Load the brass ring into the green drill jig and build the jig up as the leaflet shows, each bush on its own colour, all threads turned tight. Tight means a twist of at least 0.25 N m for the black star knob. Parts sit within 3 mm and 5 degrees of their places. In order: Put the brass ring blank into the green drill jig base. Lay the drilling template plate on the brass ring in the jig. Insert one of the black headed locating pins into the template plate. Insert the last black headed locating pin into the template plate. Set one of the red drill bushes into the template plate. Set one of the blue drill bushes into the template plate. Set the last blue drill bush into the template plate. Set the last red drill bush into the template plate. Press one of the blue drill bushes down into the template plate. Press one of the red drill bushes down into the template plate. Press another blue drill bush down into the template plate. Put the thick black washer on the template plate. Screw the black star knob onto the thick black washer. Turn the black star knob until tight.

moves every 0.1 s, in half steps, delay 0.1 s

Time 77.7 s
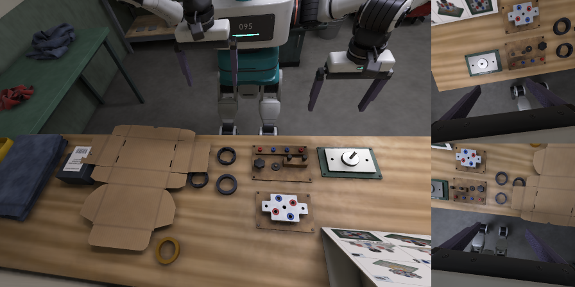C556 R485604374500600500401500513128e430551423 L576625355500600500401500513128e628570408

hold
B500500498
B502500492
B503500484
B505500475
L498500500 B506500467
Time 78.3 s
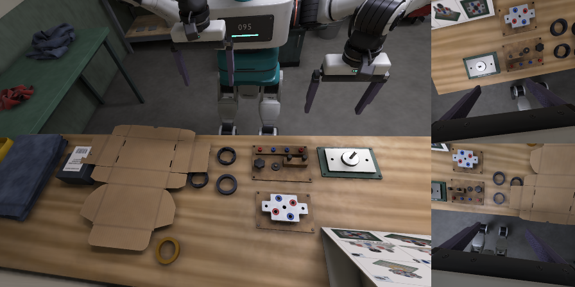C556 R480604374500600500402500517128e428551426 L570625352500600500402500517128e624570402

R498500500 B508500460
L498500500 B509499454
L498500500 B510499447
R498500501 B511499441
B513500436
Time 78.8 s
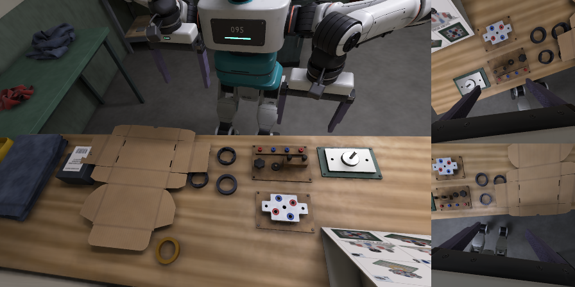C556 R460604379500600500407500536128e418551440 L544625340500600500407500536128e606570378

B514500431
B514499427
L498500500 B514498424
B515499421
B515499420
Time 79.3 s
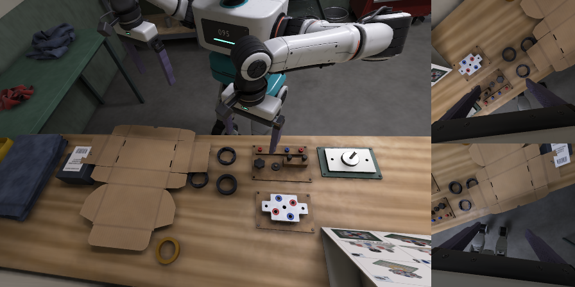C556 R429604394500600500422500563128e409551463 L496625331500600500422500563128e572570350

L500500500 B516499419
B516499419
B515499420
B515499422
B515499425
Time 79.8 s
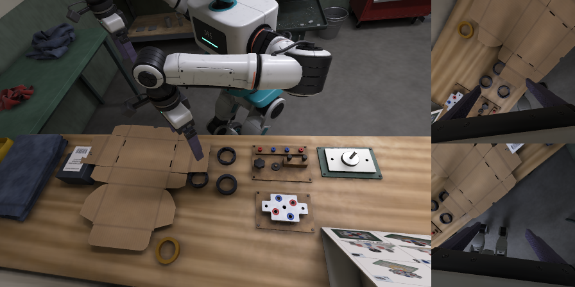C556 R406604417500600500445500584128e408551489 L450625337500600500445500584128e528570332

B514499428
B513499432
B512499436
B511499442
B510499448
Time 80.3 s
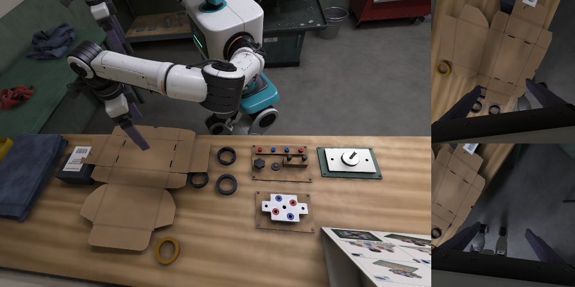C556 R393604439500600500466500594128e412551511 L418625350501600500466500594128e489570328

L502500499 B509500455
B507500461
R500500498 B506500469
B504500477
R500500498 B503500485
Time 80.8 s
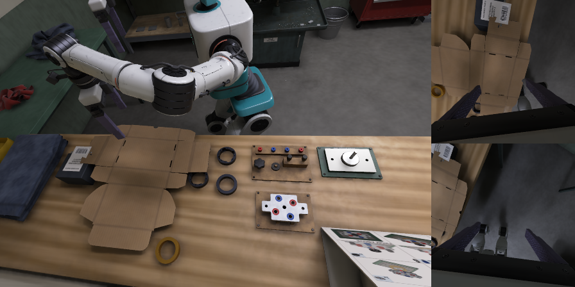C556 R388604453500600500479500598128e417551521 L401625362500600500479500598128e468570330

L502500499 B501500493
hold
hold
hold
hold
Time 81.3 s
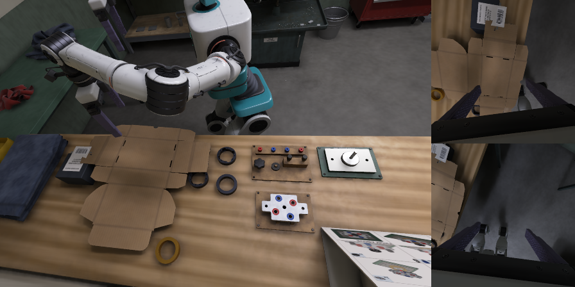C556 R388604454500600500480500598128e418551522 L400625363500600500480500598128e466570330

L505506487500494500468
L512512470500486500500
L522518448500476500500
L528524431500470500500
L532528424500466500500
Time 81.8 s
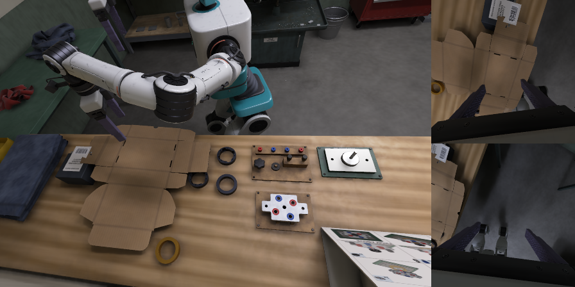C556 R388604454500600500480500598128e418551522 L404629352500600500464500593096e473574325

L532528422500466500500
L532528424500466500500e547526479
L532528424498464500500e544524482
L532526424498464500500e541528484
L532528422500466500500e539530485
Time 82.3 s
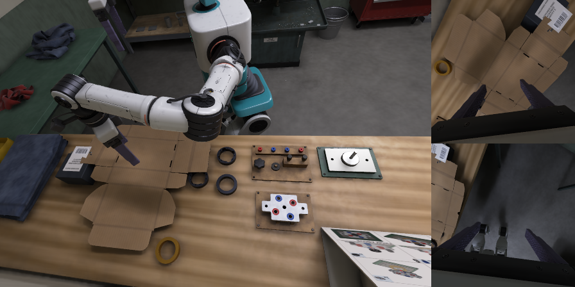C556 R388604454500600500480500598128e418551522 L413636331500600500435500576096e486583319

L530528421500466500500
L532528424498466500500
L532528424498466500500
L532528424500464500500
L532528424500464500500
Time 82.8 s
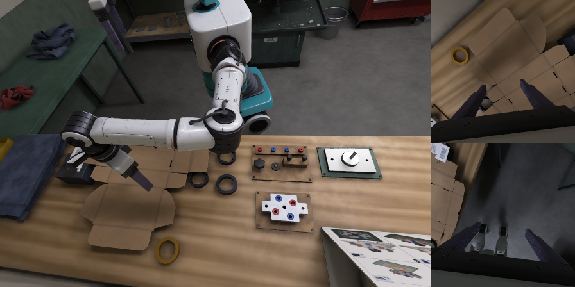C556 R388604454500600500480500598128e418551522 L423645307500600501412500547096e496591316

L530528423498466500500
L530528423498466500500
L532528424498466500500
L532528422500466500500
L530528423500466500500
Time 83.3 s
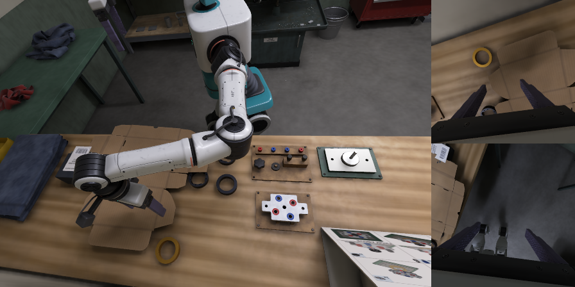C556 R388604454500600500480500598128e418551522 L431652287500600501402500519096e499596316

L530528423498464500500
L532528424498464500500
L531532427498468500500
L525536434498472500500
L515536456498482500500
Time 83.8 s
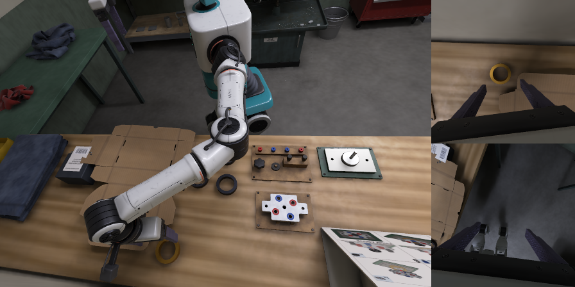C556 R388604454500600500480500598128e418551522 L440662266500600501401500485096e496596316

L507532479498492501500
L501518494498496501500
hold
hold
hold
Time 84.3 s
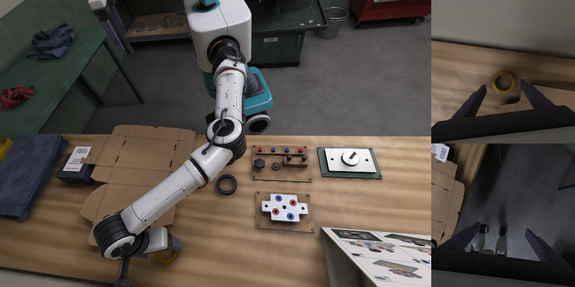C556 R388604454500600500480500598128e418551522 L440665265500600500402500483096e496597315

L500510500500498500500
L500524502500494500500
L499540504500490500500
L499550504500488500500
L499544504
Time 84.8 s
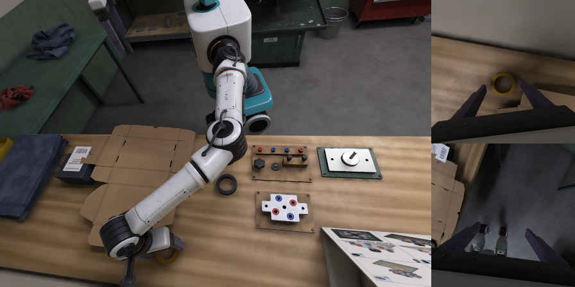C556 R388604454500600500480500598128e418551522 L440675265500600500403500475096e496599315

L500528502500496500500
L500512500
L500504500
hold
hold
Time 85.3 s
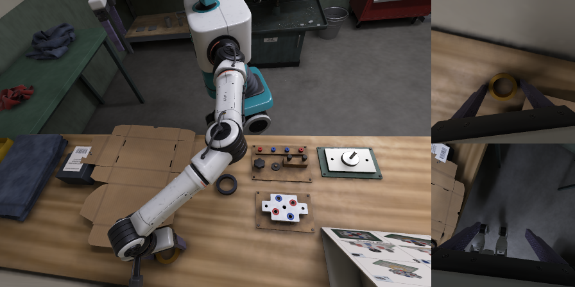C556 R388604454500600500480500598128e418551522 L440677266500600500403500474096e495600315

L500498500500500500467
hold
hold
hold
hold
hold
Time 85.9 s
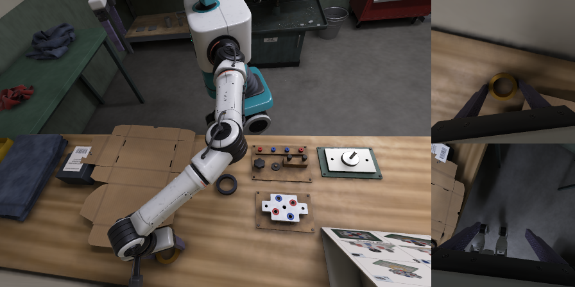C556 R388604454500600500480500598128e418551522 L440677266500600500403500474075e495600315

hold
L498488500
L500474500
L502448500
L508426502
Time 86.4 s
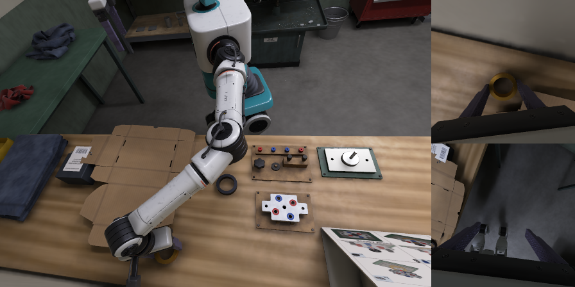C556 R388604454500600500480500598128e418551522 L440671265500600500403500474075e496599315

L521418505
L537422509
L551434511
L555448512
L545464509
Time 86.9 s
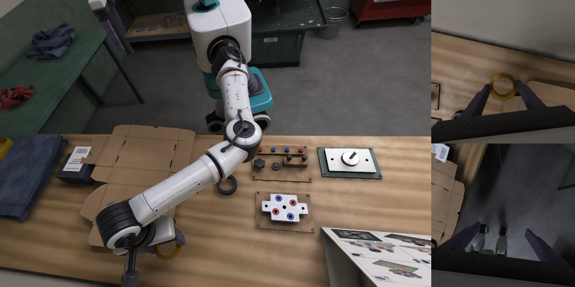C556 R388604454500600500480500598128e418551522 L451652268500600499403500474075e507601316

L527478507
L512488503
hold
hold
hold
B500500502
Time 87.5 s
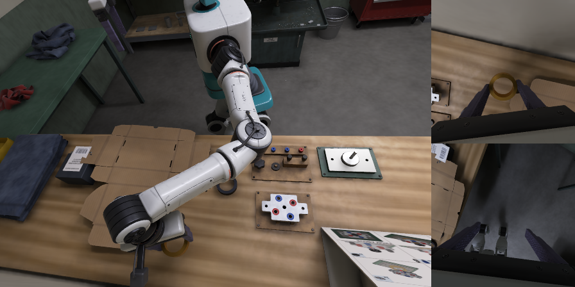C556 R388604454500600500480500598128e418551522 L454649268500600500403500474075e509602316

B500500508
B500500517
B500500526
R500500498 L504498501 B500500534
L504498501 B500500541
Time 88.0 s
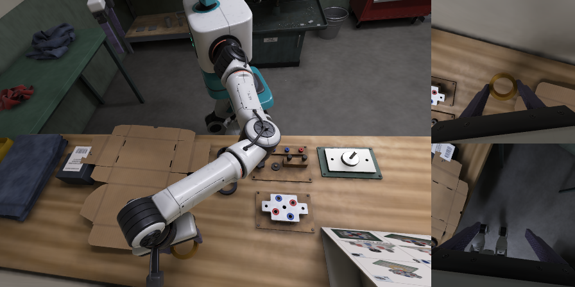C556 R388604447500600500474500597128e413551516 L466649266500600500405500468075e520602317

B500500548
B500500555
L502498500 B500500562
B500500567
L502498500 B500500571
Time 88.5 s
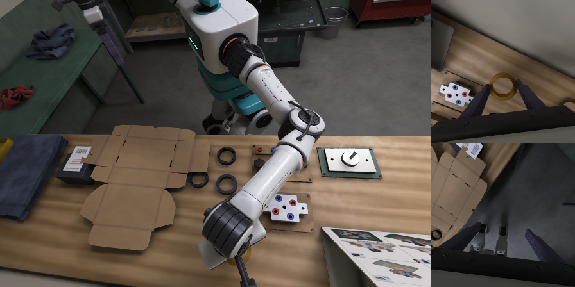C556 R392604424500600500455500589128e401551495 L506649263500600500414500449075e550602326

R500500500 B500500575
B500500578
B500500579
R502500500 L502498500 B500500580
L502498500 B500500580
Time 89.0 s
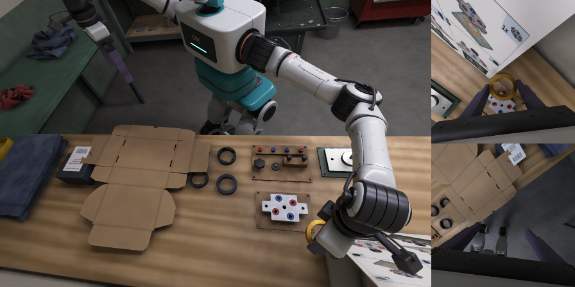C556 R408604392500600500428500570128e394551464 L568649276500600500435500424075e586602347

B500500579
B500500576
B500500573
B500500570
B500500565
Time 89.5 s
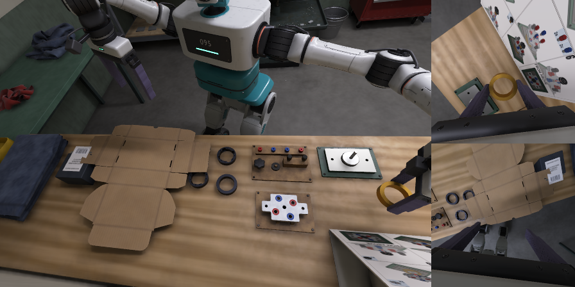C556 R428604370500600500412500548128e396551434 L612650301500600500457500410075e613602377

B500500559
L498498500 B500500553
R498500501 B500500546
L498498500 B500500539
L498496500 B500500531
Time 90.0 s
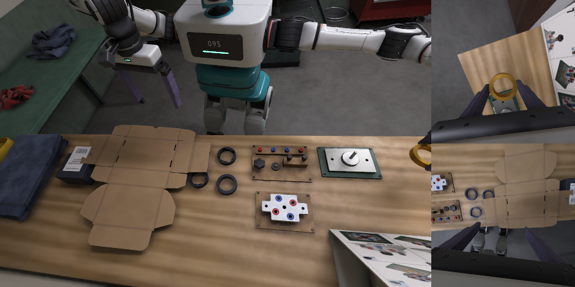C556 R447604357500600500404500529128e401551414 L642650328500600500477500403075e626602401

B500500522
R498500500 L499496498 B500500513
L497498497 B500500505
R498500501
R498500501
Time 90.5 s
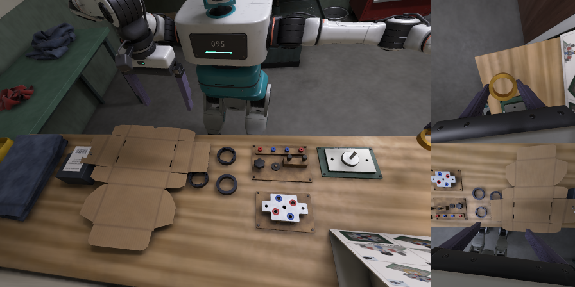C556 R452604354500600500403500523128e403551410 L649650336500600500483500402075e628602406

hold
hold
L496484501
L487474501
L463474499500498500500
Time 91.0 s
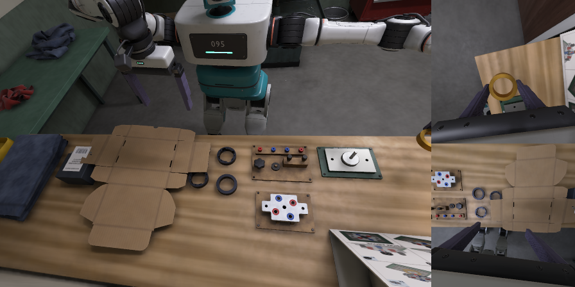C556 R452604354500600500403500523128e403551410 L648648336500600500483500402075e628602406

L438482499
L418498500500496500500
L405514500
L399522501501496502500
L397524500501496502500
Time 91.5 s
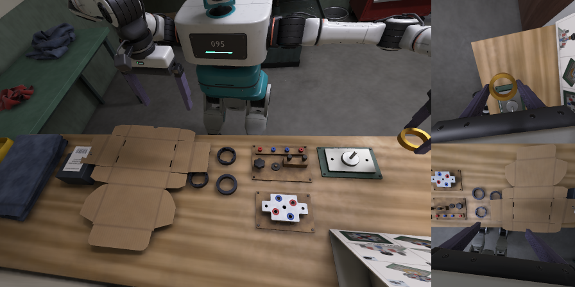C556 R452604355500600500403500523128e403551410 L628648336501600500486500401075e629603408

L399526501500496502500
L401530499500496502500
L414540499500496502500
L430548499
L457542499500498502500
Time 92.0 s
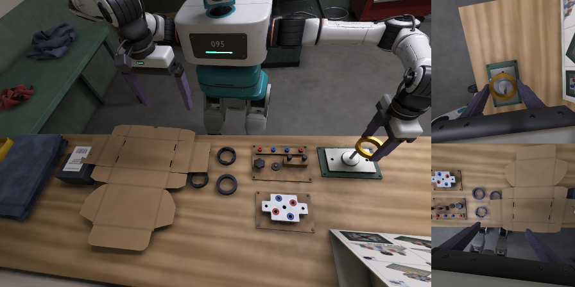C556 R452604354500600500403500523128e403551410 L602657336501600500489500401075e628602405

L482534499
L496528501
L500522500
L500512500
hold
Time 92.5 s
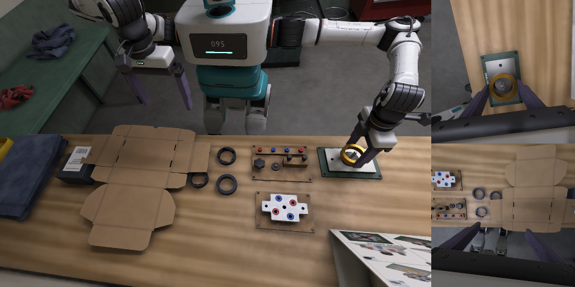C556 R452604355500600500403500523128e403551410 L598666336500600500490500400075e628603405

hold
hold
L500506500
L502516500
L502524500501500502500
L500524500
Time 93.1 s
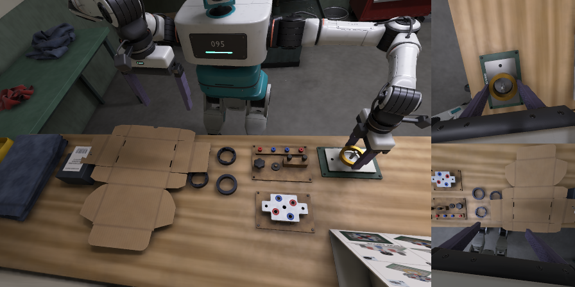C556 R452604355500600500403500523128e403551410 L598669336500600500490500400075e628603405

L500512500500500500500
hold
hold
L500502500500500500515
hold
hold
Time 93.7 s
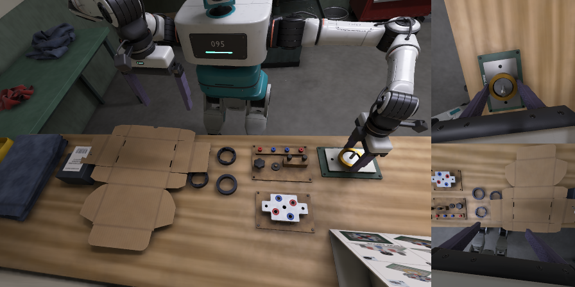C556 R452604355500600500403500523128e403551410 L598672336499600500490500400075e628603405

hold
hold
hold
L498492500
L497478497
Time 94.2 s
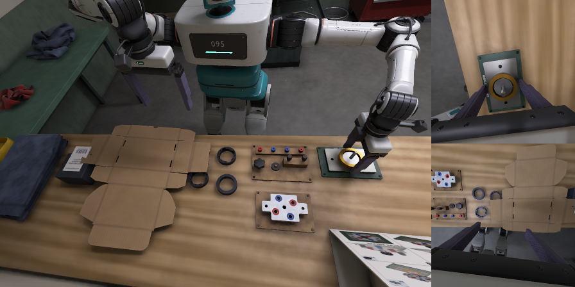C556 R452604355500600500403500523128e403551410 L598671336500600500490500400090e628603405

L486466490500500500512
L468460479
L449464466
L429474453
L421488447
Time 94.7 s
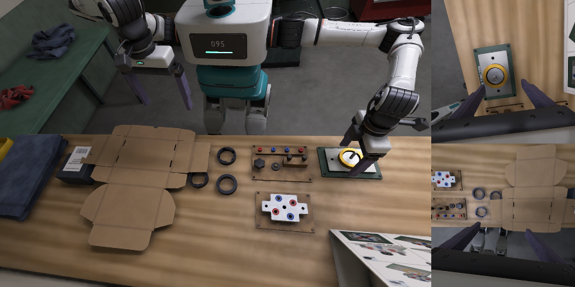C556 R452604355500600500403500523128e403551410 L587662329500600500490500400102e624598394

L417498446
L417506446
L417508446e444478430
L417510446e440482435
L417508446498502501500e434488436
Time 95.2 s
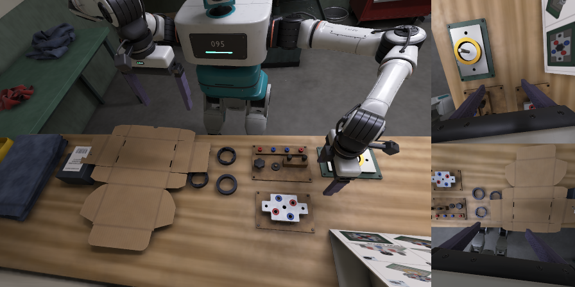C556 R452604355500600500403500523128e403551410 L562664312500600501490501401102e608592374

L419508446e430490441
L419508446e426496444
L419510446
L422510449
L435508456
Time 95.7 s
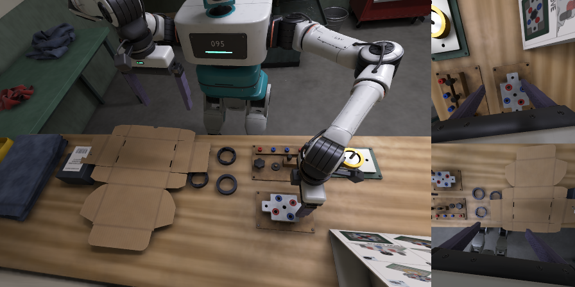C556 R452604355500600500403500523128e403551410 L541666299500600501489501401102e587592359

L456504470
L477502484
L491500494
hold
hold
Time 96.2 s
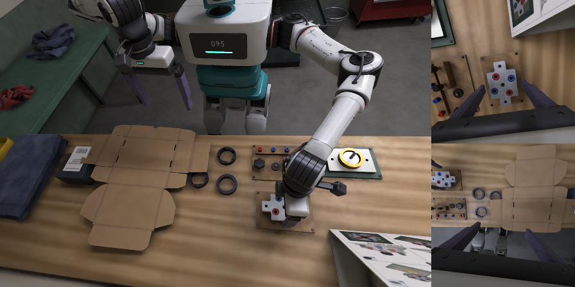C556 R452604355500600500403500523128e403551410 L535667295499600500489500401102e579593355

hold
L500508500
L500518500
L502522500
L502520500500498498500
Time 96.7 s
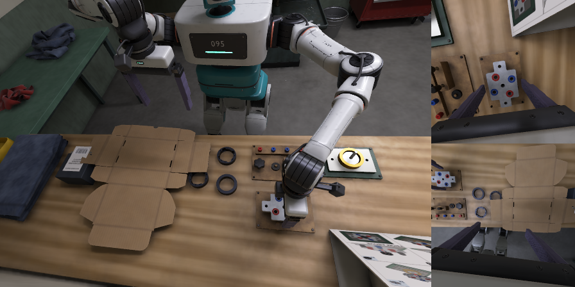C556 R452604355500600500403500523128e403551410 L535670295500600500489500401102e580594355

L500512500
hold
hold
L500500502500500500469
hold
hold
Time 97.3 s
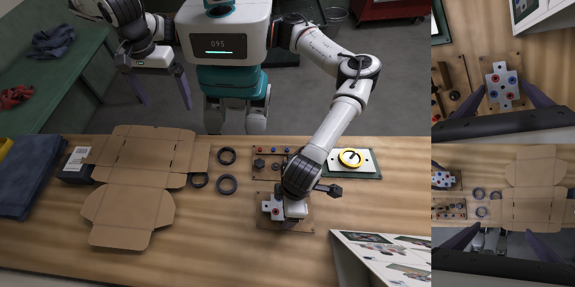C556 R452604355500600500403500523128e403551410 L535671295500600500490500400102e579595355

hold
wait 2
L500496500
L504486501
L509472504
L527460517
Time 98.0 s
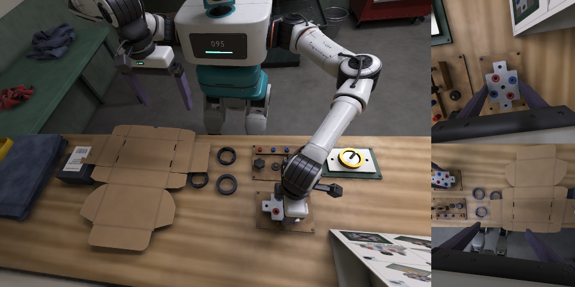C556 R452604354500600500403500523128e403551410 L536670295500600500490500400084e580594356

L547454533
L565460544
L576472550
L581482554
L581486554
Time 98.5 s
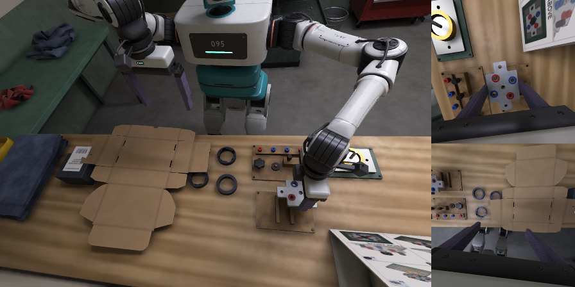C556 R452604354500600500403500523128e403551410 L552660306500600499490499400084e600590367

L581488554
L581490554502500500500e564506564
L582492552e559510567
L581492554e553516567
L581492554
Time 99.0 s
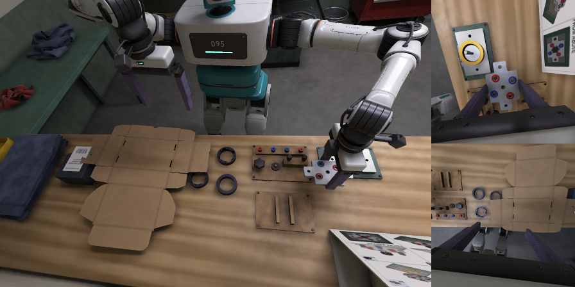C556 R452604355500600500403500523128e403551410 L574658321500600500490500400084e618594385

L581492554
L580494551
L573498547
L553500534
L532502521
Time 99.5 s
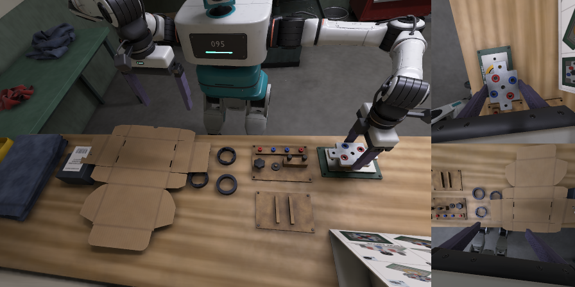C556 R452604355500600500403500523128e403551410 L596657334499600500490500400084e627601403

L515502508
hold
hold
hold
L500504502
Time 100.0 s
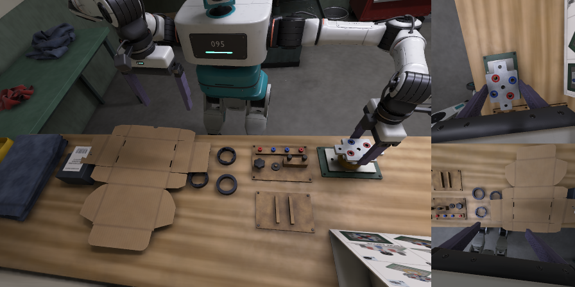C556 R452604355500600500403500523128e403551410 L598657336500600500490500400084e628602404

L500512502
L500520500
L498522500
L500520500
L500516500
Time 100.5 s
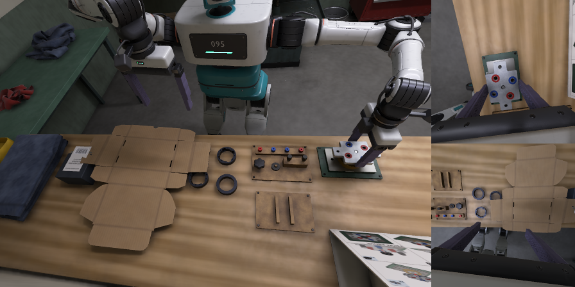C556 R452604354500600500403500523128e403551410 L598663336500600500490500400084e628602405

hold
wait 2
L498502500
hold
L499502498
L502498499
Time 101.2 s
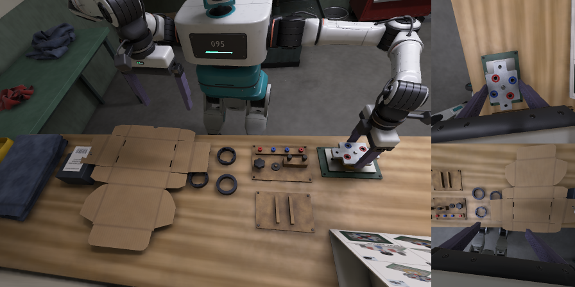C556 R452604354500600500403500523128e403551410 L598664336500600500490500400084e628602405

L504496501
L503496503
L501496502
L500498502
L498498501
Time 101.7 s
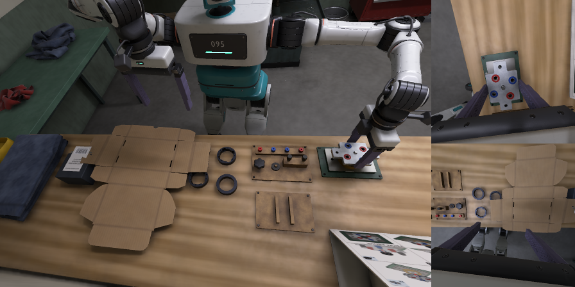C556 R452604354500600500403500523128e403551410 L598664336500600500490500400084e628603405

L498498500
hold
L500500500
hold
hold
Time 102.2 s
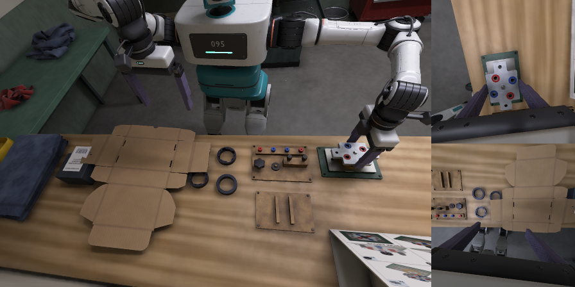C556 R452604355500600500403500523128e403551410 L598664336500600500490500400084e628602405

hold
L500506500
L500514500
L500516500
L500514500
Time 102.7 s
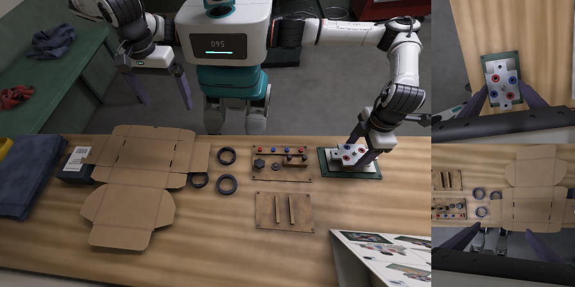C556 R452604355500600500403500523128e403551410 L598667336500600500490500400084e628603405

L500508500
hold
hold
L500500500500500500512
hold
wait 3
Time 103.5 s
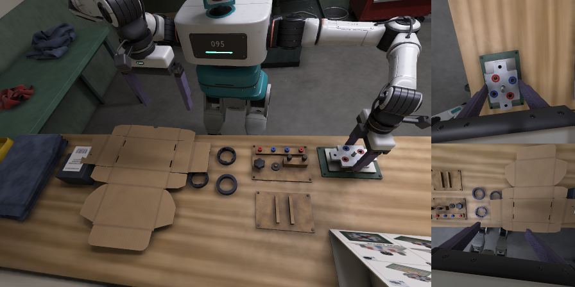C556 R452604355500600500403500523128e403551410 L598668336500600500490500400096e628603405

hold
L498494501
L494480500
L475468500500500500460
L449464499500500500460
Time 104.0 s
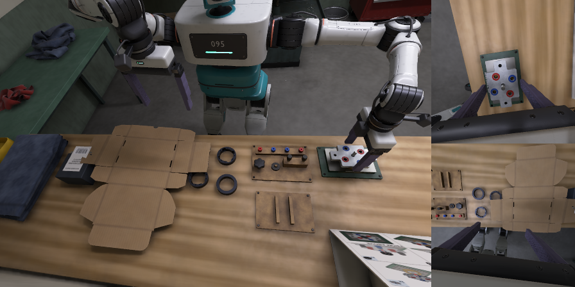C556 R452604355500600500403500523128e403551410 L596664336500600500490500400096e628602404

L424468497500500500460
L408478497
L399486499e474470448
L397492498500500502460
L406500497500500502471
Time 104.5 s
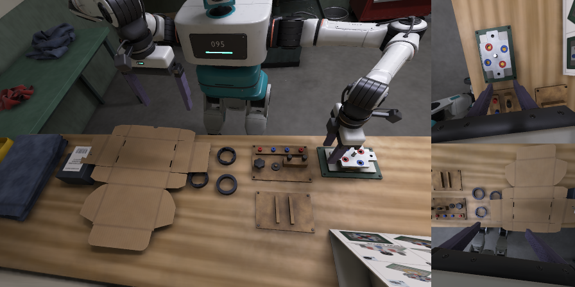C556 R452604355500600500403500523128e403551410 L568658336501600500490500400056e622595391

L422518499
L444528500
L471532501
L490524499
hold
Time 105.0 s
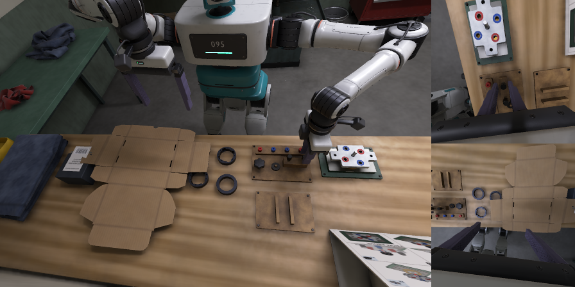C556 R452604355500600500403500523128e403551410 L558664336500600500490500400028e616594383

hold
L500500500
hold
L500500500500500500471
hold
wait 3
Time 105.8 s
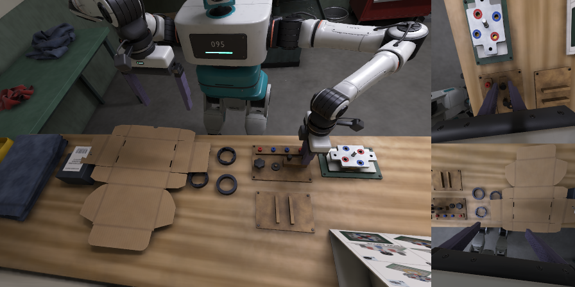C556 R452604355500600500403500523128e403551410 L558665336500600500490500400015e616594383

hold
L500492500
L500476500
L500466500
L500466500
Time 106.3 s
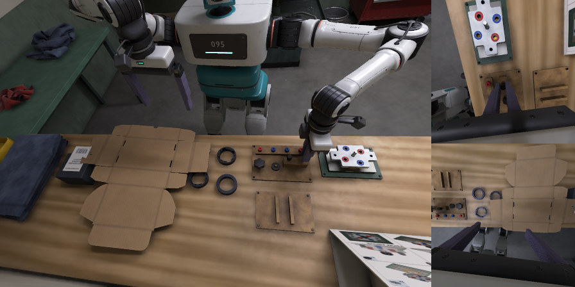C556 R452604355500600500403500523128e403551410 L558660336500600500490500400014e617593383

L506464500
L519458499
L541456500
L572462500
L595472500
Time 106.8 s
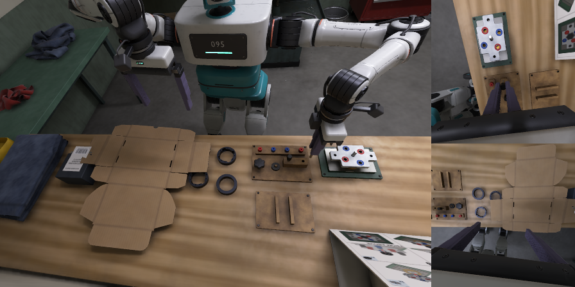C556 R452604355500600500403500523128e403551410 L567649335499600500490500400014e620593388

L603482500
L606486498
L608488499
L608492499
L606498498
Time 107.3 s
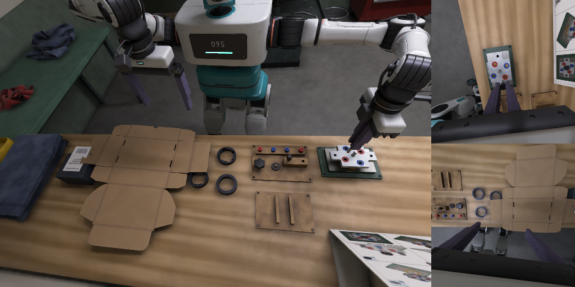C556 R452604355500600500403500523128e403551410 L597645335499600500490500400014e627599401

L589510498
L565528498
L538534497
L516528500
L504516501
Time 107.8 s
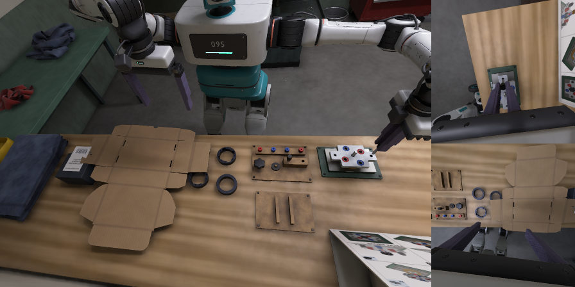C556 R452604355500600500403500523128e403551410 L612652335500600500490500400014e628602406

hold
hold
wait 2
L499512498
L499528498
L500538500
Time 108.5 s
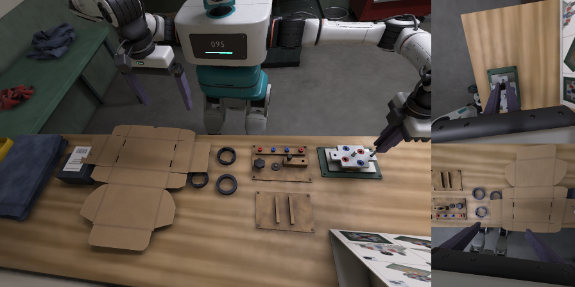C556 R452604355500600500403500523128e403551410 L612654335500600500490500400014e629603406

L501542502
L500538502
L500530500
L500518500
hold
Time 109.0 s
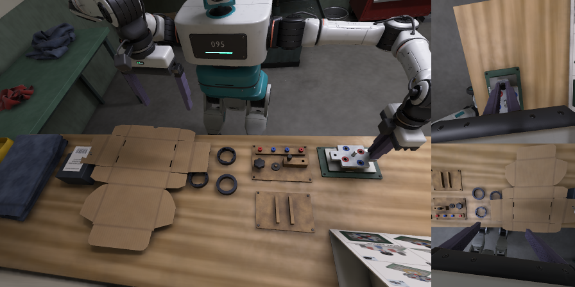C556 R452604355500600500403500523128e403551410 L612664335500600500490500400014e629604408

hold
L500502500
L500502500500500500512
hold
hold
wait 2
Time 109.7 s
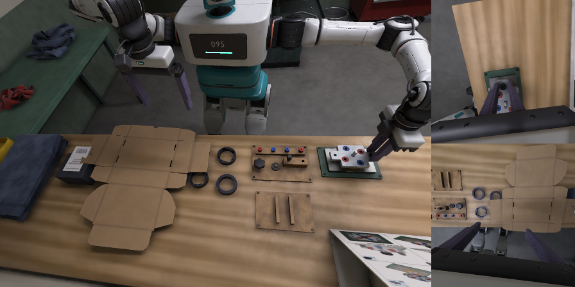C556 R452604355500600500403500523128e403551410 L612664335500600500490500400026e629604408

hold
L498492500
L494478500
L475468500
L448466501
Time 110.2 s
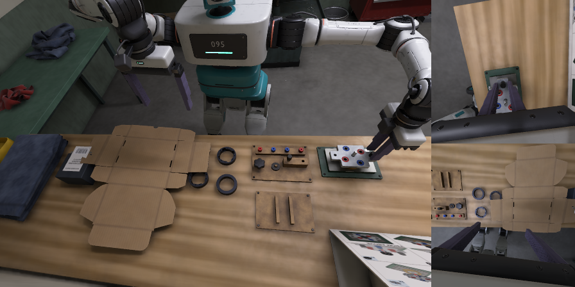C556 R452604355500600500403500523128e403551410 L610660335500600500490500400026e629603407

L425472502
L406486503
L396498502
L394502502
L394502504
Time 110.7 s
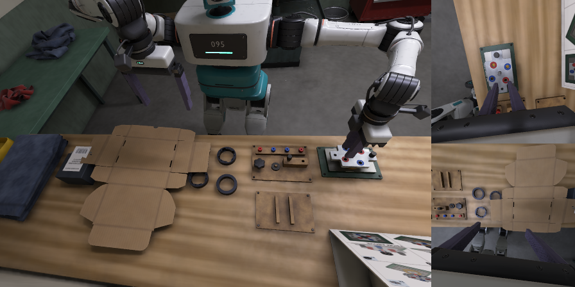C556 R452604355500600500403500523128e403551410 L584657336501600500490500400026e625600398

L392502503e471478445
L394504502
L394502502
L400510503
L411522502
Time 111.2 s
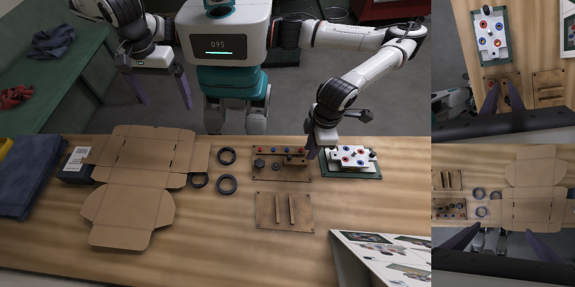C556 R452604355500600500403500523128e403551410 L553659337501600500490500400026e615595381

L434530502
L465532501
L487524501
L498512500
hold
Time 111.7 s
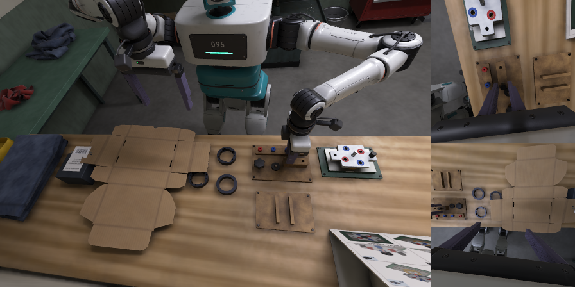C556 R452604355500600500403500523128e403551410 L545665337500600500490500400026e610595375

hold
hold
L500500500500500500474
hold
hold
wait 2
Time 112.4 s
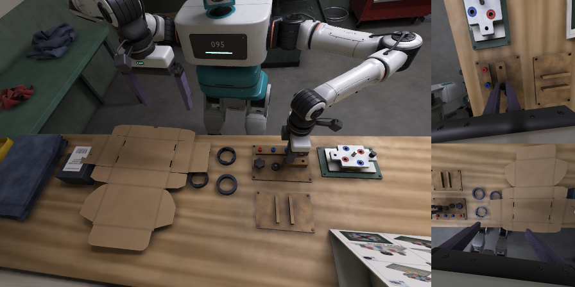C556 R452604355500600500403500523128e403551410 L546665337500600500490500400014e610595375

hold
L500490500
L500476500e500484502
L500468500
L500466500
L504466499
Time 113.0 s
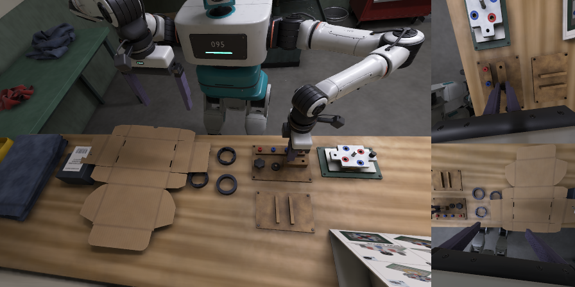C556 R452604355500600500403500523128e403551410 L546660337500600500490500400014e610593376

L515466500
L537472501
L568480501
L590488502
L600494503
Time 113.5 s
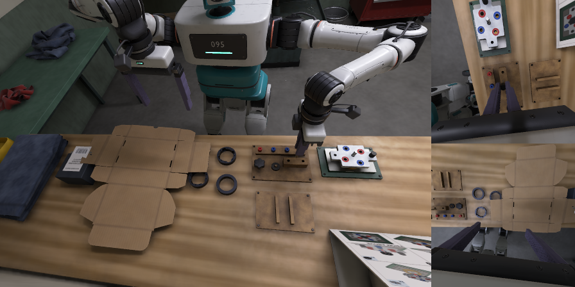C556 R452604355500600500403500523128e403551410 L557652337499600500490500400014e618594384

L601498501
L598498502
L582500502
L555504502
L531506500
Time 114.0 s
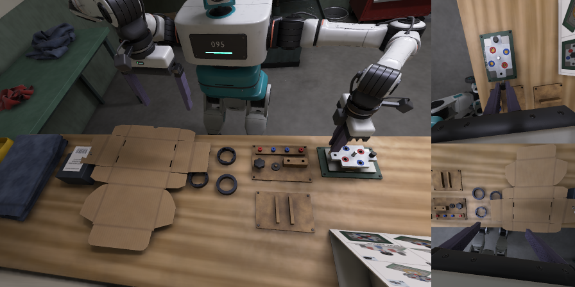C556 R452604355500600500403500523128e403551410 L582652338499600500490500400014e625599398

hold
L502500500
hold
hold
L498512500
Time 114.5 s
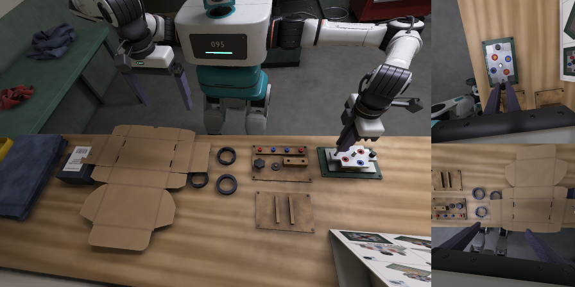C556 R452604355500600500403500523128e403551410 L584652338500600500490500400014e626600399

L498528500
L500538500
L500542500
L500538500
L500532500
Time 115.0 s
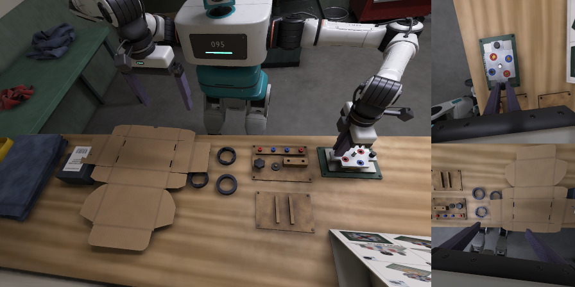C556 R452604355500600500403500523128e403551410 L584662338500600500490500400014e626601400

L500518500
hold
hold
L500502500500500500512
hold
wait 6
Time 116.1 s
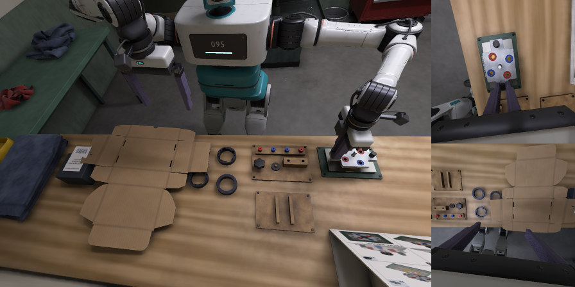C556 R452604355500600500403500523128e403551410 L584664338500600500490500400014e626602400

hold
hold
L498490501
L495474503
L484468506
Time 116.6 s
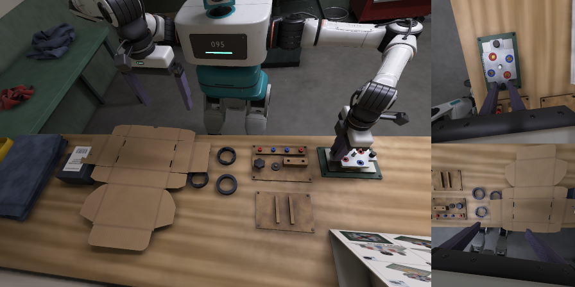C556 R452604355500600500403500523128e403551410 L584663338500600500490500400026e626601400

L468470512
L454482519
L447500523
L449514522e491492485
L456518518e493490486
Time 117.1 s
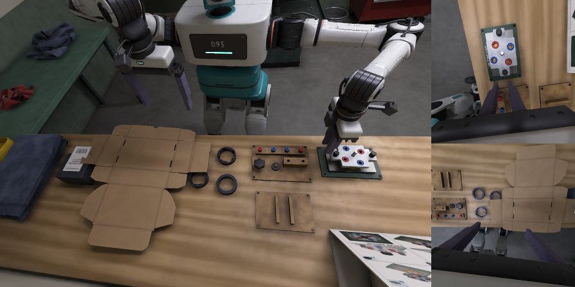C556 R452604355500600500403500523128e403551410 L573659342500600500490500400026e625600396

L454526517
L442544524
L447550522
L470546513
L488532505
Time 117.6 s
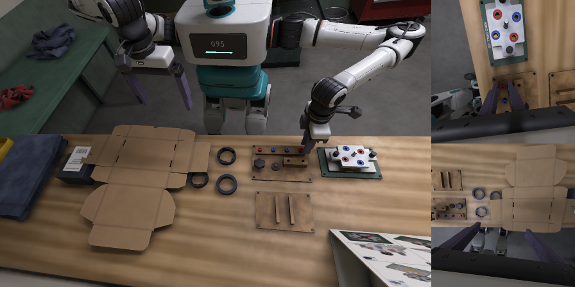C556 R452604355500600500403500523128e403551410 L560669348501600500490500400026e622599390

hold
hold
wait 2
L500500500500500500474
hold
hold
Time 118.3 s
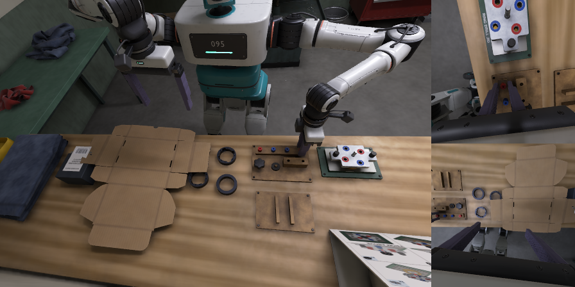C556 R452604355500600500403500523128e403551410 L559672348500600500490500400026e622600390

hold
hold
hold
L500498500
L500490500
L500480500
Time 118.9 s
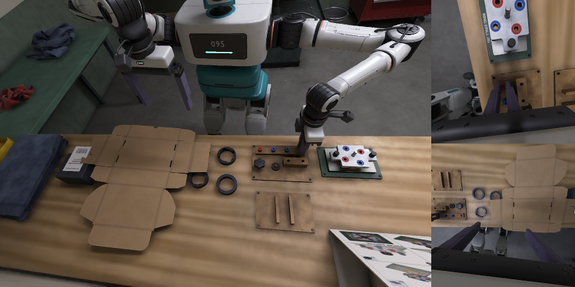C556 R452604355500600500403500523128e403551410 L559671348500600500490500400014e622600390

L502476500
L506474500
L524466496
L544458491
L567464488
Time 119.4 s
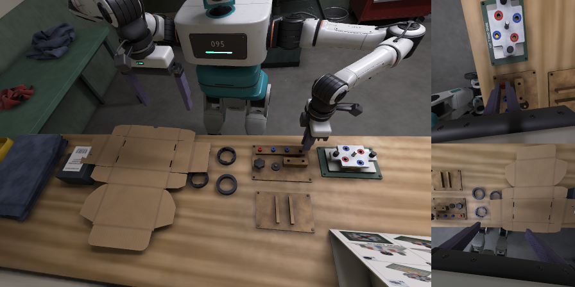C556 R452604355500600500403500523128e403551410 L564662347500600500490500400014e624599394

L584474484
L593482483
L596486481
L595488483
L591490482
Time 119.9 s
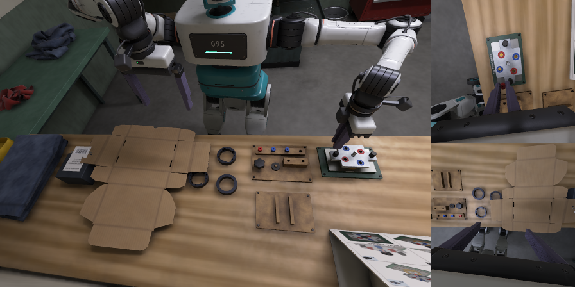C556 R452604355500600500403500523128e403551410 L589656342499600500490500400014e628602406

L583500484
L571510487
L546518491
L522520495
L507512498
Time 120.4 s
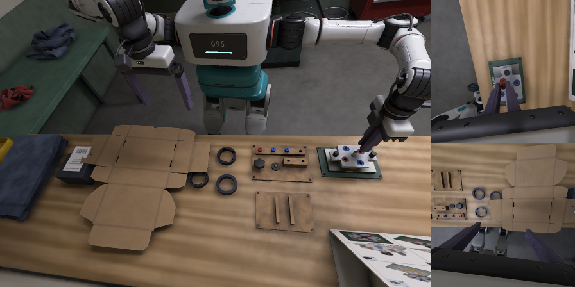C556 R452604355500600500403500523128e403551410 L605659339500600500490500400014e629603410

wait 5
L498500500
hold
hold
hold
L500508500
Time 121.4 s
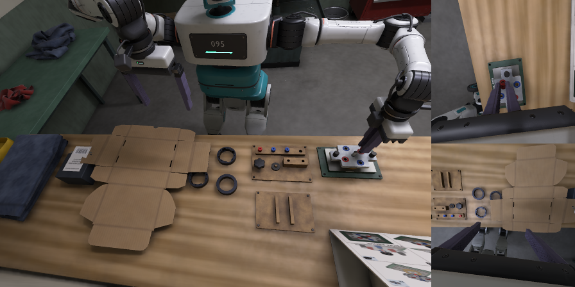C556 R452604355500600500403500523128e403551410 L605660339500600500490500400014e629603410

L500516500
L500528500
L500534500
L500534500
L500532500
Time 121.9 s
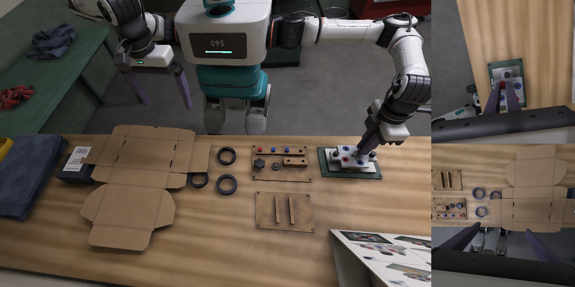C556 R452604355500600500403500523128e403551410 L605664339500600499490499400015e630603410

L502528500
L502524500
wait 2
L502512500
L502502500502500500511
hold
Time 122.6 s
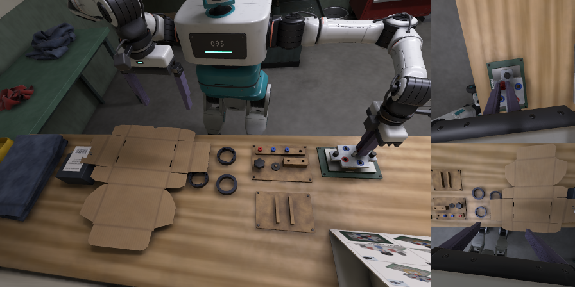C556 R452604355500600500403500523128e403551410 L605664339500600500490500400014e630604410

L500500500
hold
hold
L500492500
L500482500
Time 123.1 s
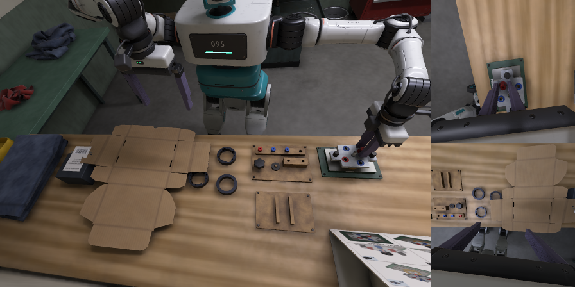C556 R452604355500600500403500523128e403551410 L605664339500600500490500400025e630603410

L496474499
L489468501500500500503
L472464505
L452468508
L429482511
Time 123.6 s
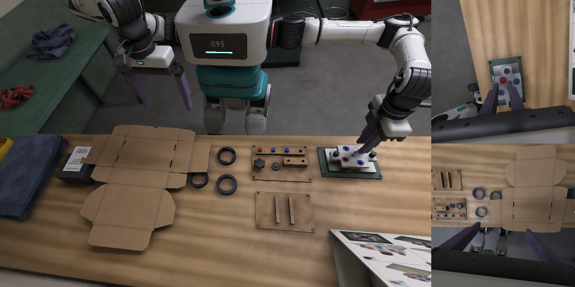C556 R452604355500600500403500523128e403551410 L601656340500600500490500400028e629603408

L412496515
L403508515
L403518515
L405524515
L405524517
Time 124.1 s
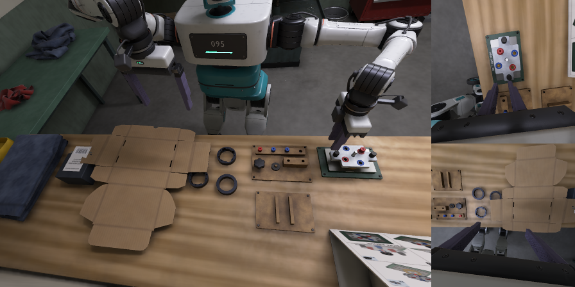C556 R452604355500600500403500523128e403551410 L573658344501600500490500400028e625601397

L407528516e474488450
L410532514e469486445
L416538514
L426544514
L452540508
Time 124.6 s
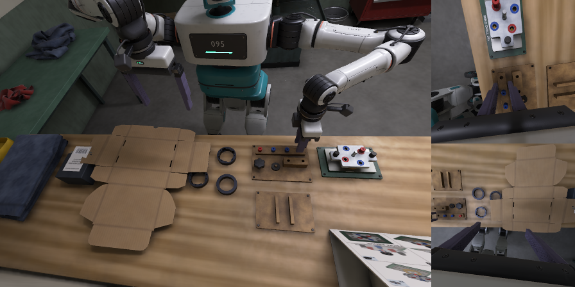C556 R452604355500600500403500523128e403551410 L551666348501600500490500400028e616599382

L479530503
L494516500
L498506500
hold
hold
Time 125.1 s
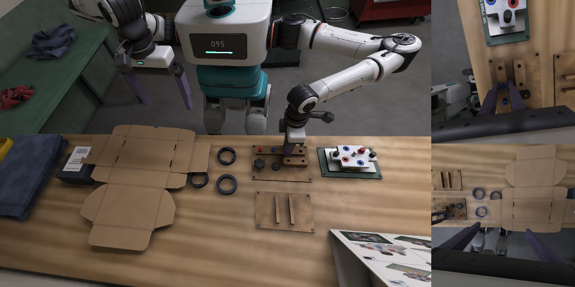C556 R452604355500600500403500523128e403551410 L547672349500600500490500400028e615600380

hold
hold
L500498500500500500472
hold
L500500500
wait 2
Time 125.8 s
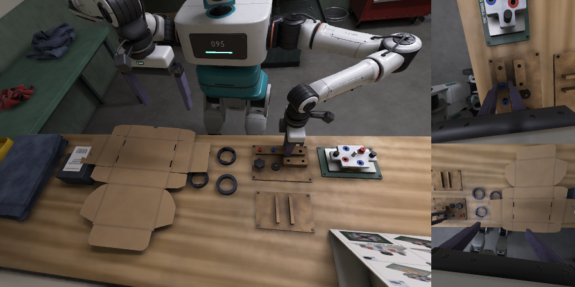C556 R452604355500600500403500523128e403551410 L547672349500600500490500400022e615600380

hold
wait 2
L500494500
L500484500
L502474499
L505466497
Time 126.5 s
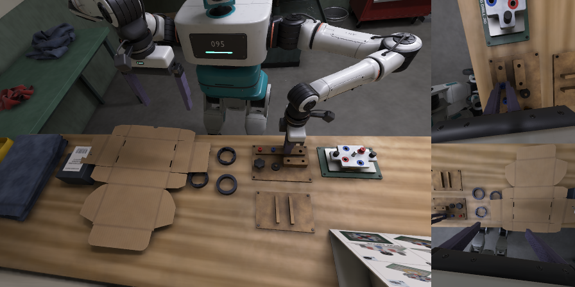C556 R452604355500600500403500523128e403551410 L547669349500600500490500400014e615599380

L521456491500504500500
L548448483500506500500
L572452475500508500500
L589466467500512500500
L598478463500514498500
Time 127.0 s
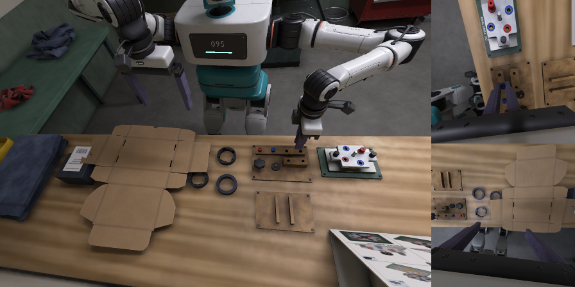C556 R452604355500600500403500523128e403551410 L559657344499600500485500401014e621599389

L603488462500514498500
L603494462500514498500
L603498462499514498500
L600504464499514498500
L596512465498512500500
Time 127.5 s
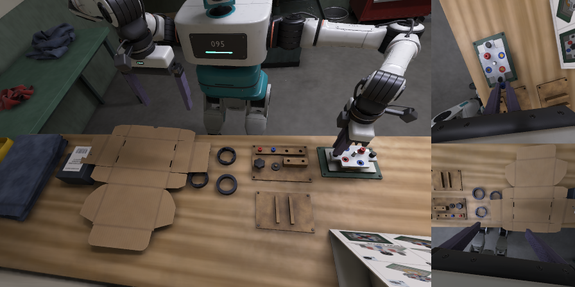C556 R452604355500600500403500523128e403551410 L587655334499600501472500404014e625601398

L575520472498510500500
L544526482499506498500
L519522490
L505510497
hold
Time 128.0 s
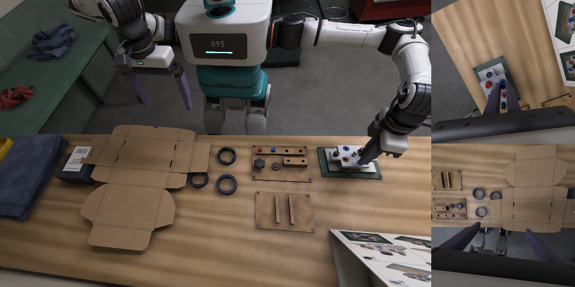C556 R452604355500600500403500523128e403551410 L601660329500600500466500406014e626602399

hold
hold
L500508500
L500516500
L500528500
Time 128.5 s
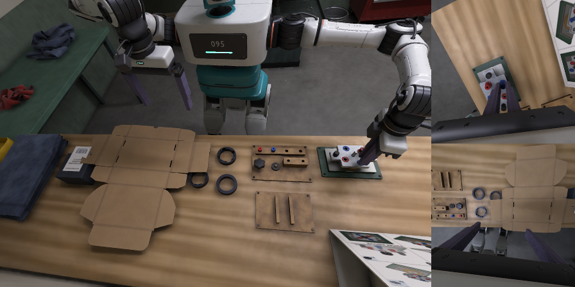C556 R452604355500600500403500523128e403551410 L601662329500600500466500406014e626602399

L500534500
L500532500
L502530500
hold
hold
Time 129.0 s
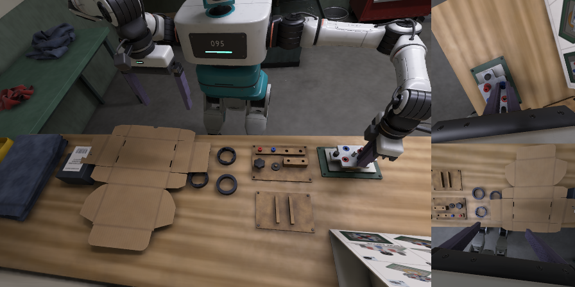C556 R452604355500600500403500523128e403551410 L601664329500600499466499406014e626602400

hold
L500512500
L500502500502502500511
L500500500
hold
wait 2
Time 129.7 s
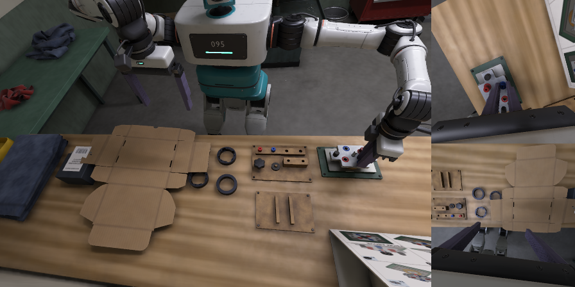C556 R452604355500600500403500523128e403551410 L601664329500600500465500406025e626602399

hold
L500498500
L500490500
L500478500
L498474501
L493472502500498500503
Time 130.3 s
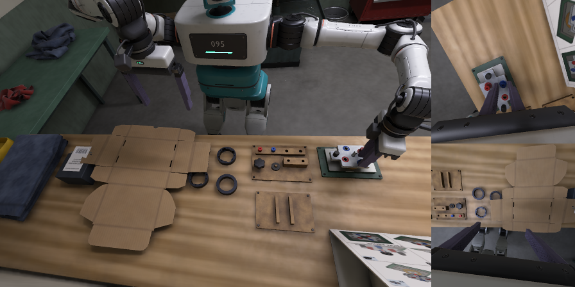C556 R452604355500600500403500523128e403551410 L601660329500600500465500406025e626602399

L476472506500496500500
L455474513500496500500
L431486521500494500500e494490492
L413502527500490500500
L406512530502490500500
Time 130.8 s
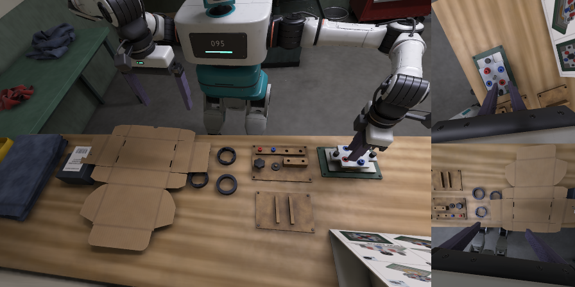C556 R452604355500600500403500523128e403550410 L586655333500600499471500404028e625600397

L405516532502490500500
L403516531500490502500
Re502500500 L404516529500490502500e480488464
L406516530501488502500
L406514530501488502500
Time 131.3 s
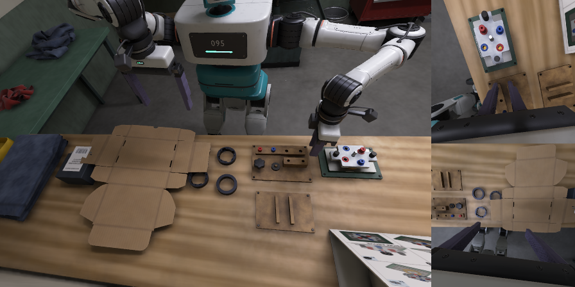C556 R452604355500600500403500523128e403550410 L560660342500600500481500402028e620598387

L405518532502490500500
L408520530500490500500
L417530524500492502500e455498449
L433538520500492502500e461500459
L460538512
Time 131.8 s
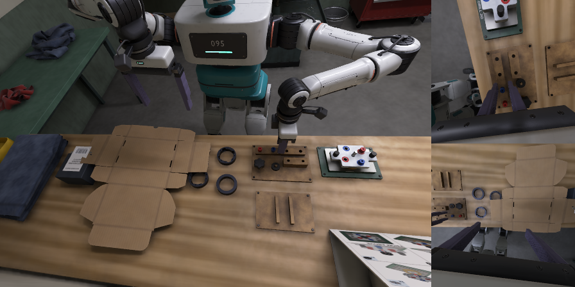C556 R452604355500600500403500523128e403551410 L537667349501600500489500401028e608597372

L482532506
L495518503
hold
L500500498
hold
hold
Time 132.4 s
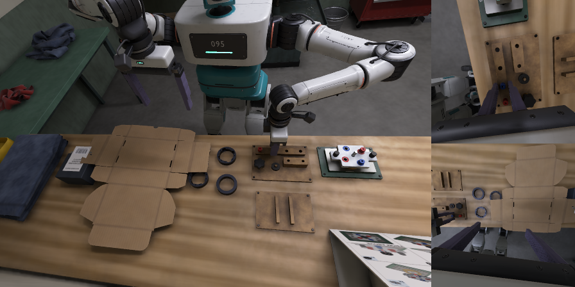C556 R452604355500600500403500523128e403551410 L534672350500600500490500401028e606599371

hold
L500500500500500500472
hold
hold
hold
hold
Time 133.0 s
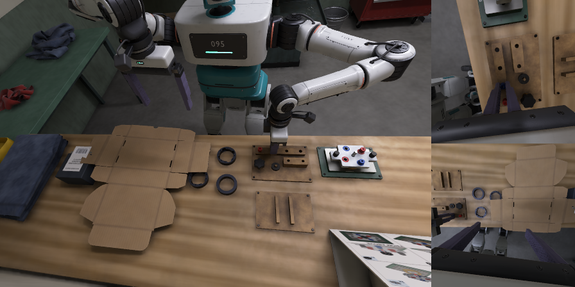C556 R452604355500600500403500523128e403551410 L534672350500600500490500401014e606599371

hold
L500494500
L500484500
L502474500
L506466500
L524464496500502500500
L553462493502506500500
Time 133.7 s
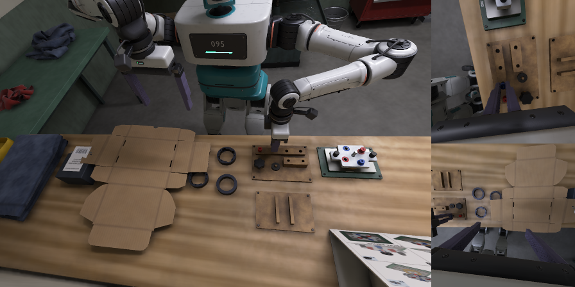C556 R452604355500600500403500523128e403551410 L535665350500600500489500401014e608597373

L579468491502508500500
L598482490500510500500
L606492488500512498500
L608496488500512498500
L608496488499512498500
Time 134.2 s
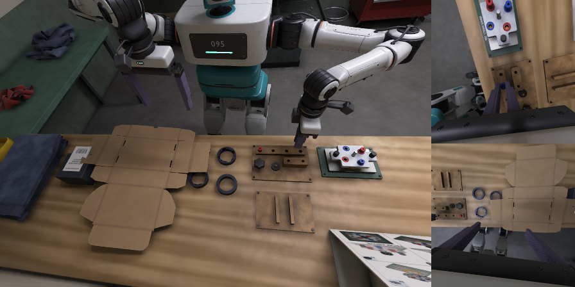C556 R452604355500600500403500523128e403551410 L560659347499600501480500402014e623600392

L608496488499510498500
L606496488500510498500
L604498489500512498500
L585502491500510498500
L558506492498506500500
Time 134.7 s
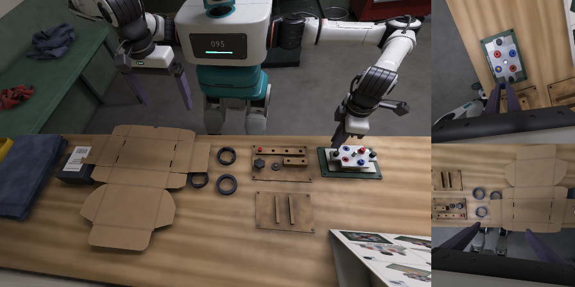C556 R452604355500600500403500523128e403551410 L589659344499600500470500404014e629603408

L530508495498504500500
L511504499
L502500500500500498500
L500500500
hold
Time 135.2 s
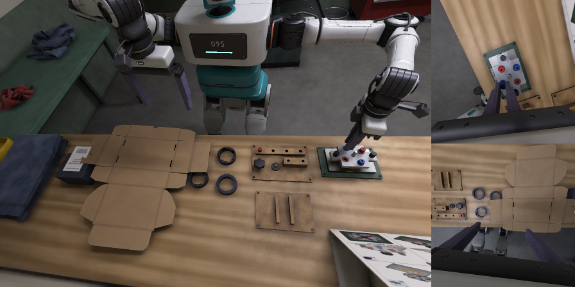C556 R452604355500600500403500523128e403551410 L595660343500600500468500405014e629603409

L498504500
L498512500
L500522500
L500532500
L500534500
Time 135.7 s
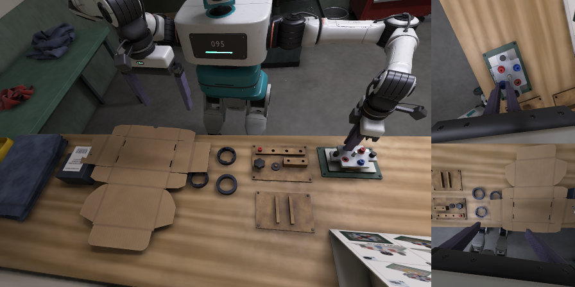C556 R452604355500600500403500523128e403551410 L595662343500600500468500405014e629603410

L500530500
L500528500
hold
hold
L500512500
L500502500502500500511
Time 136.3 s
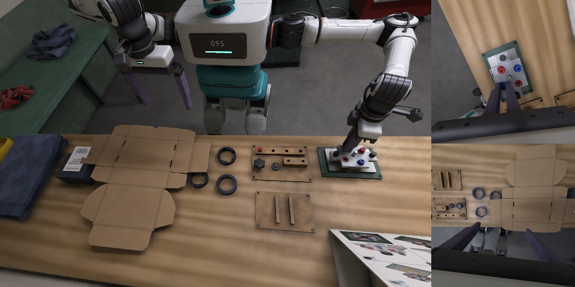C556 R452604355500600500403500523128e403551410 L595664343500600500468500405014e629603410

hold
L500500500
hold
hold
hold
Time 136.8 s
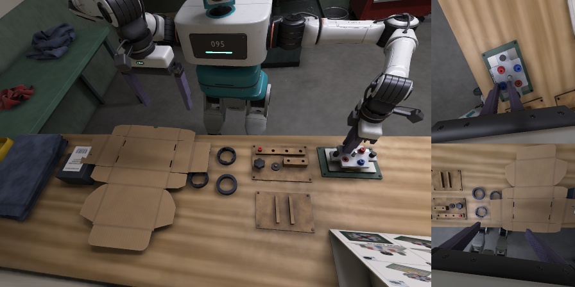C556 R452604355500600500403500523128e403551410 L595664343500600500468500405025e629603409

L500498500
L498486501
L489472501500500500503
L468466502500498500500
L447466505500496500500
L424476507500494500500
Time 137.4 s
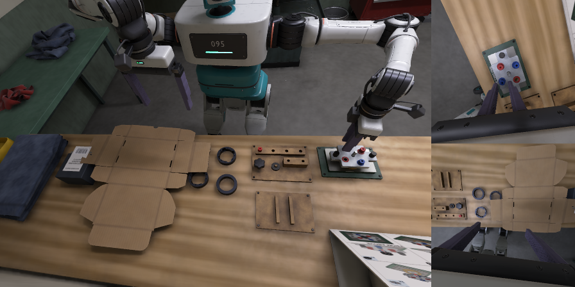C556 R452604355500600500403500523128e403551410 L588657344500600500470500405028e628602406

L408490512500492500500
Re500500500 L400504512500490500500e480486448
L399510509500490502500e474482442
L401512510501490502500e470486439
L402518512501492502500e464486437
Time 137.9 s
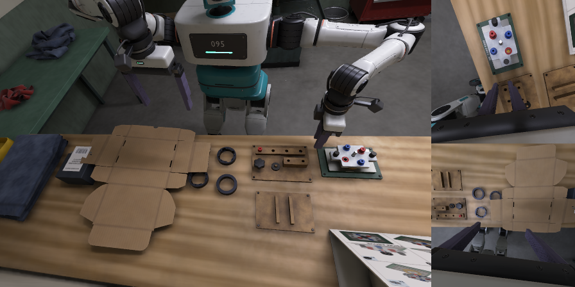C556 R452604355500600500403500523128e403551410 L564657347501600500477500403028e622599390

L400518512500492502500
L400516512500490500500
L402520510500490500500
L405524509500492502500
L411532510501492502500
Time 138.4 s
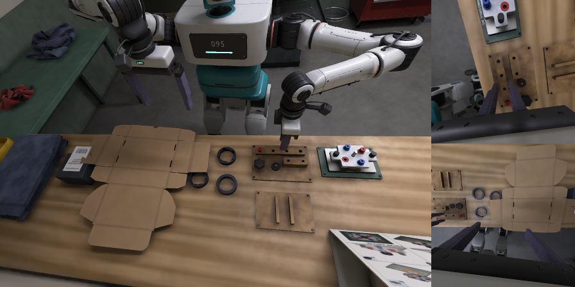C556 R452604355500600500403500523128e403551410 L537663350501600500486500401028e606596371

L421538509501492502500
L447536505
L475530502e483502487
L491516502e497500497
hold
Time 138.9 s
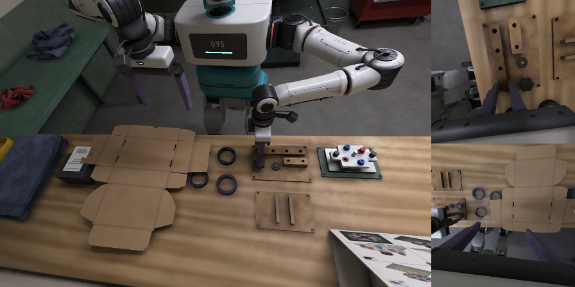C556 R452604355500600500403500523128e403551410 L522672352500600501490501401028e596598363

hold
hold
hold
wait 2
L502500500
hold
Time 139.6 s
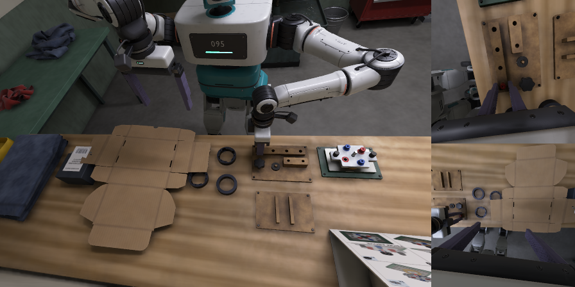C556 R452604355500600500403500523128e403551410 L522672352500600501490500401028e596598363

hold
hold
L500500500500500500472
hold
hold
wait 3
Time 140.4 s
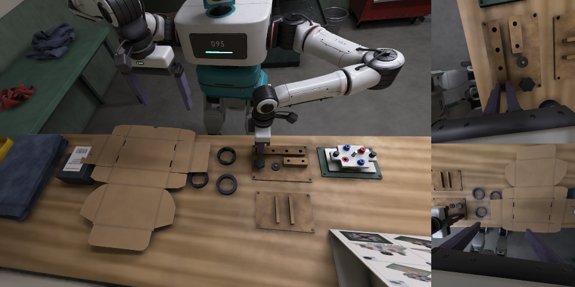C556 R452604355500600500403500523128e403551410 L522671352500600500490500401014e596598363

L500496500
L500488500
L502478499
L505470497
L522464493
L546458489
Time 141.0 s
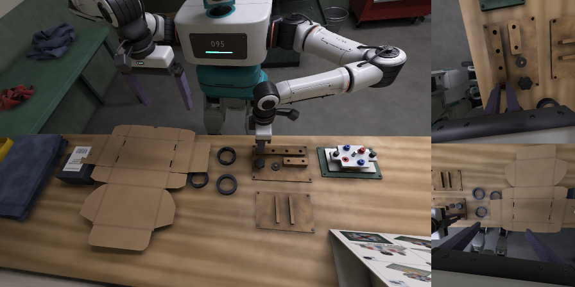C556 R452604355500600500403500523128e403551410 L523666351500600500490500401014e598596365

L568462482
L585474476
L593484474
L597486475
L595486475
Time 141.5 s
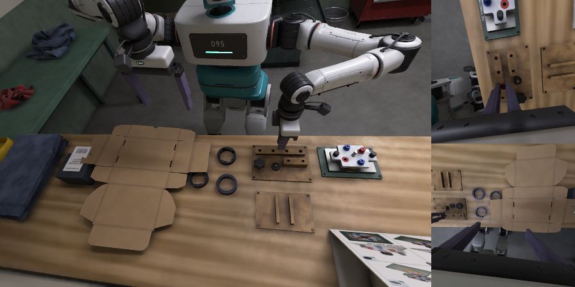C556 R452604355500600500403500523128e403551410 L544658346499600501490501401014e614597379

L596486473
L596488473
L595488475
L595488475
L596490473
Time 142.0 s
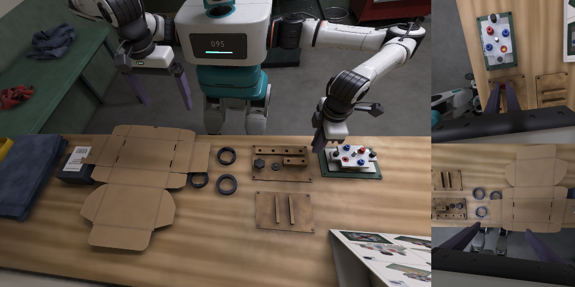C556 R452604355500600500403500523128e403551410 L571654338499600501490501401014e623599393

L588500477499500498500
L571514481
L549526486
L525530492
L509522498
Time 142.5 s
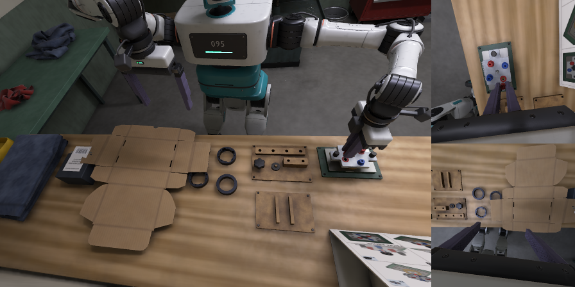C556 R452604355500600500403500523128e403551410 L590658333500600501490501401014e626601398

L502510500
hold
L498500500
hold
L500504500
L500512500
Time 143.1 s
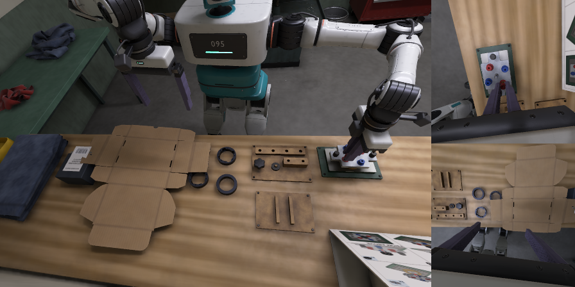C556 R452604355500600500403500523128e403551410 L591660333500600500490500401014e626601399

L500522500
L500532500
L500536502
L500534502
L500530502
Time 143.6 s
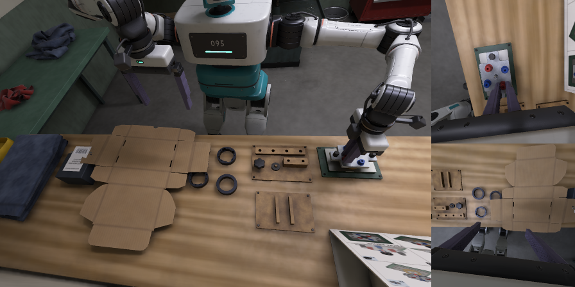C556 R452604355500600500403500523128e403551410 L591664333500600499490499401015e626602399

hold
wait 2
L501512502
L501502502502500500511
hold
hold
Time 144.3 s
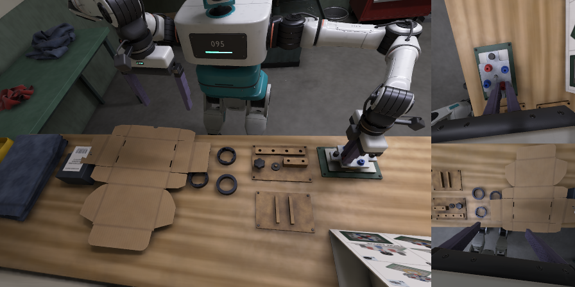C556 R452605354500600500403500523128e403551410 L591664333500600500490500401014e626602399

hold
L500500500
hold
L500496498
L500486498
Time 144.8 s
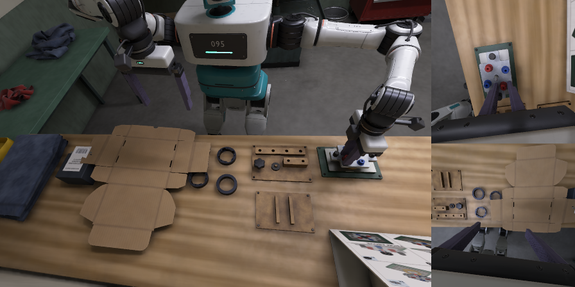C556 R452604355500600500403500523128e403551410 L591664333500600500490500401025e626602399

L500476500
L500472500
L500474500
L498486500
hold
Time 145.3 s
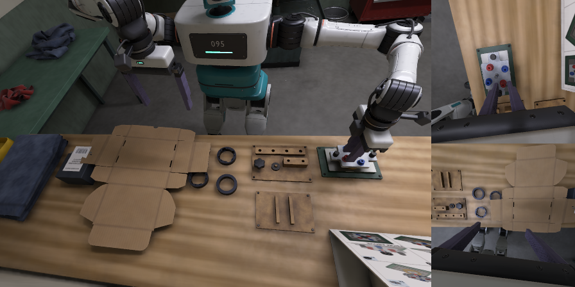C556 R452604355500600500403500523128e403551410 L591658333500600500490500401025e626601399

L500500500
L500500500500500500475
hold
hold
L502500500
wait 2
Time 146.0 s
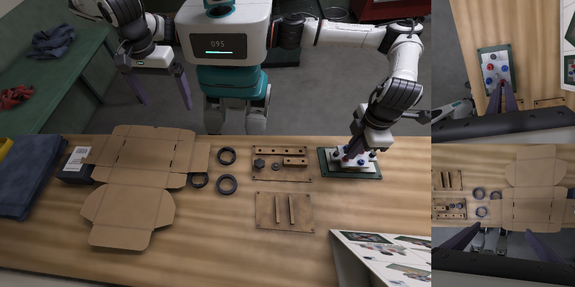C556 R452604355500600500403500523128e403551410 L591658333500600500490500401000e626601399

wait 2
L500502500
L500512500
L500522500
L500526500
L500526500
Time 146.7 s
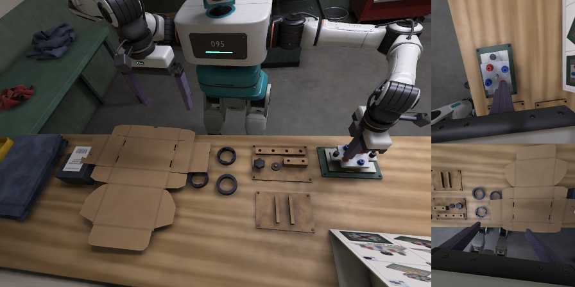C556 R452604355500600500403500523128e403551410 L591660333500600500490500401000e626602399

L500536500
L500544500
hold
L500536500
hold
hold
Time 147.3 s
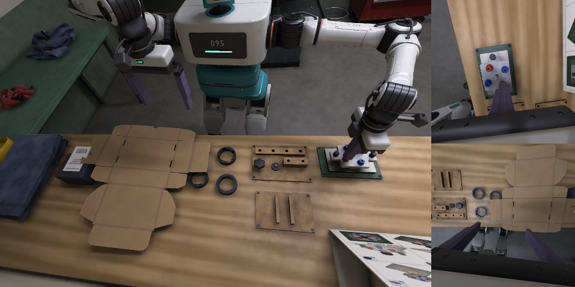C556 R452604355500600500403500523128e403551410 L591662333501600499490499401000e626602399

L500526500
L500516500
L500504500
L500492500
L502482499
L507476498
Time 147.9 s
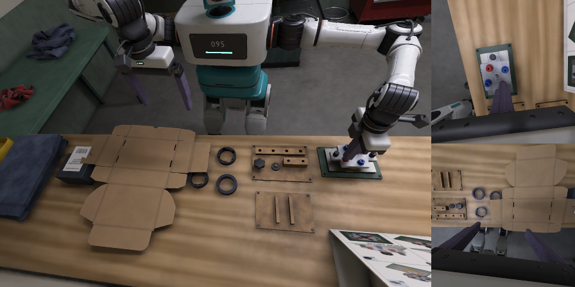C556 R452604354500600500403500523128e403551410 L591661333500600500490500401000e626602399

L518484492
L530494487
L532500488
L529506491
L525510490
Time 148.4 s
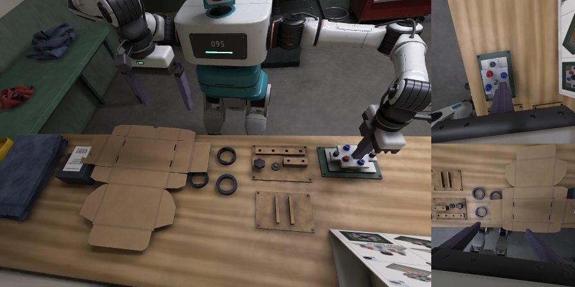C556 R452604355500600500403500523128e403551410 L598658330500600500490500401000e626602399

L523514491
L514516495
L506518500
L502520500
L500522500
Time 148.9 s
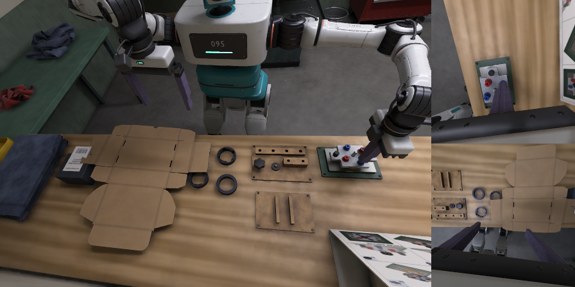C556 R452604355500600500403500523128e403551410 L602662329500600500490500401000e626602400

L500528500
L500534500
L500536500
hold
hold
L500526500
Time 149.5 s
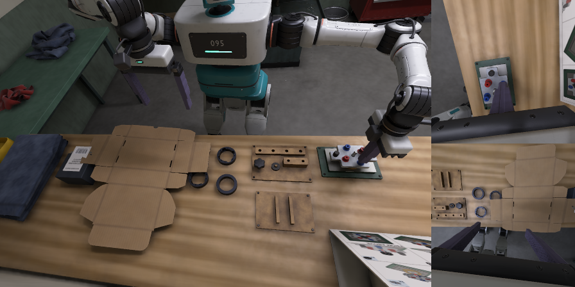C556 R452604355500600500403500523128e403551410 L601662329501600499490499401000e626602400

L500516500
L500504500
L500492500
L500482502
L502474507
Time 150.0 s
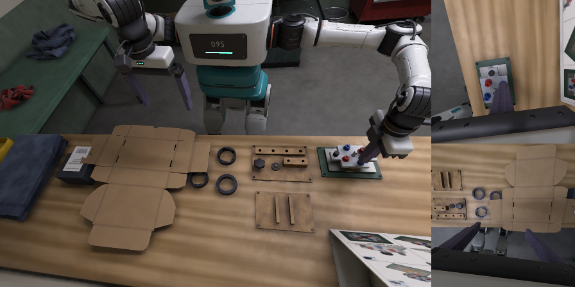C556 R452604355500600500403500523128e403551410 L602660329500600500490500401000e626602399

L508482518
L511492530
L511500532
L510506527
L510512525
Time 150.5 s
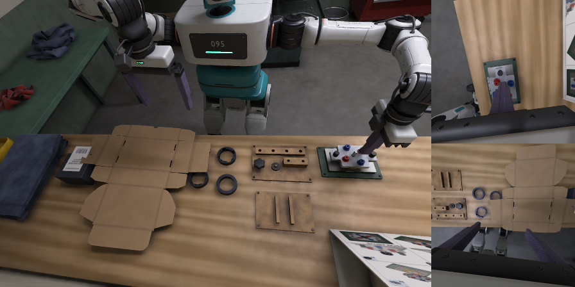C556 R452604355500600500403500523128e403551410 L604658336500600500490500401000e629602406

L508516525
L504518516
L503518505
L500522500
L500530500
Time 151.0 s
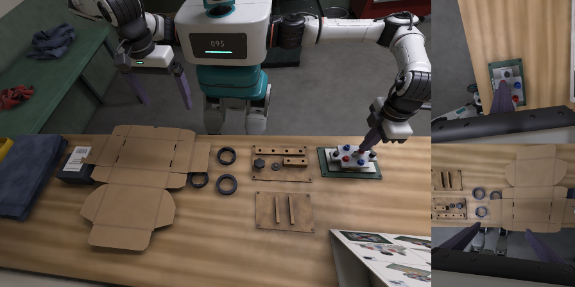C556 R452604355500600500403500523128e403551410 L605660339500600499490499401000e630602410

L500538500
L500542500
L500540500
hold
hold
L500526500
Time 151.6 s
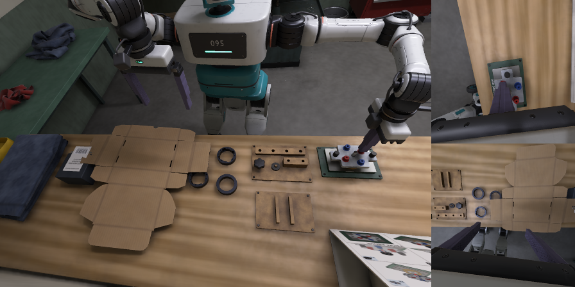C556 R452604355500600500403500523128e403551410 L605662339501600499490499400000e630602410

L500516500
L500504500
L500492500
L496482501
L491476504
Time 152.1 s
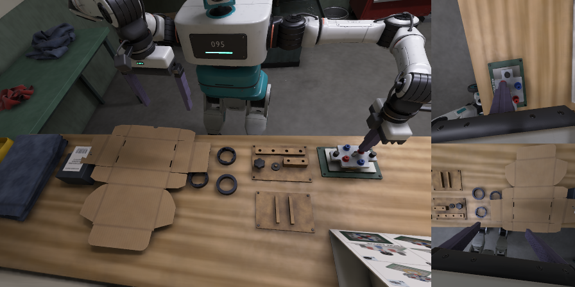C556 R452604355500600500403500523128e403551410 L605660340500600500490500401000e629602410

L480484507
L468494511
L468500511
L473506510
L475510510
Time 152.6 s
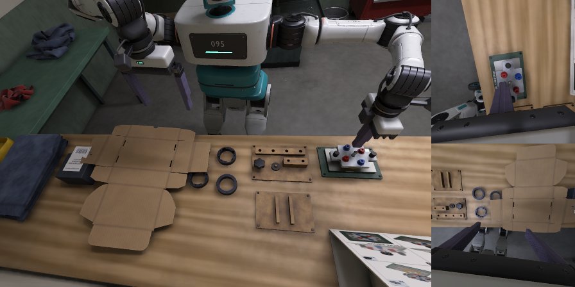C556 R452604355500600500403500523128e403551410 L598658342500600500490500401000e629602409

L477514509
L486516505
L496518501
L500520500
L500526500
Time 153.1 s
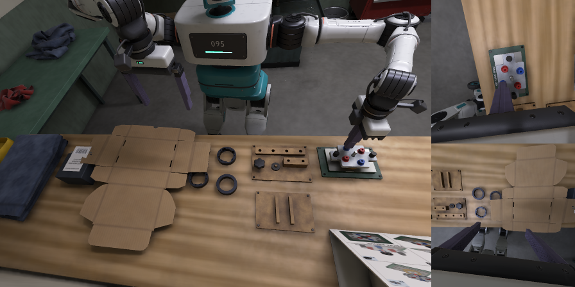C556 R452604355500600500403500523128e403551410 L595661343501600500490500401000e629602410

L500534500
L502540500
hold
hold
hold
hold
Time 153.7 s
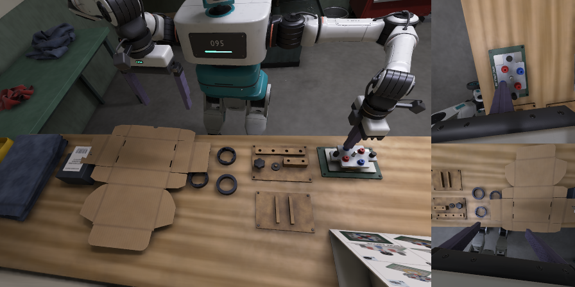C556 R452604355500600500403500523128e403551410 L595662343500600499490499401000e629602410

L500526500
L500514500
L500504500
L498492500
L486484498
L470480495500500502540
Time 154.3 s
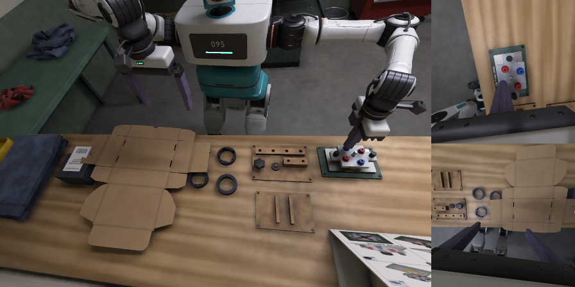C556 R452604355500600500403500523128e403551410 L594660343500600500490500401000e629602409

L440486491500500500540
L411494485500500500540
Re500500498 L395500483500500500540e471492427
L391504482500500500520e464488423
L391506482
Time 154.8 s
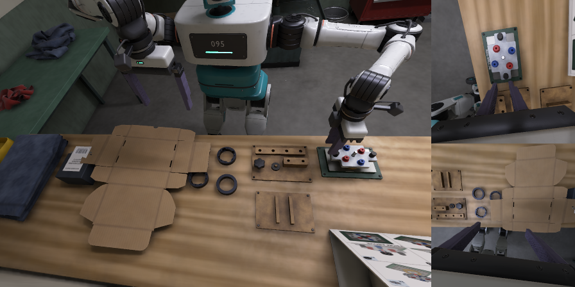C556 R452604355500600500403500523128e403551410 L573658340500600500490500401041e623601392

L390510484
L393514483
L397522484
L406536486
L422548488e448510452
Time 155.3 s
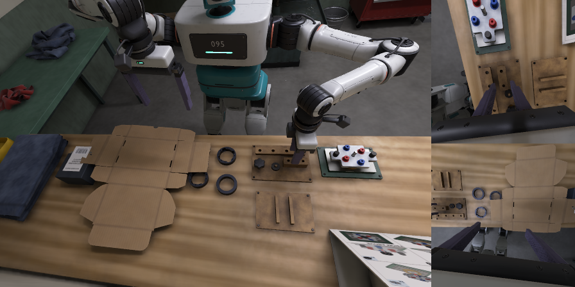C556 R452604355500600500403500523128e403551410 L543663336501600500490500401041e607601371

L453548492e472510474
L480540497
L494522499
hold
hold
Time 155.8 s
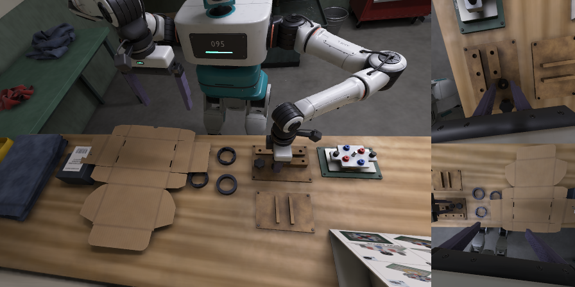C556 R452604355500600500403500523128e403551410 L534672334500600500490500401041e602603367

hold
L502508500
L502514500
L502516500
L500516500
L500510500
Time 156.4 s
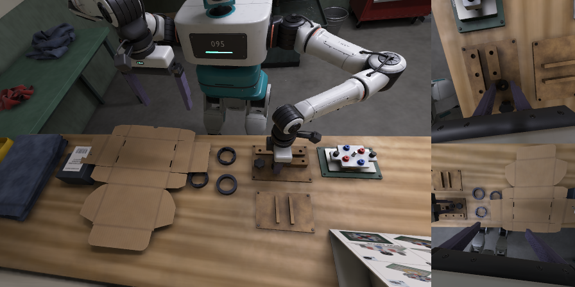C556 R452604355500600500403500523128e403551410 L535675334500600500490500401041e602604367

hold
hold
L500500500500500500477
hold
hold
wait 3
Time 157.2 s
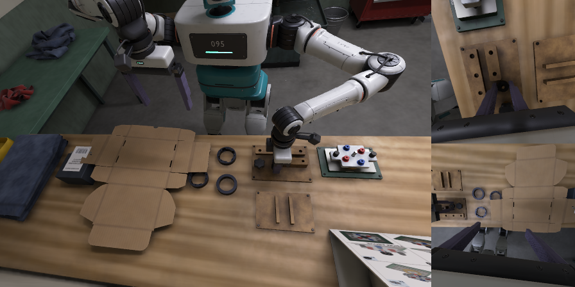C556 R452604355500600500403500523128e403551410 L535676334500600500490500401030e602605367

L500494500
L500480500
L502472500
L504470501500498500500
L513468499500490500500
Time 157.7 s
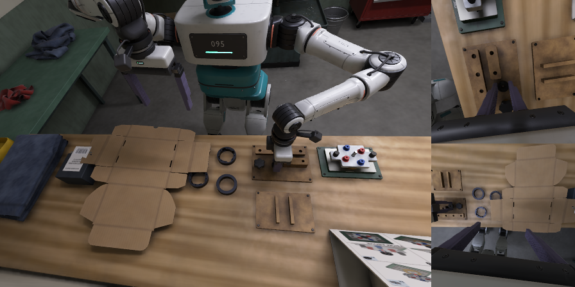C556 R452604355500600500403500523128e403551410 L535671334500600500490500400030e603603368

L531460500500480500500
L549462502500472500500
L557472502500468500500
L559484503502466500500
L562488501502464500500
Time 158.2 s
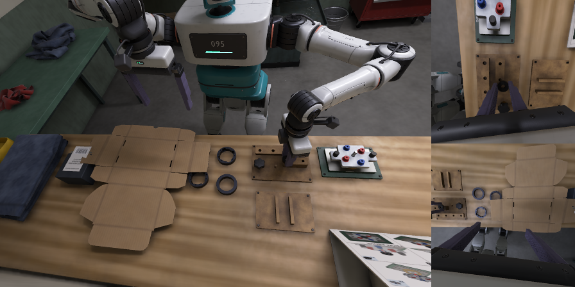C556 R452604355500600500403500523128e403551410 L548662335499600500517500401030e611601375

L562490501500464498500
L561492503500464498500
L561494503500464500500
L562492501500464500500
L562492501500466498500
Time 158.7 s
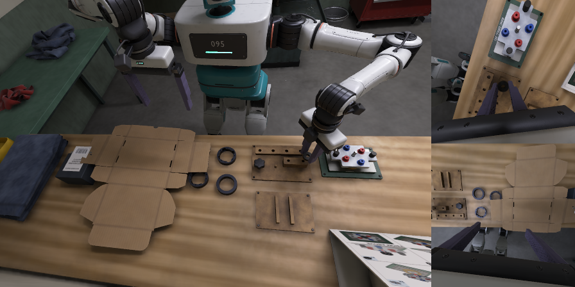C556 R452604355500600500403500523128e403551410 L563660335499600500547500412030e620601387

L560492501500466498500
L559492503500464500500
L561492503500464500500
L561492503500464498500
L560494501500464498500
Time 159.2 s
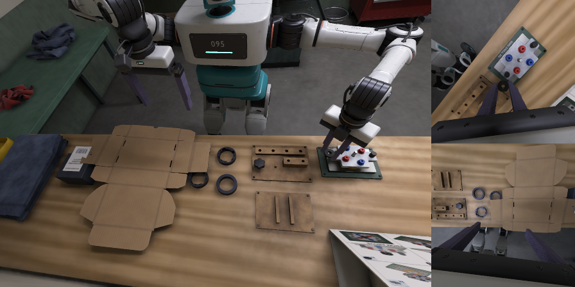C556 R452604355500600500403500523128e403551410 L580658336499600500574501433030e625602396

L560494501498466500500
L562494501498466500500
L555498502500468498500
L543504503500474498500
L527506501500484500500
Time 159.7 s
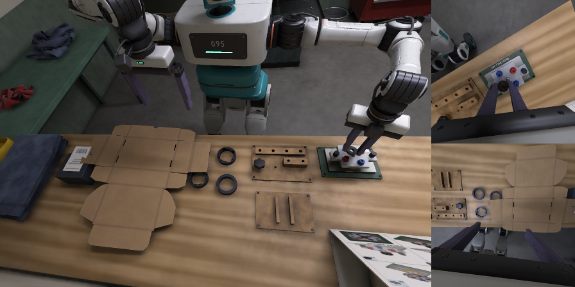C556 R452604355500600500403500523128e403551410 L596657336500600500591500460030e628602404

hold
hold
hold
hold
L500508500
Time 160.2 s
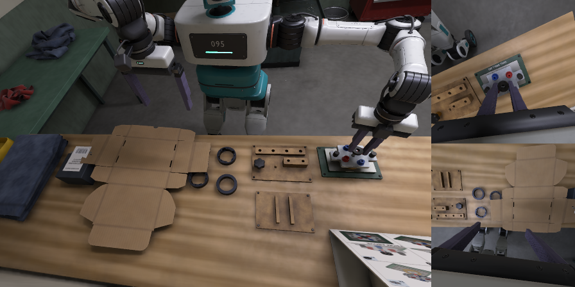C556 R452604355500600500403500523128e403551410 L598657336500600500593500464030e628602404

L500516500
L500524500
L500526500
L500522500
L500518500
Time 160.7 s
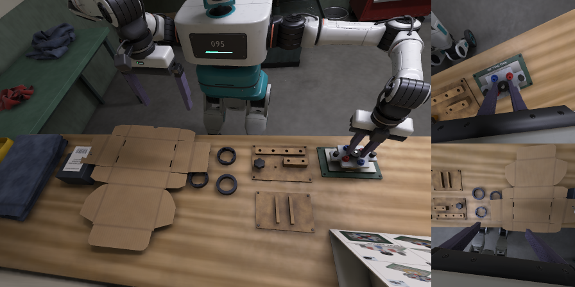C556 R452604355500600500403500523128e403551410 L598663336500600500593500464030e628602405

L500512500
L500504500
hold
hold
L500502500500500500510
L500502500500500500509
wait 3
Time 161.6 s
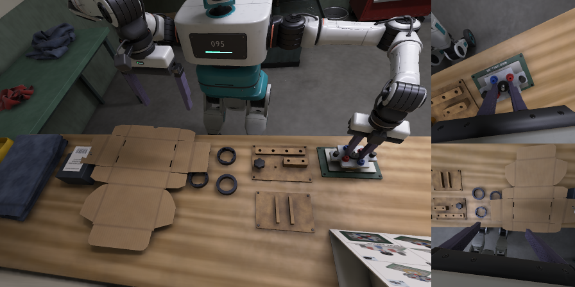C556 R452604355500600500403500523128e403551410 L598665336500600500593500464033e628603405

hold
L500494500
L500486500
L496476499500498500500
L490464499500496500500
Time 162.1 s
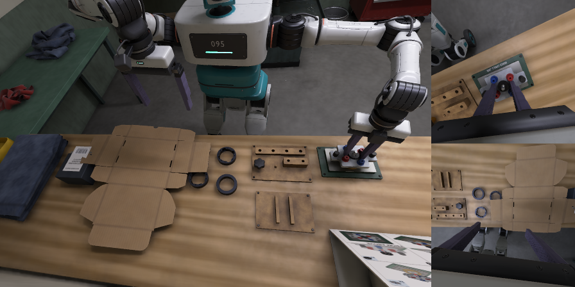C556 R452604355500600500403500523128e403551410 L598663336500600500593500464039e628602405

L469458500500488500514
L442462500500478500500
L422476499500470500500
Re500500500 L410492498500466500500e481488454
L405504499502464500500
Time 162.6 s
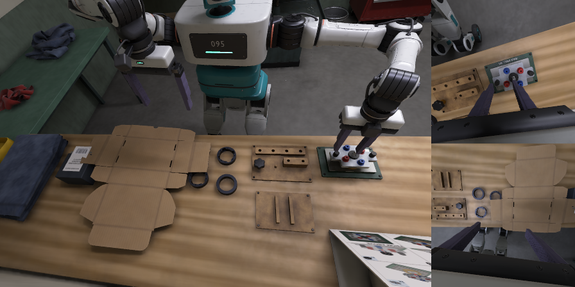C556 R452604355500600500403500523128e403551410 L581654336500600500599500486053e625601396

L403510498502464500500
L403518500500462500500
L403518500500462502500
L403518498500462502500
L403518498500464502500
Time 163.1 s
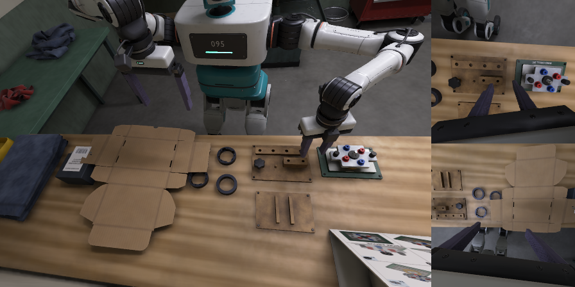C556 R452604355500600500403500523128e403551410 L557658336500600500598500518053e615600380

L403518498500464502500
L405518499500462500500e439494441
L405518500500462500500
L405518499500464502500
L420518498500468502500
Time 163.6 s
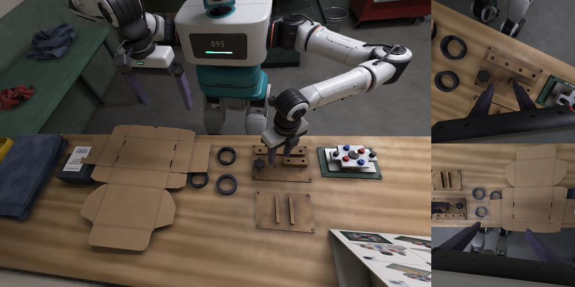C556 R452604355500600500403500523128e403551410 L530663336501600500586499550053e597599364

L442516500500478502500
L467510500500488502500
hold
L498500500500498500500
hold
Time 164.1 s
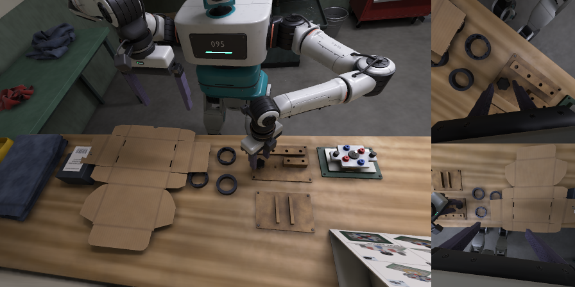C556 R452604355500600500403500523128e403551410 L519666335500600500578500563053e590600360

hold
L502510500
L502522500
L500526500
L500524500
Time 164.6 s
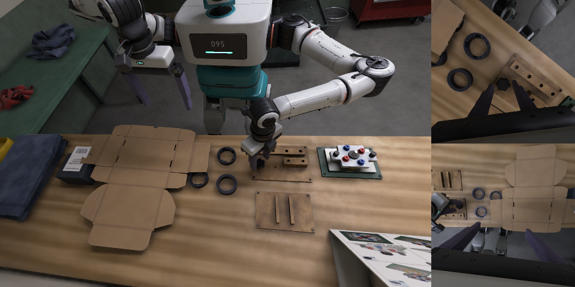C556 R452604355500600500403500523128e403551410 L520669336500600500578500563053e591602360

L500514500
hold
hold
L500500500500500500475
hold
hold
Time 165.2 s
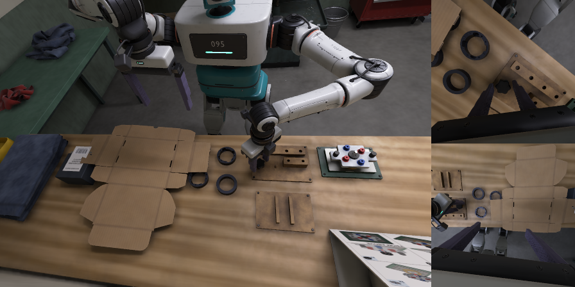C556 R452604355500600500403500523128e403551410 L520671336500600500578500563053e591603360

hold
hold
hold
L500496500
L504484501500498500500
L515468500500494500500
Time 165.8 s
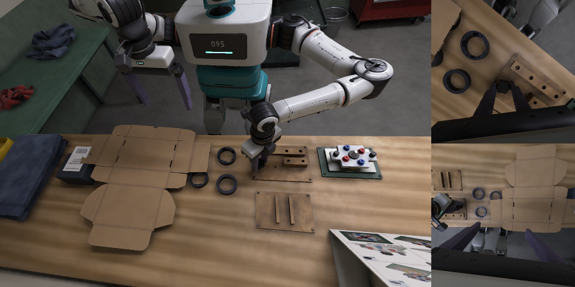C556 R452604355500600500403500523128e403551410 L520670336500600500577500563039e591602360

L541458500500482500500
L568456501500470500500
L580466502500464500500
L582474500500464500500
L582482500502464499500e552492546
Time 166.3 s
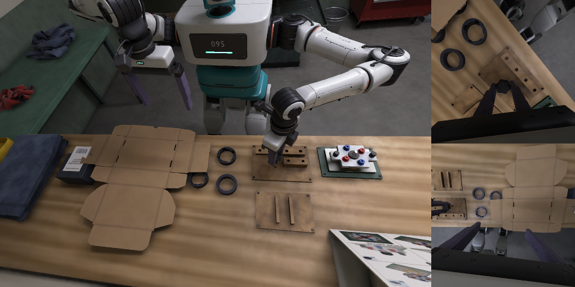C556 R452604355500600500403500523128e403551410 L537660336500600499558501582039e605599369

L582484500502462499500e548492547
L582486500500462500500
L582488500500464500500
L584488501500464498500
L582488500500464498500
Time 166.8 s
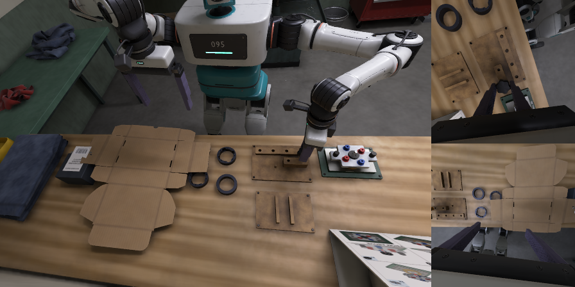C556 R452604355500600500403500523128e403551410 L560656336500600500525500597039e618599384

L582488500500464498500
L582488500500464500500
L584488501500462500500
L582488500500462498500
L582490500500464498500
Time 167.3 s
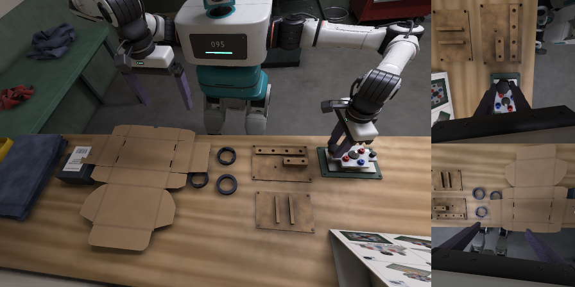C556 R452604355500600500403500523128e403551410 L584653336500600500489500599039e625601397

L578494501500466498500
L562500501500472500500
L543504501500482500500
L523504500500490498500
hold
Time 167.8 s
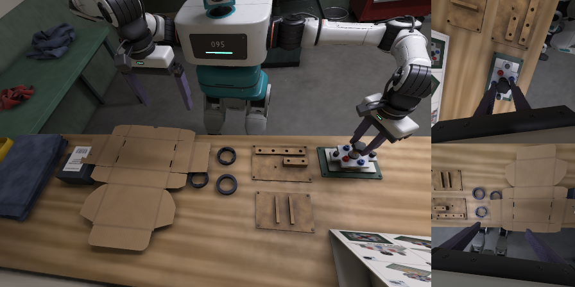C556 R452604355500600500403500523128e403551410 L598653336500600500468500595039e628602403

hold
hold
L500506500
L500514500
L500518500
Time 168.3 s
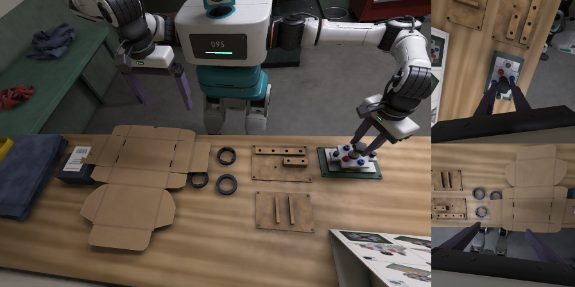C556 R452604355500600500403500523128e403551410 L598655336500600501467499595039e628602403

L500516500
L500510500
hold
hold
L500502500498546500500
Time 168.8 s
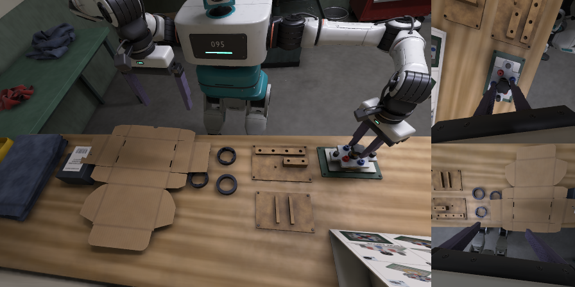C556 R452604355500600500403500523128e403551410 L598657336500600501468500595039e628602404

L500502500498592500500
L500502500500606500500
L500502500500606500500
L500502500498608500500
L500502500500608502500
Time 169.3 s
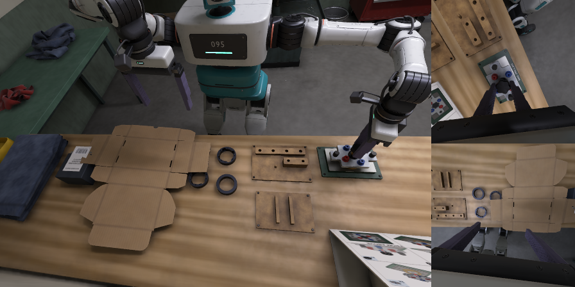C556 R452604355500600500403500523128e403551410 L598657336500600500559500581039e628602404

L500502500500608502500
L500502500498608500500
L500502500498606500500
L500502500500606502500
L500502500500608502500
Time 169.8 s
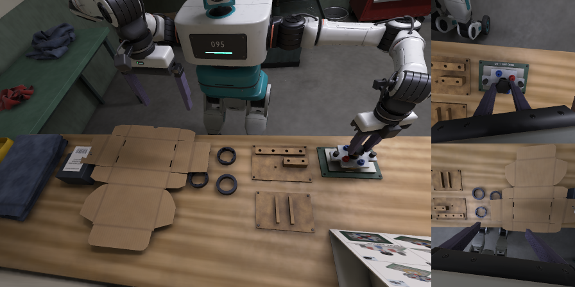C556 R452604355500600500403500523128e403551410 L598657336500600500600500492039e628602404

L500502500500608500500
L500502500500606500500
L502502500500606500500
L502502500500608500500
L502502500500608500500
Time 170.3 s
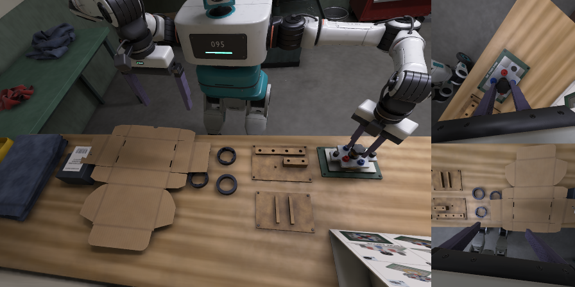C556 R452604355500600500403500523128e403551410 L598657336500600500536500407039e628602404

L502502500500608500500
L502502500500608500500
L502502500500606500500
L502502500500606500500
L502502500500608500500
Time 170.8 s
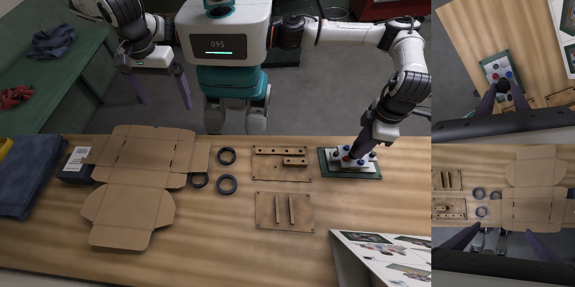C556 R452604355500600500403500523128e403551410 L598657336500600500439500421039e628602404

L502502500500608500500
L502502500500606500500
L500502500500606500500
L500502500500608500500
L500502500500600500500
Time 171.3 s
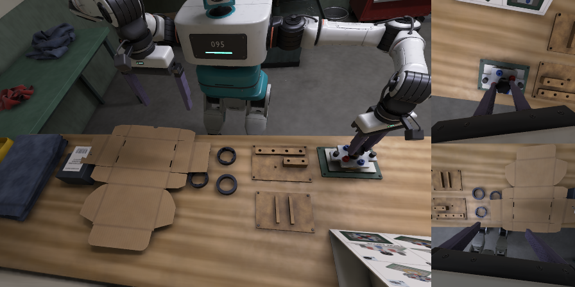C556 R452604355500600500403500523128e403551410 L598657336500600500400500501039e628603404

L500502500500562500500
L500502500500522500500
hold
hold
L500500500500500500510
L500500500500492500509
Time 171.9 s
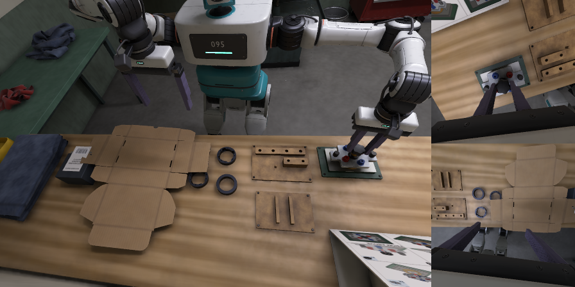C556 R452604355500600500403500523128e403551410 L598657336500600500404500529039e628603404

L500500500500452500500
L500500500500412500500
L500498500500394500500
L500500500500390500500
L500500500500390500500
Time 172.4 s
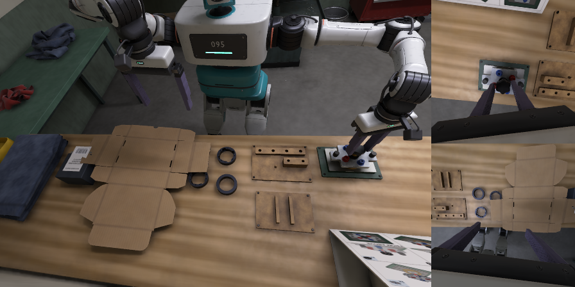C556 R452604355500600500403500523128e403551410 L598657336500600500407500464048e628603404

L500500498500390500500
L500500500500392500500
L500500500500392500500
L500500500500390500500
L500500500500390500500
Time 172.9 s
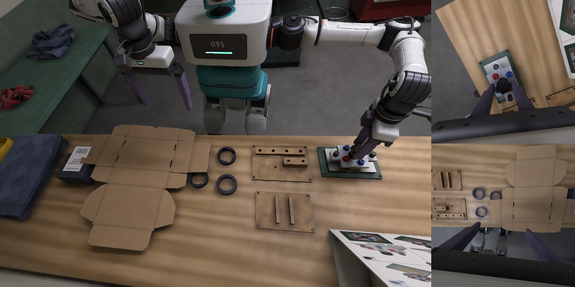C556 R452604355500600500403500523128e403551410 L598657336500600500495500400048e628603404

L500500500500390500500
L500500500500390500500
L498500500500392500500
L498500500500392500500
L500500500500390500500
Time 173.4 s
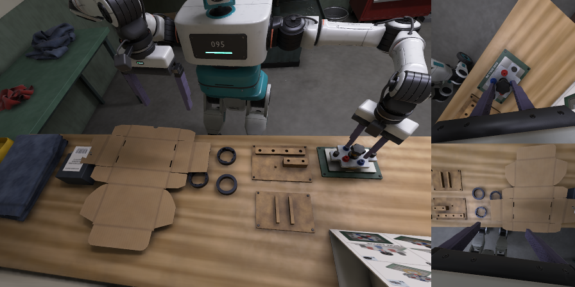C556 R452604355500600500403500523128e403551410 L598657336500600500578500437048e628603404

L500500500500390500500
L500500500500390500500
L500500500500390500500
L500500500500390500500
L500500500500392500500
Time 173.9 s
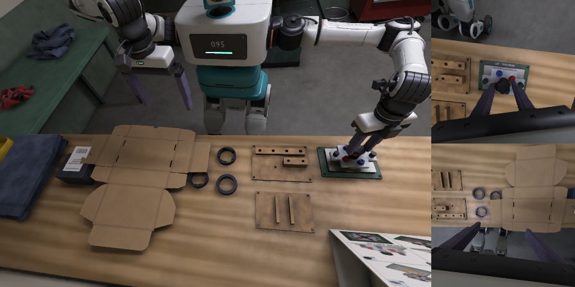C556 R452604355500600500403500523128e403551410 L598657336500600500593500537048e628603404

L500500500500392500500
L500500500500390500500
L500500500500390500500
L500500500500390500500
L500500500500390500500
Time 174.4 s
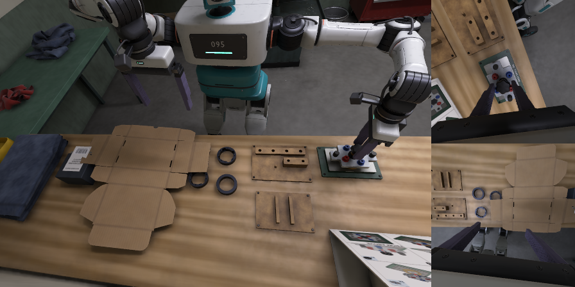C556 R452604355500600500403500523128e403551410 L598657336500600500515500599048e628603404

L500500500500398500500
L500500500500438500500
L500500500500480500500
hold
L500500500502500500480
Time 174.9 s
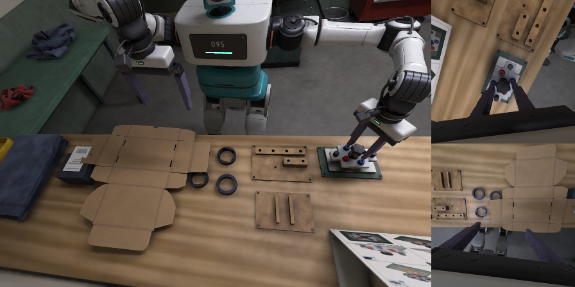C556 R452604355500600500403500523128e403551410 L598657336500600500457500590048e628603404

hold
L500500500
hold
hold
hold
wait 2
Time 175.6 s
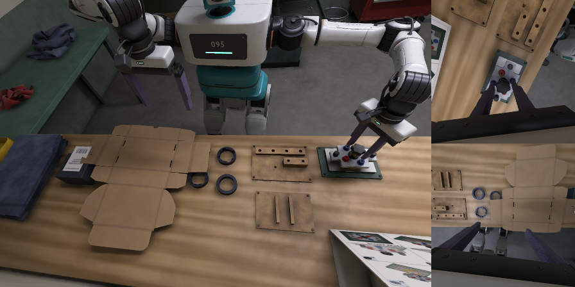C556 R452604355500600500403500523128e403551410 L598657336500600500457500590047e628603404

hold
hold
L500500500500508500500
L500500500498546500500
L500500500498588500500
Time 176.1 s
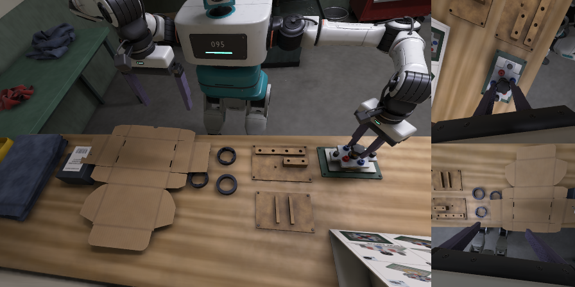C556 R452604355500600500403500523128e403551410 L598657336500600500471500596040e628603404

L500500500498606500500
L500500500498608500500
L500500500498610500500
L500500500498610500500
L500500500498610500500
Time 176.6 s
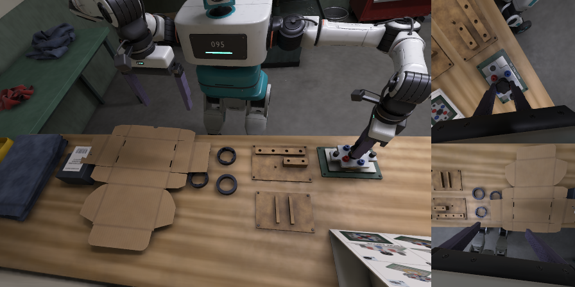C556 R452604355500600500403500523128e403551410 L598657336500600500567500574040e628603404

L500500500500610500500
L500500500500610502500
L500500500500610502500
L500500500500610502500
L500500500500610502500
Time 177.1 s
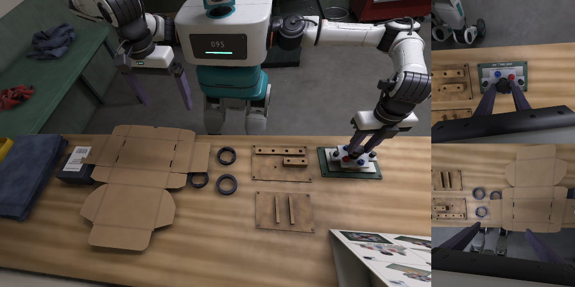C556 R452604355500600500403500523128e403551410 L598657336500600500595500468040e628603404

L500500500500610502500
L500500500500608502500
L500500500500608500500
L500500500500610500500
L502500500500610500500
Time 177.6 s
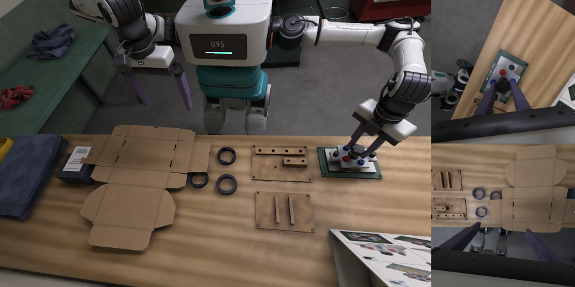C556 R452604355500600500403500523128e403551410 L598657336500600500531500405040e628603404

L502500500500610500500
L502500500500610500500
L500500500500610500500
L500500500500610500500
L500500500500610500500
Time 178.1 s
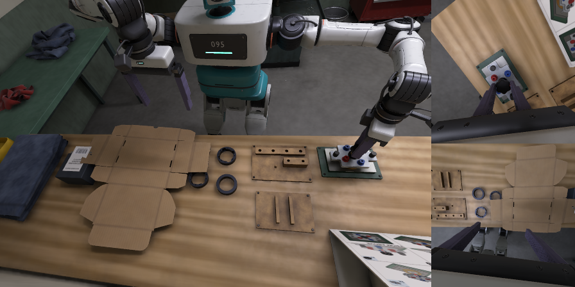C556 R452604355500600500403500523128e403551410 L598657336500600500433500426040e628603404

L502500500500610500500
L502500500500610500500
L500500500500608500500
L500500500500602500500
L500500500500564500500
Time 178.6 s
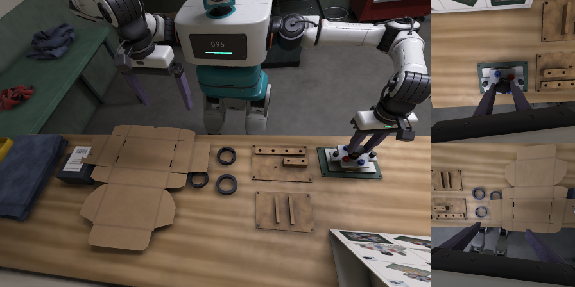C556 R452604355500600500403500523128e403551410 L598657336500600500402500519040e628603404

L500500500500522500500
hold
hold
L500500500500500500510
L500500500500500500508
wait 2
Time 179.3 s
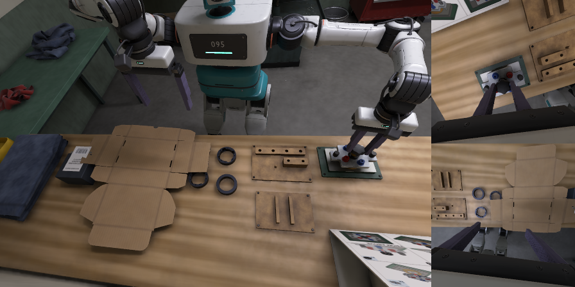C556 R452604355500600500403500523128e403551410 L598657336500600500404500529049e628603404

L500500500500492500500
L500500500500454500500
L500500500500412500500
L500500500500394500500
L500500500500390500500
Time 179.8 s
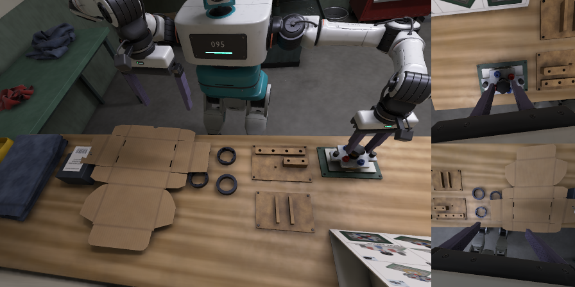C556 R452604355500600500403500523128e403551410 L598657336500600500401500484048e628603404

L500500500500390500500
L500500500500390500500
L500500500500390500500
L500500500500392500500
L500500500500392502500
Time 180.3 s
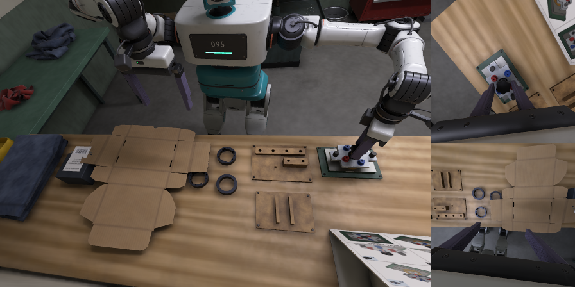C556 R452604355500600500403500523128e403551410 L598657336500600500475500403048e628603404

L500500500500390502500
L500500500500390500500
L500500500500390500500
L500500500500390500500
L500500500500392500500
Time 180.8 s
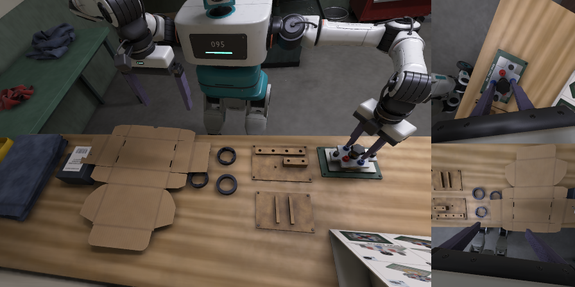C556 R452604355500600500403500523128e403551410 L598657336500600500564500423048e628603404

L500500500500392500500
L500500500500390500500
L500500500500390500500
L500500500500390500500
L500500500500390500500
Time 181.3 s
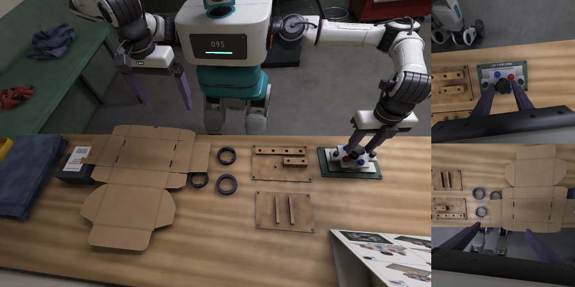C556 R452604355500600500403500523128e403551410 L598657336500600500599500516048e628603404

L500500500500392500500
L500500500500392500500
L500500500500390500500
L500500500500390500500
L500500500500398500500
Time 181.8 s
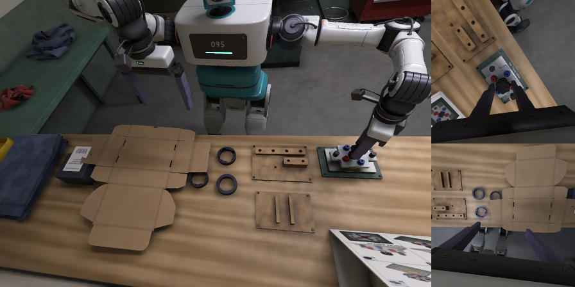C556 R452604355500600500403500523128e403551410 L598657336500600500535500594048e628603404

L500500500500438500500
L500500500500478500500
hold
L500500500500500500480
hold
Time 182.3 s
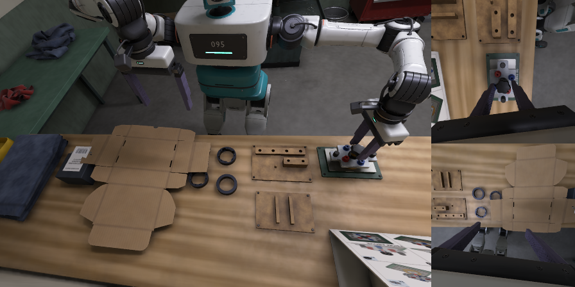C556 R452604355500600500403500523128e403551410 L598657336500600500497500600048e628603404

hold
hold
hold
hold
L500500500500508500500
L500500500500548500500
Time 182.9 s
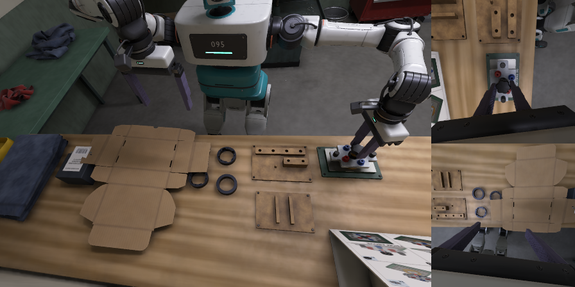C556 R452604355500600500403500523128e403551410 L598657336500600500498500600039e628603404

L500500500500588500500
L500500500500606500500
L500500500500610500500
L500500500500610500500
L500500500500610500500
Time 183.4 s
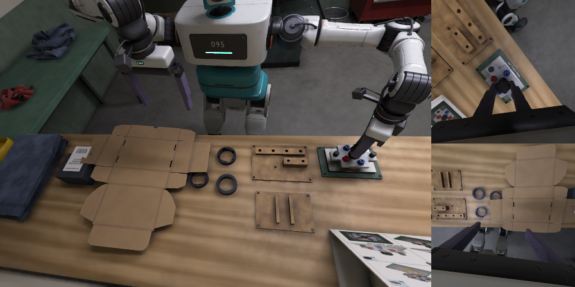C556 R452604355500600500403500523128e403551410 L598657336500600500575500566039e628603404

L500500500500610500500
L500500500500608500500
L500500502500608500500
L500500500500610500500
L502500500500610500500
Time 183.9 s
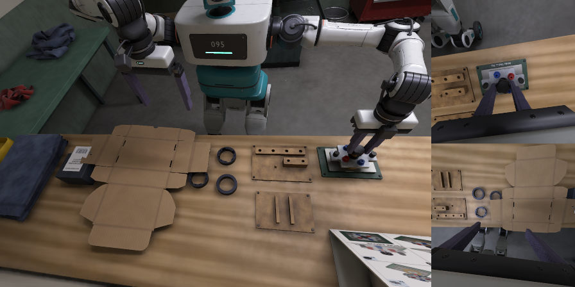C556 R452604355500600500403500523128e403551410 L598657336500600500595500469039e628603404

L502500500500610500500
L502500500500610500500
L502500500500610500500
L502500500500610500500
L502500500500610500500
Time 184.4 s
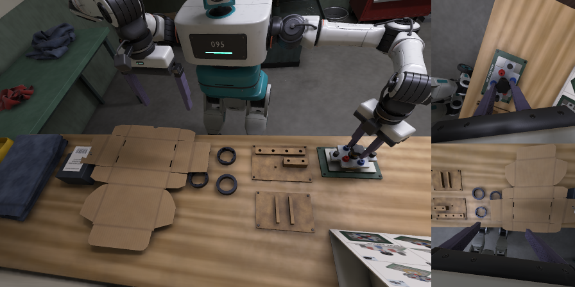C556 R452604355500600500403500523128e403551410 L598658336500600500520500402039e628603404

L502500500500610500500
L502500500500608500500
L502500500500608500500
L502500500500610500500
L502500500500610500500
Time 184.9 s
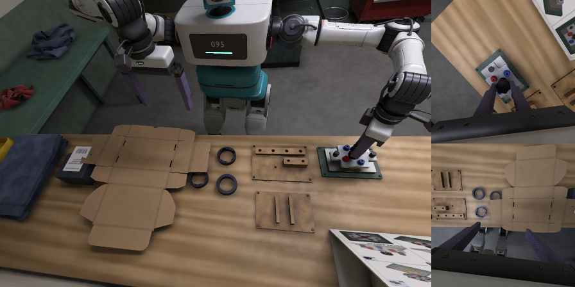C556 R452604355500600500403500523128e403551410 L598658336500600500419500442039e628603404

L502500500500610500500
L500500500500610500500
L500500500500602500500
L500500500500564500500
hold
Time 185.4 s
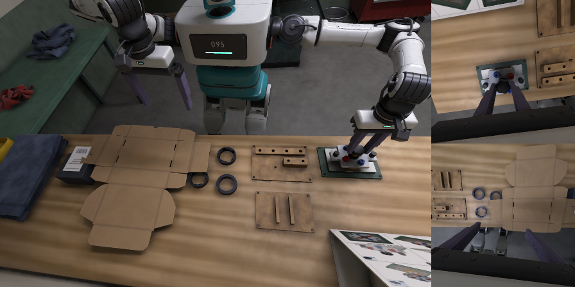C556 R452604355500600500403500523128e403551410 L598658336500600500403500524039e628604404

hold
hold
L500500500500500500510
L500500500500500500509
hold
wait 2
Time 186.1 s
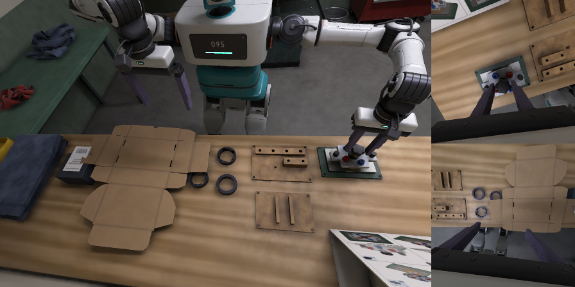C556 R452604355500600500403500523128e403551410 L598658336500600500404500528048e628604404

hold
L500500500500476500500
L500500500500430500500
L500500500500400500500
L500500500500392500500
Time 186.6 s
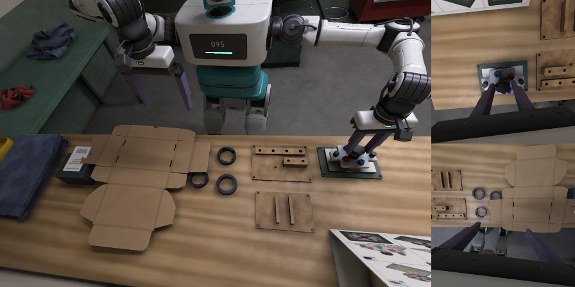C556 R452604355500600500403500523128e403551410 L598658336500600500401500484048e628604404

L500500500500392500500
L500500500500390500500
L500500500500390500500
L500500500500390500500
L500500500500390502500
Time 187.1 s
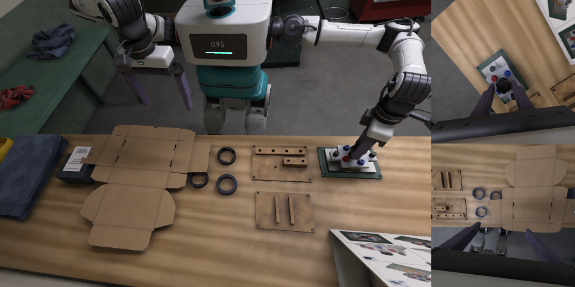C556 R452604355500600500403500523128e403551410 L598658336500600500465500406048e628604404

L500500500500392502500
L500500500500392500500
L500500498500390500500
L500500500500390500500
L500500500500390500500
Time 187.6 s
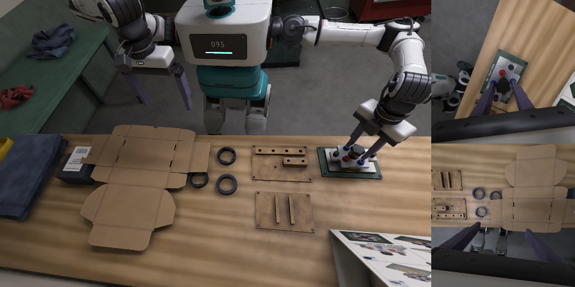C556 R452604355500600500403500523128e403551410 L598658336500600500563500423048e628603404

L500500500500390500500
L500500500500390500500
L500500500500392500500
L500500500500392500500
L500500500500390500500
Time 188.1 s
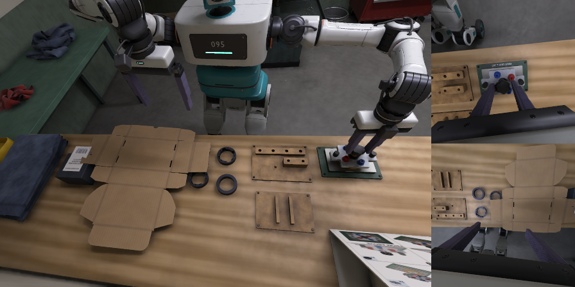C556 R452604355500600500403500523128e403551410 L598658336500600500596500526048e628603404

L500500500500390500500
L500500500500390500500
L500500500500390500500
L500500500500392500500
L500500500500392500500
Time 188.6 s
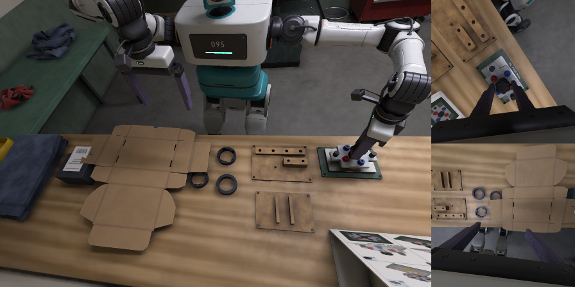C556 R452604355500600500403500523128e403551410 L598658336500600500535500594048e628603404

L500500500500416500500
L500500500500460500500
L500500500500490500500
hold
L500500500500500500480
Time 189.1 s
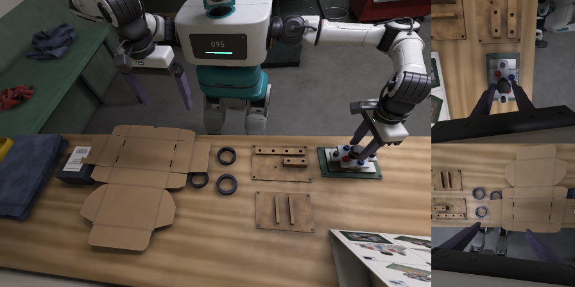C556 R452604355500600500403500523128e403551410 L598658336500600500497500600048e628603404

hold
hold
hold
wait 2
L500500500500526500500
L500500500500570500500
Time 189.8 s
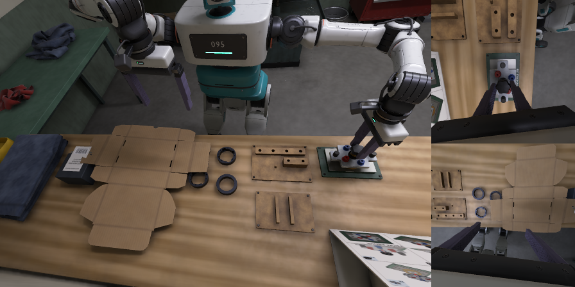C556 R452604355500600500403500523128e403551410 L598658336500600500505500600040e628603404

L500500500500600500500
L500500500500608500500
L500500500500610500500
L500500500500610500500
L500500500500610500500
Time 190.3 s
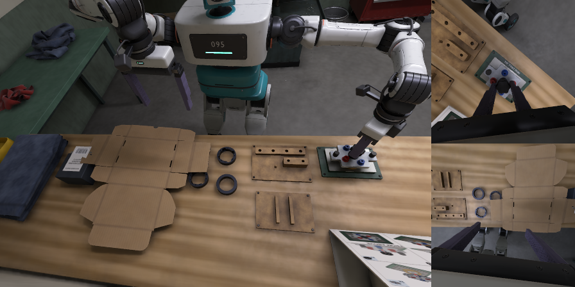C556 R452604355500600500403500523128e403551410 L598658336500600500587500549040e628603404

L500500500500610500500
L500500500500610500500
L500500500500608500500
L502500500498608500500
L502500500498610500500
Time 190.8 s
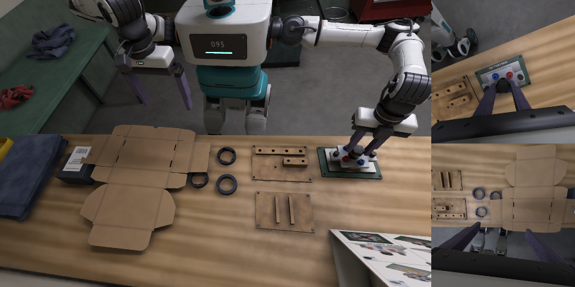C556 R452604355500600500403500523128e403551410 L598658336500600500587500450040e628604404

L502500500498610500500
L502500500498610500500
L502500500498610500500
L502500500498610500500
L502500500498610500500
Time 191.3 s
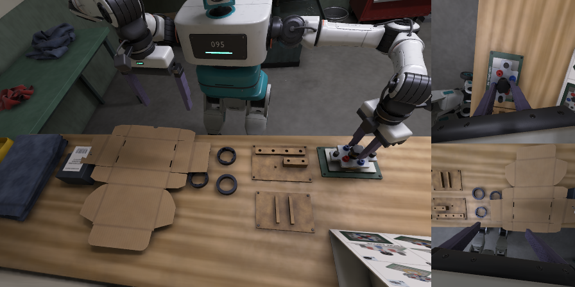C556 R452604354500600500403500523128e403551410 L598658336499600501499501400040e628604404

L502500500498610500500
L502500500498608500500
L502500500498608500500
L502500500498610500500
L502500500498610501500
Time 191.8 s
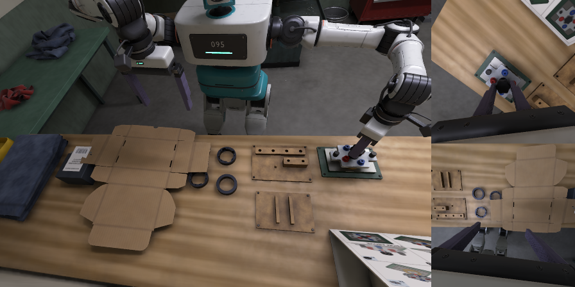C556 R452604355500600500403500523128e403551410 L598658336500600501413501450040e628604403

L502500499498610501500
L500500498500610502500
L500500500500584502500
L500500500500540502500
hold
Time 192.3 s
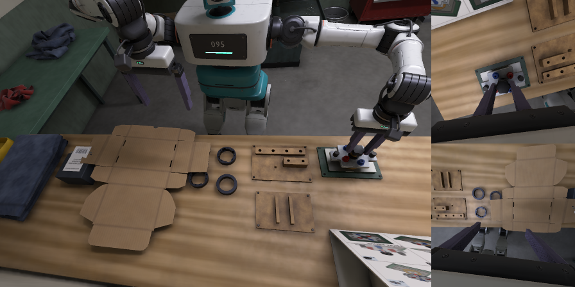C556 R452604355500600500403500523128e403551410 L598658336501600500404501528040e628604404

hold
L500500500500500502510
L500500500500500502508
hold
hold
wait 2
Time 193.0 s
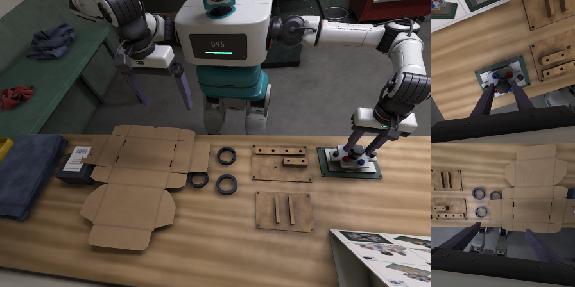C556 R452604355500600500403500523128e403551410 L598658336500600500404500528048e628604404

L500500498500492500500
L500500500500454500500
L500500500500412500500
L500500500500394500500
L500500500500392500500
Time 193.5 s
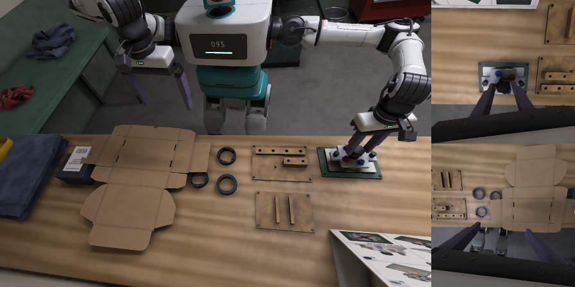C556 R452604355500600500403500523128e403551410 L598658336500600500404500473048e628604404

L500500500500390500500
L500500500500390500500
L498500500500390500500
L498500500500390500500
L500500500500392502500
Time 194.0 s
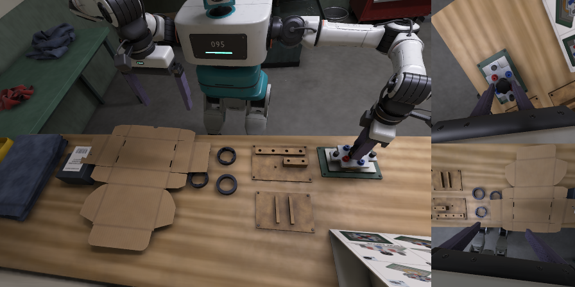C556 R452604355500600500403500523128e403551410 L598658336500600500485500401048e628604404

L500500500500392502500
L500500500500390500500
L500500500500390500500
L500500500500390500500
L500498500500390500500
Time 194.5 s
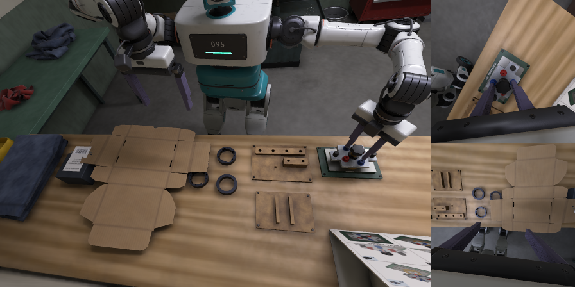C556 R452604355500600500403500523128e403551410 L598658336500600500571500430048e628604404

L500500500500392500500
L500500500500392500500
L500500500500390500500
L500500500500390500500
L500500500500390500500
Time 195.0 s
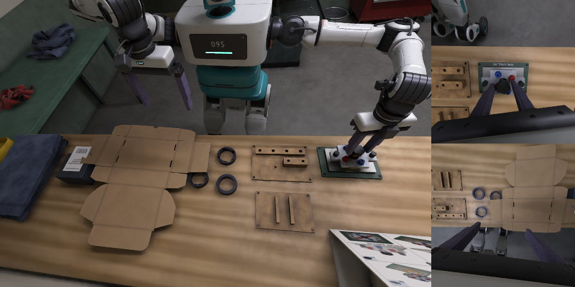C556 R452604355500600500403500523128e403551410 L598658336500600500596500527048e628604404

L500500500500390500500
L500500500500392500500
L500500500500392500500
L500500500500390500500
L500500500500398500500
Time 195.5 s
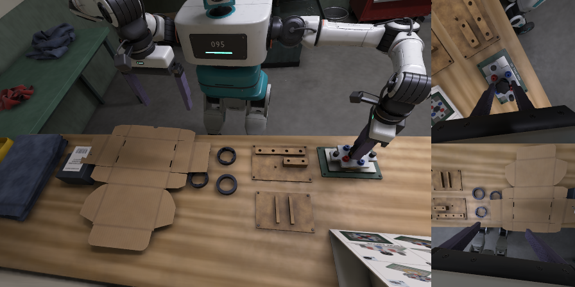C556 R452604355500600500403500523128e403551410 L598658336500600500525500597048e628604404

L500500500500438500500
L500500500500478500500
hold
L500500500500500500480
hold
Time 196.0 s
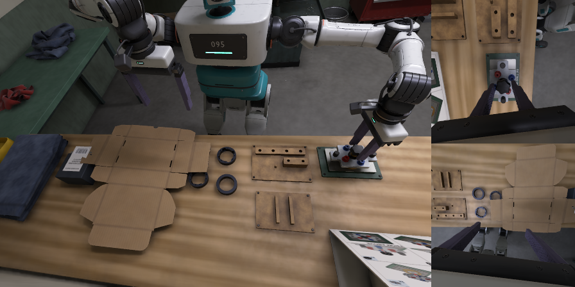C556 R452604355500600500403500523128e403551410 L598658336500600500497500600048e628604404

hold
hold
L500500500500508500500
L500500500500544500500
L500500500500582500500
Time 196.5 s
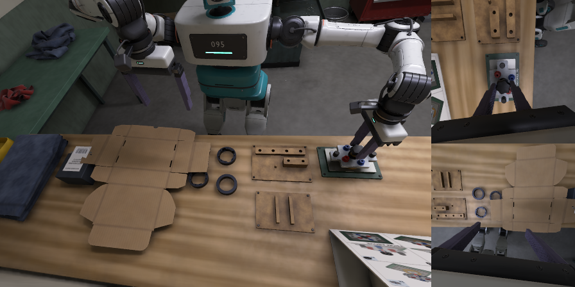C556 R452604355500600500403500523128e403551410 L598658336500600500520500598039e628604404

L500500500500600500500
L500500500500604500500
L500500500500604500500
L500500500500602500500
L500500500500602500500
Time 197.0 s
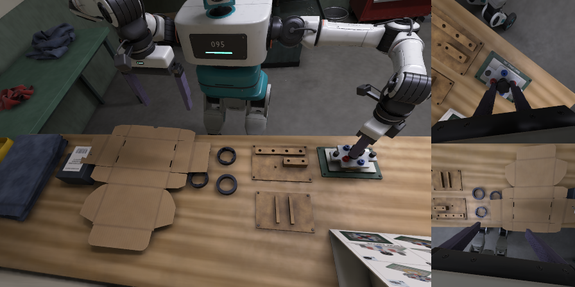C556 R452604355500600500403500523128e403551410 L598658336500600500588500547039e628604404

L500500500500604500500
L500500500500604500500
L500500500498602500500
L500500500498602500500
L500500500500604500500
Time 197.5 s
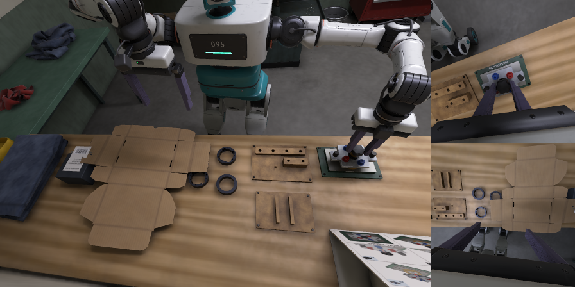C556 R452604355500600500403500523128e403551410 L598658336500600500588500452039e628604404

L500500500500604500500
L500500500498602500500
L500500500498602500500
L500500500498604500500
L500500500498604500500
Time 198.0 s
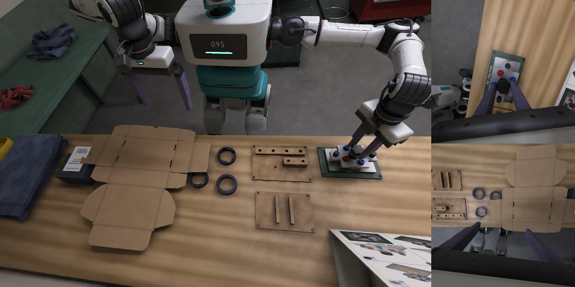C556 R452604355500600500403500523128e403551410 L598658336500600500509501400039e628604404

L500500500498602500500
L500500500498602500500
L500500500498604500500
L500500500498604500500
L500500500498602500500
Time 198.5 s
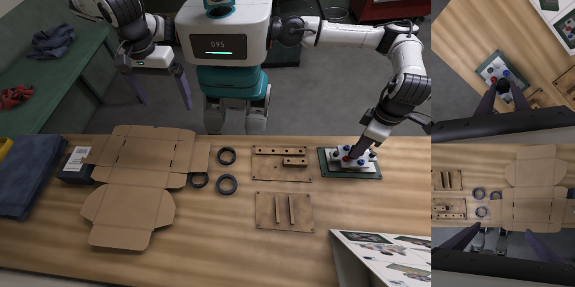C556 R452604354500600500403500523128e403551410 L598658336500600501422501438039e628605403

L500500500498602501500
L500500500500596502500
L500500500500562502500
hold
hold
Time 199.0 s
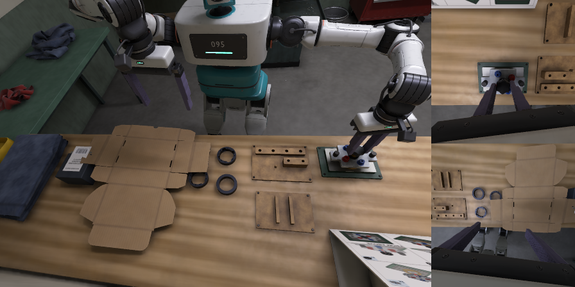C556 R452604355500600500403500523128e403551410 L598658336500600500400500496039e628604404

hold
L500500500500506500510
L500500500500506500509
hold
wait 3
L500492500
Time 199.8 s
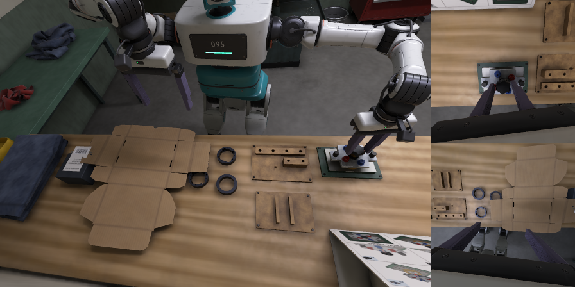C556 R452604355500600500403500523128e403551410 L598658336500600500400500498048e628604404

L500480500
L500472500
L502472500
L504470499500492500500
L507462498500482500500e499504487
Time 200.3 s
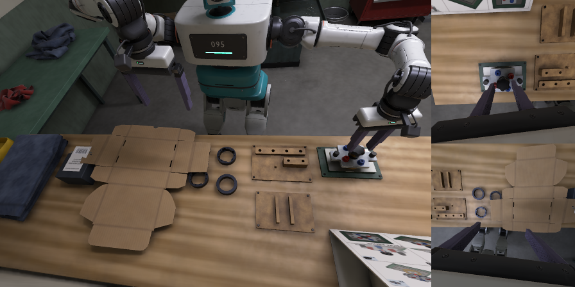C556 R452604355500600500403500523128e403551410 L598652336500600500400500498048e627606402

L515458500500476500500
L527456499500470500500
L535464499500470500500
L536474497500476500500e502494500
Re502498500 L534480496500480498500e501486502
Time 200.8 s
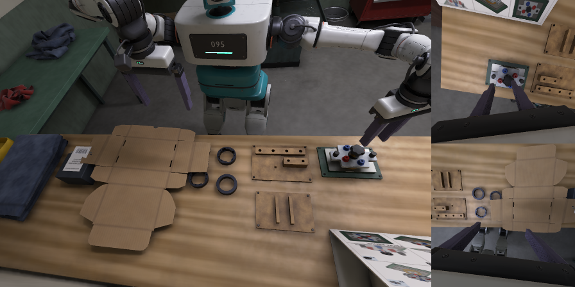C556 R452604355500600500403500523128e403551410 L605641336499600500404499473048e627605401

L532484498500482498500e501484504
Re502498500 L532486498500484500500e502486507
L532490498500486500500e501490504
L530490497500486500500e499492504
Re499504498 L529492499500486498500e501488504
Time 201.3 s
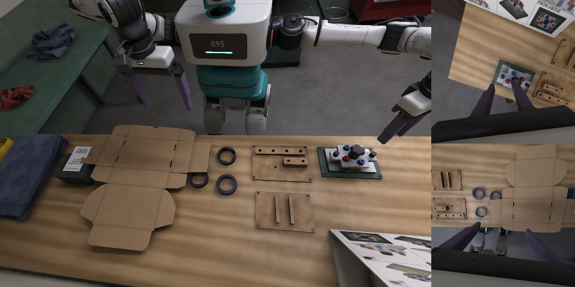C556 R452604355500600500403500523128e403550410 L614637335499600500410500457048e627602402

L529492499500486498500e499490504
L533486498498484500500e500492502
L532488498498484500500e500496500
L530492497500486500500e499498496
Re502500500 L530492497500486500500e500484502
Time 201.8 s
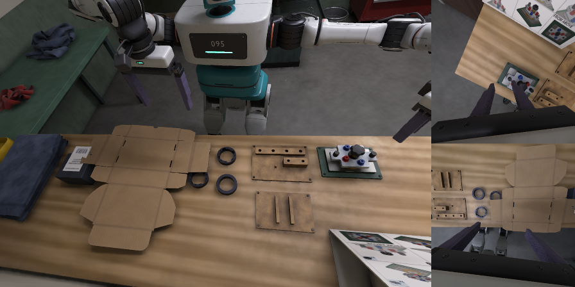C556 R452604355500600500403500523128e403551410 L622635335500600500416500446048e627600402

L530492497500486500500e499482504
Re502498500 L535488499500482500500e499480504
L533490500
L520494501500492498500
hold
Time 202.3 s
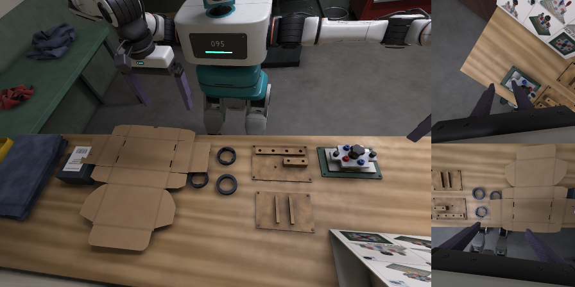C556 R452604355500600500403500523128e403551410 L629633334499600500422500437048e627597402

hold
hold
hold
hold
hold
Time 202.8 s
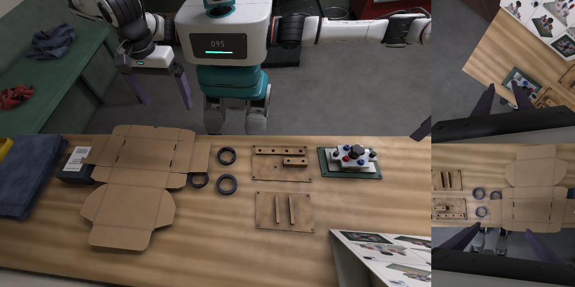C556 R452604355500600500403500523128e403550410 L629633334500600500422500437048e627597402

hold
hold
hold
hold
hold
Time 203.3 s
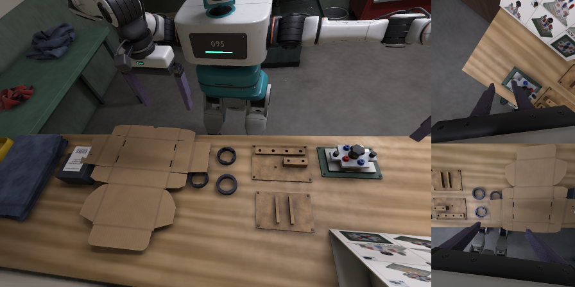C556 R452604355500600500403500523128e403550410 L629633334500600500422500437048e627597402

done
